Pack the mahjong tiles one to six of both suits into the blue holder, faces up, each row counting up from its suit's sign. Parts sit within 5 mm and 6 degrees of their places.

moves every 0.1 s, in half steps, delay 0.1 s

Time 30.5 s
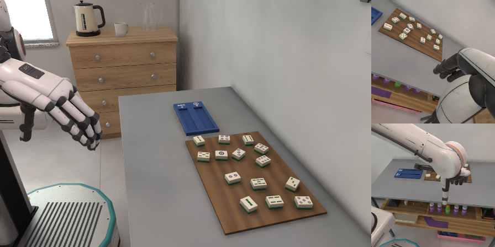C531 R429594385500600500600500502136t521485675i530648677m506649678r482650673l460647646e358480460

hold
Ri499500500m500498500
Ri497500500m500473498r500485502l500497502
Ri494500500m501437479r501441491l502469509
Ri493500499m502423446r502417458l509424494
Rm503446439r503431425l510414454
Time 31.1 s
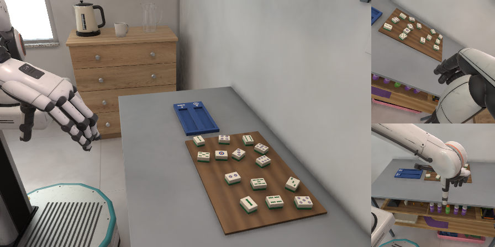C531 R429594385500600500600500502118t521484675i525648677m506599665r483606670l462625654e358480460

Rm502478458r502470435l506447436
Rm501496484r501494467l501487452
Rm500499491r501500492l499502479
Rr501500497l501500495
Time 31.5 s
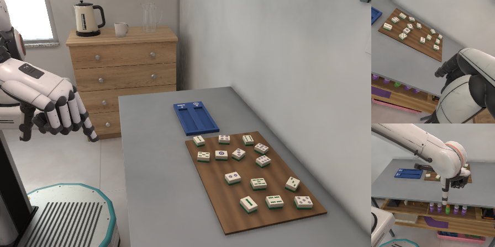C531 R429594385500600500600500502097t521484675i522643678m509562611r485557596l469555591e357480460

Rl501500497 B501496500
Rl501500497 B503487500
R501500497l501501498 B506475500
Rl501501499 B508463500
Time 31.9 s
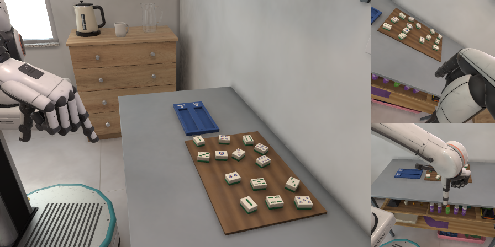C531 R430593381500600500600500502097t521484675i522643678m508562606r486557594l470555585e359480455

B511453500
B513446500
B513442500
B513441500
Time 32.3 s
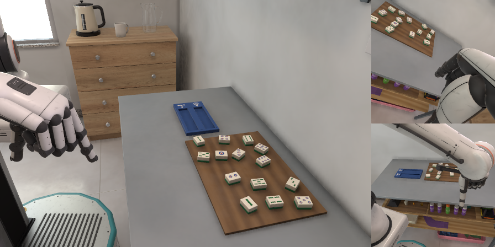C531 R436594359500600500600500502097t521484675i522643678m508561606r486557594l470556585e365480432

B513442500
B513444500
B511452500
B509461500
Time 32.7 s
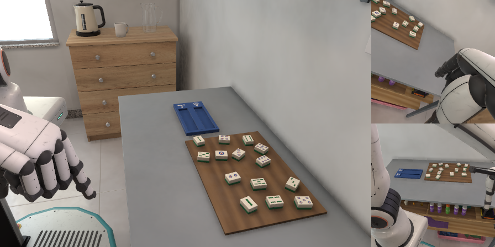C531 R442594334500600500600500502097t521484675i522643678m508561606r486557594l470556585e371480408

B506472500
B504485500
hold
R498498505
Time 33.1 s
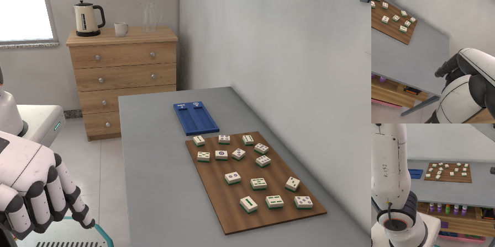C531 R445594324500600501600500503097t521484675i522643678m508561606r486557594l470556585e373480400

hold
hold
hold
hold
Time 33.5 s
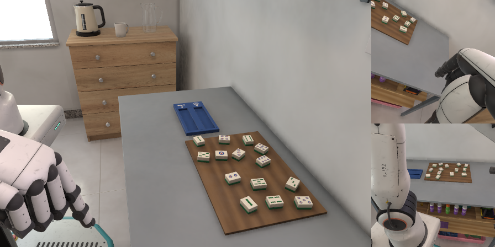C531 R444594324500600500600500502097t521484675i522643678m508561606r486557594l470556585e373480400

hold
R500502500
R500512500e500512500
R499526503e498528501
R499538503e500538500
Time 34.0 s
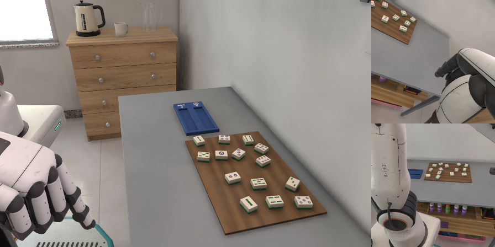C531 R444596324500600500600500502097t521484675i522643678m508561606r486557594l470556585e373483400

R500546500e503540496
R500548500e503542496
R499544503e502542499
R499540503e500540500
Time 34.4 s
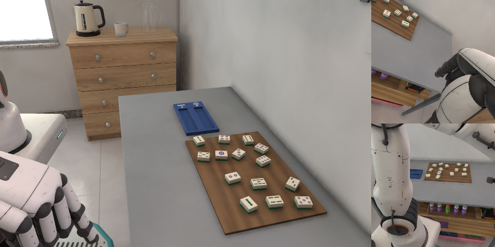C531 R444606324500600500600500502097t521484675i522643678m508561606r486557594l470556585e373492399

R499538503e500538500
R498536501e500538500
R500538500e500540500
R500536500e499540503
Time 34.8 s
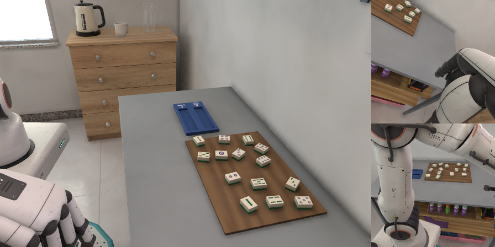C531 R444615324500600500600500503097t521484675i522643678m508561606r486557594l470556585e373501399

R501538502e499540503
R499534503e499540503
R499524503e497538506
R500508500
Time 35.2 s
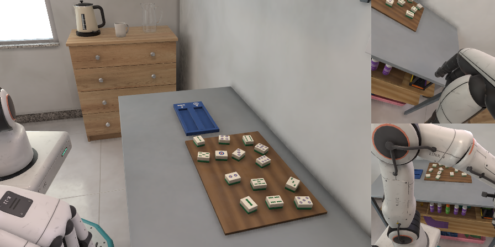C531 R444623325500600500600500502097t521484675i522643678m508562606r486557594l470556585e373509400

hold
hold
hold
hold
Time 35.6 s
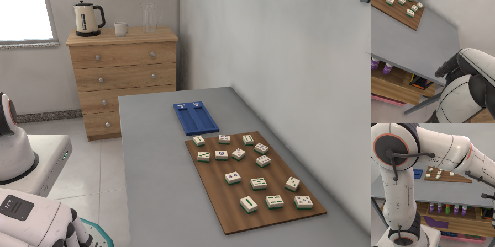C531 R444623324500600500600500502097t521484675i522643678m508561606r486557594l470556585e373510400

R520496519500494500500t500503501i500499500
R543490540500490500500t500508501i500493500
R561492555500488500500t500511501i500491499
R570496564500488500500t500512500i500492499
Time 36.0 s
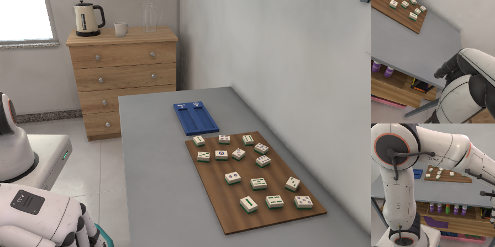C531 R451622330500600500600500507087t522490677i522637679m508561606r486557594l470556585e374510401

R574498566499490498500t500512500i500492499
R576498570499490498500t500513500i500488500
R574500571501490497500t500513500i500487500
R576502570501490497500t500512500i500487500
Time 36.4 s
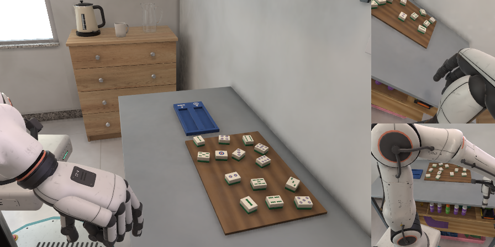C531 R467622345499600499599502516065t522506677i522623678m508561606r486557594l470556585e376510403

R578502569501492497500t500511500i500488500
R576504570501492497500t500511500i500488500
R575504568503490496500t500510500i500488500
R575504568502490495500t500510500i500496500
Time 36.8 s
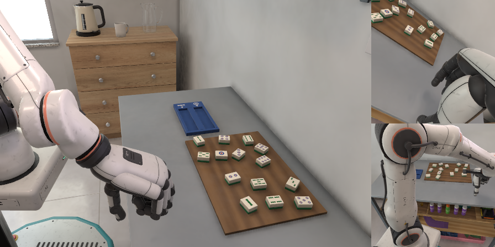C531 R484623360498600499597502523042t522521677i522607678m508561606r486557594l470556585e382511401

R576504570500492496500t500509500i500496500
R575504568501492497500t500500499i500497500m500500499l500500499
R575504568503492496500t500503499i500491499m500500496r500500497l500500497
R575506568501492497500t500503500i499498500m500501500r499500500l500499500
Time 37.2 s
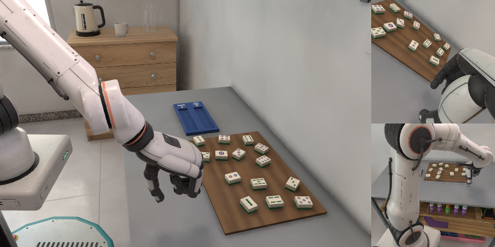C531 R501624374499600499596501529032t522528676i522602678m509561605r486557594l470556585e391513401

R575506568501492497500i500498499m500501500r499500500l500499500
R575506568503492496500t500500501i499503501m500501502r500500502l500500501
R574508566503492496500t500500501i500499500m500500501
R575508568500492496500t500504499i500495499m500500499r500501498l501501499
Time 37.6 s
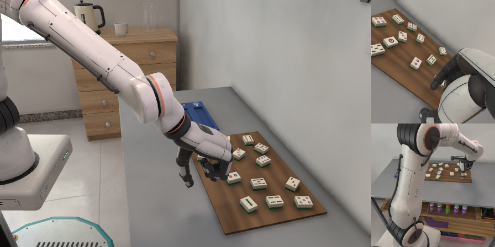C531 R518626389498600500594501535029t521531677i522601678m509562604r486557593l470555584e403517401

R575508568500492496500t500501500i499500500m500500501r500501500l501500500
R574508566501492497500r500500501
R575508568503492496500
R575510568503492496500
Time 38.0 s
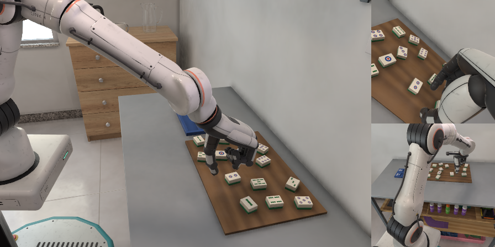C531 R535628404499600499591502541028t521532677i521601678m509562605r486557594l470555584e416524403

R573510565501490497500
R574512566501490497500
R574514566502492495500
R572516563502492495500
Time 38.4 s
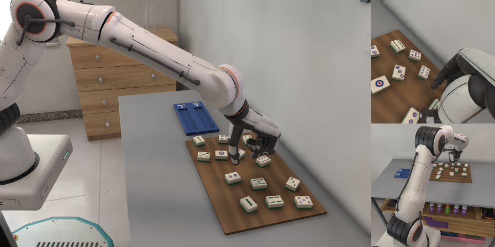C531 R552631419498600499588502548028t521532677i521601678m509562605r486557594l470555584e430535407

R564518558501490497500
R554520548501492497500
R539518533503494496500
R524518519503496496500
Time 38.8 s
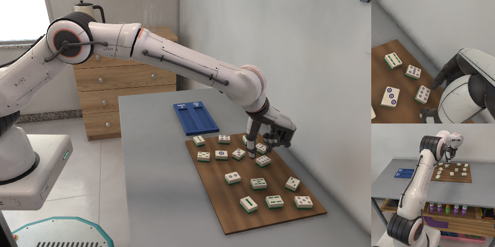C531 R565635431499600499584501554028t521532677i521601678m509562605r486557594l470555584e441547411

R511510508
hold
R499498498501500497500
hold
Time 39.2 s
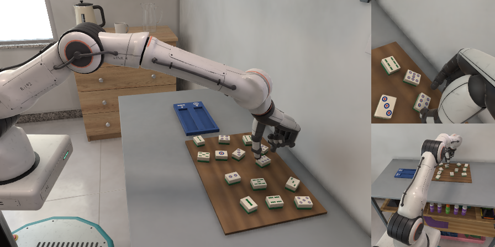C531 R568637433500600500584500555028t521532677i521601678m509562605r486557594l470555584e442549411

R497502499
R496514497
R494528497
R495530496
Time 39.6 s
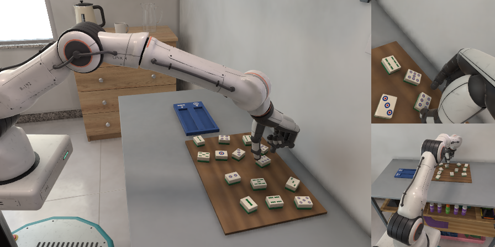C531 R567640433500600500584500555028t521532677i521601678m509562605r486557594l470555584e442550411

R497520499t500501500i500499500
R497510499t500505499i501495499m500500499r500500499l500500499
R497506499t500502500i500497500m500500501r499500500l500500501
Rt500503499i500496499m500500499r500500499l500500499
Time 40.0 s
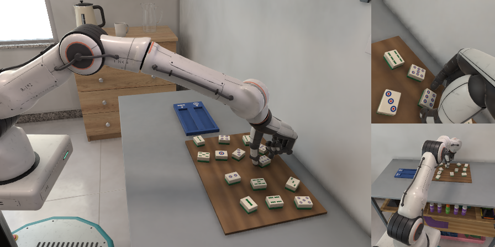C531 R567644433500600500584500555024t521534676i522599678m509562605r486557593l470555584e443550411

Rt500506499i500494499m500500496r500501496l500501497
Rt500501500i500498500m500501500r500500501l501500500
Rt500497501i500502501m500500502r500500502l500500502
Rt500501500i500498500m500500502r500500502l500500501
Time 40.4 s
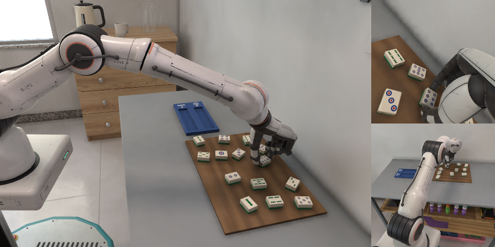C531 R567645433500600500584500555021t521536676i522597678m509562603r486557593l470556583e443550411

Rt501508498i501492498m500500496r500500496l500501497
Rt501513497i501487497m500500495l501501496
Rm500500495r500500496l501501496
R498496501m500500496r500500496l501501497
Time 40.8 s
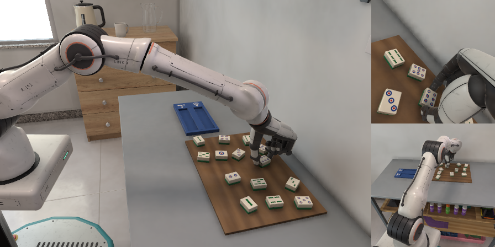C531 R567645433500600500584500555019t522538676i522595677m509562600r486557590l470557581e443550411

R498486501m500500496r500500496l501501497
R497474499m500500496r500501496l500501497
R499462498m500500496r500501496l500501497
R499458498m500500496r500501496l500501497
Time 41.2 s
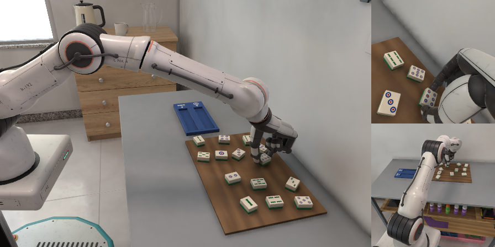C531 R567641433500600500584500555019t522538676i522594677m509562595r486558585l470558577e442549411

R499470498m500500496r499501496l500501497
R497490499
Rm500502498r499502498l500501498
hold
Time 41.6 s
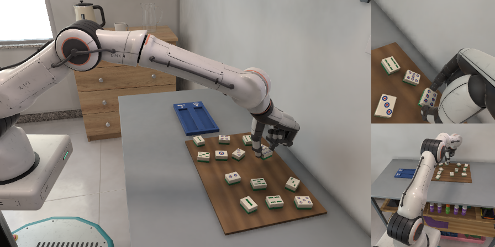C531 R567637433500600500584500555019t522538676i522594677m509562591r486559581l469559574e441548411

hold
Rt500510498m500501499r500502499
R497496499
hold
R496496497
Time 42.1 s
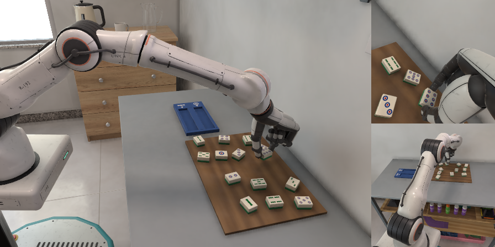C531 R567636433500600500584500555020t521538676i522594677m509564589r486561580l469560572e441548411

hold
hold
hold
R484490520500504500500
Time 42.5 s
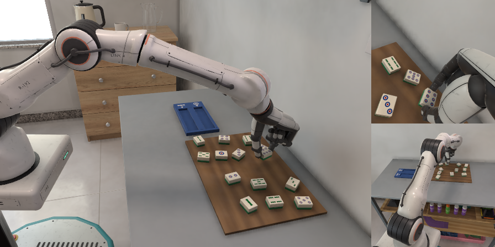C531 R567636433500600500584500555020t521538676i522594677m509564589r486561580l469560572e441548411

R467480544500510500500
R453478563500512500500
R445486570500512500500
R442492576500512500500
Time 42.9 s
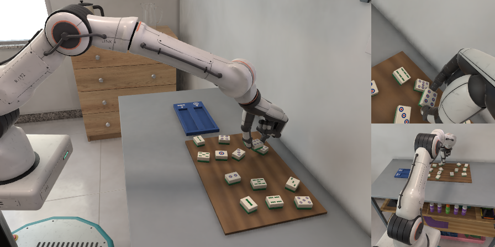C531 R558633445500600501588499548020t521538676i522594677m509564589r486561580l469560572e433537417

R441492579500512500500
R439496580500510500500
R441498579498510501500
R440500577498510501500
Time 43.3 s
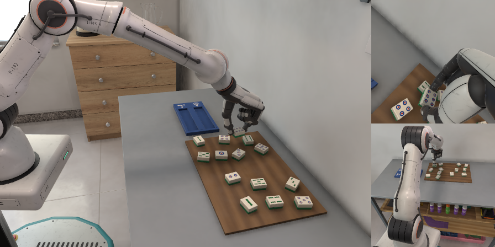C531 R545633463501600501592499539020t521538676i522594677m509564589r486561580l469560572e423529424

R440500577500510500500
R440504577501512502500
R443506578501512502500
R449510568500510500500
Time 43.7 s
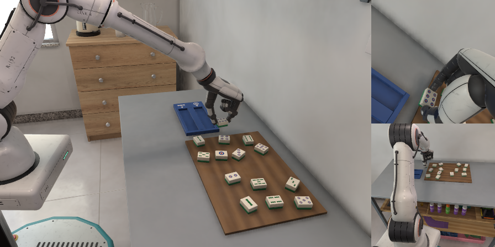C531 R532634480501600501595499531011t521544675i522588676m509564589r486561580l469560572e415525430

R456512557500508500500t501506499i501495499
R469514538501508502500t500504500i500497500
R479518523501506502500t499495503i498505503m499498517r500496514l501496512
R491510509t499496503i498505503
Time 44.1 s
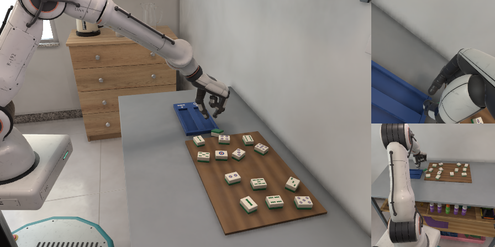C531 R525638490501600501597499525004t522548675i523586676m509563593r486560583l469558575e413525435

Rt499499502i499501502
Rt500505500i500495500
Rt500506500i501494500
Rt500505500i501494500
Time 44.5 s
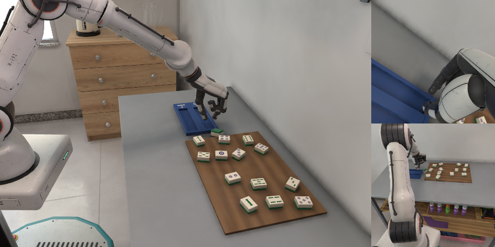C531 R525638491501600501597499526003t521549677i522585678m509562606r486557593l469556584e413525435

Rt500504500i501495500
R497498499t500504500i500494500
R497490499t500495500i499505500
R499472498t500488500i498513500
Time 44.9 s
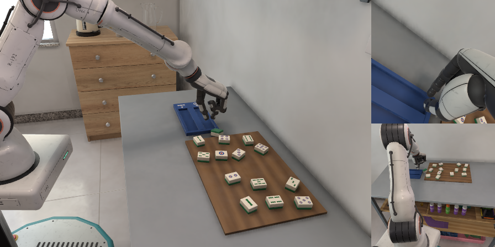C531 R525638491501600501597499526000t521553677i523580679m508562606r486557593l469556584e413525435

R499464498t500483500i499514499
R499478498t500484500i499516500
hold
hold
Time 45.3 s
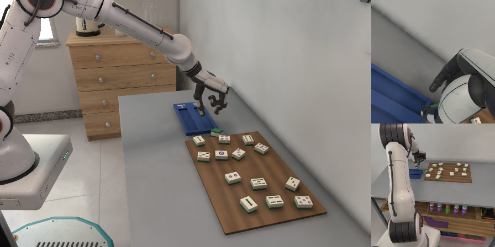C531 R525633491501600501597499526026t521534677i522599678m509563606r486557593l469556584e411524434

hold
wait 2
R498498497
hold
hold
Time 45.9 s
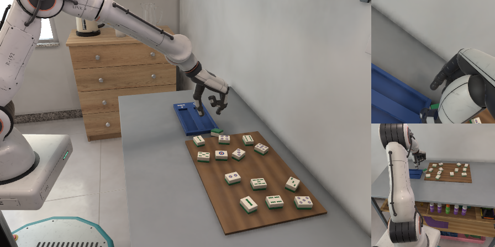C531 R525633490501600501597499526028t521532677i521600678m509563606r486557593l469556584e411524434

hold
R503488494503496510500t500503500i500497500
R508478489508490518500t501507499i501494499m500499497r500500498l501500499
R511474487510488522500t500504500i500497500m500499499r500500501l501500500
R515478482512486525500t500501500i499500500r500500501
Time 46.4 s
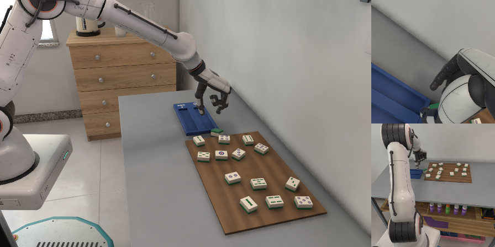C531 R526631489492600504595507530021t522536676i522596678m509562604r486557593l470556584e415525432

R521482479514482529500t500498500m500500502
R521488477517480530500
R520490475520480528500t500499500
R521494472521480525500
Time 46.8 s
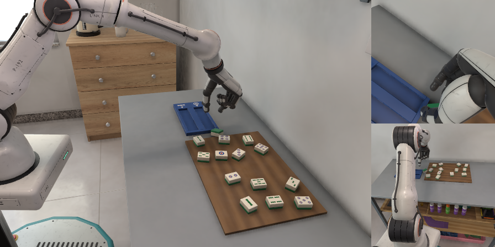C531 R529627486471595511587522544023t522535676i521598678m509561606r486557594l470556584e428535429

R525500470523480524500
R525510467525482525500
R524518468525482525500
R520526470527484519500
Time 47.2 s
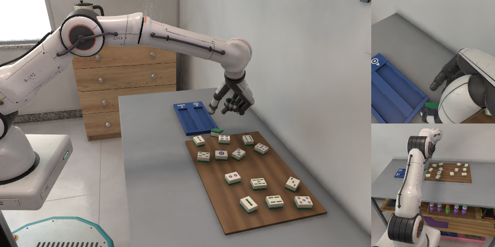C531 R534628480452586520575528560023t521535676i521598678m509561606r486557594l470556584e443553424

R518532474526488518500
R513536479521492513500
R506540485517494509500
R499524494510498506500
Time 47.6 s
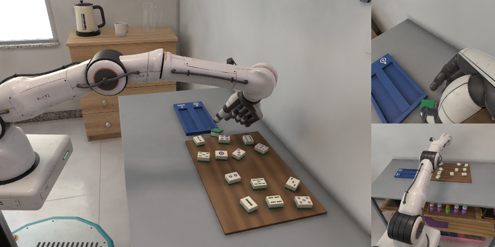C531 R537635476442576528566524571023t521535676i521598678m509561606r486557594l470556584e453574420

R498508497
hold
hold
R497512499
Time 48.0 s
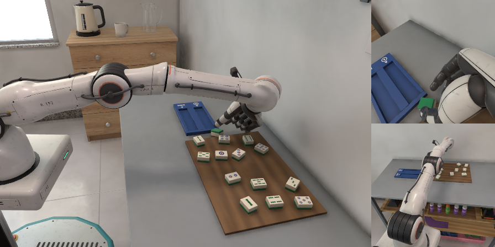C531 R537637476440574530565524572023t521535676i521598678m509561606r486557594l470556584e454577419

R497522499
R497524499
R495518496
R494516494
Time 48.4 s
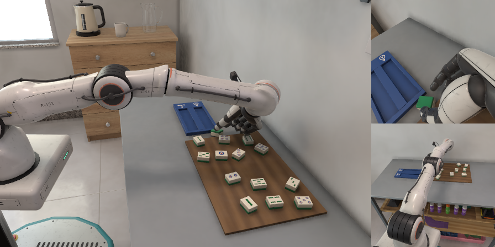C531 R537642476440574530565524572023t521535676i521598678m509561606r486557594l470556584e454578419

R495514496t500502500i500496500
R496510497i500497499m500500499
R494510497t500506499i501493498m500500497r500500498l500500499
R494510497t500510498i501489497m500499495r500500496l500500496
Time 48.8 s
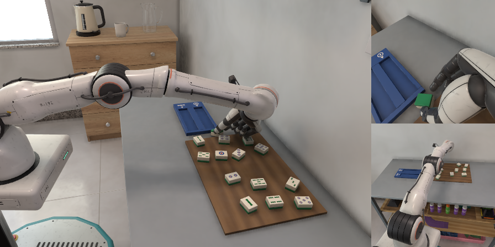C531 R537644475441575530566523572020t522537676i522595678m509561605r486557594l471556584e453576419

R495508498i501492499m500500495r500500496
Rt501507499i501493499m500500495r500500496l501501496
Rt500506499m500500495r500500496l501501497
Rt500507499i500493499m500500496r500501496l500501497
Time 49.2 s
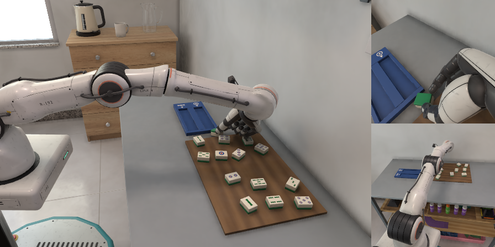C531 R537644475441576529566523572010t522543675i523587676m509561598r486557589l471556579e453576419

R495500498t500508498m500500496r500501496l500501497
R495488498t500509498i500492498m500500496r500501496l500501497
R495472498t500509498i501491498m500500496r499501496l500501497
R496454497t500504499i501496499m500501497r499501497l500501497
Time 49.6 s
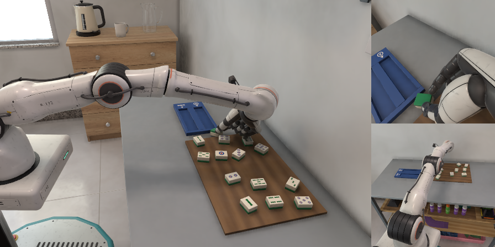C531 R537643475440575530566524572000t522550674i523582675m509561593r486558583l470558575e453576419

R497458499t500500501i500500501m500502498r499501497
R497478499t500501500i500499500m500502498r500502498l500501499
Rt499493503i498507503m500500515r500499513l501497512
Rt499498502i499503502
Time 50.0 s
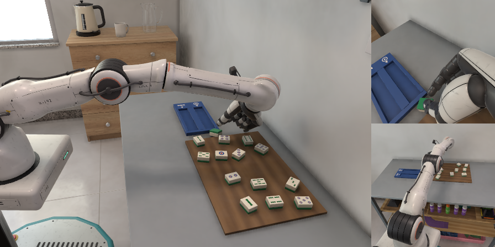C531 R537636475441575530566524572000t522552674i523580676m509563590r486559581l469559573e453574419

Rt499499502i499501502m499500513
Rt500504500i500496500
Rt500505500i500495500
Rt500505500i501495500
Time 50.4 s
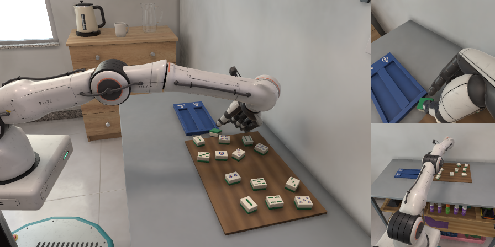C531 R537636475440574530566524572000t521551676i522582678m509562606r486557594l470555585e453574419

Ri501495500
Rt500504500i501494500
R497498499501500497500t500494500i499507500
R494500501501498493500t500487500i498512499
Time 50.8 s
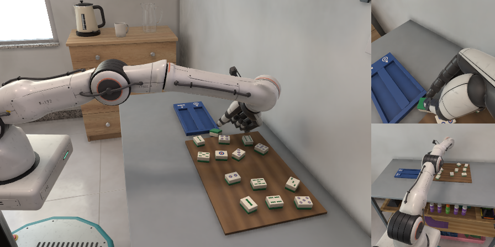C531 R537636475440574530566524572000t521556676i523576679m508562606r486557594l470555585e453573419

R492502502499496489500t500482500i498517500
R490506503499496487500t500486500i499515500
R492506502499496487500
R492506502500496488500
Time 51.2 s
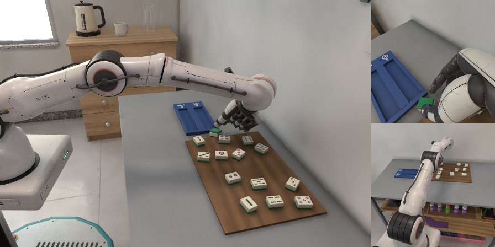C531 R535638476446579528565518574020t521537676i522594678m509562606r486557594l470555585e450565420

R490504503500496488500
R489504501499496489500
R493502499500496491500
hold
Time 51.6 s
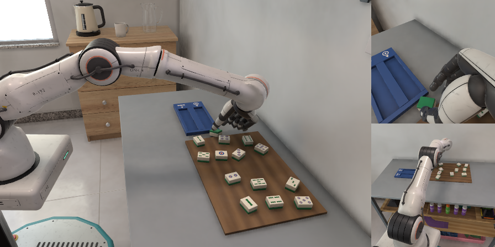C531 R534640476451583526564514576023t521536676i522597678m509562606r486557594l470555585e447560420

R497498499499500498500
R497496499
hold
R499502498
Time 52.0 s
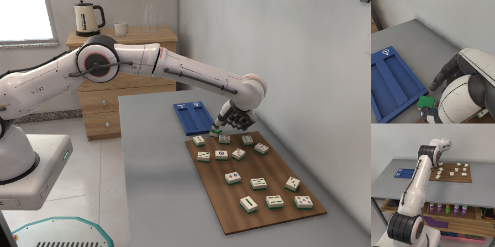C531 R534640476453584526564513576023t521536676i522597678m509562606r486557594l470555585e447559420

R499508498
R498516497
R496518497502500499500
R495520496
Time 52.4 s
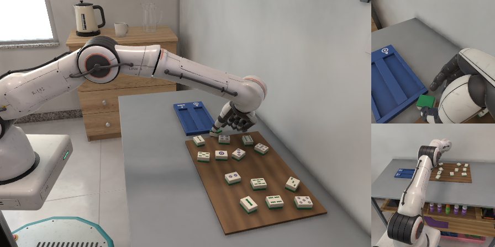C531 R534643476452584526564513576023t521536676i522597678m509562606r486557594l470555585e448560420

R495518496
R498514497t500502500i499499500
R499508498t500506499i500495499m500499498r500500499l500500499
R499504498t500501500i499499500m500499500r500499500l500500499
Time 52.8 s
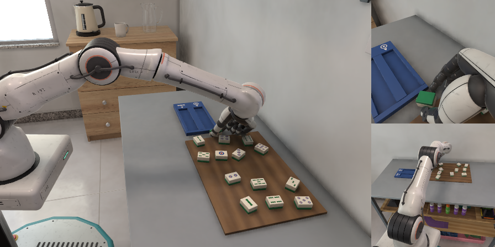C531 R534647476453584526564512576021t521537676i522596678m509562606r486557594l470555585e448561420

R496500497t500505499i500496499m500500498r500500499
Rt501508498i501493498m500500496r500500496l501501496
Rt501510498i502491498
Rt500505499i500495499m500500495r500500496l501501496
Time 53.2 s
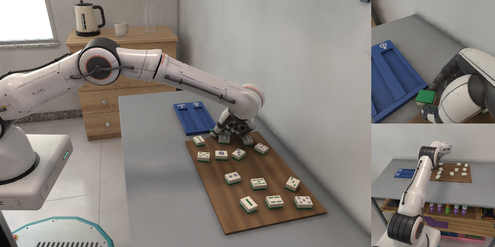C531 R534647475453584526564512576012t522543675i522591677m509562602r486557591l470556582e448561420

Rm500500495r500500496l501501497
R497492499r500501496l500501497
R499482498t501505499i501495499m500500496r500501496l500501497
R499466498t501506499i501494499m500500496r500501496l500501497
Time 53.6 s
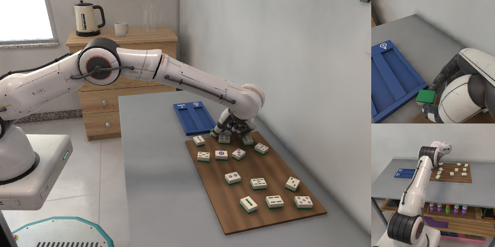C531 R534646476453584526564512576012t521543675i522590677m509562597r486557586l470557577e448560420

R499448498m500500496r500501496l500501497
R497448499t500507499m500500496r500501496l500501497
R499470498t501508498i501492498m500501496l500501497
Rt501509498i501491498r499502498
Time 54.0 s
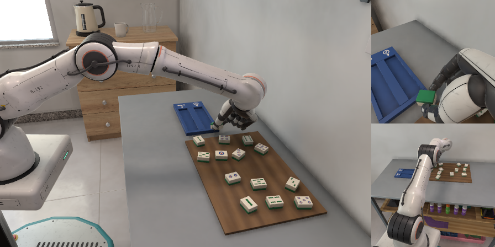C531 R534637475453584526564512576012t521543676i522590677m509562591r486559581l469559573e446557420

Rt501509498m500502498
R497498499t501510498i501490498r499502499
hold
R497498499i501489497
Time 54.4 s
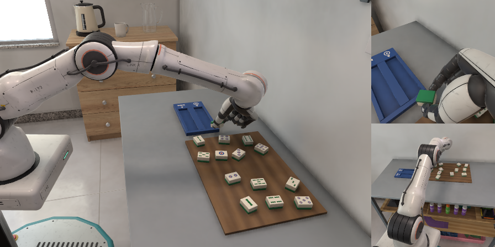C531 R534637475453584526564512576012t522544676i522590678m509564589r486560580l469559572e446557420

R497498499
hold
R497498499
hold
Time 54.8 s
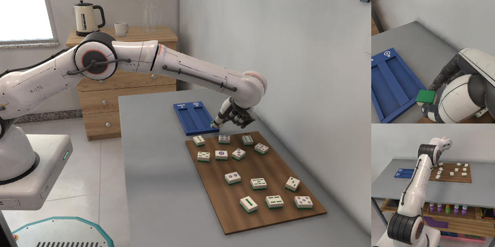C531 R534637476453584526564512576012t521544676i522590678m509564589r485561580l469559572e446557420

hold
R502488492489506492500
R507480484477512483500
R510474476472514479500
R515480469470514480500
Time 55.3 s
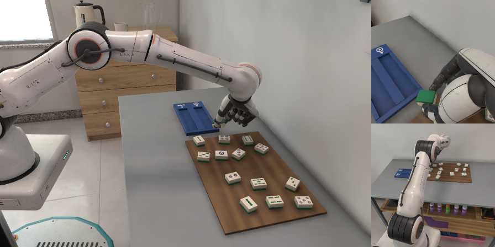C531 R536635472462591518571516569012t521544676i522590678m509564589r485561580l469559572e440548421

R520484466470512480500
R521486463471512477500
R522488462471512477500
R521488460469514478500
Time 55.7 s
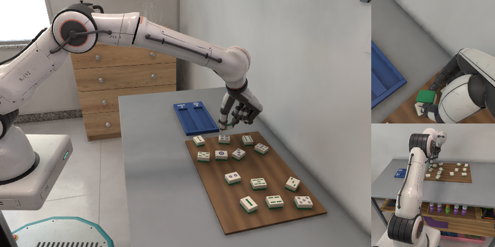C531 R541633464477597501580518558012t521544676i522590678m509564589r485561580l469559572e434539423

R523492460470514480500
R523492460470512480500
R526494460469512478500
R524496461469512478500
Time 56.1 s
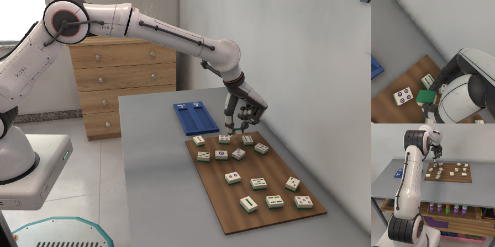C531 R548632454491598481588517545012t521544676i522590678m509564589r485561580l469559572e430535425

R524496461469512478500
R524498461470514480500
R524502461470514480500
R524506461469512478500
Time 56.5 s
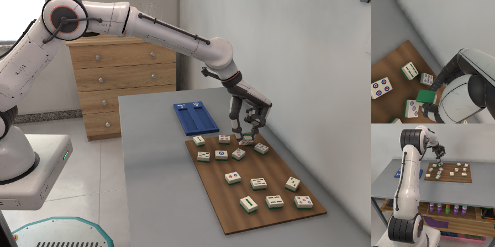C531 R554632444501592462594512532012t522544676i522590678m509564589r485561580l469559572e428535428

R522508462469512478500
R523510467469512478500
R519516473470512480500
R515524478474510482500
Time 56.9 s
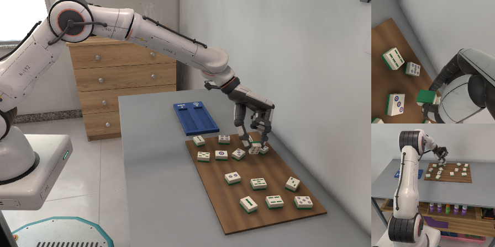C531 R560634436509582443598503521012t522543676i522590678m509564589r485561580l469559572e431538432

R509528488484506488500
R502530495493502495500
R498524497t500511497
R496520497
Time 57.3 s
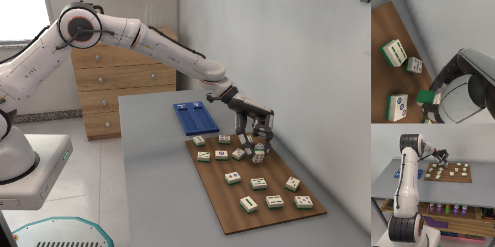C531 R561640434512577437598500518012t522544676i522590678m509564589r485561580l469559572e433542434

R497512499
R497506499
hold
R499498498
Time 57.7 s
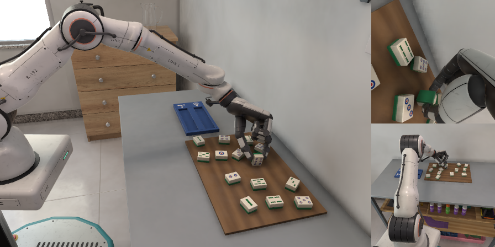C531 R561642434512577437598500518012t521544676i522590678m509564589r485561580l469559572e434543434

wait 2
Rt500508498i501492498
Rt500503499i500497499
Rt500499500i500501500
Rt500499500i500501500
Rt500498500i500502500
Rt500498500i500502500
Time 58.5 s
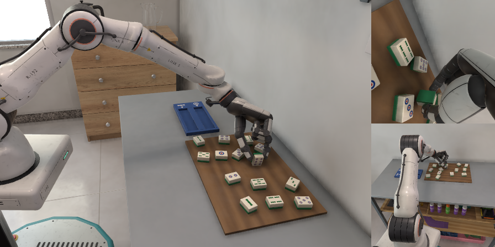C531 R561642434512577437598500518015t521542676i522592678m509564589r485561580l469559572e434543434

Rt500494500i500505500m500499502r500499502l500499502
Ri500505500m500500503r501496504
Rt501495500m500498510r500498508l501497507
Ri500502500m500500508r500499506l501498504
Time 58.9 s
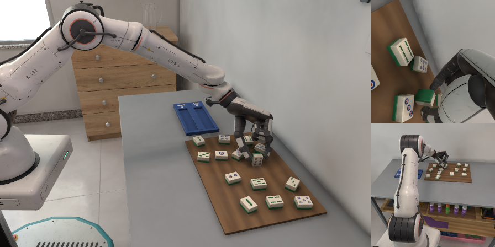C531 R561642434512577437598500518023t521536676i522597678m509563593r486557584l469558575e434543434

R499496498m500501507r500500504l501498507
R499482498m500502505r500500503l501499506
R498468497502500499500m500500503r500500503
R497470495515500503500m499500503r500500503
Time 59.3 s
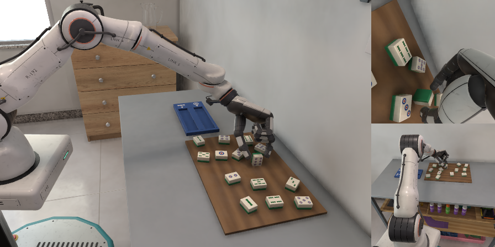C531 R561639434512577437598499518025t522535676i522599678m509564601r486558590l470555583e433542434

R498482492528500505500r500500503l500500501
R500490488533500506500m500499502r500500503l500500501
R500492491536500507500m500499502
R501492490538502506500
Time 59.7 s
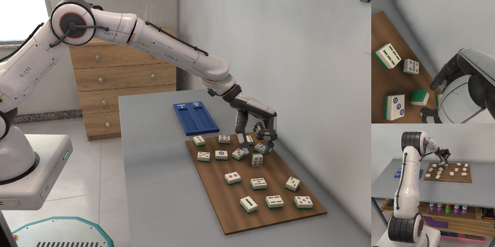C531 R561637434508590456598500518025t522535676i522599678m509563604r486557593l469555585e431538427

R500490488538502506500m500499502
R500492488538500506500
R500494488537500505500
R500496488537502505500
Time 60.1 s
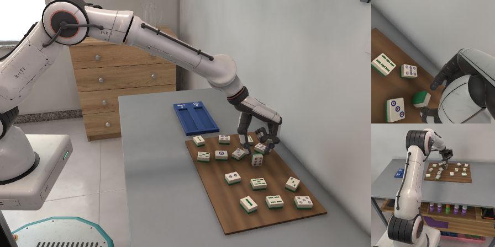C531 R561637433504598481598500518024t522535676i522599678m509561605r486557594l470555585e431536420

R500496488538502506500
R500496488538500506500
R500496488538500506500
R500498488538500506500
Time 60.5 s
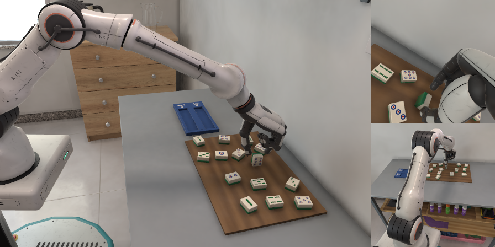C531 R561636432499600508599500517024t522535676i522599678m509561605r486557594l470555585e433537413

R500500488538500506500
R500500488535502506500
R501500490535502506500
R500500491538500506500
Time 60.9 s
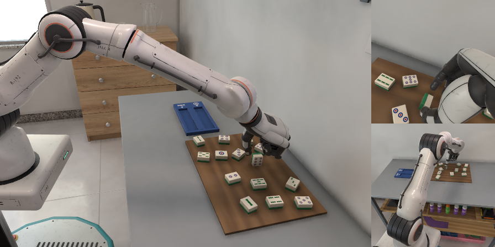C531 R561636432495594533599500516024t522535676i522599678m509561605r486557594l470555585e436541407

R499502489538500506500
R499502489538502506500
R500504491538502506500
R500504491538500506500
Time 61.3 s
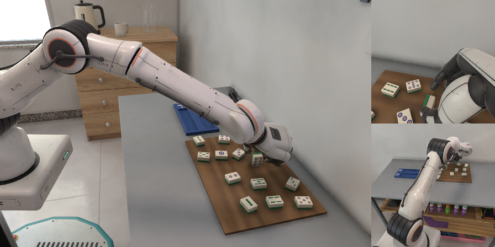C531 R561636431491581557599500516024t522535676i522599678m509561605r486557594l470555585e440548400

R500504491535500506500
R499502494523500503500
hold
hold
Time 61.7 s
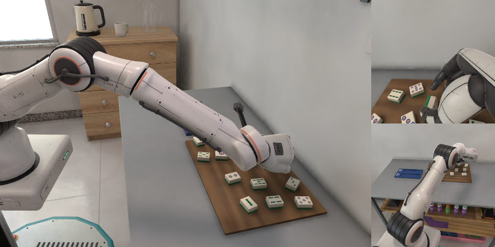C531 R561636431489571570599500517024t522535676i522599678m509561605r486557594l470555585e443554396

hold
R498508501500506500500
R500518500500512500500
R498522501
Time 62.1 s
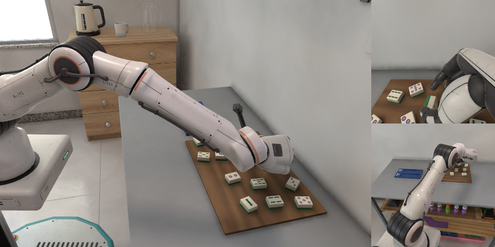C531 R562638431492571570599500512024t522535676i522599678m509561605r486557594l470555585e443553396

R498522501
R498520501
R498516501t500501500i500499500
R497510499t500503500i500496500
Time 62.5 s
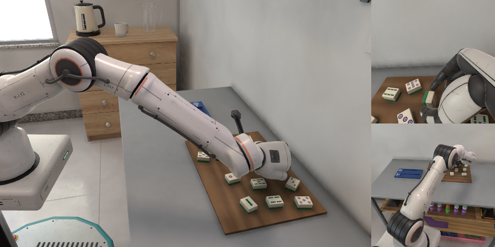C531 R562643431492570571599500511024t522535676i522599678m509561605r486557594l470555585e444555396

R497506499
Rt499503500i499496500
Rt500501500i500498500m500500499
Rt500499500i500499500m500501500
Rt500503501i500496500
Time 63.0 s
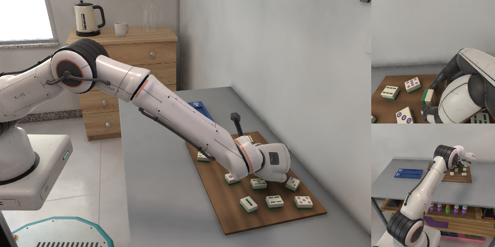C531 R562644431492571570599500511019t521538676i522595678m509561605r486557594l470555585e444555396

Rm500500501
Rt500504500i500496500
Rt500505500i500495500
Rt500505500
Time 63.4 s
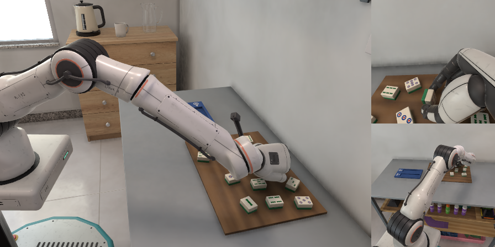C531 R562644431492571570599500511013t522541677i522591678m509562606r486557594l470555585e444555396

Rt500502499i500498499
Rt500506498i500494498m500500497r500500498l501500498
R498500501t500511497i501489497m500499495r500500496l501501496
Rt501512497i502489497r500500496
R498492501t501513497i502488497m500500495r500500496l501501496
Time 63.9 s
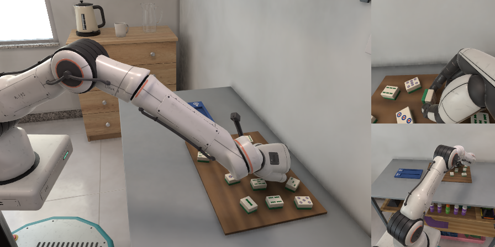C531 R562644431492571570599500511011t521543676i522589678m509561602r486557591l470556582e444555396

R497480499m500500495r500500496l501501496
R497470499r500500496
R499468498m500500496r500501496l500501497
R500474500m500500496r499501496l500501497
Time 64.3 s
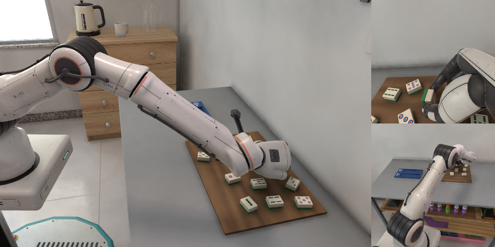C531 R562640431492571570599500511011t521543677i522589678m509561597r486557586l470557577e442553396

hold
Rm500500496r499501496l500501497
hold
Rm500501497r500502498l500501498
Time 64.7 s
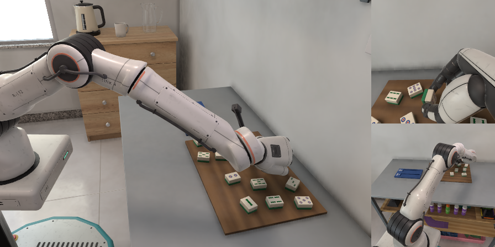C531 R562638431492571570599500511011t521543677i522589678m510561592r486559581l469559574e442552396

R498496501492500498500
R497492504478498494500m500502498r500502499
R498488505468496493500
R497492504464494493500
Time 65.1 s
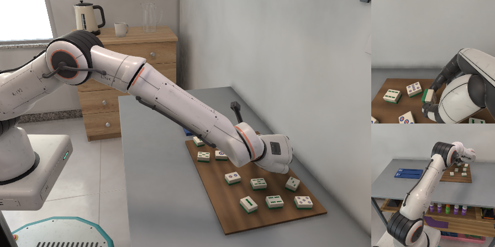C531 R562637431494578563599498512012t521543677i522589678m510563589r486560580l469559572e440548399

R500494504465494490500
R500494504465496490500
R498494505466496492500
R498494505466494492500
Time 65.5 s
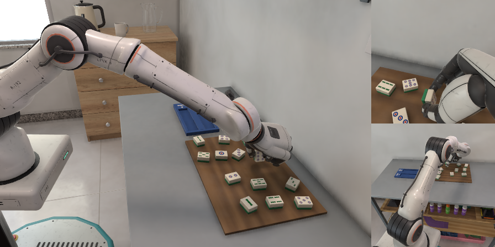C531 R562637431497592540599496517012t521543677i522589678m510564589r486561580l469559572e437542405

R498498505463494491500
R500496504463494491500
R498498505466494492500
R498500505466496492500
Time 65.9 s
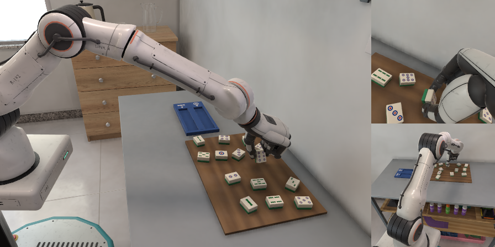C531 R563637430502599514597495522012t521543676i522589678m510564589r486561580l469559572e434538411

R498500505465496490500
R498498505465494490500
R498502505466494492500
R500504504466496492500
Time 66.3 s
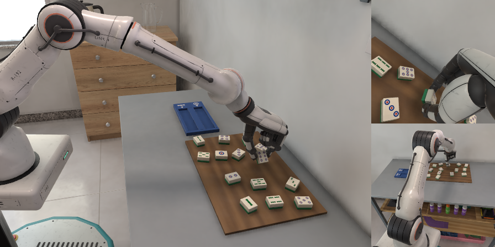C531 R563638430509599489596494527012t521543677i522589678m510564589r486561580l469559572e432536417

R499504503466496492500
R497502504468494493500
R497504504468494493500
R498506501466496492500
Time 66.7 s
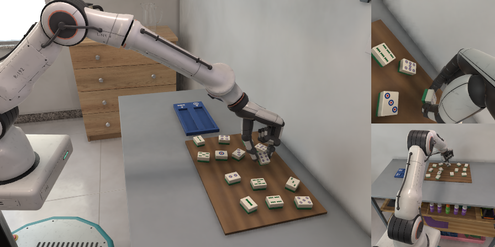C531 R564639430515593466595496532012t521543677i522589678m510564589r486561580l469559572e431536422

R499508503466496492500
R497508504466496492500
R497512502470496492500
R498516501480498493500
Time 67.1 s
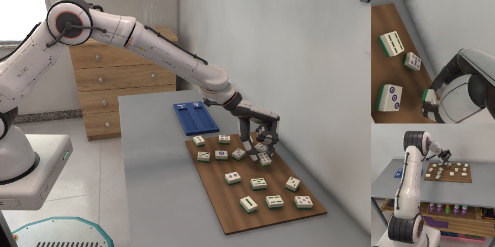C531 R564640430522581445593499536012t521543677i522589678m510564589r486561580l469559572e432538428

R499520498
R499520498
R496518497
R497510499
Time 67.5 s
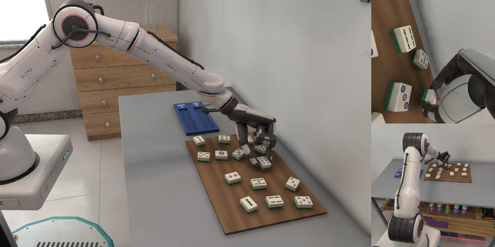C531 R564645430524577441593499536012t521543677i522589678m510564589r486561580l469559572e433540429

R499506498
hold
hold
hold
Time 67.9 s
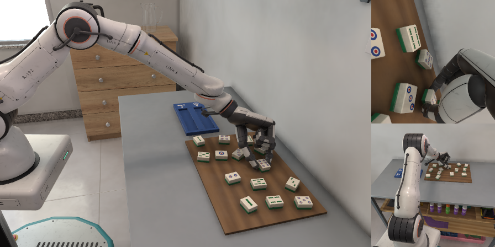C531 R564646430524577440593499536012t521543677i522589678m510564589r486561580l469559572e434541429

Rt501506499i501494499
R497500499t499500500i500499500
Rt500499500i500501500
Rt500498500i500501500
Rt500498500i500502500
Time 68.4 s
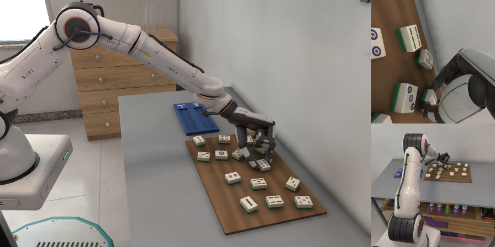C531 R564646430524577440593499536015t521541677i522591678m510564589r486561580l469559572e434541429

Rt500498500i500503500
Rt500493500i499508500m500499506r500500504l501497503
Rr500499506l501497505
Rm499499508r500495507l501497508
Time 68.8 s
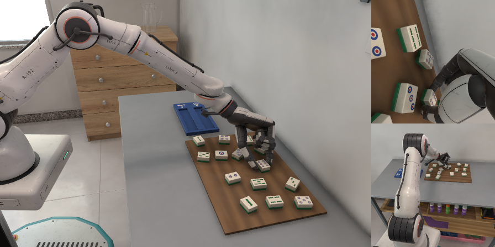C531 R564646430524577440593499536022t521536677i522596678m510563592r486560582l469557574e434541429

Rm499497507r500498507
R498488497m500497506r500501505l501499504
R498470497m500499505r500501505l501500502
R499460498503506498500t500498500i500501500l500500503
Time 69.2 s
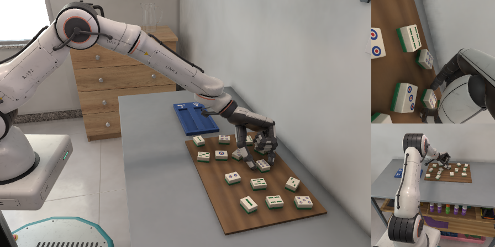C531 R564645429524577440593499537025t521533677i521600679m509559600r486559590l470555581e433540429

R501466497510518497500m500501503
R501480497513528495500r500499502l500500502
R501490497515532494500m500501502
R503490496515532494500m500501502
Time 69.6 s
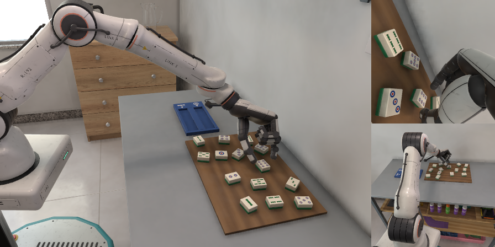C531 R564639429518581443597494522028t521532677i521601679m509560603r486557594l469555584e433540430

R503490496515532494500m500502502
R501492497514532492500
R501496497512532493500
R502494495513532495500
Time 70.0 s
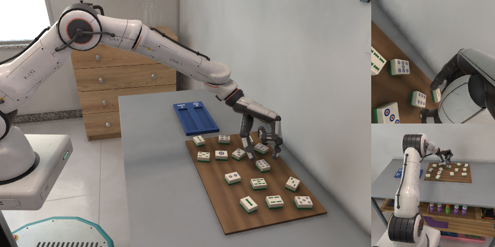C531 R565638429508586450599488496029t521532677i521601679m509562605r486557594l469555584e435543431

R501494493515532494500
R501494493514532492500
R502496495514532492500
R500498496515532494500
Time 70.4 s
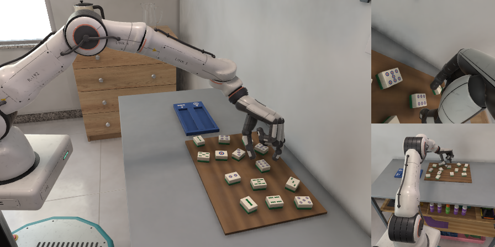C531 R565638429502592460594485470029t521532677i521601679m509562605r486557594l469555584e438547432

R501496493515532494500
R501496493513532495500
R500496496513532495500
R499498494515532494500
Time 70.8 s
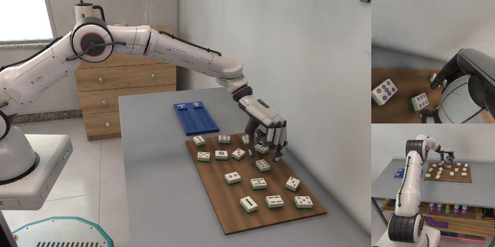C531 R565638428497596471582486445029t521532677i521601679m509562606r486557594l469555584e441553433

R499498494515532494500
R499498494515532494500
R499498494515532494500
R498498492515532494500
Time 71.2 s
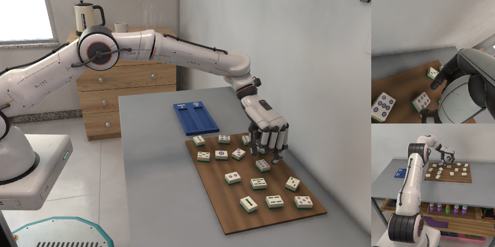C531 R565638428497599484565490425029t521532677i521601679m509562606r486557594l469555584e444558432

R499500494515532494500
R499500494515532494500
R496500493515532494500
R497498495511524496500
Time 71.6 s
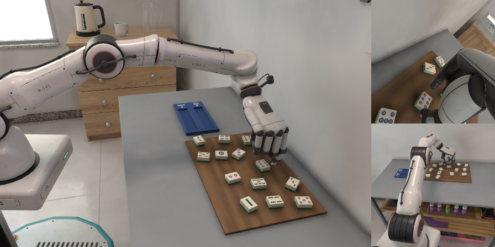C531 R565638428499600496544497410029t521532677i521601679m509562606r486557594l469555584e447563432

R496498497504510500500
hold
hold
hold
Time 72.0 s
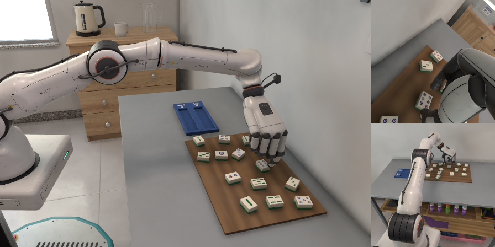C531 R565638428500600500537500407029t521532677i521601679m509562606r486557594l469555584e448565431

R498512497500502500500
R499524494
R497526495
R496516497t500503500i500497500
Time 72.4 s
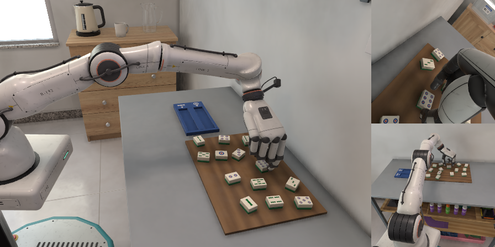C531 R565643427500600500536500407029t521532677i521601679m509562606r486557594l469555584e448567431

R497510499
R500506500
Ri500499499
hold
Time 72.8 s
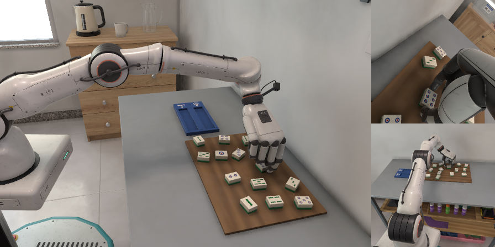C531 R565645427500600500536500407024t521534677i522598678m509562606r486557594l469555584e449567431

Rt500503500i500495500
Rt500505500
Rt500505500
Rt500501499
Rt501505498i501493498m499500498r500500498l501500499
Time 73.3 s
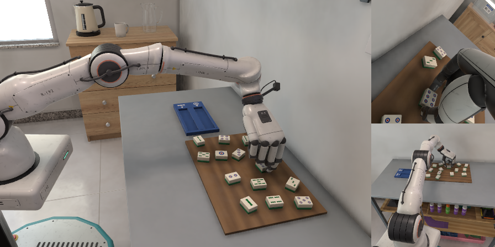C531 R565644427500600500536500407021t521537677i522596679m509562606r486557594l469555584e449567431

Rt501510498i501488497m500499495r500500496l501501496
R496496497t501513497i501487496r500500496
R496486497i501488497m500500495r500500496l501501496
R499474498t501513497m500500495r500500496l501501496
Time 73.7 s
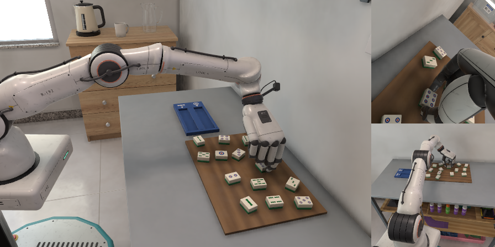C531 R565644427500600500536500407019t521537676i521593678m509562601r486557590l470556581e448567431

R499462498r500500496
R497458499m500500496r500501496l500501497
R496472497m500500496r499501496l500501497
R497490499
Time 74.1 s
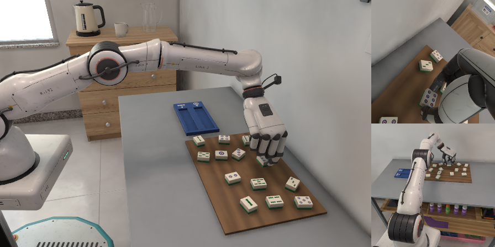C531 R565637427500600500536500407019t521538676i521594678m509562595r486558585l470557576e448565431

Rm500500496r499501496l500501497
hold
R497496499500498500500m500501497r500502498l500501498
R491490509500486500500
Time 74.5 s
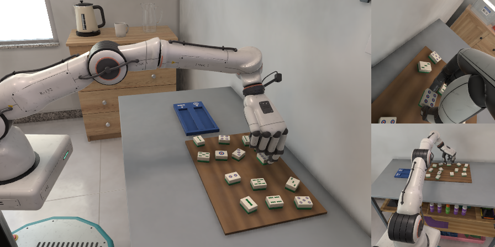C531 R565637427500600500536500407019t521538676i521594678m509562591r486558581l469559573e448565431

R482484521500472500500i502488497m500502498r500502499
R474482535499464498500
R467486544501464497500
R464490550502464499500
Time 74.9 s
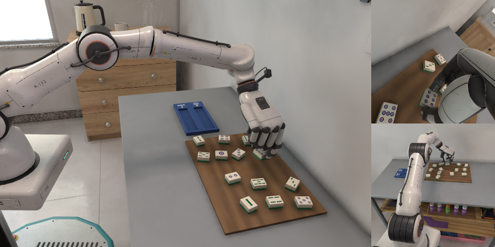C531 R561634433500600499556499417020t521538676i522594678m509564589r486560580l469559572e439549432

R462492555500464500500
R462492555500466500500
R461494556502466499500
R459494557502464499500
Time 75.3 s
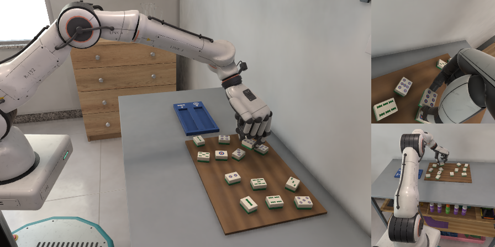C531 R554633446501600499576499435020t521538676i522594678m509564589r486560580l469559572e429538433

R460496559503464501500
R460496559503464501500
R458498560501466502500
R458498560501464502500
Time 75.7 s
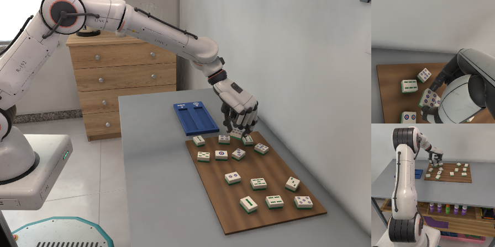C531 R545633459501600499591499459020t521538676i522594678m509564589r486560580l469559572e422531434

R460500559503464501500
R460500559503464501500
R458502560502464499500
R461504556502466499500
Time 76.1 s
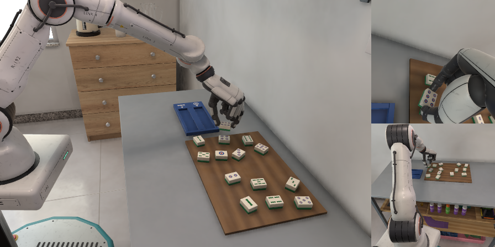C531 R536634473501600499599499485020t521538676i522594678m509564589r486560580l469559572e416527434

R462504555503466501500
R465508552503464501500
R467510548503464501500
R475514537503470501500
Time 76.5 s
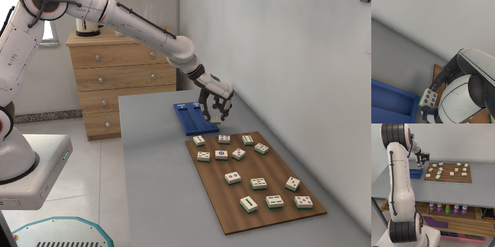C531 R528636486502600499599498513020t521538676i522594678m509564589r486560580l469559572e413525435

R481516524503476501500
R491510512
R498500501503496501500
hold
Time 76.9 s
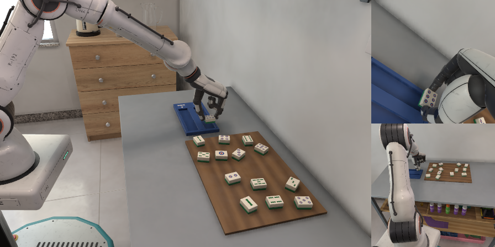C531 R525638491502600499596498527020t521538676i522594678m509564589r486560580l469559572e413525435

R498498497
R498500497
R498508497
R499516494501502502500
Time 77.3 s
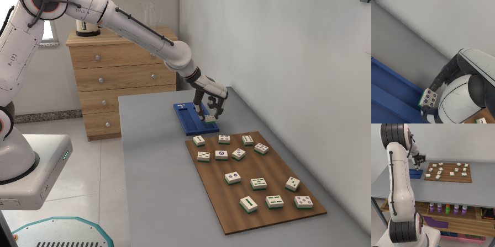C531 R525639491501600500596499527020t521538676i522594678m509564589r486560580l469559572e413525435

R499516494
R500514496
R498512497499500498500
R499512494
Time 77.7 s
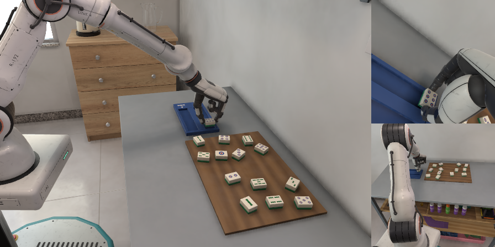C531 R525643490501600500597499526020t521538676i522594678m509564589r486560580l469559572e415526436

R498506497
R499502498
R499498498
hold
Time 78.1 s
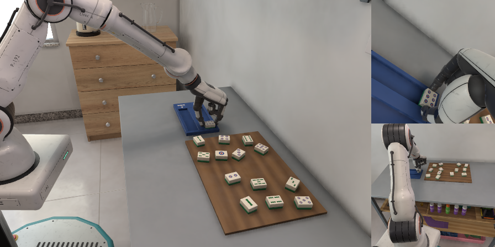C531 R525645490501600500596499526020t521538676i522594678m509564589r486560580l469559572e415527436

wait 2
R499500498t500506499i501494499
Rt499500500i500499500
Rt500499500i500501500
Rt500498500i500501500
Rt500498500i500502500
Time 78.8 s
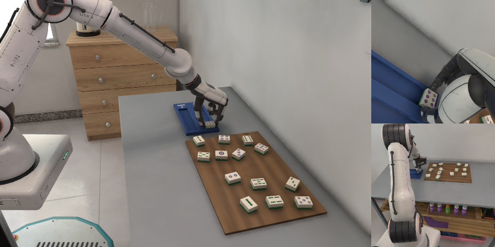C531 R525645490501600500597499526022t521536676i522596678m509564589r486560580l469559572e415527436

Rt500497500i500502500
Rt500495500i500504500
Rt500495500
Rt501495500i500502500
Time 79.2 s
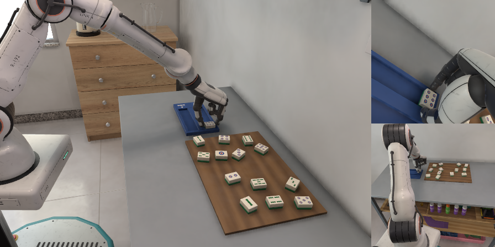C531 R525645490501600500597499526028t521533676i522599678m509564589r486560580l469559572e415527436

R497496499
R497480499
R501460493t500501500m500499502r500499501l500499501
R516452468500502500500t500502500i500501499m500499508r500499502l500497504
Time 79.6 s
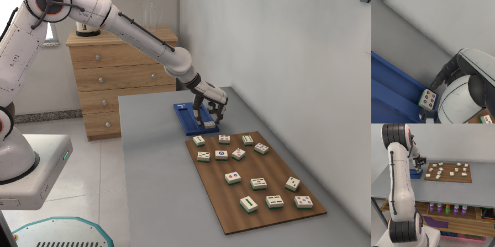C531 R525641489501600500596499526031t522530676i522600678m509564589r486560580l469559573e414526435

R533460440501504502500i500501500m500497511r501498509l500497508
R545470420501506502500m499498511r500500507l500499506
R552476409500506500500m499500508r500499504l501500503
R553484406500506500500m500500503r499500503l501500502
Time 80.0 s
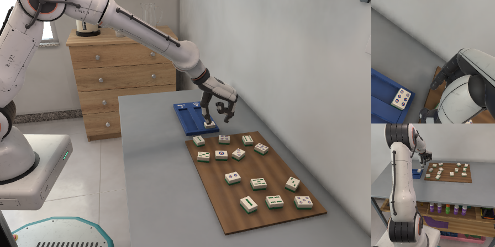C531 R535634473501600500597499523028t522531676i522601678m509561602r486559588l469557580e416525429

R555488405500506500500m500501503l501500502
R553490406499506498500r500500503l501500502
R554492403499506498500r500500503l500500502
R553492406500506500500m500500501l500500502
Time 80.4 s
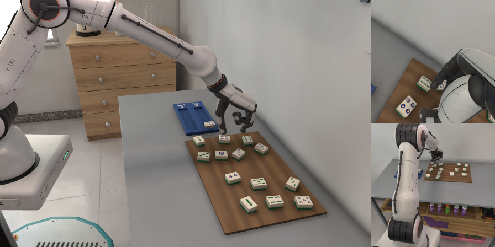C531 R547632453500600500598500518029t522531676i522601678m509562605r486558591l469556582e422528422

R555494402500506500500r500499502
R555496402499506498500l501499501
R553498406499506498500r500499501l501499501
R551498407501506497500
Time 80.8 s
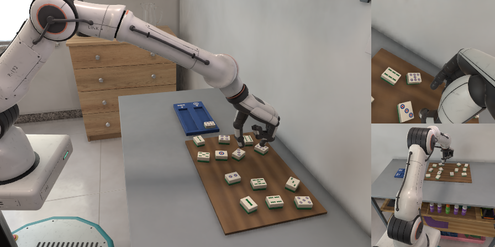C531 R559632432499600500599501514029t522531676i522601678m509562605r486557594l470555584e430534415

R553500406501506497500
R555502405499508498500
R555504405499508498500
R553506406499506498500
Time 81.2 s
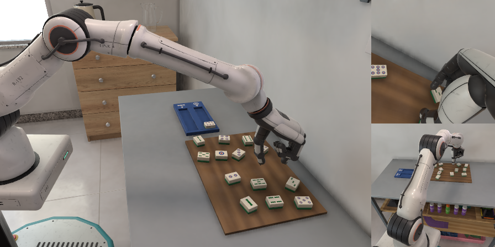C531 R572633411499600501600501509029t522531676i522601678m509562605r486557594l470555584e439545407

R552508409499506498500
R548512418498506497500
R542516428498506497500
R529518449499506498500
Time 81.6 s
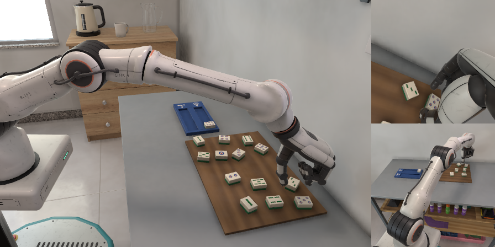C531 R582636392499600500600501505029t522531676i522601678m509562605r486557594l470555584e448561400

R517520470
R507512484
hold
hold
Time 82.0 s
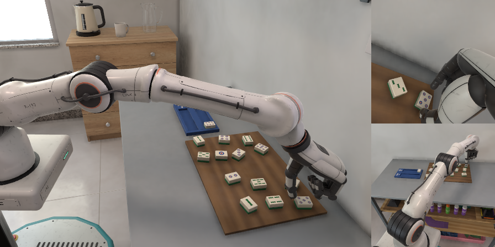C531 R585639388500600500600500504029t522531676i522601678m509562605r486557594l470555584e450568398

hold
hold
hold
R499496503
hold
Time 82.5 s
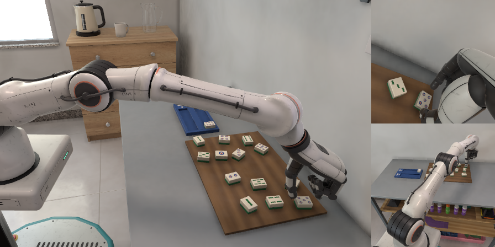C531 R585638388500600500600500504029t522531676i522601678m509562605r486557594l470555584e450568398

hold
hold
R497512499
R498522501
R497524502502500499500
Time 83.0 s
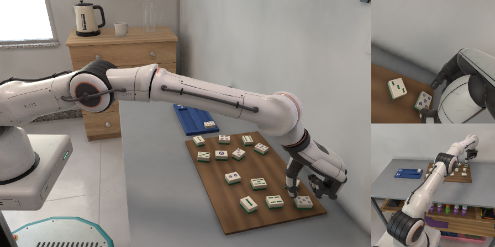C531 R585640388500600500600500504029t522531676i522601678m509562605r486557594l470555584e450569398

R498516501t500502501i500497500
R497508499t500501500i500496499
R497506499t500506499i501492498m500500498r500500497l500501498
Rt500501500i500499500m500500501r499500500l501500500
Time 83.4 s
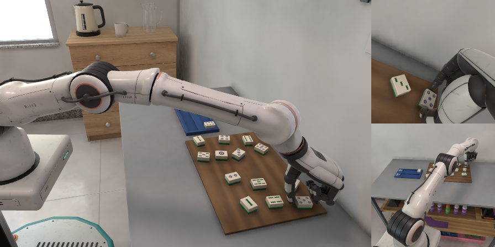C531 R585644389500600501600500504026t522533677i522598678m509562605r486557594l470555584e450569398

Rt500504500i500497500m500500499r500500499l500500499
R498498501t500507499i500494499m500500496r500501497l500501497
Rt500512498i501488498r500500496l501501496
Rm500500495r500500496l501501496
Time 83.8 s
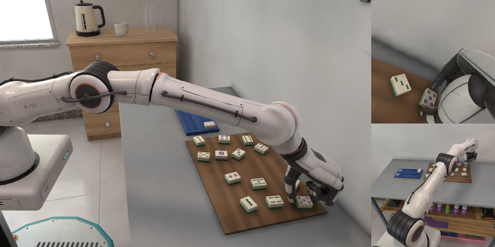C531 R585644388500600500600500504020t522537676i522595677m509562602r486558591l469556582e450569398

Rt501511498i501490498m500500495r500500496l501501497
R497496499t501511498i501489498r500501496l501501497
R497488499t501512497m500500496r500501496l500501497
R497474499m500500496r500501496l500501497
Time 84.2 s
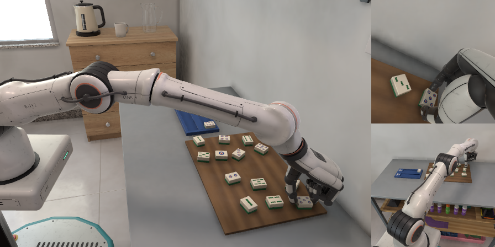C531 R585644388500600501600500504019t522538676i522594678m509562596r486558586l470558577e450568398

R498460501
R497458499t501511498i501488497m500501496r500501496l500501497
R496474500
hold
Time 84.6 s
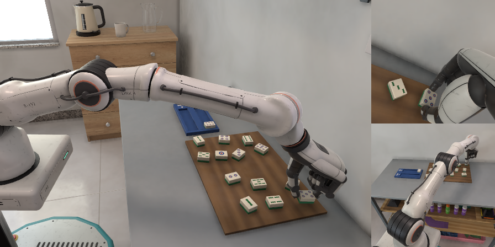C531 R585637388501600500600499504019t522538676i522594678m509562591r486559581l469559574e450567398

R498498501m500502498r499502499
hold
hold
R484490525500498500500
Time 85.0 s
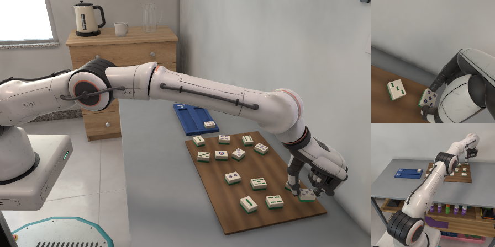C531 R585636388500600501600500504020t522538676i521594678m509564589r486560580l469559573e450567398

R468484553500496500500
R455480576499494498500
R447486585500494500500
R446492592500494500500
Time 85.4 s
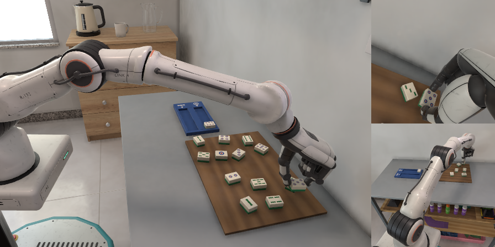C531 R578634401501600501600499507020t522538676i521594678m509565589r486560580l469559573e442550404

R445494590500494500500
R444494593501494502500
R446494592501494502500
R447496589499494503500
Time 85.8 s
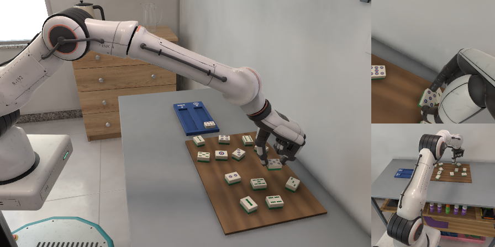C531 R567633421502600501599498511020t522538676i521594678m509565589r486560580l469559573e433538413

R445498590501494502500
R444498593501494502500
R447498589501494502500
R446498592
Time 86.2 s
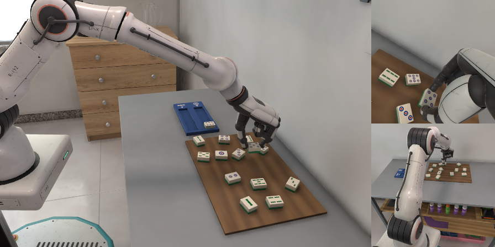C531 R555633442502600500599498515020t522538676i521594678m509565589r486560580l469559573e425531420

R445498590501496502500
R447500589501494502500
R447502589501494502500
R445502590501494502500
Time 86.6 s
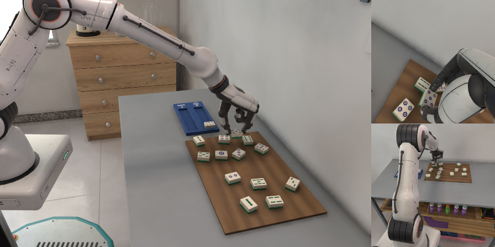C531 R543633462502600501598498519020t522538676i521594678m509565589r486560580l469559573e419527426

R445502590501494502500
R445504590501494502500
R449508588501494502500
R452510577501494502500
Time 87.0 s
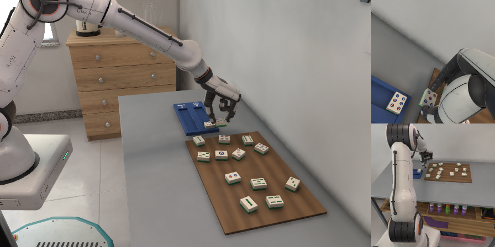C531 R532635483501600501597499523020t522538676i521594678m509565589r486560580l469559573e414525433

R457510567
R468512550502496499500t500511498r500501499
R479514532502496499500
R489510513
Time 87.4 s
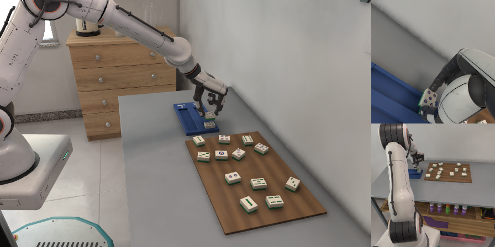C531 R524638497502600501596498526020t522538677i521594678m509565589r486561580l469559573e413526437

hold
hold
hold
hold
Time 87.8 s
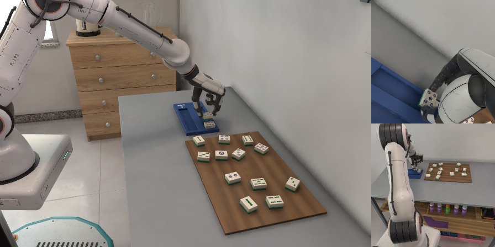C531 R523639498501600501596498527020t521538677i521594678m509565589r486561579l469559573e413526438

hold
R498496497
hold
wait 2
R497508499501500502500
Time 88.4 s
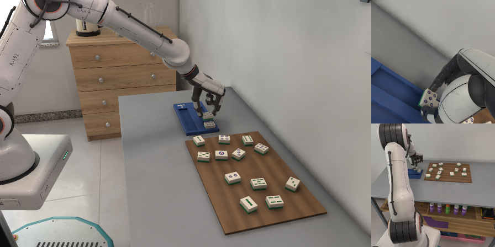C531 R523638497501600501596499527020t521538677i521594678m509565589r486561579l469559573e413526437

R497516499
R498518497
R500512496500502500500
R500510496
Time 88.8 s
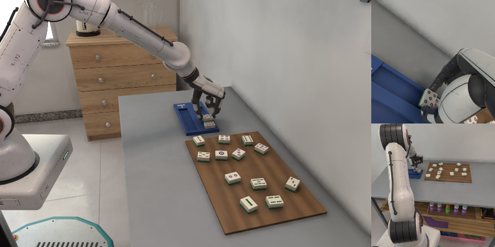C531 R523642497500600501596499526020t521538677i521594678m509565589r486561579l469559573e414527438

R500510496
R498508497
R498504497
hold
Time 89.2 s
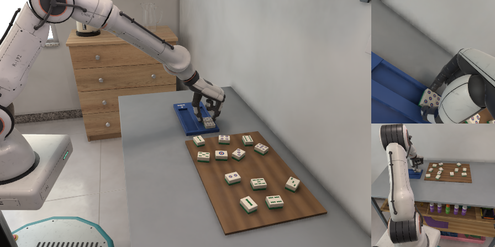C531 R523645497500600501597500526020t521538677i521594678m509565589r486561579l469559573e415528438

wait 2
R499498498t500506499i501494499
Rt500499500i500499500
Ri500501500
Rt500498500i500502500
Rt500498500i500502500
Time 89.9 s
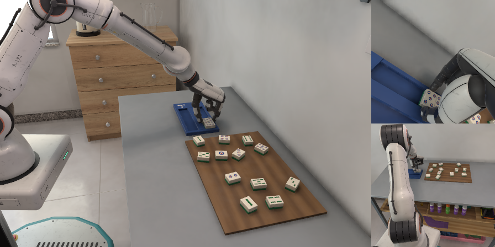C531 R523645497500600501597499526023t521536677i521595678m509565589r486561579l469559573e415528438

Rt500497500i500503500
Rt500496500i500504500m500498506r500498505l501498503
Rm500497510l501497505
Ri500502500m500497511r500496506l501497508
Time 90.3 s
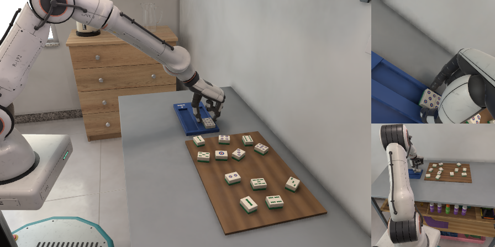C531 R523645497500600501597499526027t521533677i521599678m509563592r486559582l469558574e415528438

R499496498i500501500m499500509r500498507l500499505
R499480498m499501506r500499506
R499460494m500500503r500501505l501500502
R507450475500506500500m500500503r500500503l501500502
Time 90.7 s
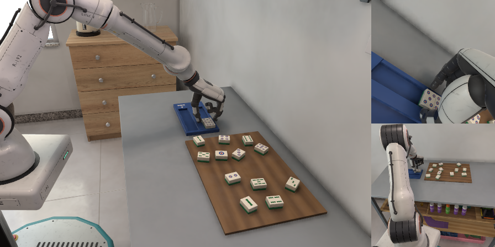C531 R523642497500600501597499526029t521532677i521602678m509562603r486557590l469556581e414526437

R518454454500514500500r500500503l501500502
R528468432500520500500l500500502
R534480417498524501500l500500502
R534494414498524501500
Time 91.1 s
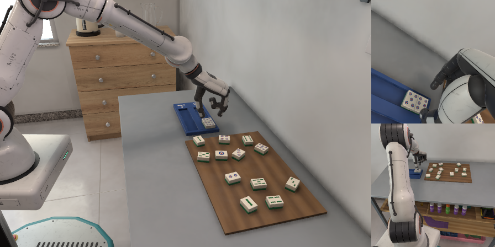C531 R528634485500600502599499514029t521531677i521602678m509561605r486557594l470556584e413524433

R535500416497524499500
R530508423497520499500
R523514439497518499500
R515520457497514499500
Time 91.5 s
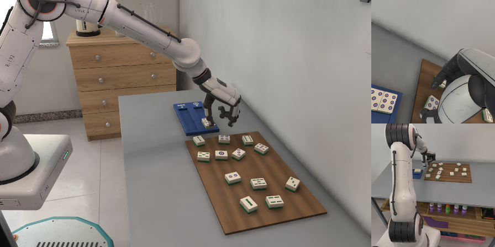C531 R536635468500600501600500498029t521531677i521602678m509561605r486557594l469556584e416525430

R509520475499510498500
R503514489
hold
hold
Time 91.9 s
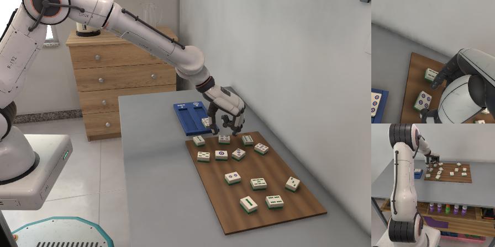C531 R538639463500600501600500491029t521531677i521602678m509561605r486557594l469556584e418527429

hold
R497508499
R498520501
R498522501
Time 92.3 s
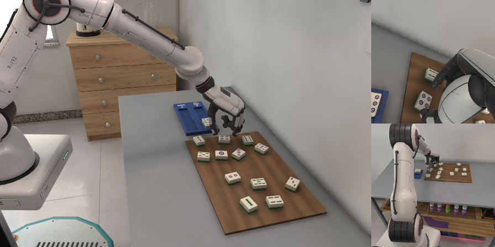C531 R537640463501600500600500491029t521531677i521602678m509561605r486557594l469556584e419527430

R497516499t500503500i500497500
R498510497t500504499i500495499m500500499r500500499l501500500
R498506497t500502500i500497500m500501500r499500500
R499502498t500503499i500497499r500500499
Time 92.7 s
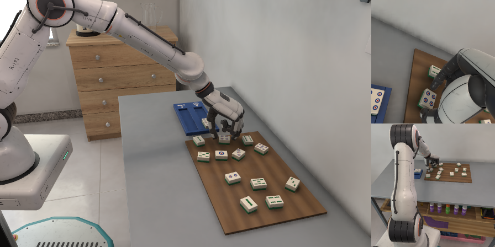C531 R538644464501600500600499492024t521534676i522598678m509561605r486557594l470556584e420528430

Rt500499500i499500500r500500501
hold
Rt500501501i500499501
Rt500503500i500496500
Rt500504500i500495500
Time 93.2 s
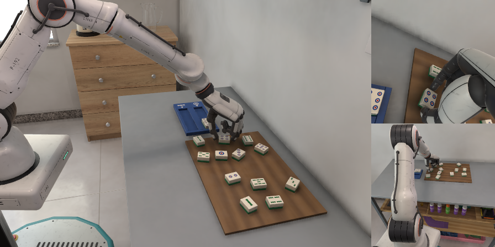C531 R538644464501600500600499491024t521535677i521598678m509562605r486557594l470556584e420528430

Rt500505500i500494500
Rt500501500i500498500
Rt501505499i501494498m500500499r500500498l500500499
Rt501509498i501490497m500499495r500500496l500500496
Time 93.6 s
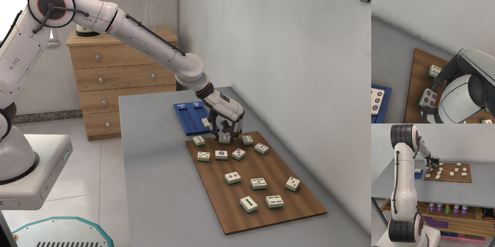C531 R538644464501600500600499491020t521537677i522595678m509562605r486557594l470556584e420528430

Rt501512497i501488497r500500496l501500496
R497496499t501512497m500500495r500500496l501501496
R497486499t501513497i502488497m500500495r500500496l501501496
R499474498r500500496
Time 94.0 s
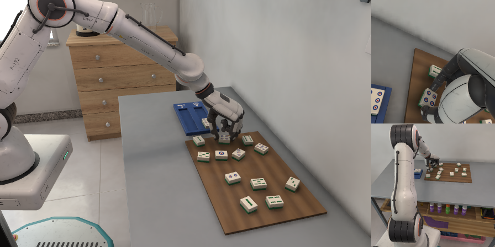C531 R537644464501600500600499492019t522538676i522594678m509562598r486557588l470557579e419528430

R499462498m500500496r500501496l500501497
R498458497i501488497m500500496r500501496l500501497
R499470498
Rm500500496r500501496l500501497
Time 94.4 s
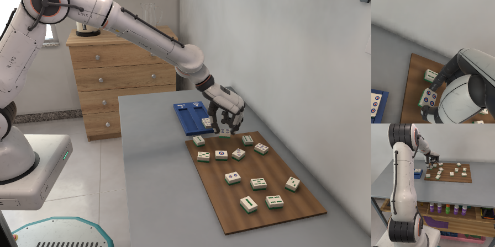C531 R538636464501600500600499491018t522538676i522594678m509562593r486558583l470558575e417526429

hold
Rm500501497r499502498l500501498
R495496503500498500500
R486490524500492500500m500502499r499502499
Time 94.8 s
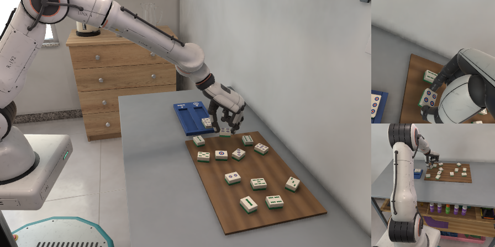C531 R537636464501600500600499492019t522538676i521594678m509563590r486559581l469559573e417526429

R478482551500484500500
R469486575500480500500
R461492590500478500500
R458500597500478500500
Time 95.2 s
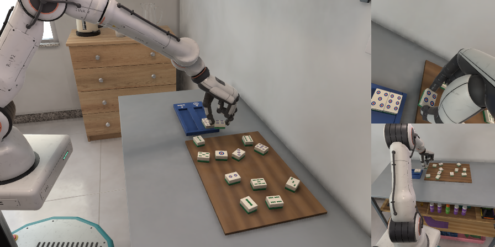C531 R531634480501600500600499506020t521538676i521594678m509564589r486560580l469559573e414525433

R458504597501478502500
R460508589501480502500
R467510576503482501500
R476516555503486501500
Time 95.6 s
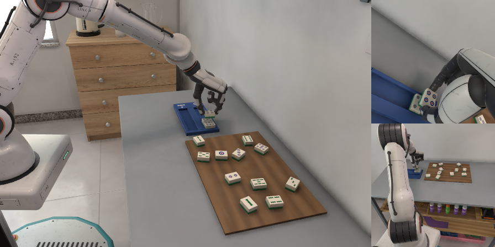C531 R523636500500600499598500522020t521538676i521594678m509564589r486560580l469559573e413526439

R485516534503490501500
R491508517503494501500
hold
hold
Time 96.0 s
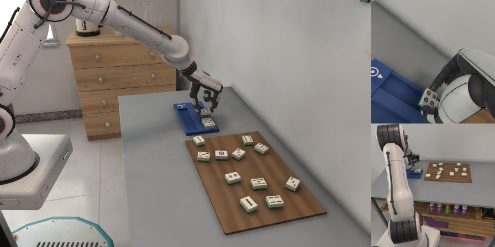C531 R521639505500600500596500526020t521538676i521594678m509564589r486560580l469559573e413527441

hold
R499506498
R499516498502500499500
R498518497
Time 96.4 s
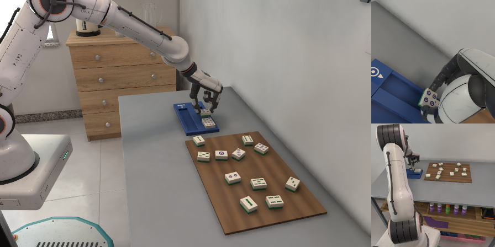C531 R521640505500600500596500526020t521538676i521594678m509564589r486560580l469559573e414528441

R499514494
R499512494
R500512496
R498506497
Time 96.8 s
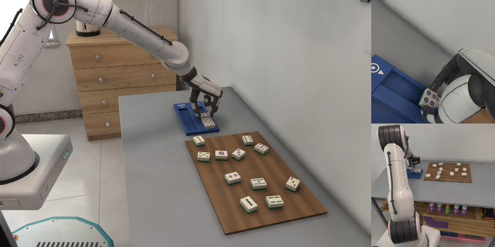C531 R521644504500600501597500526020t521538676i521594678m509564589r486560580l469559573e415529442

R498502497
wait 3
R499498498t500506499i501494499
R499500498t499500500i500499500
Rt500499500i500501500
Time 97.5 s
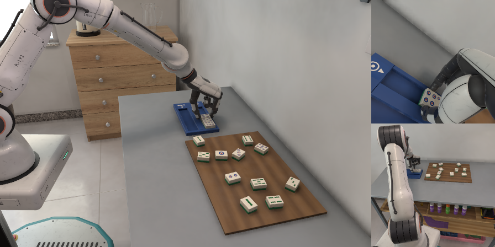C531 R521645504500600501597500526021t521537677i522594678m509564589r486560580l469559573e415529442

Rt500499500i500502500
Rt500498500i500502500
Rt500497500i500503500
Rt500495500i500504500
Rt500495500i500503500
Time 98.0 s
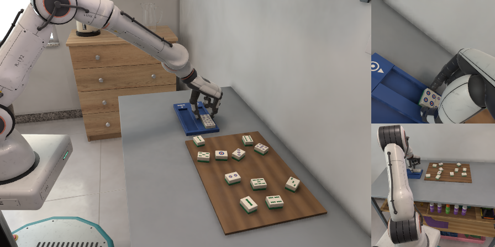C531 R521645504500600501597500526025t521535676i521598678m509564589r486560580l469559573e415529442

R499494498
R499478498
R501460493t501500500m500499504r501499502l500499502
R511450471498500505500t500501500m500498509r501498506l499499504
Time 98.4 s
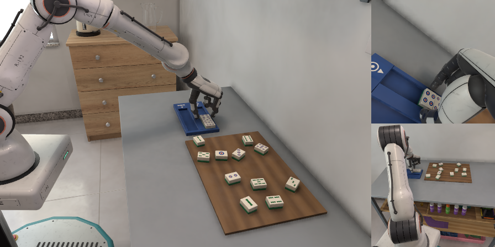C531 R522642504500600501596500526030t521531676i521600678m509564589r486560580l469559573e414528441

R525450442496498514500i500501500m500497511r501499505l500498504
R535460419496492514500m500499510r500498509l501498507
R540472407499486510500m500500503r499499507l502498506
R542480399498480505500m499500503r499499506l500501504
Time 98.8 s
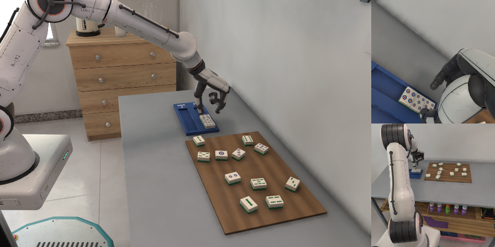C531 R527633490493600498595508530028t521532676i521601678m509561602r487557589l469556580e416527434

R542488399499474503500m499501503l500500502
R543494396498470501500r500500502l500500502
R543500396502470499500m500501502
R539504398503468496500l501499501
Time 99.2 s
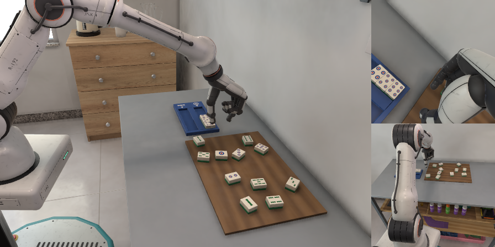C531 R537631468491600495587510549029t521532676i522602678m509562605r486557593l469556583e423529424

R537508399503466494500l501499501
R533516408507468492500
R527522421508470493500
R519526444506478494500
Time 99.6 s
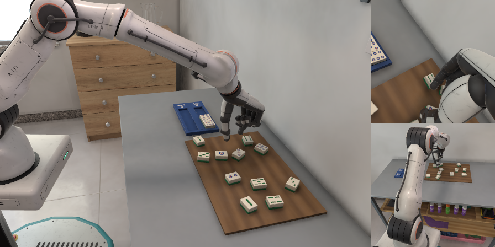C531 R545634447497600497572504569029t521532676i522602678m509562605r486557594l470555584e430535415

R511528466506486494500
R502516487503492496500
R499504494
hold
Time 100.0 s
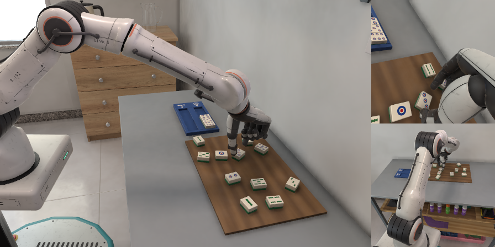C531 R548639441501600500565499576029t521532676i522602678m509562605r486557594l470555584e433538412

hold
R498510501
R497520502501500502500
R497522502
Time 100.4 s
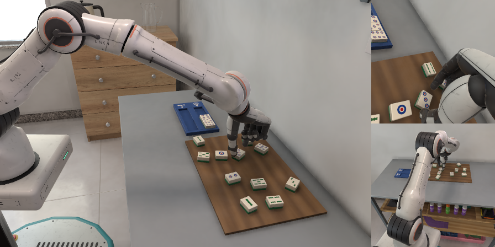C531 R547641441500600500565500576029t521532676i522602678m509562605r486557594l470555584e434539412

R500516500t500502500i500497500
R497512499t500503500r500500499
R497508499t500502500i500498500r499500500
Rt500503499i500496499r500500499
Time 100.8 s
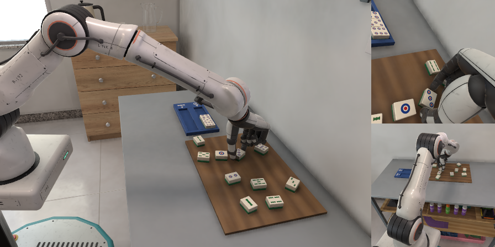C531 R547644442500600501565500576025t521534676i522600678m509562605r486557594l470555584e435540412

Rt500507499i500492499m500500497r500501497l500501497
Rt500501500i500499500m500500501r501500500l501500500
Rt500503500i500497500m500500499r500500499l501500499
Rt501507499i501493498m500500496r500501496l500501497
Rt501510498i501489498r500500496l501500496
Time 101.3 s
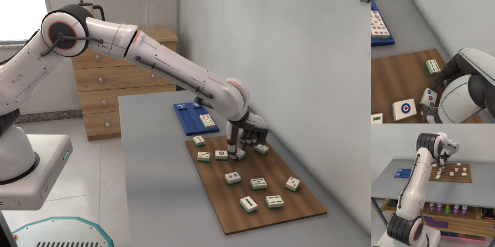C531 R547644442500600501565500576020t521537676i522596678m509562604r486557592l470556583e435540412

R499496498i501491498m500500495r500500496l501501496
R499486498t501511498i501490498m500500496r500500496l501501497
R499474498m500500496r500501496l500501497
R497462499i501489498m500500496r500501496l500501497
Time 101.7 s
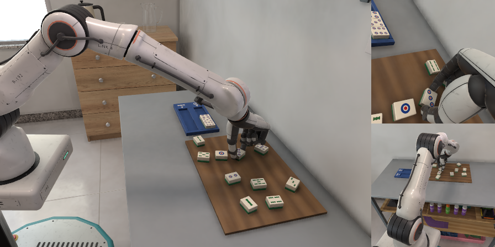C531 R548643441500600501565500576018t522538676i522595678m509562597r486558586l470557578e434539412

R497458499m500500496r499501496l500501497
R498472501m500500496r499501496l500501497
R500490500m500501496l500501497
Rr500502498l500501498
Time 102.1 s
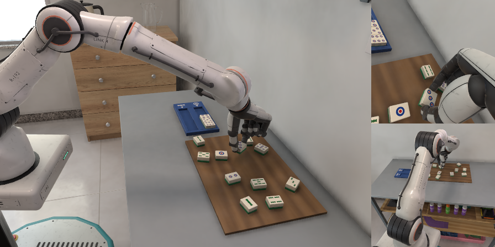C531 R548636442500600501565500576018t522538676i522595678m509562592r486559581l469559574e433537412

hold
R495496503500502500500m500501499r500502499
R488488523500510500500
R477482549500518500500
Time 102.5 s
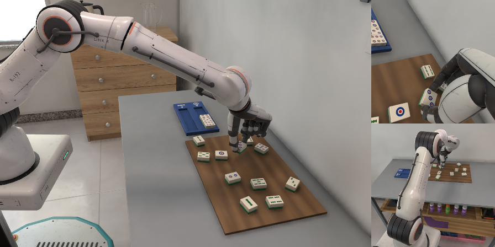C531 R547636442500600501566500575019t522538676i522595678m509563590r486560580l469559572e431536413

R466482574499522498500
R460486589499522498500
R460490596499522498500
R460494596500520500500
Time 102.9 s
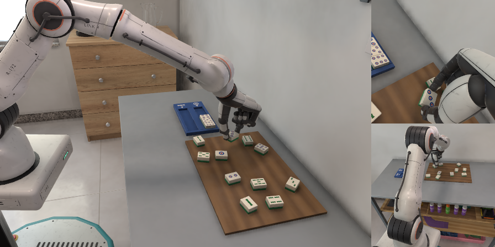C531 R540633459500600501578500563019t522538676i522595678m509564589r486561580l469559572e422529421

R458496597500520500500
R459496594499520498500
R457498595500518500500
R461500590500518500500
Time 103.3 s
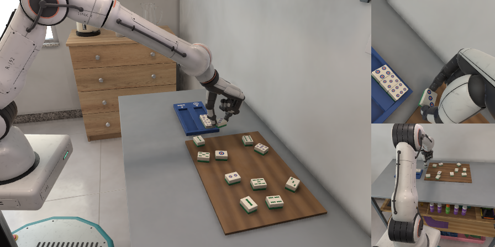C531 R532633481500600501587500550019t522538676i522595678m509564589r486561580l469559572e416525429

R463504589500518500500
R462504588500518500500
R464508582500520500500
R468512573501520497500
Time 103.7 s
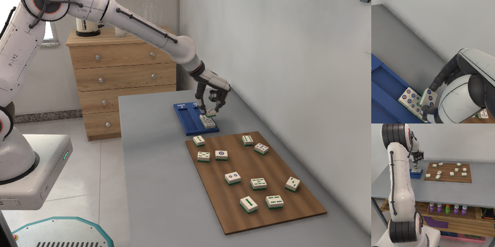C531 R524634500500600500593500537019t522538676i522595678m509564589r486561580l469559572e413526438

R474516556501516497500
R484516537500510500500
R490512519500506500500
hold
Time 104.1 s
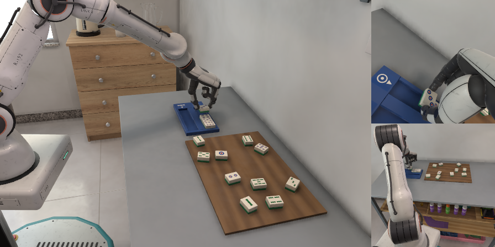C531 R519638512500600500596500527019t522538676i522594678m509564589r486561580l469559572e413528444

hold
hold
R499508498
R499516498501500502500
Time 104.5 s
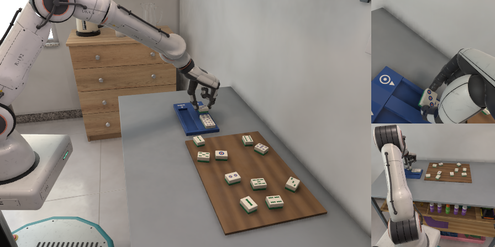C531 R519639512501600500596499527019t522538676i522594678m509564589r486561580l469559572e413529444

R498518497
R499514494
R499512494
R500510496
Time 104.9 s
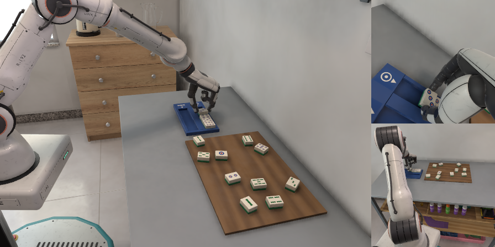C531 R519643512500600501596500526019t522538676i522594678m509564589r486561580l469559572e415530445

R498506497
R498504497
hold
Rt500511497
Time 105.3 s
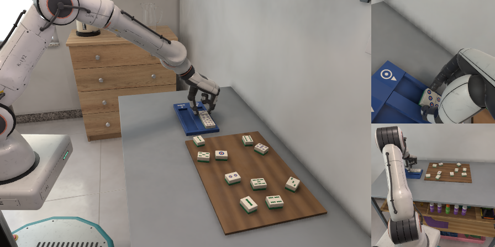C531 R519645511500600501596500526019t522538676i522594678m509564589r486561580l469559572e415530445

hold
hold
Rt500505499i500495499
R499500498t501500500i500499500
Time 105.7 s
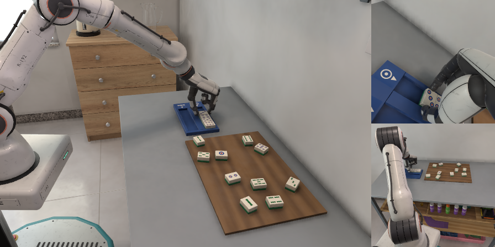C531 R519645511500600501596500526019t521538676i522595678m509564589r486561580l469559572e415530445

Rt500499500i500501500
Rt500499500i500502500
Rt500499500i500503500
Rt500498500i500504500
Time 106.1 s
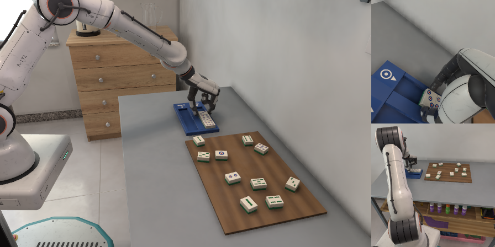C531 R519645511500600501596500527022t521536676i522595678m509564589r486561580l469559572e415530445

Rt500496500i500505500
Rt500497500i500504500m500500502r500499501l500499501
R496494497t500497500
R496478497
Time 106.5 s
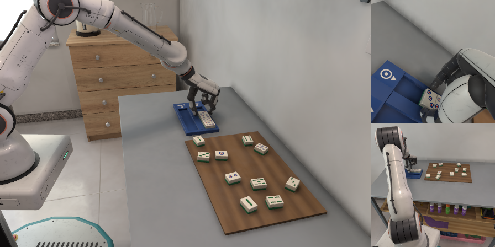C531 R519645511500600501596500526027t521533676i522601678m509564590r486560580l469559573e415530445

R499460494m500499504r500499503l501499502
R506452467m500499508
R512458436500498500500m500500509r500498508l501498507
R516468411500496500500m500500508l500499505
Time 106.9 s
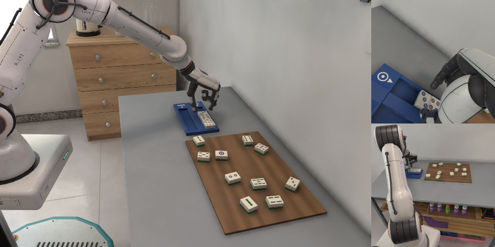C531 R520637507500600501596500527028t521532676i522601678m509562597r486559583l469557575e412526440

R519476400m500500503r500499504l500499504
R519484395500498500500m500500503r500500503l500500502
R518488398500496500500m500500503r500500503l501500502
R518490396l501500502
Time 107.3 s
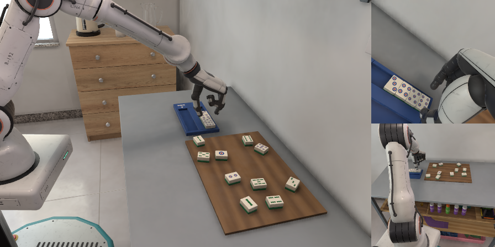C531 R524633485501600501596499529029t521532676i522601678m509562603r486557590l469556581e410522430

R519492395500498500500r500500503l501500502
R520494393l500500502
R520496393498496501500l500500502
R518496393l500499502
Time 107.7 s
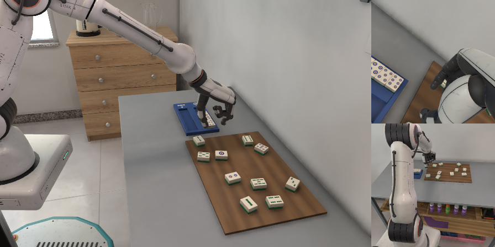C531 R529632462501600501595499531028t521532676i522601678m509562605r486557594l470556583e410520422

R519498395500498500500
R519502395500496500500
R519504395
R519506395497498499500
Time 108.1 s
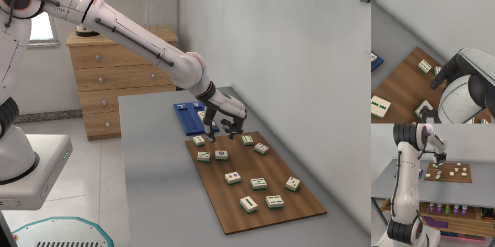C531 R534632439500600501594499534028t521532676i522601678m509562605r486557594l469555585e413521414

R517510399497498499500
R514514410500496500500
R513516421
R510520444
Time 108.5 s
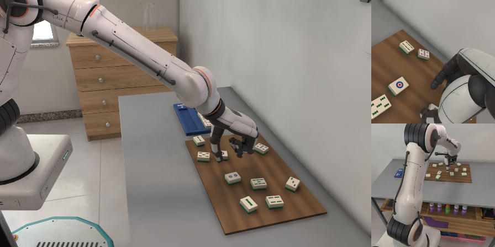C531 R538635418500600501593499536028t521532676i522601678m509562605r486557594l469555585e417524407

R505520468497500499500
R503512485
R500502496
hold
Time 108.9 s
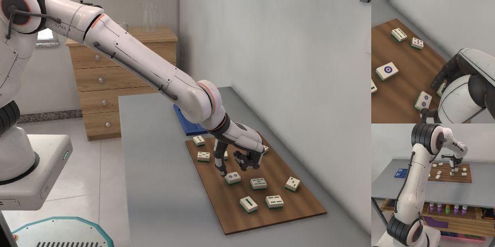C531 R539639411500600500593500537028t521532676i522601678m509562605r486557594l469555585e419526405

hold
hold
hold
R498500501
hold
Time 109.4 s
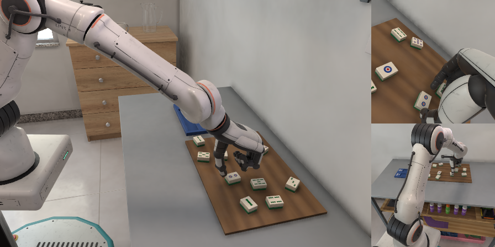C531 R539639411500600500593500536028t521532676i522601678m509562605r486557594l469555585e419526405

hold
R497498499
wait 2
R498510501
R498520501
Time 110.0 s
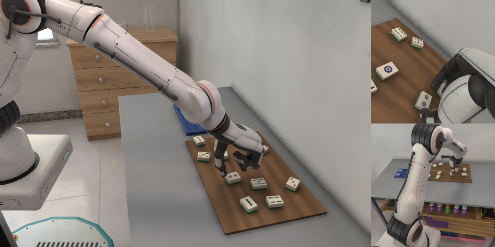C531 R539640411500600500593500536028t521532676i522601678m509562605r486557594l469555585e420526405

R498522501
R497516499t500501500i499498500
R497512499i500498500l501500499
R497506499t500506499i500494499m500500498r499500497l501501497
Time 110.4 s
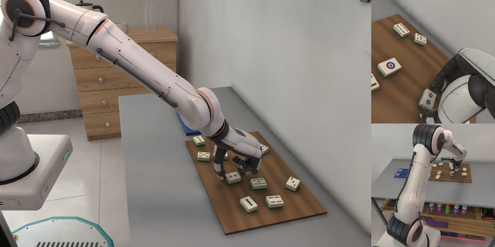C531 R539644412500600500593500536027t521533676i521600678m509562605r486557594l470555585e421527405

Rt500499500i500499500m500500501r499500500l501500500
Rt500503500i500496500m500499500r500500499l500500499
R500498500t500499501i500501501m499500502r500500502l500500502
Rt500503501i500496500r500500501l500500501
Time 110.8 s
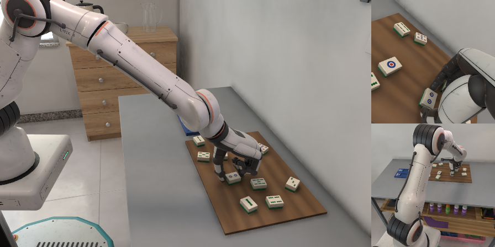C531 R539644412500600500593500536023t521535676i522597678m509562605r486557593l470555584e421527405

Rt500503500i500496500
Rt500505500i499495500
Rt500501500i499499500
Rt500505499i500495499m500500499r500500499l501500499
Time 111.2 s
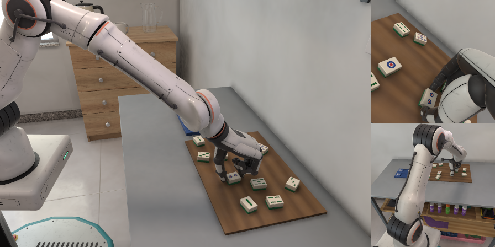C531 R539644412500600500593500536021t521537677i521596679m508562605r486557594l470555585e421527405

Rt501510498i502490497m500499495r500500496l501500496
Rt501512497i502488497
Rm500500495r500500496l501501496
R497492499t501513497i501488497m500500495r500500496l501501496
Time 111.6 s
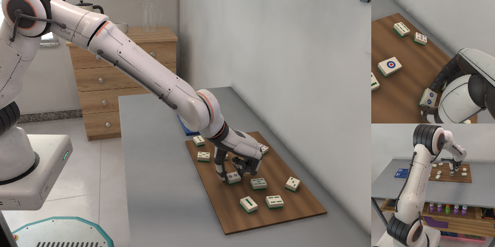C531 R539645412500600500593500536018t522538676i522594678m509561600r486557590l470556581e421527405

R497480499r500500496
R497468499m500500496r500501496l500501497
R500458500m500500496r500501496l500501497
R500464500
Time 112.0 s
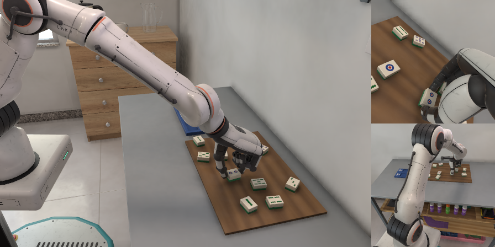C531 R539639412501600500593499536018t522538676i522594678m509562595r486557585l470557576e419526405

R497480499m500500496r500501496l500501497
R497496499501498502500
Rm500501497r499502498l500501498
hold
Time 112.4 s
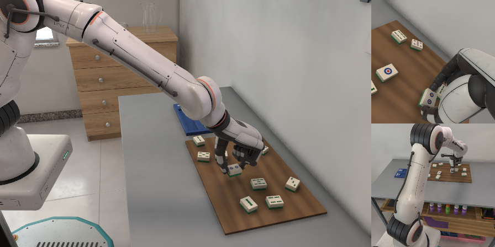C531 R539637412500600500593500537019t522538676i522594678m509562590r486558581l469558573e419525405

R494494515m500502499r499502499l500501499
R490486540500502500500
R484484566500504500500m500501499r500502499
R480486587499504498500
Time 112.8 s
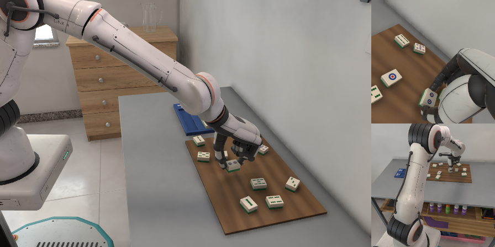C531 R537635420500600501593500536019t522538676i522594678m509564589r486560580l469559572e416524408

R478490600
R477492602500502500500
R477494602
R478494600500502500500
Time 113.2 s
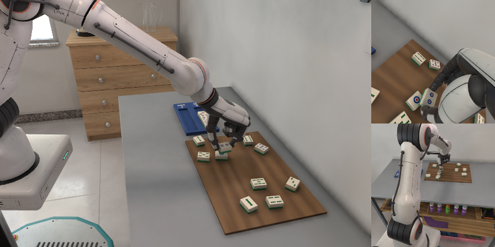C531 R533633442500600500594500534020t522538676i522594678m509564589r486561580l469559572e412521416

R478496600500504500500
R478496600
R479496601502502499500
R476498601502502499500
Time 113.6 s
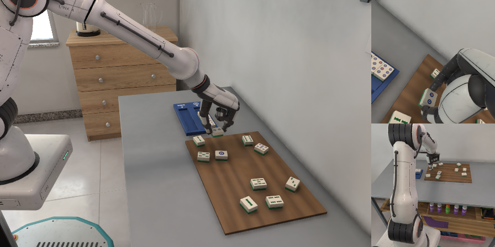C531 R528633464500600500595500532020t522538676i522594678m509564589r486561580l469559572e410521424

R477500598502502499500
R478500600502502499500
R476502601500504500500
R476502601
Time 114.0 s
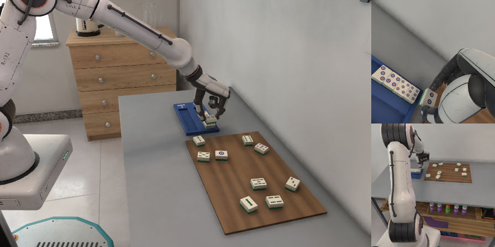C531 R524634487500600500596500529020t522538676i522594678m509564589r486561580l469559572e410523432

R479504597502502499500
R479506597502502499500
R480508591502502499500
R481508581502502499500
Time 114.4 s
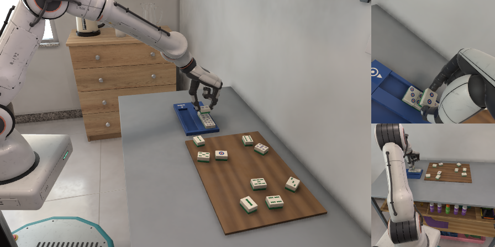C531 R519635509501600500596500528020t522538676i522594678m509564589r486561580l469559572e412527442

R485512563502502499500
R488514541
R492512523
hold
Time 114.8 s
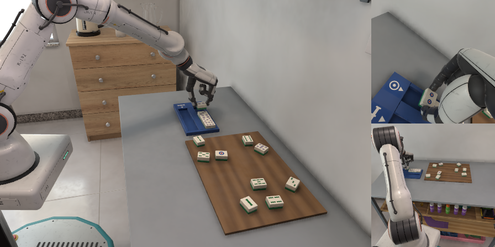C531 R517639519501600500596499527020t522538676i522594678m509564589r486561580l469559572e413530447

R497498499
hold
hold
R499496498500502500500
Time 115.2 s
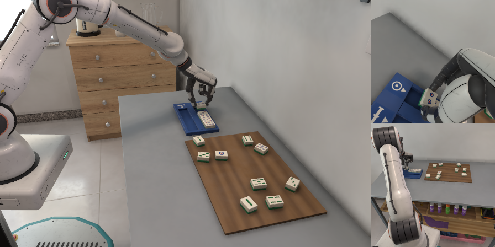C531 R517639520501600500596499527020t522538676i522594678m509564589r486561580l469559572e413530447

R499498498
R499506498
R501514497
R500516496
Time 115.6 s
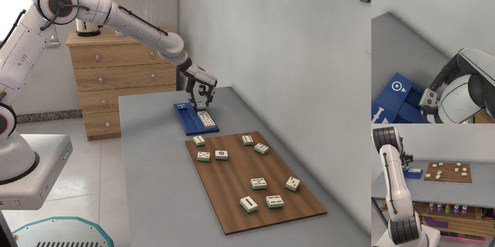C531 R517641520501600500597499526020t522538676i522594678m509564589r486561580l469559572e414531448

R500514496
R499512494
R499510494
R498506497
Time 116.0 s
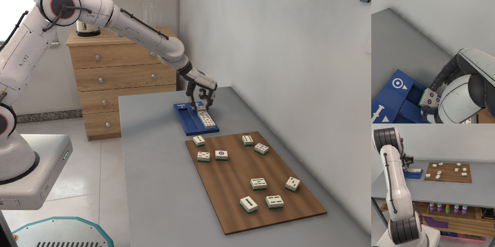C531 R517644519501600500597499526020t522538676i522594678m509564589r486561580l469559572e414532448

R499502498
Rt500512497
hold
hold
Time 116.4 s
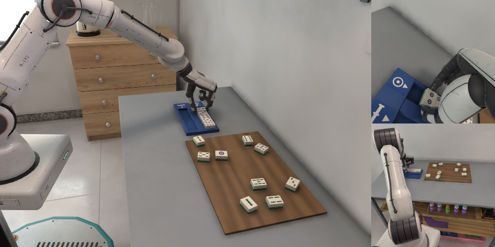C531 R517645519501600500597499526019t521538676i522594678m509564589r486561580l469559572e415532449

hold
hold
R498496497
hold
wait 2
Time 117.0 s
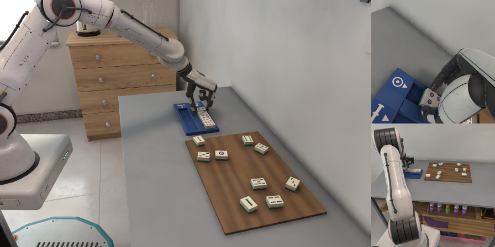C531 R517645519501600500597499526019t521538676i522594678m509564589r486561580l469559572e415532448

Rt500506499i501494499
R499500498t500499500i500499500
Ri500501500
Rt500499500i500502500
Rt500499500i500502500
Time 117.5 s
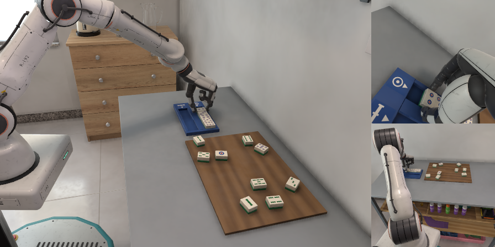C531 R518645519501600500597499526022t521536676i522596678m509564589r486561580l469559572e415532448

Rt500497500i500502500
Rt500496500i500503500
hold
R499494498
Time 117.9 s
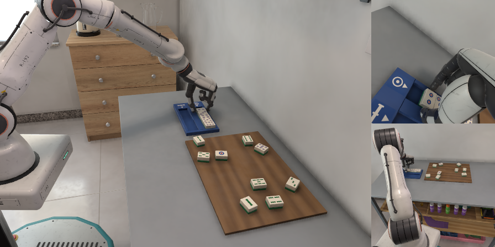C531 R518645519501600500597499526027t521533676i522599678m509564589r486561580l469559572e415532448

R497478499
R499460494500502500500i500501500m500499505r500499502l500499502
R506454465500510500500m500498510r500500505l501497507
R513462433501522502500m500497511r500498505l501498505
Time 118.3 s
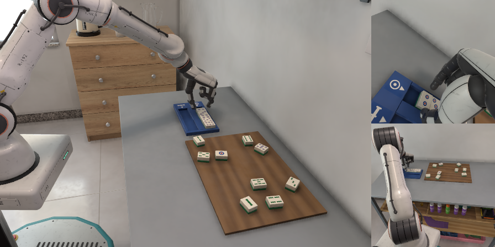C531 R518638516501600500597499523028t521532676i522600678m509562594r486560582l469558575e413529446

R517472412501528502500i500501500m500500509r500497509l501498507
R519480400500530500500m500500503l501499506
R520486397498530501500m500500503r500501505l501499506
R522488396498528501500m500500503r500500503l501500503
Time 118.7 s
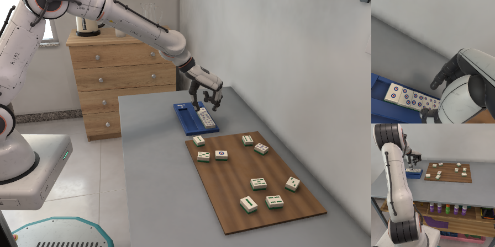C531 R523634495500600501600500501028t521532676i522601678m509561602r486558591l470556583e411525439

R522490396497528499500
R521492394497528499500m500501502
R519494395498528501500r500499501
R521494394498528501500
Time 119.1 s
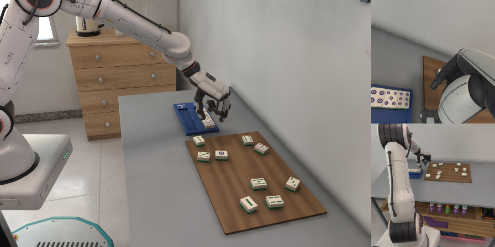C531 R528632472500600501598500480028t521532676i522601678m509562605r486557593l470556584e410523432

R521496394497528499500m500500501
R521498394497526499500
R521498394497526499500
R521498394497528499500
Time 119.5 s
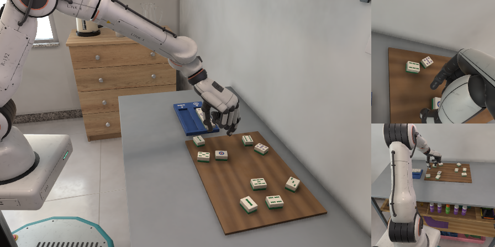C531 R533632449501600501592500460028t521532676i522601678m509561605r486557594l470556585e412522427

R520498397498528501500
R522500396498528501500
R522502396497528499500
R522504396497528499500
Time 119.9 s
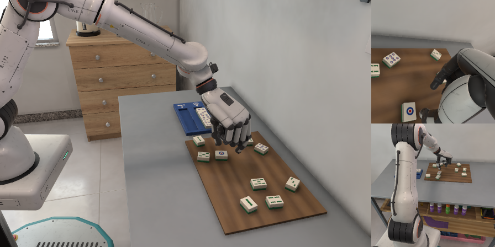C531 R537632427500600501581500442028t521532676i522601678m509561605r486557594l470556585e416524422

R522504396497528499500
R520506397499530498500
R520506397499530498500
R520510397497530499500
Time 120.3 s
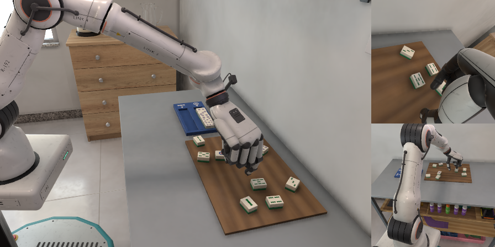C531 R542633404500600501566501425028t521532676i522601678m509561605r486557594l470556585e422528416

R518512410497528499500
R516516422497526499500
R511518446497522499500
R506518467497516499500
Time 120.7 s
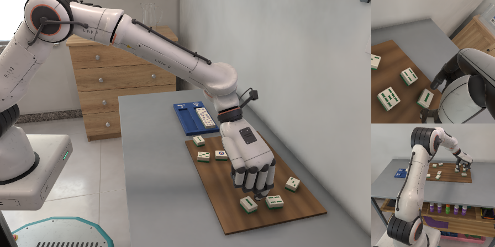C531 R546637387500600501550501413028t521532676i522601678m509561605r486557594l470556585e429534412

R503510485497508499500
hold
hold
hold
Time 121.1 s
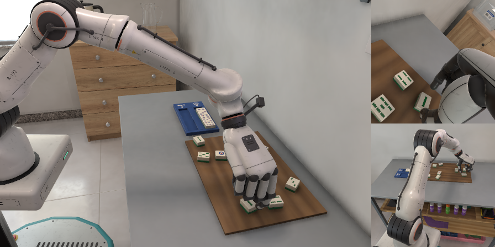C531 R547638385500600500547500412028t521532676i522601678m509561605r486557594l470556585e430535412

R498500501
hold
R498502501
hold
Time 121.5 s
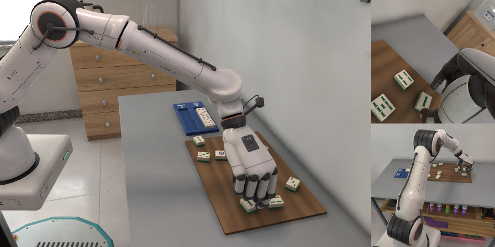C531 R547639385500600499547499412028t521532676i522601678m509561605r486557594l470556585e431535412

R498500501
hold
hold
R497508499
R497520499
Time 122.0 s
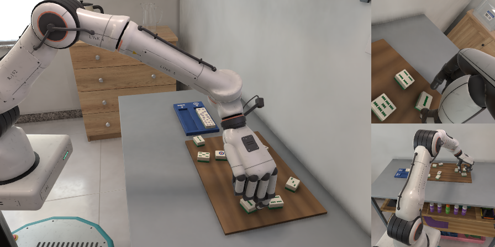C531 R547639385500600499547499412028t521532676i522601678m509561605r486557594l470556585e431535412

R498522501
R498516501t500502500i499497500
R497510499t501503500i500496500m500500499
R497508499t501501500i500498500m500501500
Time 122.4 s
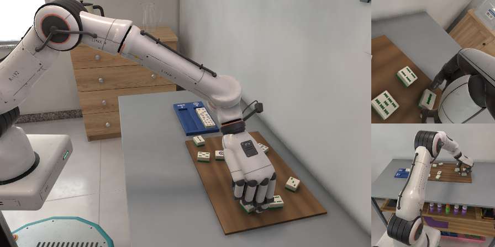C531 R547644385500600499547499412027t521533676i521600678m509561605r486557594l470556585e432537412

Rt500503500i500496499
Rt500500501i499500500m500500501
hold
Rt500504500i500496500
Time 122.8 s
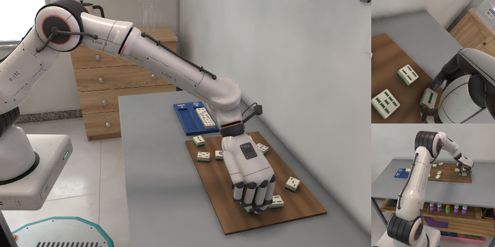C531 R547645385500600499547499412024t521534677i521599678m509562605r486557594l470556585e432537412

Rt500507500i500494500
hold
Rt500502499i500498499
Rt500507498i501493498m500500497r500501498l500500498
Rt501511497i502488497m500499495r500500496l500500496
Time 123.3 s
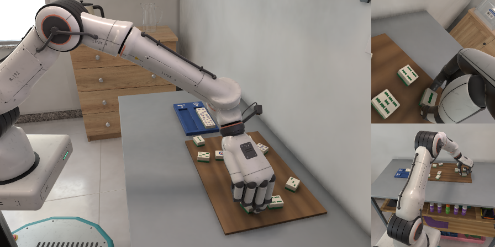C531 R547645385500600499547499412020t521538677i521596678m509561605r486557594l470556584e432537412

R497492499t501513497i502488497r500500496l501500496
R497480499t501513497i501488497m500500495r500500496l501501496
R499466498i501488497m500500495r500500496l501501496
R499458498r500500496
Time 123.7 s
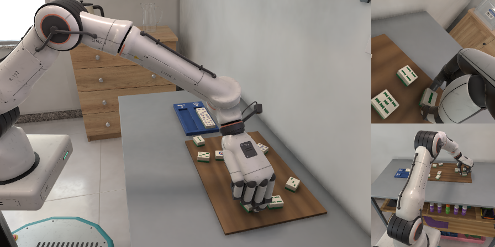C531 R546642385500600499547499412018t521539677i522595678m509561599r486557588l470556579e431536412

R497464499m500500496r500501496l500501497
R498482501m500500496r499501496l500501497
hold
Rm500501496r499501497l500501497
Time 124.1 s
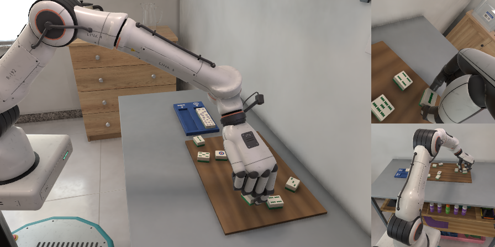C531 R547636385500600499547499412018t521539677i521595678m510561593r486558583l470558575e430534412

hold
hold
Rm500502498r500502498l500501499
R499496498
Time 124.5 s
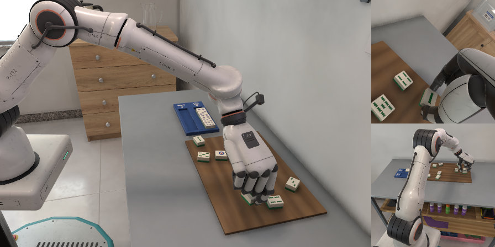C531 R547637385500600499547499412019t521539677i521595678m510563590r486559580l469559573e430534412

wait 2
R497498499
hold
R497496502500498500500
R490492524500486500500
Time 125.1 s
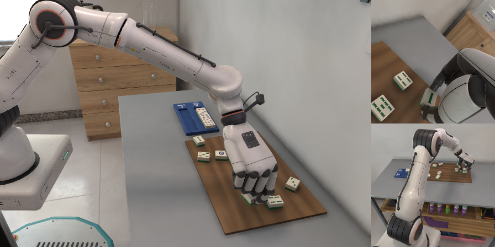C531 R546636385500600499547499412019t521539677i521595678m510564589r486560580l469560572e430534412

R480486550500474500500
R472484573500470500500
R466488588502470499500
R463492594502470499500
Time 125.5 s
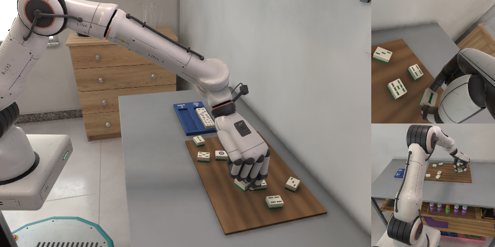C531 R541634400501600499565499424019t521539677i521595678m510564589r486560580l469560572e421527416

R462492597501472502500
R463494598501474502500
R464496596503474501500
R463496594503476501500
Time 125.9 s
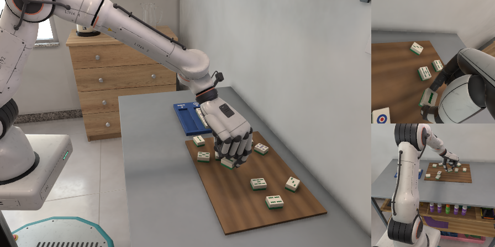C531 R533633422501600499580499439019t521539677i521595678m510564589r486560579l469560572e413522421

R464496596503476501500
R465498597503476501500
R464498596503476501500
R463498594503476501500
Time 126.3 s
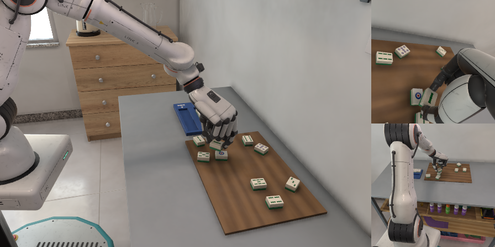C531 R526633443501600499589499455019t521539677i521595678m510564589r486560579l469560572e407519425

R462498597503476501500
R464500596501476502500
R466500595501476502500
R464500596503476501500
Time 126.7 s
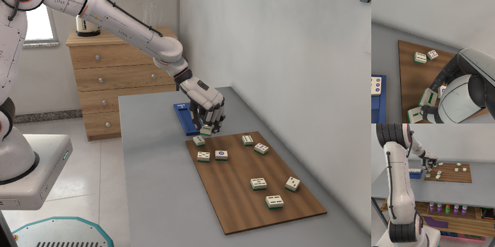C531 R518633465501600499596499472019t521539677i521595678m510564589r486560579l469560572e404519430

R463500594503476501500
R463500594503476501500
R464502596503476501500
R463504594503476501500
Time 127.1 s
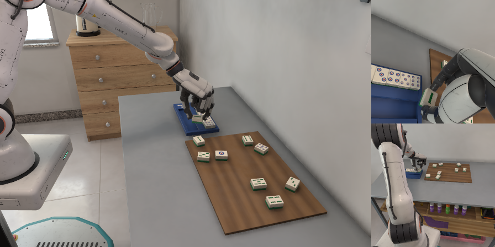C531 R511634487501600499600499490019t521539677i521595678m510564589r486560579l469560572e402519435

R464504596503476501500
R464504596503474501500
R466506590503474501500
R469508584503474501500
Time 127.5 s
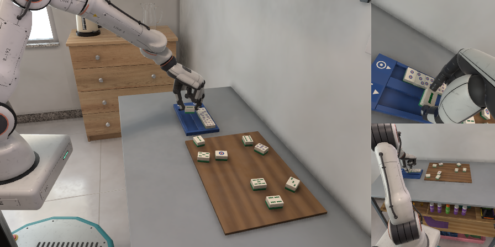C531 R503635508501600500600499510019t521539677i521595678m510564589r486560579l469560572e402521441

R473510570503476501500
R480512550503480501500
R486512533503486501500
R494506515502492499500
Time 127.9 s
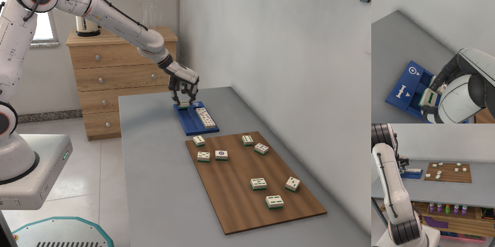C531 R498638521500600500597500525019t521539677i521595678m510564589r486560579l469560572e402523445

hold
hold
R499498498
R499500498
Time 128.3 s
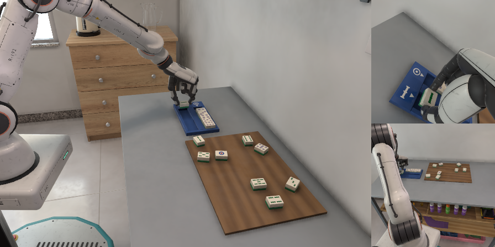C531 R498639521501600500597499526019t521539677i521595678m510564589r486560579l469560572e403523445

R499508498503500501500
R499514498
R499516498
R497514499
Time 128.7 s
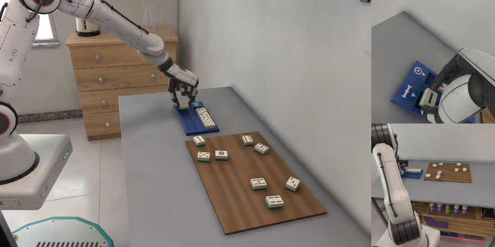C531 R498642521500600501597499526019t521539677i521595678m510564589r486560579l469560572e404524446

R497512499
R498512501
R498508501
R497502499
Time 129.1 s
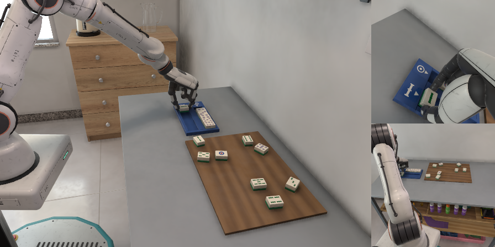C531 R498645522500600501597500526019t521539677i521595678m510564589r486560579l469560572e405525447

hold
R499498498
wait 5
R498496497
hold
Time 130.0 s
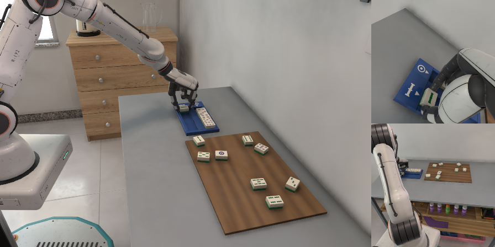C531 R498645522500600501597499526019t521539677i521595678m510564589r486560579l469560572e405525447

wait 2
R499498498t501506499i501494499
R499500498t499500500i500499500
Rt500499500i500501500
Rt500499500i500502500
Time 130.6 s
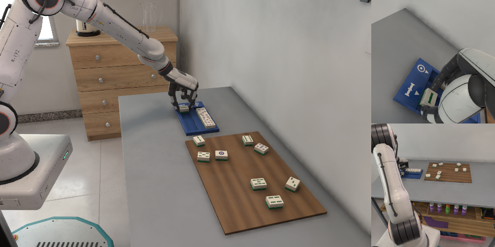C531 R498645522500600501597499526022t521537677i521595678m510564589r486560579l469560572e405525447

Rt500499500i500502500
Rt500498500i500503500
Rt500495500i500505500m500499506r500500504l501497503
Ri500506500m500499508r500498505l500498504
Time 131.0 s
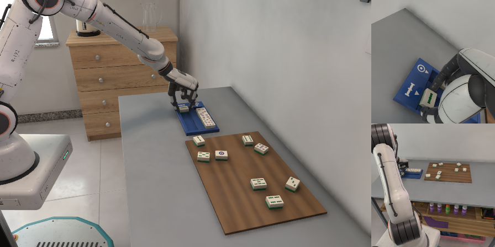C531 R498645522500600501597499526025t521534677i521599678m510563590r486560580l469559573e405525447

Ri500505500m499499508r500497511l501497508
R497494499m499500509r500498508l501500505
R497478499i500502500m499499508r500499506l501500503
R500460496500502500500i500498500m500500503r500500503l500500502
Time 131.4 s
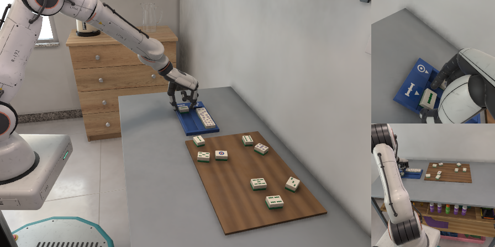C531 R498643522500600501597499526030t521532677i521604678m509562602r486557591l469557580e404525447

R504454482500512500500i500497500m500500503r500500503l500500502
R506462467500524500500l500500502
R510470456500530500500i500498500l501500502
R510480448498534501500
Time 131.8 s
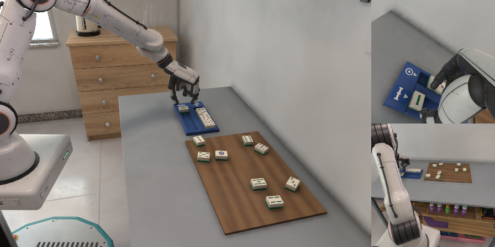C531 R500635516501600502599499510029t521531677i522602678m509562605r486557594l469557583e401522443

R513486445498536501500
R513488442497536499500l500499501
R513490442497534499500
R513492442498536501500
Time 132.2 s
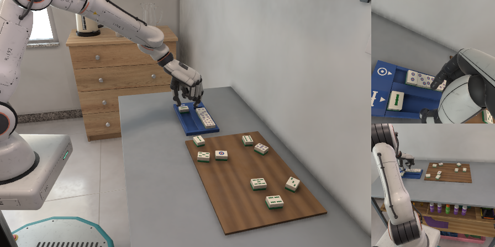C531 R503632504501600501599499483029t521531677i522602678m509562605r486557594l469556584e401521441

R514494439498536501500
R514496439497536499500
R514496439497536499500
R514498439498536501500
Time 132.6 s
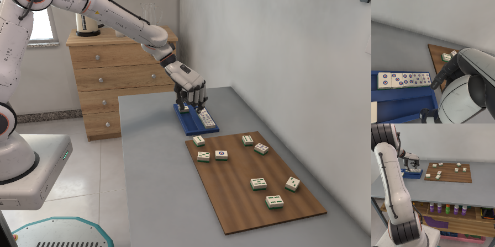C531 R506631491501600501590499457029t521531677i522602678m509562605r486557594l469556584e402521440

R514500439498536501500
R512502440498536501500
R513504442498534501500
R515504441497536499500
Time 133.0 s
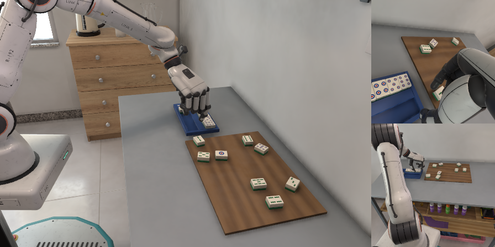C531 R510632478500600501576500434029t521531677i522602678m509562605r486557594l469556584e406523440

R513506442497536499500
R511508446498534501500
R510512448498536501500
R510516453498534501500
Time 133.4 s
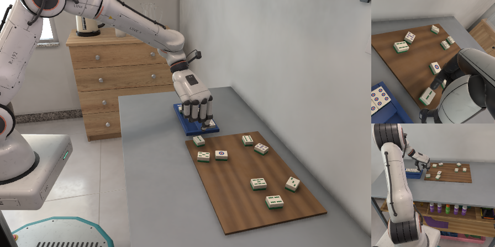C531 R512634466500600501555500416029t521531677i522602678m509562605r486557594l469556584e411526440

R509522463498530501500
R506522474498522501500
R502514487499512498500
R499504494499504498500
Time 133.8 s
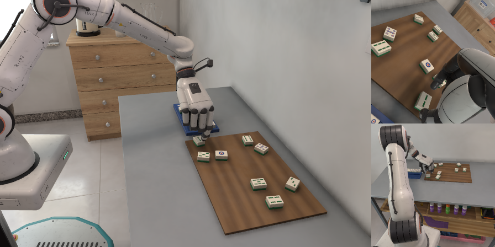C531 R514638460500600500540500408029t521531677i522602678m509562605r486557594l469556584e416529441

R496498497
hold
R499500498
R497512499
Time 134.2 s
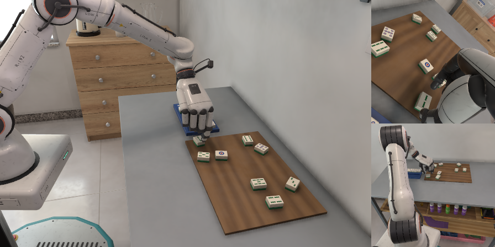C531 R514639460501600500540499408029t521531677i522602678m509562605r486557594l469556584e416529441

R497522499
R497522499
R499516498t501503500i500498500
R498510497
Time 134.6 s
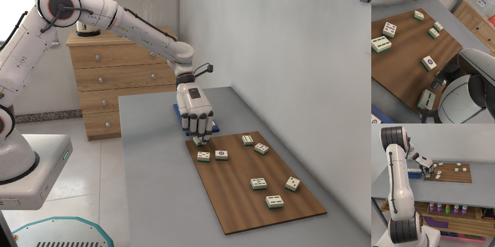C531 R514643460500600499540499408028t521532677i522602678m509562605r486557594l469556584e418531442

R498506497t501507499i501494499m500500498r500501497l501500498
Rt500501500i500499500m500500501r500501500l501500501
Rt500504499i500496499m500500499r500500499l501500500
Rt499500500i499500500m500500502r500500502l500500501
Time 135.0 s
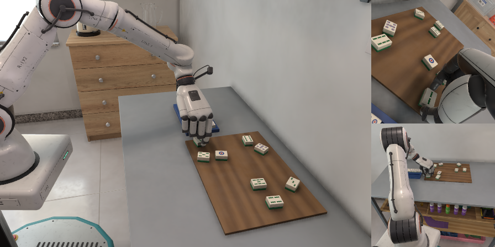C531 R514645460500600499540499408021t522537676i522598677m509562604r486557593l470556584e418531442

Rt499504500i499497500
hold
Rt500504500i500497500
Rt500501500i500498500
Rt501506499i501494499m500500497r500500497l500500498
Rt501510497i501489497m500499495r500500496l501501496
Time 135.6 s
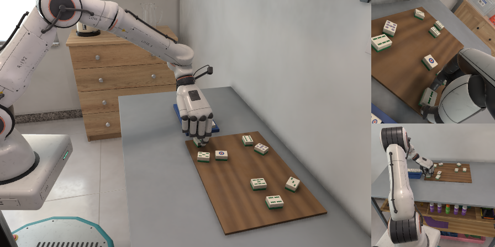C531 R514644460500600500540499408019t521539677i522597678m509561605r486557593l470556584e418531442

Rt501511497i501488497r500500496
Rt501512497i501488497m500500495r500500496l501501496
R497486499i501489498m500500495r500500496l501501497
R497474499r500500496l501501497
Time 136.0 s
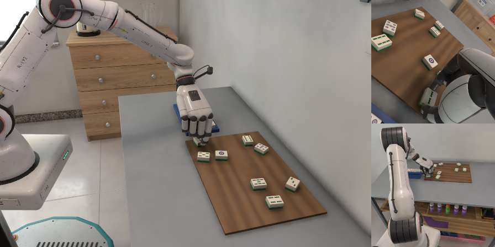C531 R514644460500600500540499408017t521540676i522596677m509561598r486557588l470557579e418531442

R499462498m500500496r500501496l500501497
R499458498501500502500m500500496r499501496l500501497
R499470498
Rm500501497r499501496l500501497
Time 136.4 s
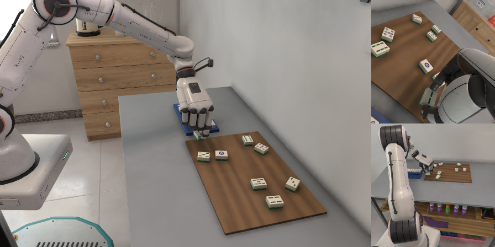C531 R514636460500600500540500408017t521540676i521596678m509561593r486558583l470558575e416529440

hold
Rm500502498r500502497l500501498
R497496499500496500500
R496490509499484498500m500502498r500502499
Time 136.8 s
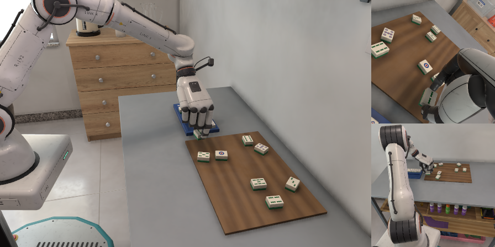C531 R514636461500600500541500409018t521540676i521596678m509563590r486560580l469560572e416529440

R491486521499470498500
R488486532502464499500
R486488540502462499500
R486492545500462500500
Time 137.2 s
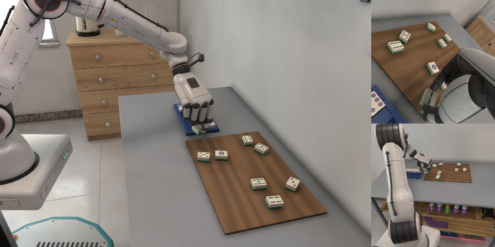C531 R512634467500600500563500422019t521540676i521596678m509564589r486561580l469560572e410524439

R484494550502462499500
R484496553502462499500
R483494551502464499500
R484496553502464499500
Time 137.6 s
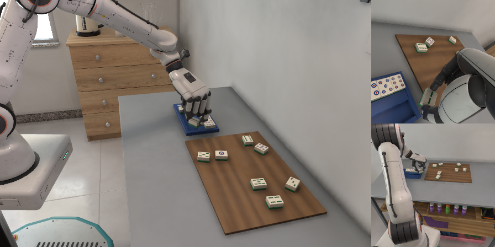C531 R509634479500600499582499443019t521540676i521596678m509564589r486561580l469560572e405522439

R484498553502462499500
R484498553502462499500
R482500554502462499500
R483500555503462498500
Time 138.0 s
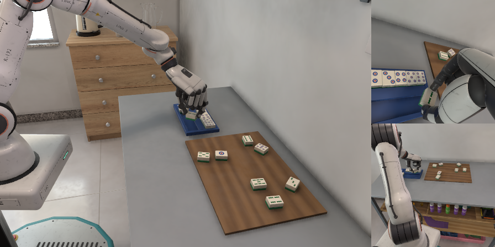C531 R506634491501600499595499470019t521540676i521596678m509564589r486561580l469560572e402521440

R483502555504462500500
R484502553503462501500
R485504552502464499500
R486506549503464498500
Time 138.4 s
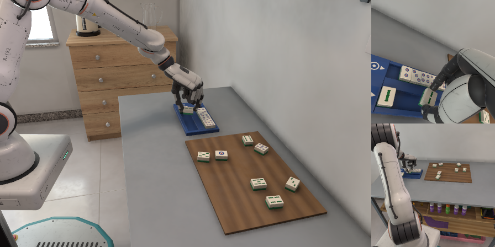C531 R503635504501600499600499499019t521540676i521596678m509564589r486561580l469560572e401520440

R486508545504462500500
R488510536503466501500
R492514527502472499500
R496508514503482498500
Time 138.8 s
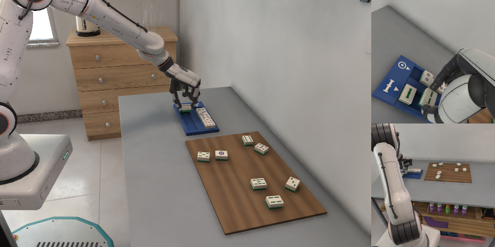C531 R500638513502600500597498524019t521540676i521596678m509564589r486561580l469560572e402521441

R498502501
hold
hold
hold
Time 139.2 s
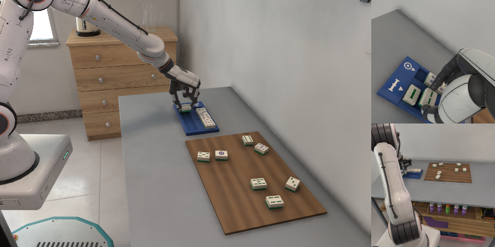C531 R500639513502600501596498527019t521540676i521596678m509564589r486561580l469560572e402521441

hold
R497506499
R497514499501500502500
R497518502
R498514501
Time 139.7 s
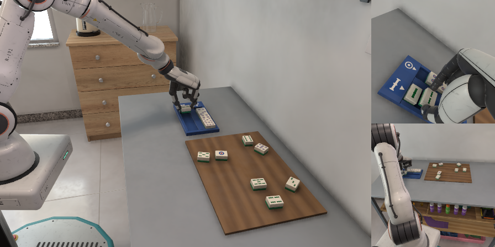C531 R500641514501600502596498527019t521540676i521596678m509564589r486561580l469560572e403522442

R497512502
R497510502
R498506501
R498502501
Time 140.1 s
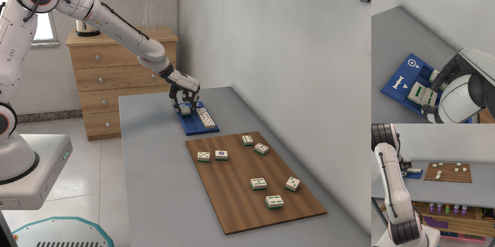C531 R500644514501600502596498527019t521540676i521596678m509564589r486561580l469560572e404523443

Rt500512497i502488497
hold
hold
R499500498t500506499i501494499
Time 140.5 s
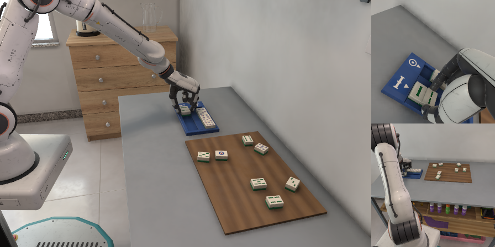C531 R500645515501600502596498527019t521540676i521596678m509564589r486561580l469560572e404523443

Rt501500500i499500500
Rt501499500i500501500
Rt500499500i500502500
Rt500498500i500502500
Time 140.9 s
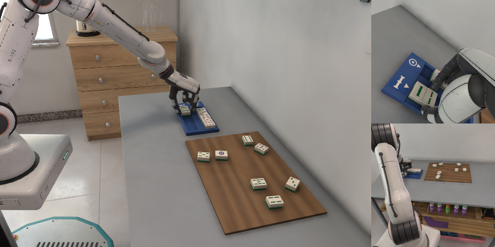C531 R500645515501600502596498527022t521538676i521598678m509564589r486561580l469560572e404523443

Rt500497500i500503500
Rt500497500
Rt500496500i500501500m500498507r500497504l500500503
R497494499m500499508r500497509l501497507
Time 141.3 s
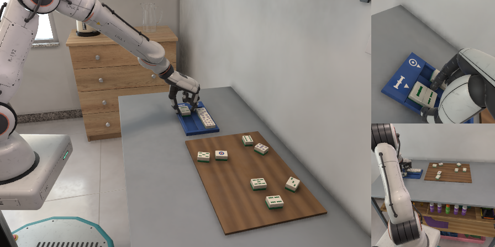C531 R500645515501600502596498527026t521535676i521601678m509563591r486560580l469560573e404523443

R497478499m500500508r500497509l502495506
R501462493t500498500m500499509r500499503l501498506
R518456471497496499500r500500503l500500504
R537462447495490498500r500500503l500501504
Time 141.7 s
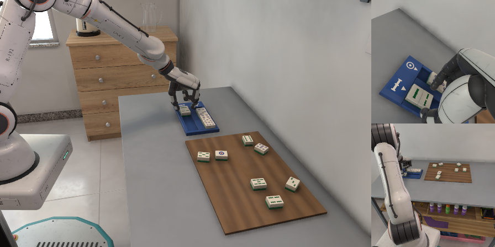C531 R502638512502600501596498528028t521532676i521601678m509561602r486557588l470556581e402521441

R552472429494486497500m499500503
R559480421495486496500r500500503l501499502
R561484417495486496500r500500503
R562486415495486496500m500501501
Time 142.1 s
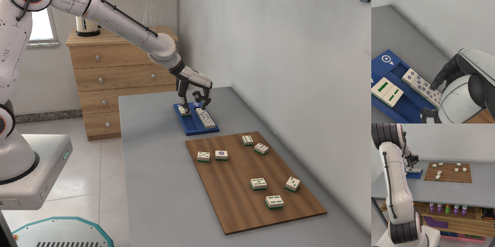C531 R514634496504600497592497539028t521532676i521601678m509561605r486557593l470556584e405520434

R561490417494486497500
R561492417494486497500
R561492416495486496500
R560494414495488496500
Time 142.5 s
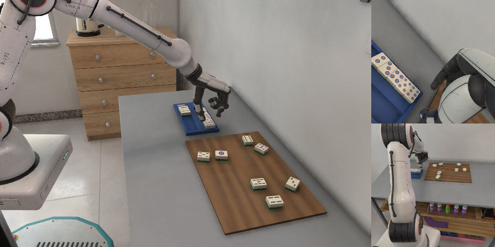C531 R529632477507600493587497549028t521532676i521601678m509562605r486557594l470555585e411522428

R561494416494488494500
R561496417494486494500
R562496415495486496500
R561498416495488496500
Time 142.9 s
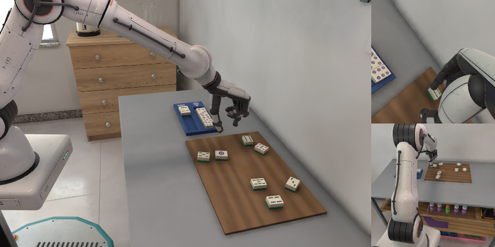C531 R543632459511599490582497557028t521532676i521601678m509562605r486557594l470555585e419526422

R561498416494488494500
R561498416494486494500
R561500416495486496500
R561502416495488496500
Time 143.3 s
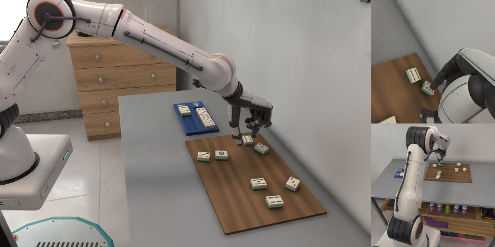C531 R557632440514598487575497566028t521532676i521601678m509562605r486557594l470555585e429534416

R561504416495488496500
R561504417494486494500
R560506418494486494500
R560510418494486494500
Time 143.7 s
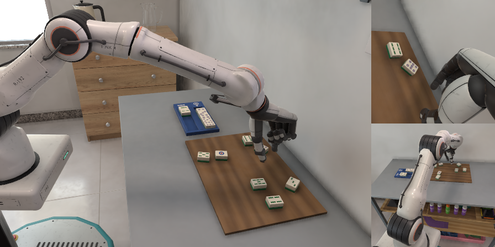C531 R571633422519597485568498574028t521532676i521601678m509562605r486557594l470555585e440546408

R553514427495486496500
R545516438495488496500
R532518455495490496500
R519516473497494495500
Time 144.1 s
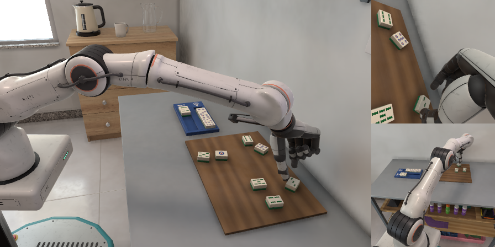C531 R581637408522596484560500580028t521532676i521601678m509562605r486557594l470555585e449563401

R508508486498498497500
hold
R498498501
hold
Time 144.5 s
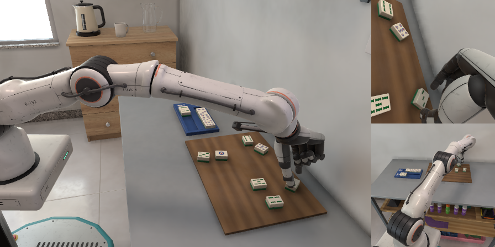C531 R583638406524596483559500581028t521532676i521601678m509562605r486557594l470555585e450566400

hold
hold
R497498504
hold
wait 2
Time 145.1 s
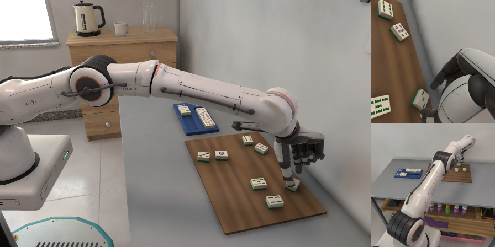C531 R583639407524596483559500581028t521532676i521601678m509562605r486557594l470555585e450566401

R498510501
R498522501
R498524501
R497516499t500502500i500498500
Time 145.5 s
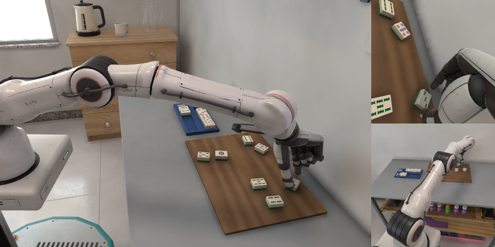C531 R583642407523596483559500581028t521532676i521601678m509562605r486557594l470555585e450567401

R497508499t501503500i501497500m500500499r500500499
R497506499t500502500i500498500m500500501r500501500
Rt500503500i500497500m500500499
Rt501507499i501493499m500500497r500501497l500501497
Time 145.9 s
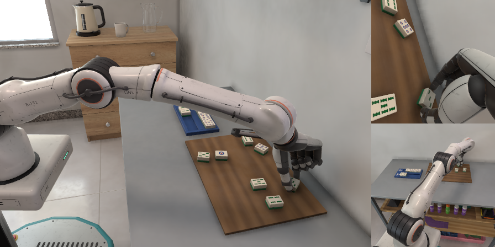C531 R583644407524596483559500581025t521534676i522599678m509561605r486557594l470555584e450567401

Rt500501500i500498500m500501500r499500500l500501500
Rt500504499i500496499m500500499r500500499l500500499
Rt500507498i500492498m500500496r500500496l500500497
Rt501511498i501489498r500500496l501501496
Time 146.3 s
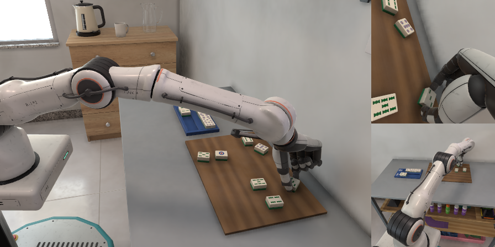C531 R583644407524596483559500581020t521537676i522596678m509562603r486557592l470556583e450567401

Ri501490498m500500495r500500496l501501496
R498492501i501490498m500500496r500501496l501501497
R498480501t501511498i501489498m500500496r500501496l501501497
R497466499m500500496r500501496l500501497
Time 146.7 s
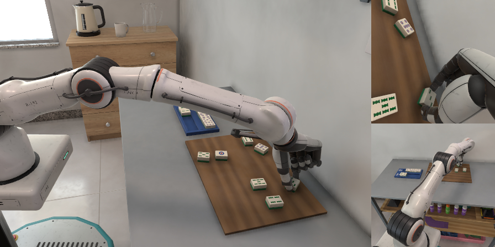C531 R583644407524596483559500581019t521538676i522595678m509562597r486558586l470557578e450567401

R497456499m500500496r500501496l500501497
R497464499i501489497m500500496r499501496l500501497
R497482499
Rm500501497r499501497l500501498
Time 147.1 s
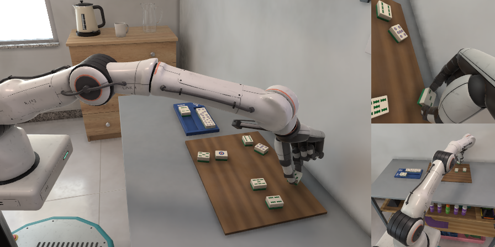C531 R582636407524596483559500581018t521538676i522594678m509562591r486559582l469559574e449565401

hold
Rm500502499r500502498
R489494513500502500500
R475488533500510500500
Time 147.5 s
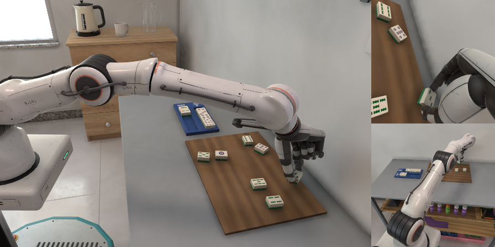C531 R582636407523596483559500580019t521538676i521594678m509564589r486560579l469560572e449563401

R458482551499516498500
R443484566499516498500
R437488579500516500500
R434492583498516501500
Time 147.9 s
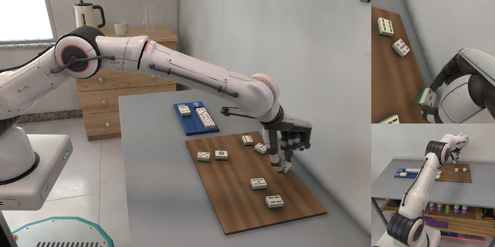C531 R573634419522596481568499573020t521538676i521594678m509564589r486561579l469560572e438543409

R431492585498514501500
R431494585499514503500
R431494585499514503500
R431496585498514501500
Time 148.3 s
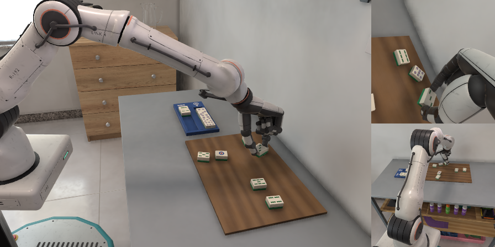C531 R558633438519596478576500564020t521538676i521594678m509564589r486561579l469560572e426531418

R431496582500514500500
R433498581501512502500
R435500580499512503500
R437500579499514503500
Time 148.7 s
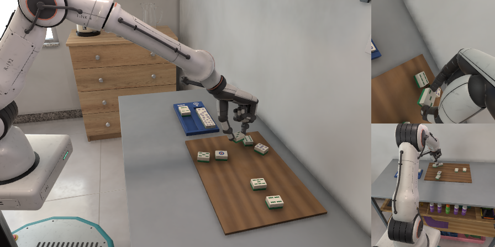C531 R543633457517596476582499557020t521538676i521594678m509564589r486561579l469560572e416525426

R435500580499514503500
R431500582498514501500
R432500584500514500500t500511498
R431502585500514500500
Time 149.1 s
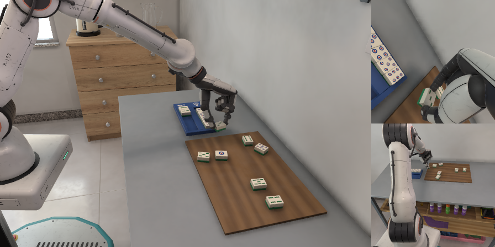C531 R528633475514595474588500548020t521538676i521594678m509564589r486561579l469560572e409522433

R430504583501516502500
R431506582501516502500
R433508581498514501500
R440510573498514501500
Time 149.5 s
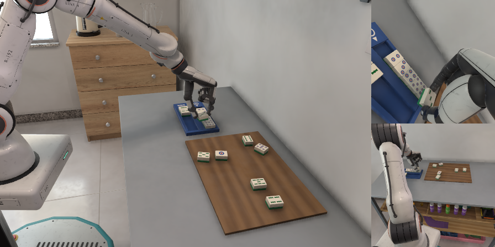C531 R513635493511596473593500537020t521538676i521594678m509564589r486561579l469560572e404522441

R448510563501514502500
R461514545501510502500
R473514529498506501500
R486508512500504500500
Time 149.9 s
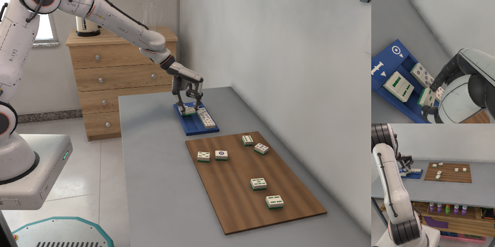C531 R503638506508595471596500528020t521538676i521594678m509564589r486561579l469560572e403525447

R496502505501502502500
R499498498501500502500
hold
R498498497
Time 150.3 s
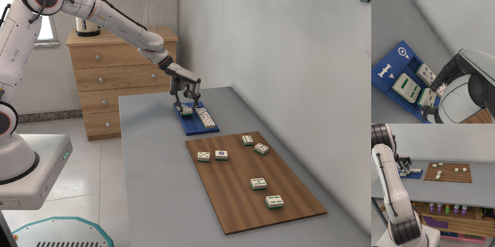C531 R502639507507595471596501527020t521538676i521594678m509564589r486561579l469560572e404525448

R501506497
R501514497501502502500
R500516500
R498514501
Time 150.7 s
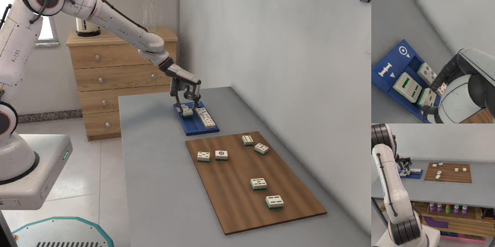C531 R503641507506596472597501526020t521538676i521594678m509564589r486561579l469560572e405526449

R497512502
R497510502
R498506501
R497504499
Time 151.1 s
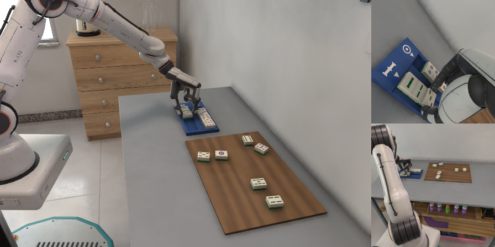C531 R502644508506596471597501526020t521538676i521594677m509564589r486561579l469560572e406527450

hold
hold
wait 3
R500498496
hold
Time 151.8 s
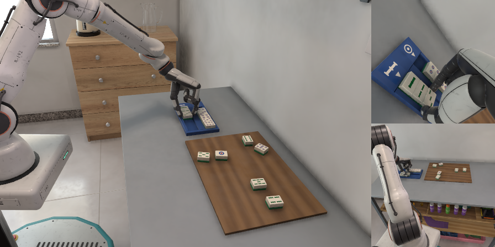C531 R502645508506596472597501526020t521538676i521594677m509564589r486561579l469560572e406527450

R498498497
Rt500512497i502490498
hold
Rt500509498i501492499
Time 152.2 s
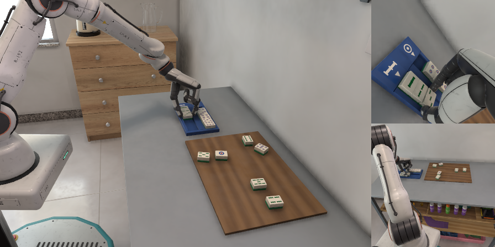C531 R502645508506596472597501526020t521538676i522594678m509564589r486561579l469560572e406527450

R499500498t500503499i500497499
R499502498t501499500i499500500
Rt501499500i500501500
Rt500499500i500503500
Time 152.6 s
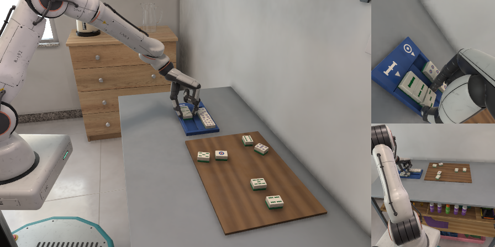C531 R502645508507596472597501526022t521536676i521594678m509564589r486561579l469560572e406527450

Rt500498500i500504500
Rt500497500i500505500
Rt500497500i500506500
R499498498
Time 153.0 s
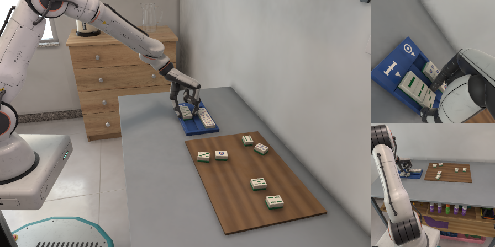C531 R502645508507596472597501526026t521534677i521597677m509564589r486561579l469560572e406527450

R499480498i500505501
R501462493
R514456467502500499500i500499500m500498506r500499502l500500503
R529462440504502500500i500498500m500497510r500497509l501497507
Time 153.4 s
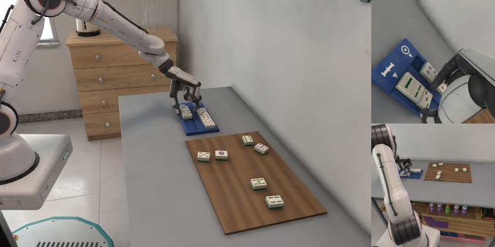C531 R503640507507596472597501526030t521532676i521603678m509564590r486561579l469560572e404525447

R540470420507504501500m500498511r500498507l502495507
R545478408506502503500m500500509l501497506
R547484405506502503500m500500503r500498505l500500504
R547486407507502501500m500500503l500501504
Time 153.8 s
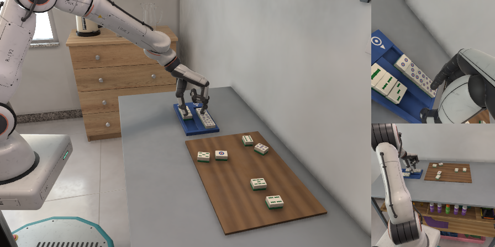C531 R512634489505597476597501525028t521532676i521601678m509561603r486558587l470555580e404521437

R547488405506504499500m499501502r500498504l501500503
R546490406504504500500m499501503r500500503
R547492405504502500500r500501502
R547494405506502499500m500500501
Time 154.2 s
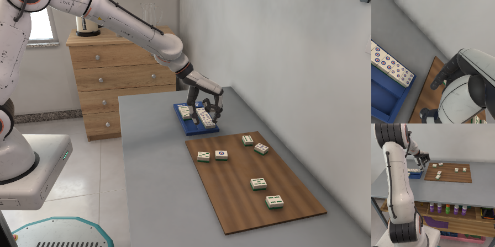C531 R523633469504598481597501523028t521532676i522601678m509562605r486556593l470556584e407520429

R546494406506502499500r500501501
R547494405504504500500
R547494405504504500500
R546496406507502501500
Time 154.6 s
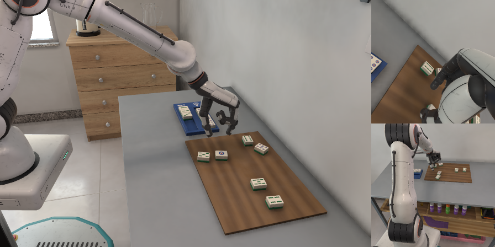C531 R533632448503599485598500521028t521532676i522601678m509562605r486557594l470556584e412521422

R546496406506502499500
R547498405504502500500
R547500405504502500500
R546502406506504499500
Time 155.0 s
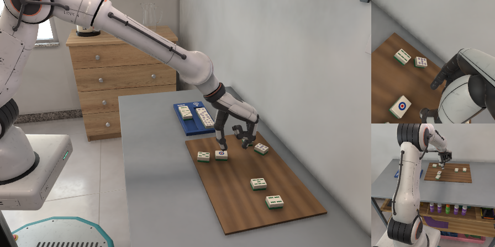C531 R544632428502599490598501520028t521532676i522601678m509562605r486557594l470556584e419525415

R547502405506504499500
R547504407506502499500
R546508406506502499500
R545510408506504499500
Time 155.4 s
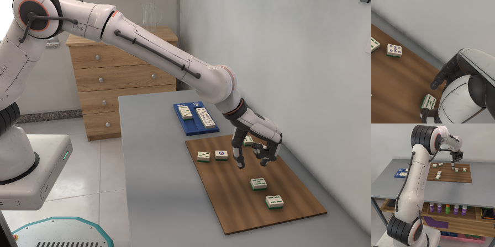C531 R555633407501600495598500518028t521532676i522601678m509562605r486557594l470556584e428533406

R541510417506504499500
R534514430506502499500
R523518451503502498500
R515518469502502499500
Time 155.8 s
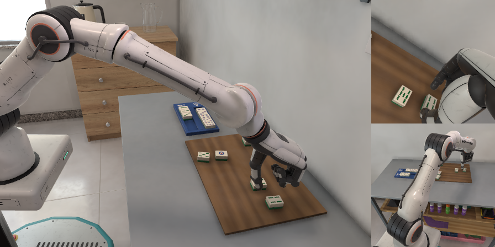C531 R563637391500600500599500516028t521532676i522601678m509562605r486557594l470556584e435542398

R507510487
R501500497
hold
hold
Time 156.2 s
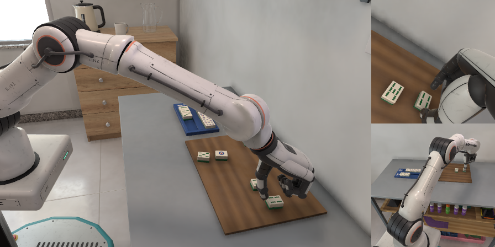C531 R565639388500600500599500516028t521532676i522601678m509562605r486557594l470556584e436543397

hold
hold
R498498501
R497498504
hold
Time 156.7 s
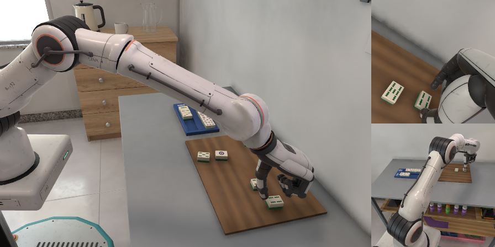C531 R565639388500600500599500515028t521532676i522601678m509562605r486557594l470556584e436543397

R498498501
hold
hold
R497510499
R497520499502502499500
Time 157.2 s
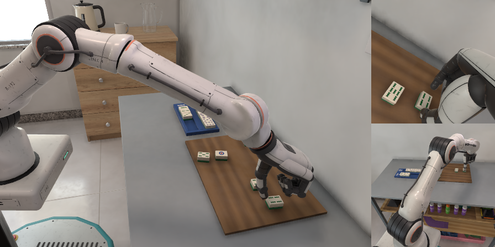C531 R565639388500600500599500515028t521532676i522601678m509562605r486557594l470556584e436543397

R500524500
R500516500t501502500i500498500
R498510501t501503500r500500499
R497504499t501507499i501494499m500500497r500501497l500500498
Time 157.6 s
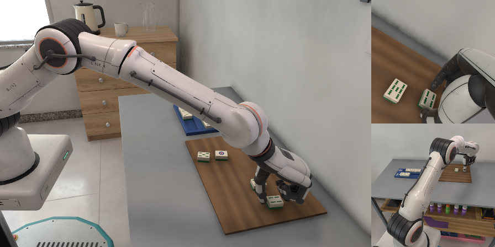C531 R565644388500600501599500515026t521534676i522600678m509561605r486557594l470556584e437545397

R497502499t500501500i500499500m500501500r499500500l500500501
Rt500504499i500496499m500500499r500500499l500500499
Ri500496500m500500496r500500496l501501497
Rt500505499i500494499r500500496
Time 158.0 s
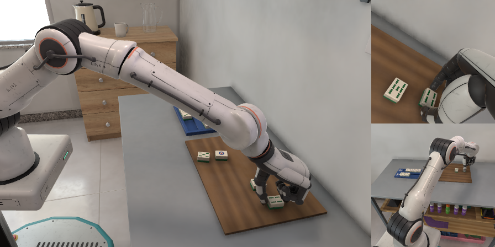C531 R565644388501600501599499515020t522538676i522597677m509562603r486557591l470556583e437545397

Rt501508499i501492499m500500495r500500496l501501496
R498496501t501509498i501491498m500500496r500500496l501501497
R498486501t501510498i501490498m500500496r500501496l500501497
R498474501t501511498m500500496r500501496l500501497
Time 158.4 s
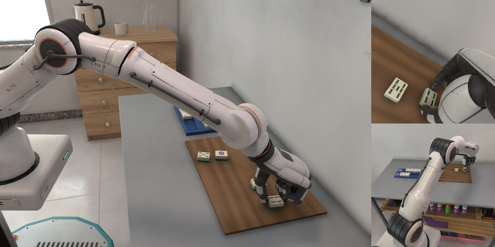C531 R565644388500600501599499515018t522539676i522595678m509562596r486557586l470557578e437544397

R499462498m500500496r500501496l500501497
R499458498i501489498m500500496r500501496l500501497
R497472499t500510498m500501496l500501497
Rr499502498
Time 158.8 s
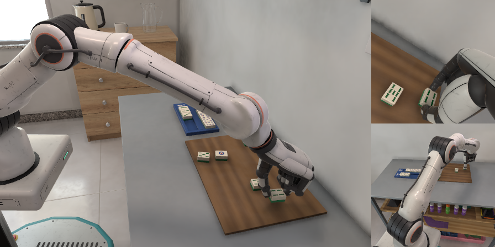C531 R565636388501600500599499515018t522539676i522595678m509562591r486559581l469559574e435542397

R498498501
Rm500501499r499502498l500500499
hold
hold
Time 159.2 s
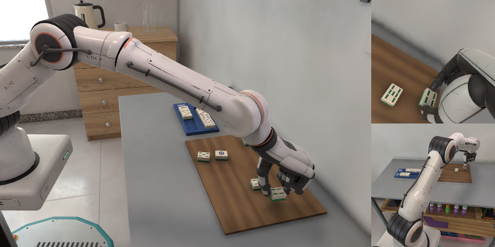C531 R565636388501600501599499515019t521539676i522595678m509563589r486561579l469559572e435542397

R484490525500498500500
R470484553
R458482576499496498500
R449488586
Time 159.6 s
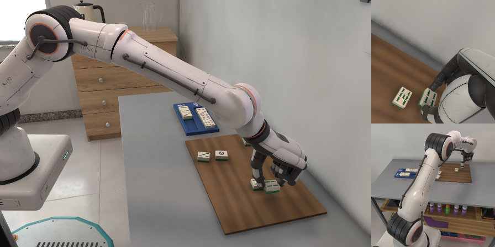C531 R560634399501600501599499516019t521539676i522595678m509564589r485561579l469559572e430536402

R446492592
R447494594499498503500
R447496594499496503500
R448496591501496502500
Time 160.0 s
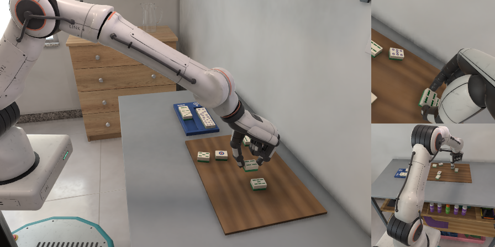C531 R548633419501600500598499518019t521539676i522595678m509564589r485561579l469559572e421527410

R448496591
R445498595501498502500
R447498594501496502500
R449498593
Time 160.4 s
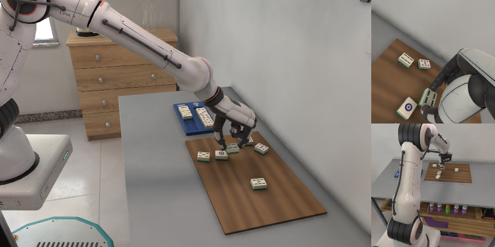C531 R537633440501600500598499520019t521539676i522595678m509564589r485561579l469559572e413522417

R448498591501498502500
R448500591501498502500
R448500591501496502500
R446502592
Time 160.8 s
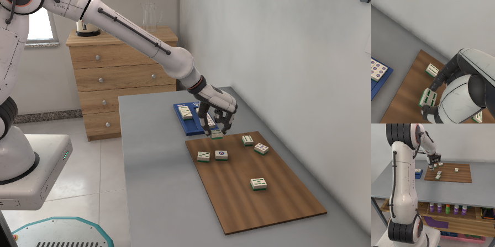C531 R526633461501600500598499521019t521539676i522595678m509564589r485561579l469559572e407519423

R446502592
R446504592500498500500
R446506592
R448508591503496501500
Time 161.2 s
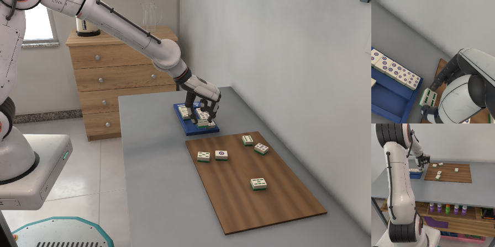C531 R514635482501600500597499523019t521539676i522595678m509564589r485561579l469559572e403518429

R454510581
R458512569501498502500
R468514553501498502500
R478514531
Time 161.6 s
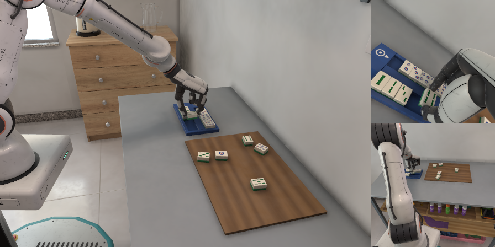C531 R506638497501600500597499524019t521539676i522595678m509564589r485561579l469559572e402519435

R489508513
hold
R499498498
hold
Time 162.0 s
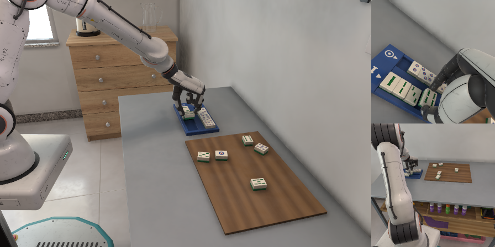C531 R504639499501600500597499525019t521539676i522595678m509564589r485561579l469559572e402519436

hold
hold
R498496497
hold
R498498497
R498498497
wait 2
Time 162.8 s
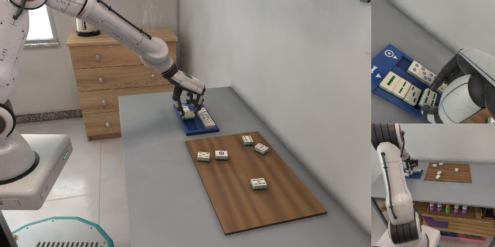C531 R504639499500600500597499525019t521539676i522595678m509564589r485561579l469559572e402519435

R499506498
R499514498
R499518498
R498514501
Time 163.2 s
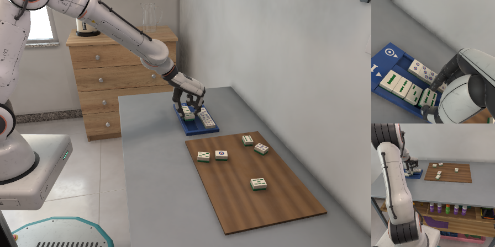C531 R504642499500600500597500525019t521539676i522595678m509564589r485561579l469559572e403520436

R497512502
R497510502
R497506502
R497502502
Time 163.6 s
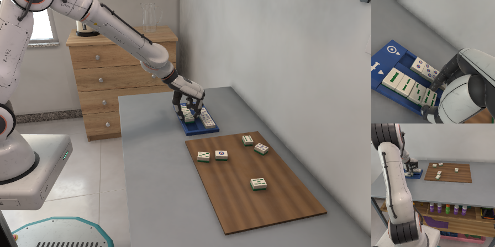C531 R504644500500600500597500525019t521539676i522595678m509564589r485561579l469559572e404521437

R498500501
hold
hold
hold
R499498498t501505499i501495499
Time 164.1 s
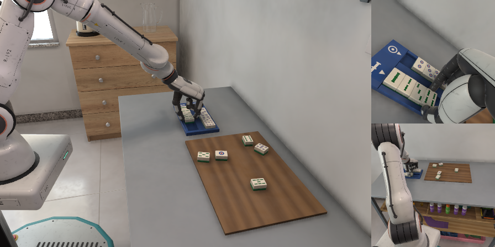C531 R504645500500600500597499525019t521539676i522595678m509564589r485561579l469559572e404521438

R499500498t501500500i500499500
Rt500499500i500501500
Rt500499500i500502500
Rt500498500i500503500
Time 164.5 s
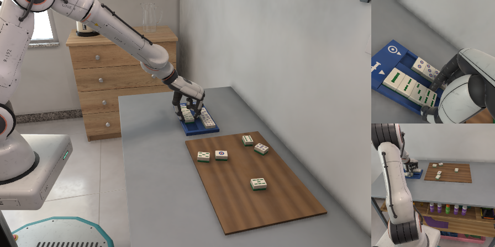C531 R504645500501600500597499525022t521537676i522596678m509564589r485561579l469559572e404521438

Rt500498500i500503500
Rt500497500i500505500
hold
R498496497i500504500
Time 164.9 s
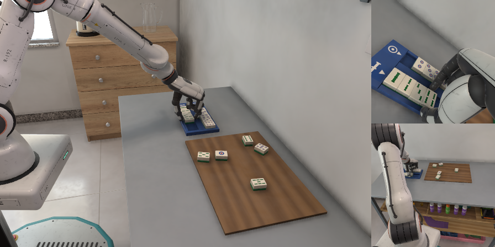C531 R504645500501600500597499525027t521534676i522600678m509564589r485561579l469559572e404521438

R496480497
R499460494t500498500m500499503r500499502l500499502
R506450469500506500500i500499500m500499508r500499505l501498505
R512452440500512500500t500498500m500498510r501498505l501496506
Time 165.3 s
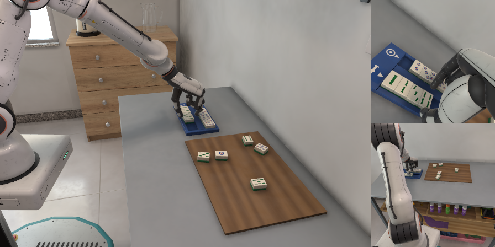C531 R505638497501600500597499523029t521532676i522602678m509563593r486560582l468558574e401519435

R515464416500516500500m500499510r500498509l501498507
R518474401500518500500i499500500m500500508r500499506
R519484395500518500500m500500503r499500505l501501504
R521490394498516501500m500500503r500500503l501500502
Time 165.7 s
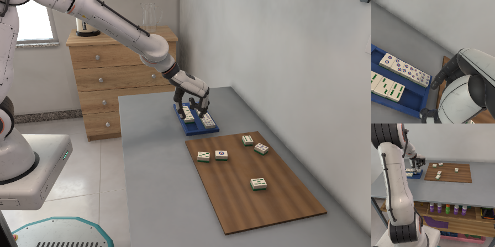C531 R509632477501600501599499510029t521532676i521602678m509561604r486558590l469556582e397515427

R521494394498516501500m500500502r500500503l501500502
R519498395498518501500t500501500i500498500r500499503l501499502
R520502393497518499500t500503500m500501500r500499501
R520508397497518499500t500501500i500499500m500501500r500499501l500500501
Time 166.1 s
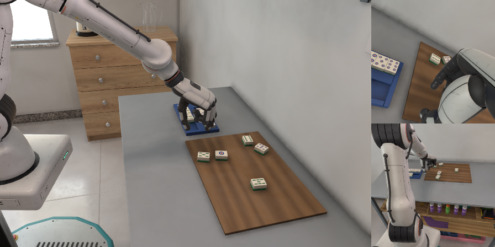C531 R513632454500600501600500497027t521533676i521601678m509561605r486557593l470555584e396514421

R517514408497518499500t500503500i500497500
R513520421497516499500t501506499i501493499m500500497r500501497l500501497
R510524444497512499500t500501500i500499500m499500500r500501500l501500500
R507524468497508499500t500497500m499500501r500500501
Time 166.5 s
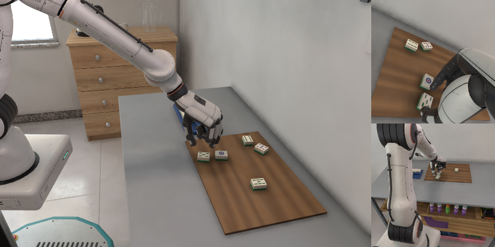C531 R517637437500600501599500486021t522537676i522597677m509562603r486558592l470556583e399515418

R502514487
Rm500500501
hold
hold
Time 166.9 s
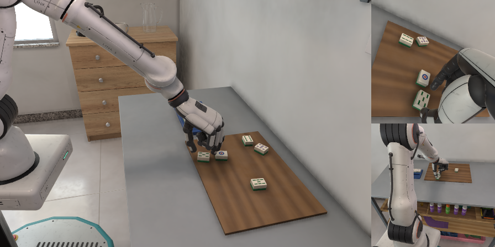C531 R517639436500600500599500484026t521533676i522599678m509562605r486557594l470555584e400515418

hold
hold
hold
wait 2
R498510501502500499500
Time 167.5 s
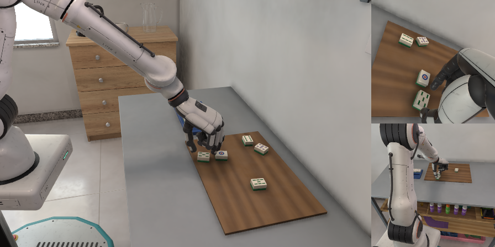C531 R517639436501600500599499484027t521533676i522599678m509562605r486557594l470555584e400515419

R498522501
R497524499
R497516499t500502500i500499500
R497512499i500498500r500500499
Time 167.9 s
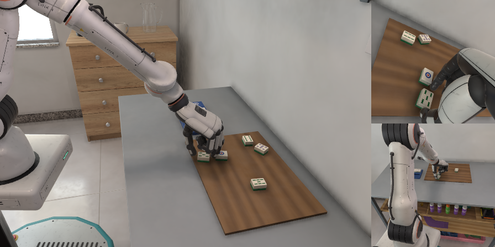C531 R517643436501600500599499484026t521533676i522599678m509562605r486557594l470555585e403517419

R499506498t500501500i500499500r499500500
R499502498t500502500i500498500r500500499
Rt500506499i500494499m500500497r500501497l500501497
Rt501508499i501492499m500500495r500500496l501500496
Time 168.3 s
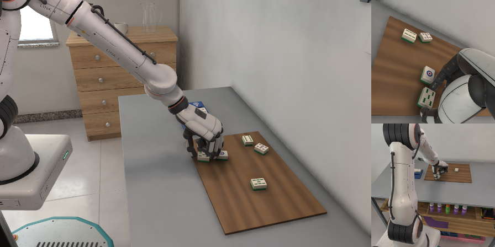C531 R517645436501600500599499484022t521536676i522597678m509562604r486557593l470556584e404517419

Rt500500501i499499500m500500501r500500501l500500501
Rt500500501i500499500
Rt500505499i500495499m500501500r500501500l500501500
Rt501511497i501489497m500500495r500500496l501501496
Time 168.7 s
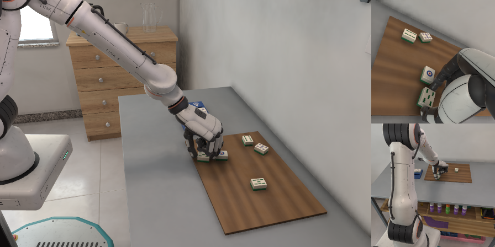C531 R517645436501600500599499484020t521537677i522596678m509562604r486557593l470556584e404517419

R497496499r500500496
R497486499t500511498i501488498m500500496r500500496l501501496
R497474499i501489498m500500496r500500496l501501497
R499462498m500500496r500501496l500501497
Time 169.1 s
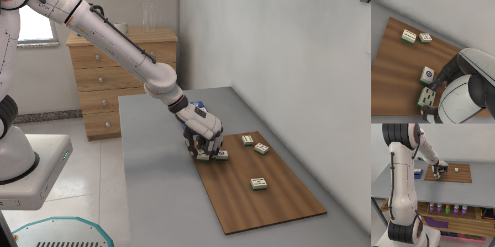C531 R517642436501600500599499484019t521538676i522594678m509562598r486557587l470557578e402516419

R499460498m500500496r500501496l500501497
R498472501t501511497m500500496r500501496l500501497
Rm500500496r500501496l500501497
R499498498m500501496l500501497
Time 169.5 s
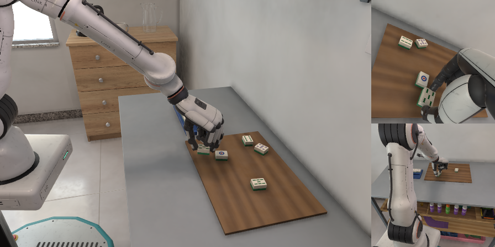C531 R517637436501600500599499484018t521538676i522594678m509562592r486558582l469559574e399515418

Rr499502498
hold
R497496504t501511498m500501499r499502499
R492488527500492500500
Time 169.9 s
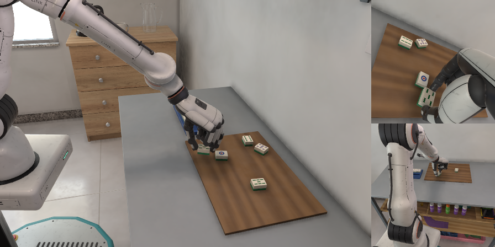C531 R517636436501600500599499484019t521538676i521594678m509563590r486560580l469559573e399515418

R487482555500484500500
R483484580500482500500
R479490594502482499500
R478496604502480499500
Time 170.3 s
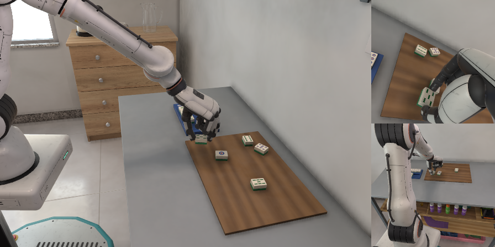C531 R514634453501600500600499497019t521538676i521594678m509564589r486561580l469559572e397515421

R476500605502480499500
R475504603502482499500
R477506602504482500500
R479510594503482501500
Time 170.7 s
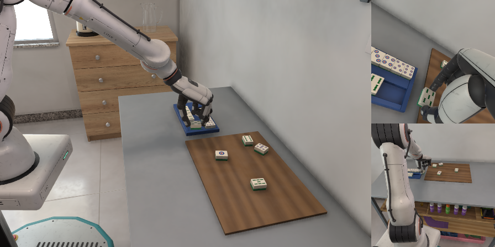C531 R510635476502600501599498512019t521538676i521594678m509564589r486561580l469559572e398516427

R482514579503484501500
R487518558503488498500
R491518537503492498500
R495510516
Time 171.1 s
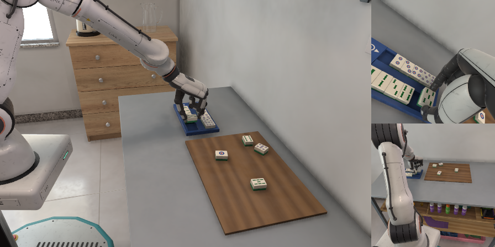C531 R507639490502600501598498521019t521538676i521594678m509564589r486561580l469559572e401518432

R497500502503498501500
hold
hold
R500506500
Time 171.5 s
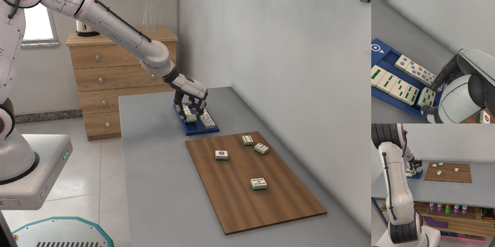C531 R507639491502600502598498522019t521538676i521594678m509564589r486561580l469559572e401518432

R500514500
R497518499
R497516499
R498512501
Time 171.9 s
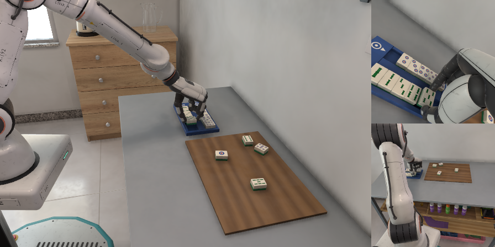C531 R507643491502600502598498522019t521538676i521594678m509564589r486561580l469559572e403519433

R498510501
R497506499
R497502499
hold
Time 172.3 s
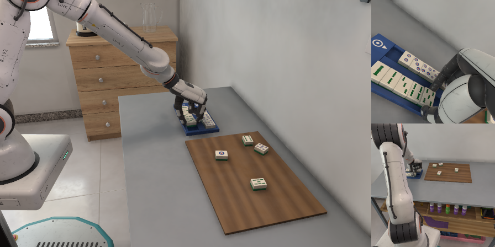C531 R507645492502600502598498522020t521538676i521594678m509564589r486561580l469559572e404520434

hold
R499498498
hold
Rt500509498i501492498
R499500498t500503499i500497499
Rt500499500i500501500
Rt500499500i500501500
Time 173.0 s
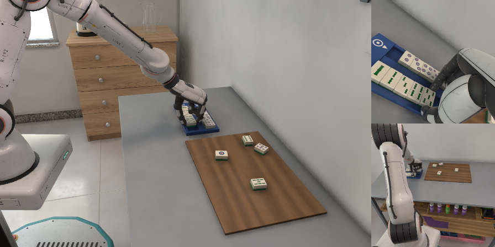C531 R507645492502600502598498522021t521537676i521595678m509564589r486561580l469559572e404520434

Rt500498500i500502500
Rt500498500i500502500
Rt500496500i500504500
Rm500499504r500499502l500499502
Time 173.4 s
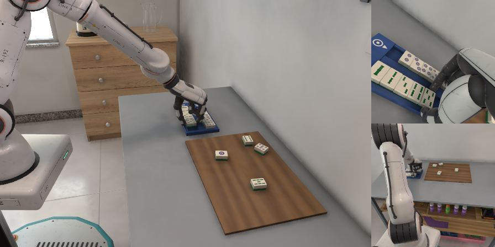C531 R507645492502600502598498522025t521534676i521598678m509564589r486561580l469559572e404520434

Ri500503500m500498509r500498506l500500504
R496488497m500497511r500499505l500498506
R496470497m500500509r500498509l502496506
R504454486m500501507l501497506
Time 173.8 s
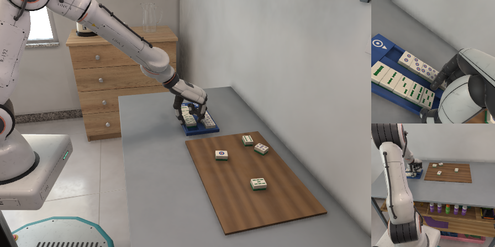C531 R506642492502600502598498522028t521532676i521601678m509561600r486559587l469557579e403519433

R517450465500504500500m500500503r500499506l501499505
R529458440498508501500m499500503r500500503
R538470424499510503500r500500502l501500502
R542480415501510502500
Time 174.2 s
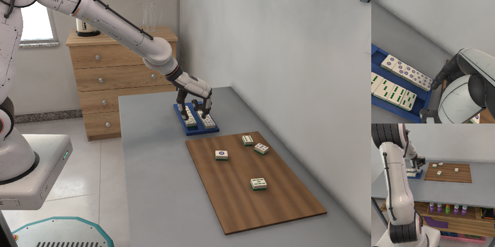C531 R512634480501600501599499517028t521532676i521601678m509561605r486557593l470555584e401517428

R542486415500510500500
R542490415497510499500
R542496412497510499500
R541502413498510501500
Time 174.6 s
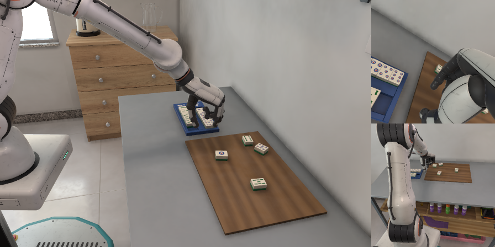C531 R522632461501600501600499509028t521532676i521601678m508561605r486557593l470555584e404517424

R541506413498510501500
R539510418499510498500
R531516432499508498500
R524520450497508499500
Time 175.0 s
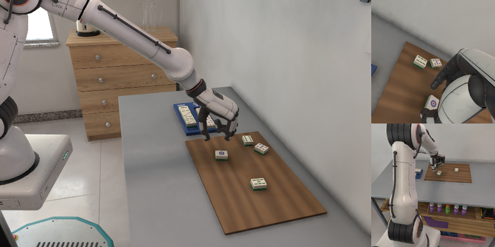C531 R531635444500600501600500503028t521532676i521601678m508561605r486557593l470555584e409520420

R515522469
R506518485
R499506494499502498500
hold
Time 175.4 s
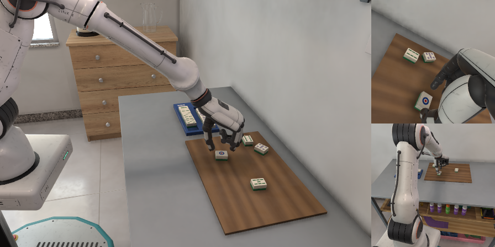C531 R533639440500600501600500500028t521532676i521601678m508561605r486557593l470555584e412521419

hold
hold
R500510500
R500520500
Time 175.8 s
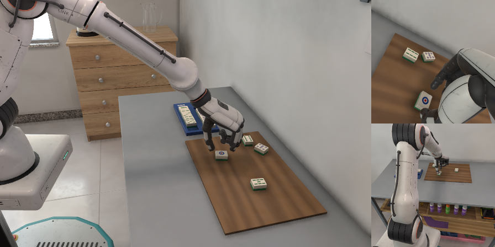C531 R533640440500600500600500500028t521532676i521601678m508561605r486557593l470555584e413522419

R498522501
R497516499t501502500i500498500
R497512499499500498500
R499508498t501506499i501494499m500500498r500500498l500501498
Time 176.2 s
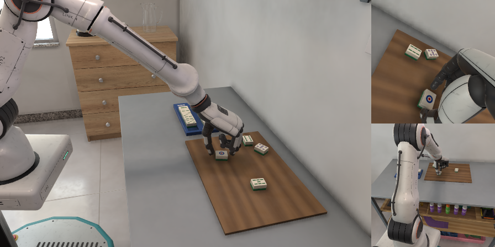C531 R533644440500600500600500500027t521533676i522601678m508561605r486557593l470555584e415523420

Rt500499500i499500500m500500501r500500501l500500501
Rt500504500i500496500m500501500r500500499l500500499
Rt499499501i499501501m500501502r500500501l500500501
Rt500503500i500496500
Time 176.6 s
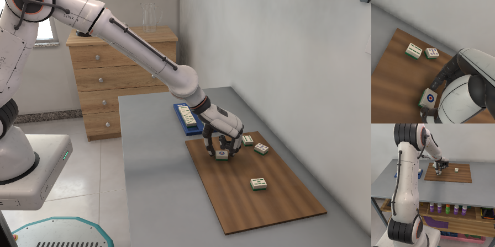C531 R533644440501600500600499499023t522536676i522598678m509562604r486557593l469555584e415523420

Rt500504500i500495500m500500501
hold
Rt500499500i499500500
Rt500503499i500496499m500500499r500500499
Rt501508498i501491498m500500496r500500496l501500497
Rt501512497i502487497m500500495l501501496
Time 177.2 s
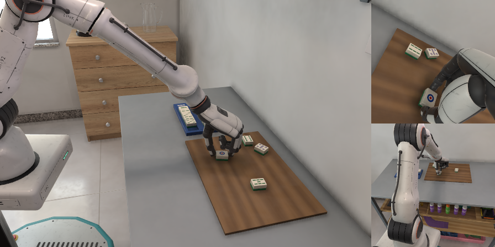C531 R533644440501600500600499499020t522537676i522596678m509562605r486557593l469556584e415523420

R497496499m500500495r500500496
R497486499t500512497m500500495r500500496l501501496
R497474499m500500496r500501496
R499462498m500500496r500501496l501501497
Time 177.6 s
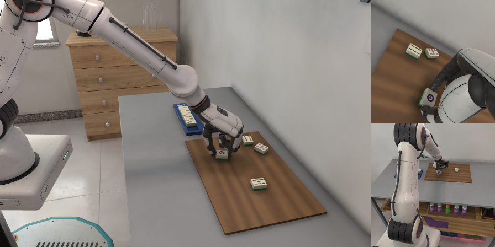C531 R533643440501600500600499500018t521539676i522595678m509562598r486557587l470557579e413522420

R499458498t501511498i501488497m500500496r500501496l500501497
R499470498m500500496r500501496l500501497
Rm500500496r500501496l500501497
hold
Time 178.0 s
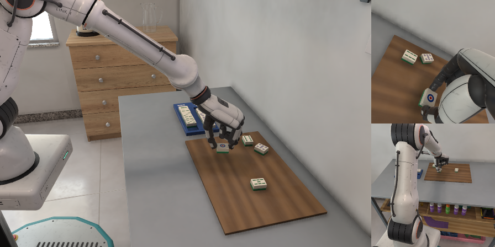C531 R533636440501600500600499499018t521538676i522594678m509562593r486559583l470558575e411521419

Rm500501497r499502498l500501498
R497496504
R492490527500496500500
R486482553500492500500
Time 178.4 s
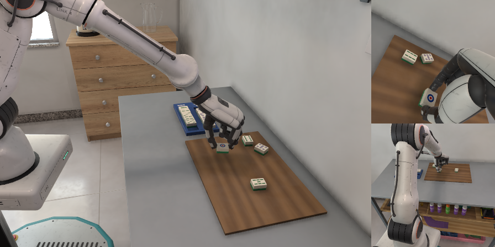C531 R533636441501600500600499500019t521538676i522594678m509563589r486560580l469559573e411521420

R481482577500490500500
R479486594500490500500
R477492602500492500500
R477496602500492500500
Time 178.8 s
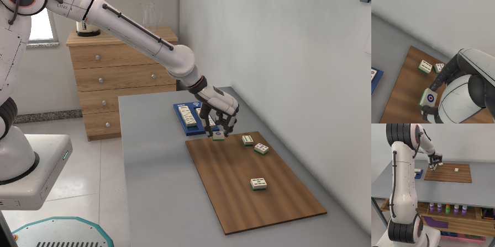C531 R529633459501600499600499507019t521538676i522594678m509563589r486560580l469559573e409520426

R477496602502492499500
R476496601502492499500
R474498601501492502500
R476500601503492501500
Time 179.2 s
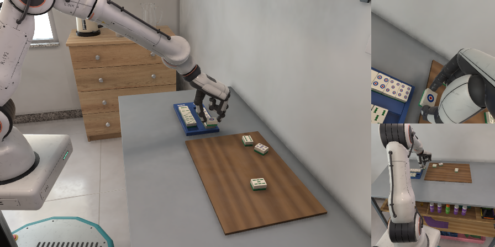C531 R524633482501600499599499513019t521538676i522594678m509563589r486560580l469559573e409522433

R477500602502492499500
R476502601502492499500
R478504600502492499500
R478508595502492499500
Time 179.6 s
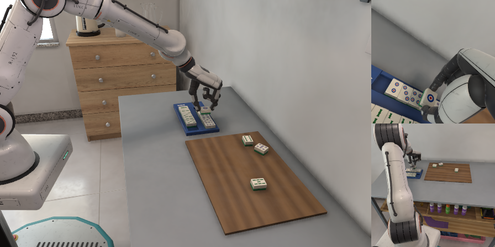C531 R520634505501600499598499518019t521538676i522594678m509563589r486560580l469559573e411526442

R479510590502492499500
R484510573503494501500
R488514552503494501500
R491516533502496499500
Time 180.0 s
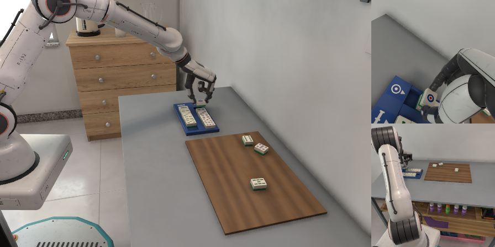C531 R516637524501600499597500524019t521538676i522594678m509563589r486560580l469559573e412531450

R494510515502498499500
hold
hold
hold
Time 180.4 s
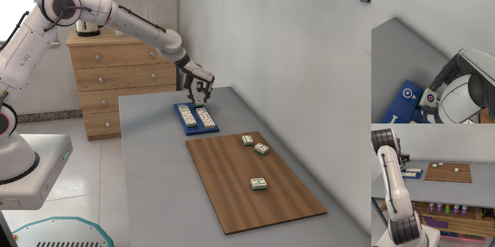C531 R515639527501600500597499525019t521538676i522594678m509563589r486560580l469559573e413532451

hold
hold
R499496498
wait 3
R498506497
R499514494500498500500
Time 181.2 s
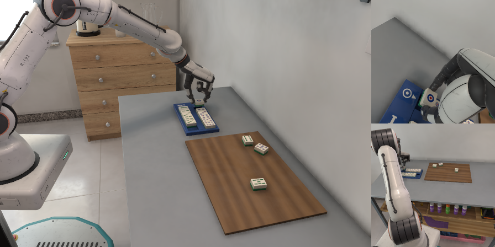C531 R515639527501600500597499525019t521538676i522594678m509563589r486560580l469559573e413532451

R499516494
R500514496
R500512496
R500510496
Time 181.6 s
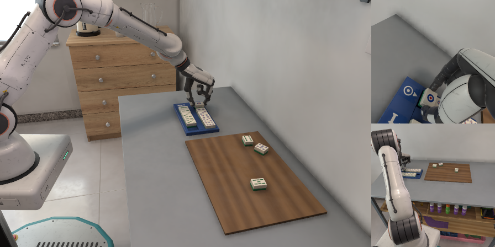C531 R515643526501600500597500526019t521538676i522594678m509563589r486560580l469559573e414533452

R499506498
R497504499t502512497i501489497m500501500r500501499
hold
hold
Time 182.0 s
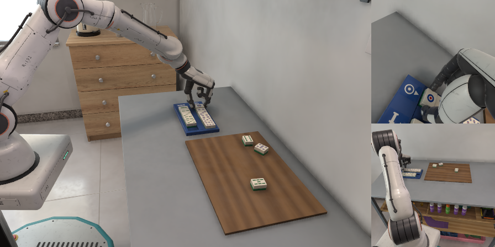C531 R515645526501600500597499526019t522538676i521594678m509563589r486561580l469559572e414534452

hold
R499498498t501506499i501494499
Rt500499500i500499500
Ri500501500
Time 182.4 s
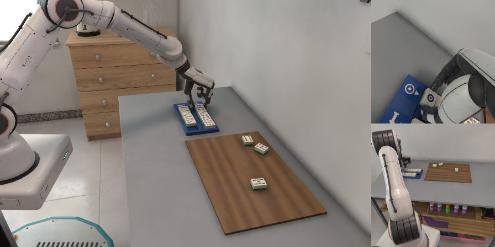C531 R515645526501600500597499526020t522538676i521595678m509564589r486561580l469559572e415534452

Rt500499500i500502500
Rt500499500i500502500
Rt500497500i500503500
Rt500497500
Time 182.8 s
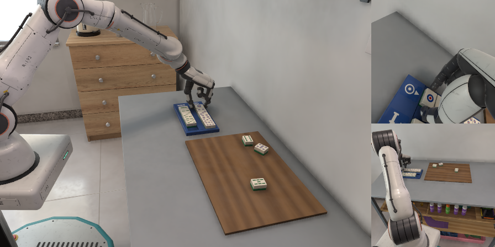C531 R515645526501600500597499526023t522536676i521597678m509564589r486561580l469559572e415534452

Rt500497500i500502500m500499503r500499502l500499502
R498494497i500502500m500499508r500496505l501497504
R498478497m500499508r500497509l501496506
R500462496500498500500t500499500m500500509r500500506l501498507
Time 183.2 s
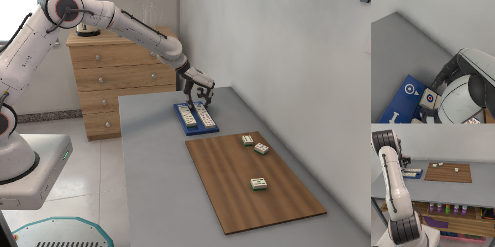C531 R515644526501600500597499526027t522533676i521600678m509563595r486558583l469557575e414533452

R509454483498488501500m500502505r500500504
R521458468495476503500m500500503r500500503l501500505
R532466455493468504500m500500503r500500503l500500503
R535476448492466502500r500500503l500500503
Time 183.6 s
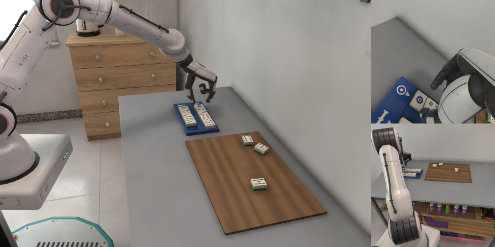C531 R519635521500600497593501538028t522532676i521601678m509563601r486558590l470556583e415531447

R537482443493464499500m500500503r500500503
R539484439495464498500r500499502l501500501
R538488437495464498500m500499502
R540492436495464496500
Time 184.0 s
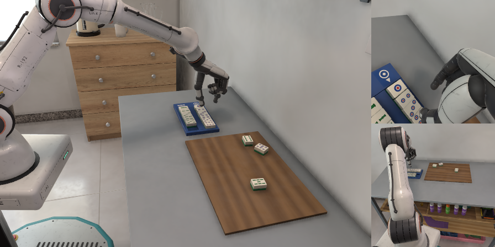C531 R527632509502600491579504561028t522532676i521601678m509562604r486557593l470556585e419531440

R540494436495464496500
R539494435495464496500
R538496437496464493500
R538498437498466492500
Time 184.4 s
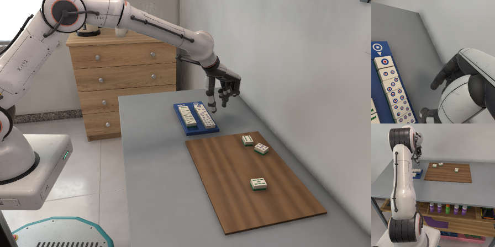C531 R537631495509599488559504581028t522532676i521601678m509561605r486557593l470556585e425534434

R537500436499466494500
R537500436499464494500
R536504437499464494500
R535506439501464493500
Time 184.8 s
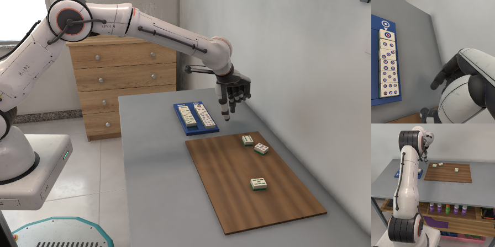C531 R546631482518598490535503594028t522532676i521601678m509561605r486557593l470556585e432539428

R534508442502464492500
R532512443501464493500
R531514444502466495500
R527518450504466495500
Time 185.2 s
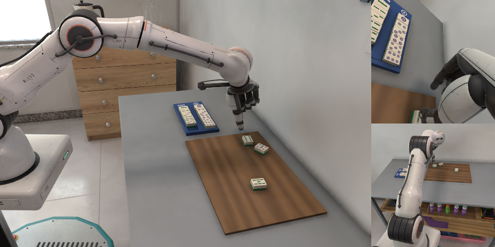C531 R554633470526596497507501600028t522532676i521601678m509561605r486557593l470556585e441549422

R521522460503470496500
R512524473501478497500
R506516485501488497500
hold
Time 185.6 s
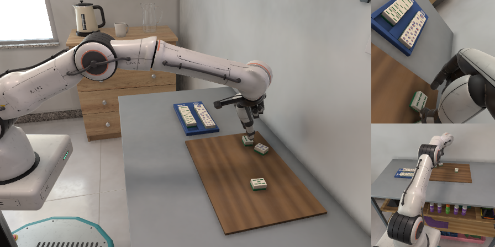C531 R558638463529596504487499599028t522532676i521601678m509561605r486557593l470556585e447559418

hold
hold
hold
hold
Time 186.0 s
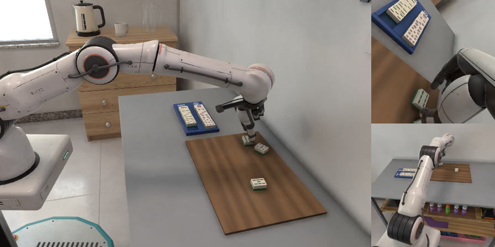C531 R558638462529595505486499599028t522532676i521601678m509561605r486557593l470556585e447559418

R497510499
R498522501
R498526501
R497518499t500502500i500497500
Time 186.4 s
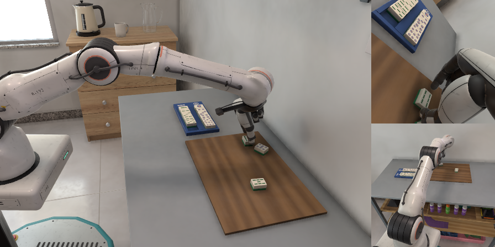C531 R558642463529596505487499599028t522532676i521601678m509561605r486557593l470556585e448561418

R496510497500500500500
R497504499t500506499i501493499m500500497r500500497l500500497
Rt499500500i500499500m499500500r500500501l500499500
Rt500503499i500496499m499500499r500500499l500500499
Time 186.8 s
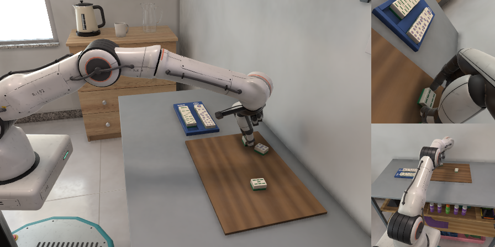C531 R558644463529596505487499599022t521536676i522597678m509561604r486557593l470555584e448561418

Rt500507499i500493499m500500496r500501497l501501497
Rt501511499i501489498r500500496l501501496
Rt501509499m500500495r500500496l501501496
R499486498t500510498i501490498m500500496r500500496l501501497
R499474498t500511498i501489498m500500496r500501496l501501497
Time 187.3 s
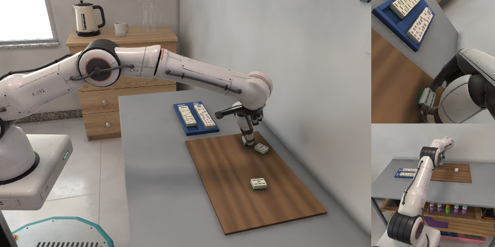C531 R558644463529596504487499599019t522538676i522594677m509561599r486557588l470557579e448561418

R498462497t501511498m500500496r500501496l500501497
R496460497m500500496r499501496l500501497
R497472499m500500496r499501496l500501497
Rm500501496r499501497l500501497
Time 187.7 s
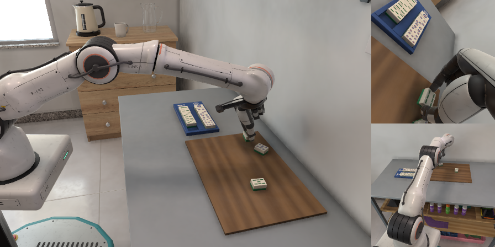C531 R558637463529596505487499599018t522538676i522594678m509562593r486558583l470558575e447559418

hold
Rm500502498r500502498l500501498
R496496500498502501500
R490490503493514499500
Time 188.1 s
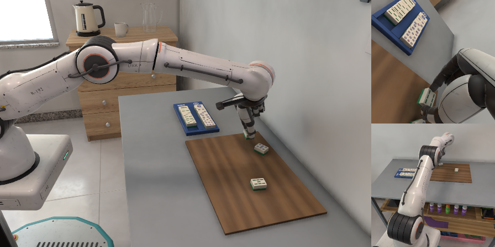C531 R558637463529596504487500599019t522538676i521594678m509563590r486560580l469559572e447559418

R484484509488528500500
R474480515487532498500
R469484518486534499500
R465486520487534501500
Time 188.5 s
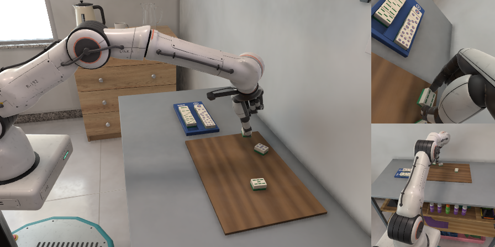C531 R554634465528596491507508599020t522538676i521594678m509564589r486560580l469560572e438545423

R463490521488534500500
R459492521491534500500
R457492522492534502500
R454492521492536502500
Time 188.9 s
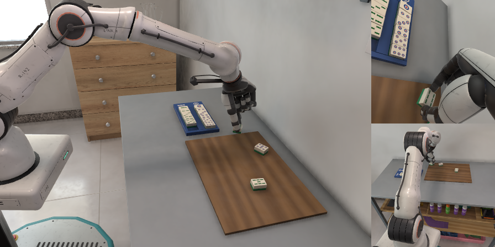C531 R546633468522595476533516593020t522538676i521594678m509564589r486560580l469560572e429535427

R454494521494536501500
R453496522496534500500
R451498523497534499500
R448500522499536498500
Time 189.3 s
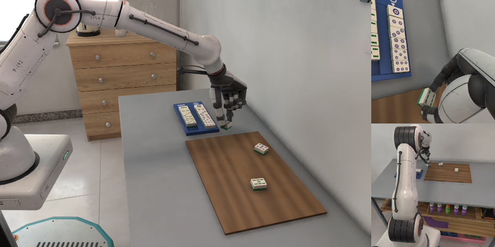C531 R536632473513594468557519580020t522538676i521594678m509564589r486560580l469560572e420529431

R448500522500536500500
R446502523502536499500
R447504520504534495500t500511497r499501499
R446506519505534493500
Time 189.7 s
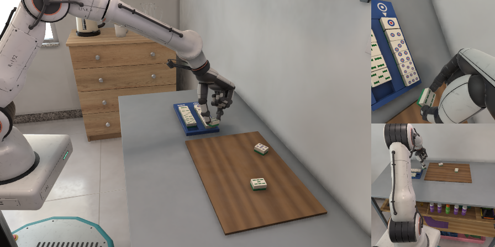C531 R524633478505594467577517562020t522538676i521594678m509564589r486560580l469560572e412524434

R449506519504534491500
R451508518505534488500
R454512516505532488500
R461516513503528489500
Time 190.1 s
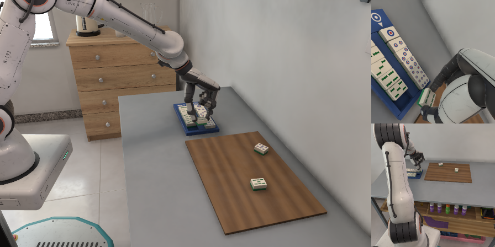C531 R513635483505596471591508540019t521538676i521594678m509564589r485561579l469560572e404520435

R471520509503524489500
R482512505502514492500
hold
hold
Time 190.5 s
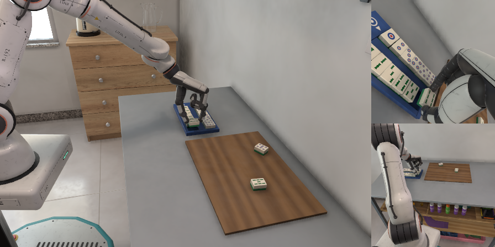C531 R509639485508596472596500527019t521538676i521594678m509564589r485561579l469560572e403520437

R499500498498500501500
hold
hold
R497506499502502499500
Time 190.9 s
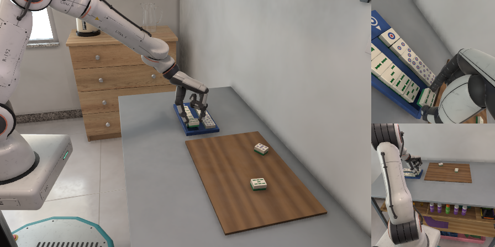C531 R509639485507596472596501527019t521538676i521594678m509564589r485561579l469560572e403520438

R497516502
R497518502501500497500
R498514501
R497512499
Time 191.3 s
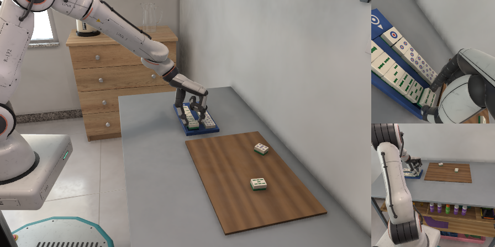C531 R508642486508596472596500526019t521538676i521594678m509564589r485561579l469560572e404521439

R497512499
R497508499
hold
R499498498
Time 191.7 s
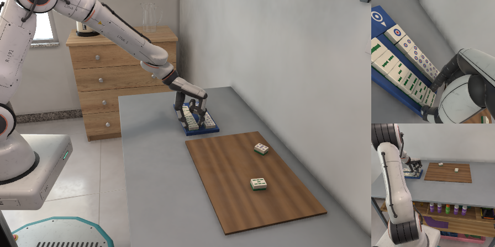C531 R508645486508596472596499526019t521538676i521594678m509564589r485561579l469560572e405522439

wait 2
R499500498t500508498i501492498
Rt500503499i500497499
Rt500499500i500501500
Ri500502500
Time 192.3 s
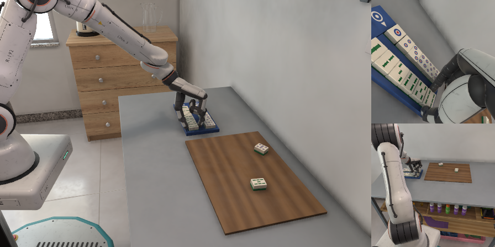C531 R508645486508596472596499526021t521536676i521594678m509564589r485561579l469560572e405522440

Rt500499500i500503500
Rt500498500i500503500
Rt500496500i500505501
R499496498t500497500
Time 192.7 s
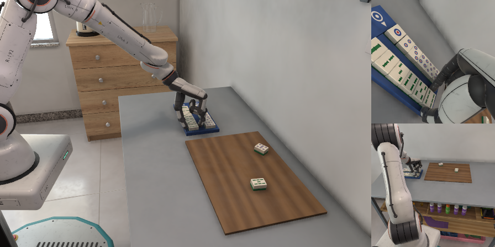C531 R508645486508596472596499526025t521534676i521597677m509564589r485561579l469560572e405522440

R499480498t500499500i500505501
R496460497t500499500i500504500m500500502r501499501l500499501
R483438491505500502500t500493500i500507499m500499508r501498506l500498505
R470428483509500504500t500488501i500510500m500499508r501498505l500498504
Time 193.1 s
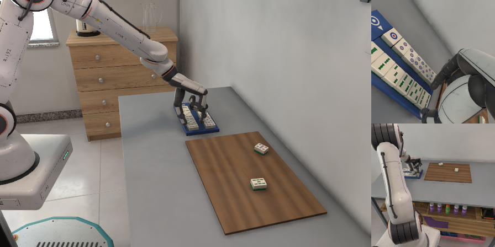C531 R507638485508596474596499526031t521531676i521603678m509563592r486560581l468559574e401519436

R452424472512500505500m500500509r500498509l501498508
R437430464515502506500i500505500m500499508l500500505
R427436460517502506500m500499507r499500505l500501504
R426442459518500508500r499500503l501500502
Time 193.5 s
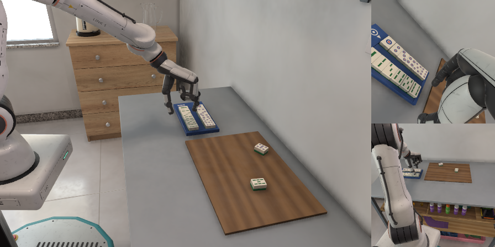C531 R494622479506599485597498526045t521521677i521612678m509562604r486558590l468557581e384511423

R432452460518500508500r500500503l501500502
R439462465516500507500
R452472472513500507500r500500502l500499501
R466480480511500508500
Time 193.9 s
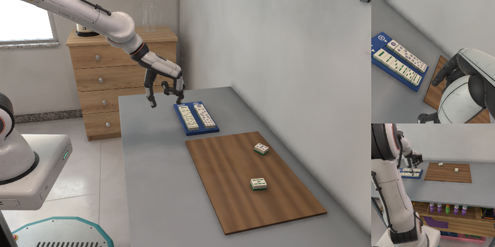C531 R481614473503600497597498526045t521520677i521612678m509562605r486558593l469557583e368509412

R482492489506500506500l501499501
R495498496l501499501
R499500498
hold
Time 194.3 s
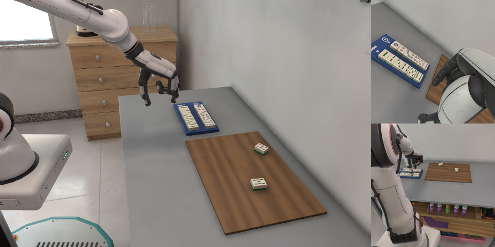C531 R479613472500600500597500526045t521520677i521612678m509562605r486557594l470556584e365509411

hold
hold
R499500498
hold
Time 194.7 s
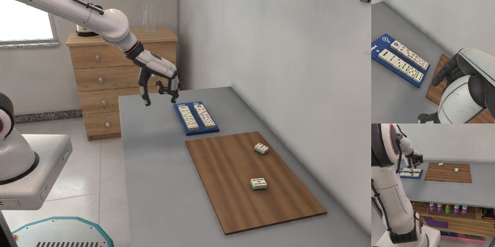C531 R479613472500600500597500526045t521520677i521612678m509562605r486557594l470556584e365509411

R499500498
hold
hold
hold
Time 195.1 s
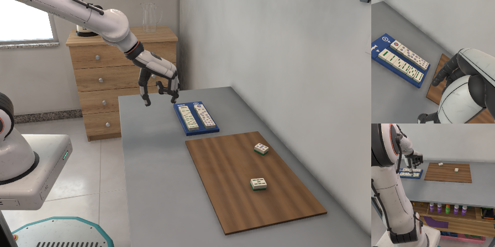C531 R479613472500600500597500526045t521520677i521612678m509562605r486557594l470556584e366509411

done
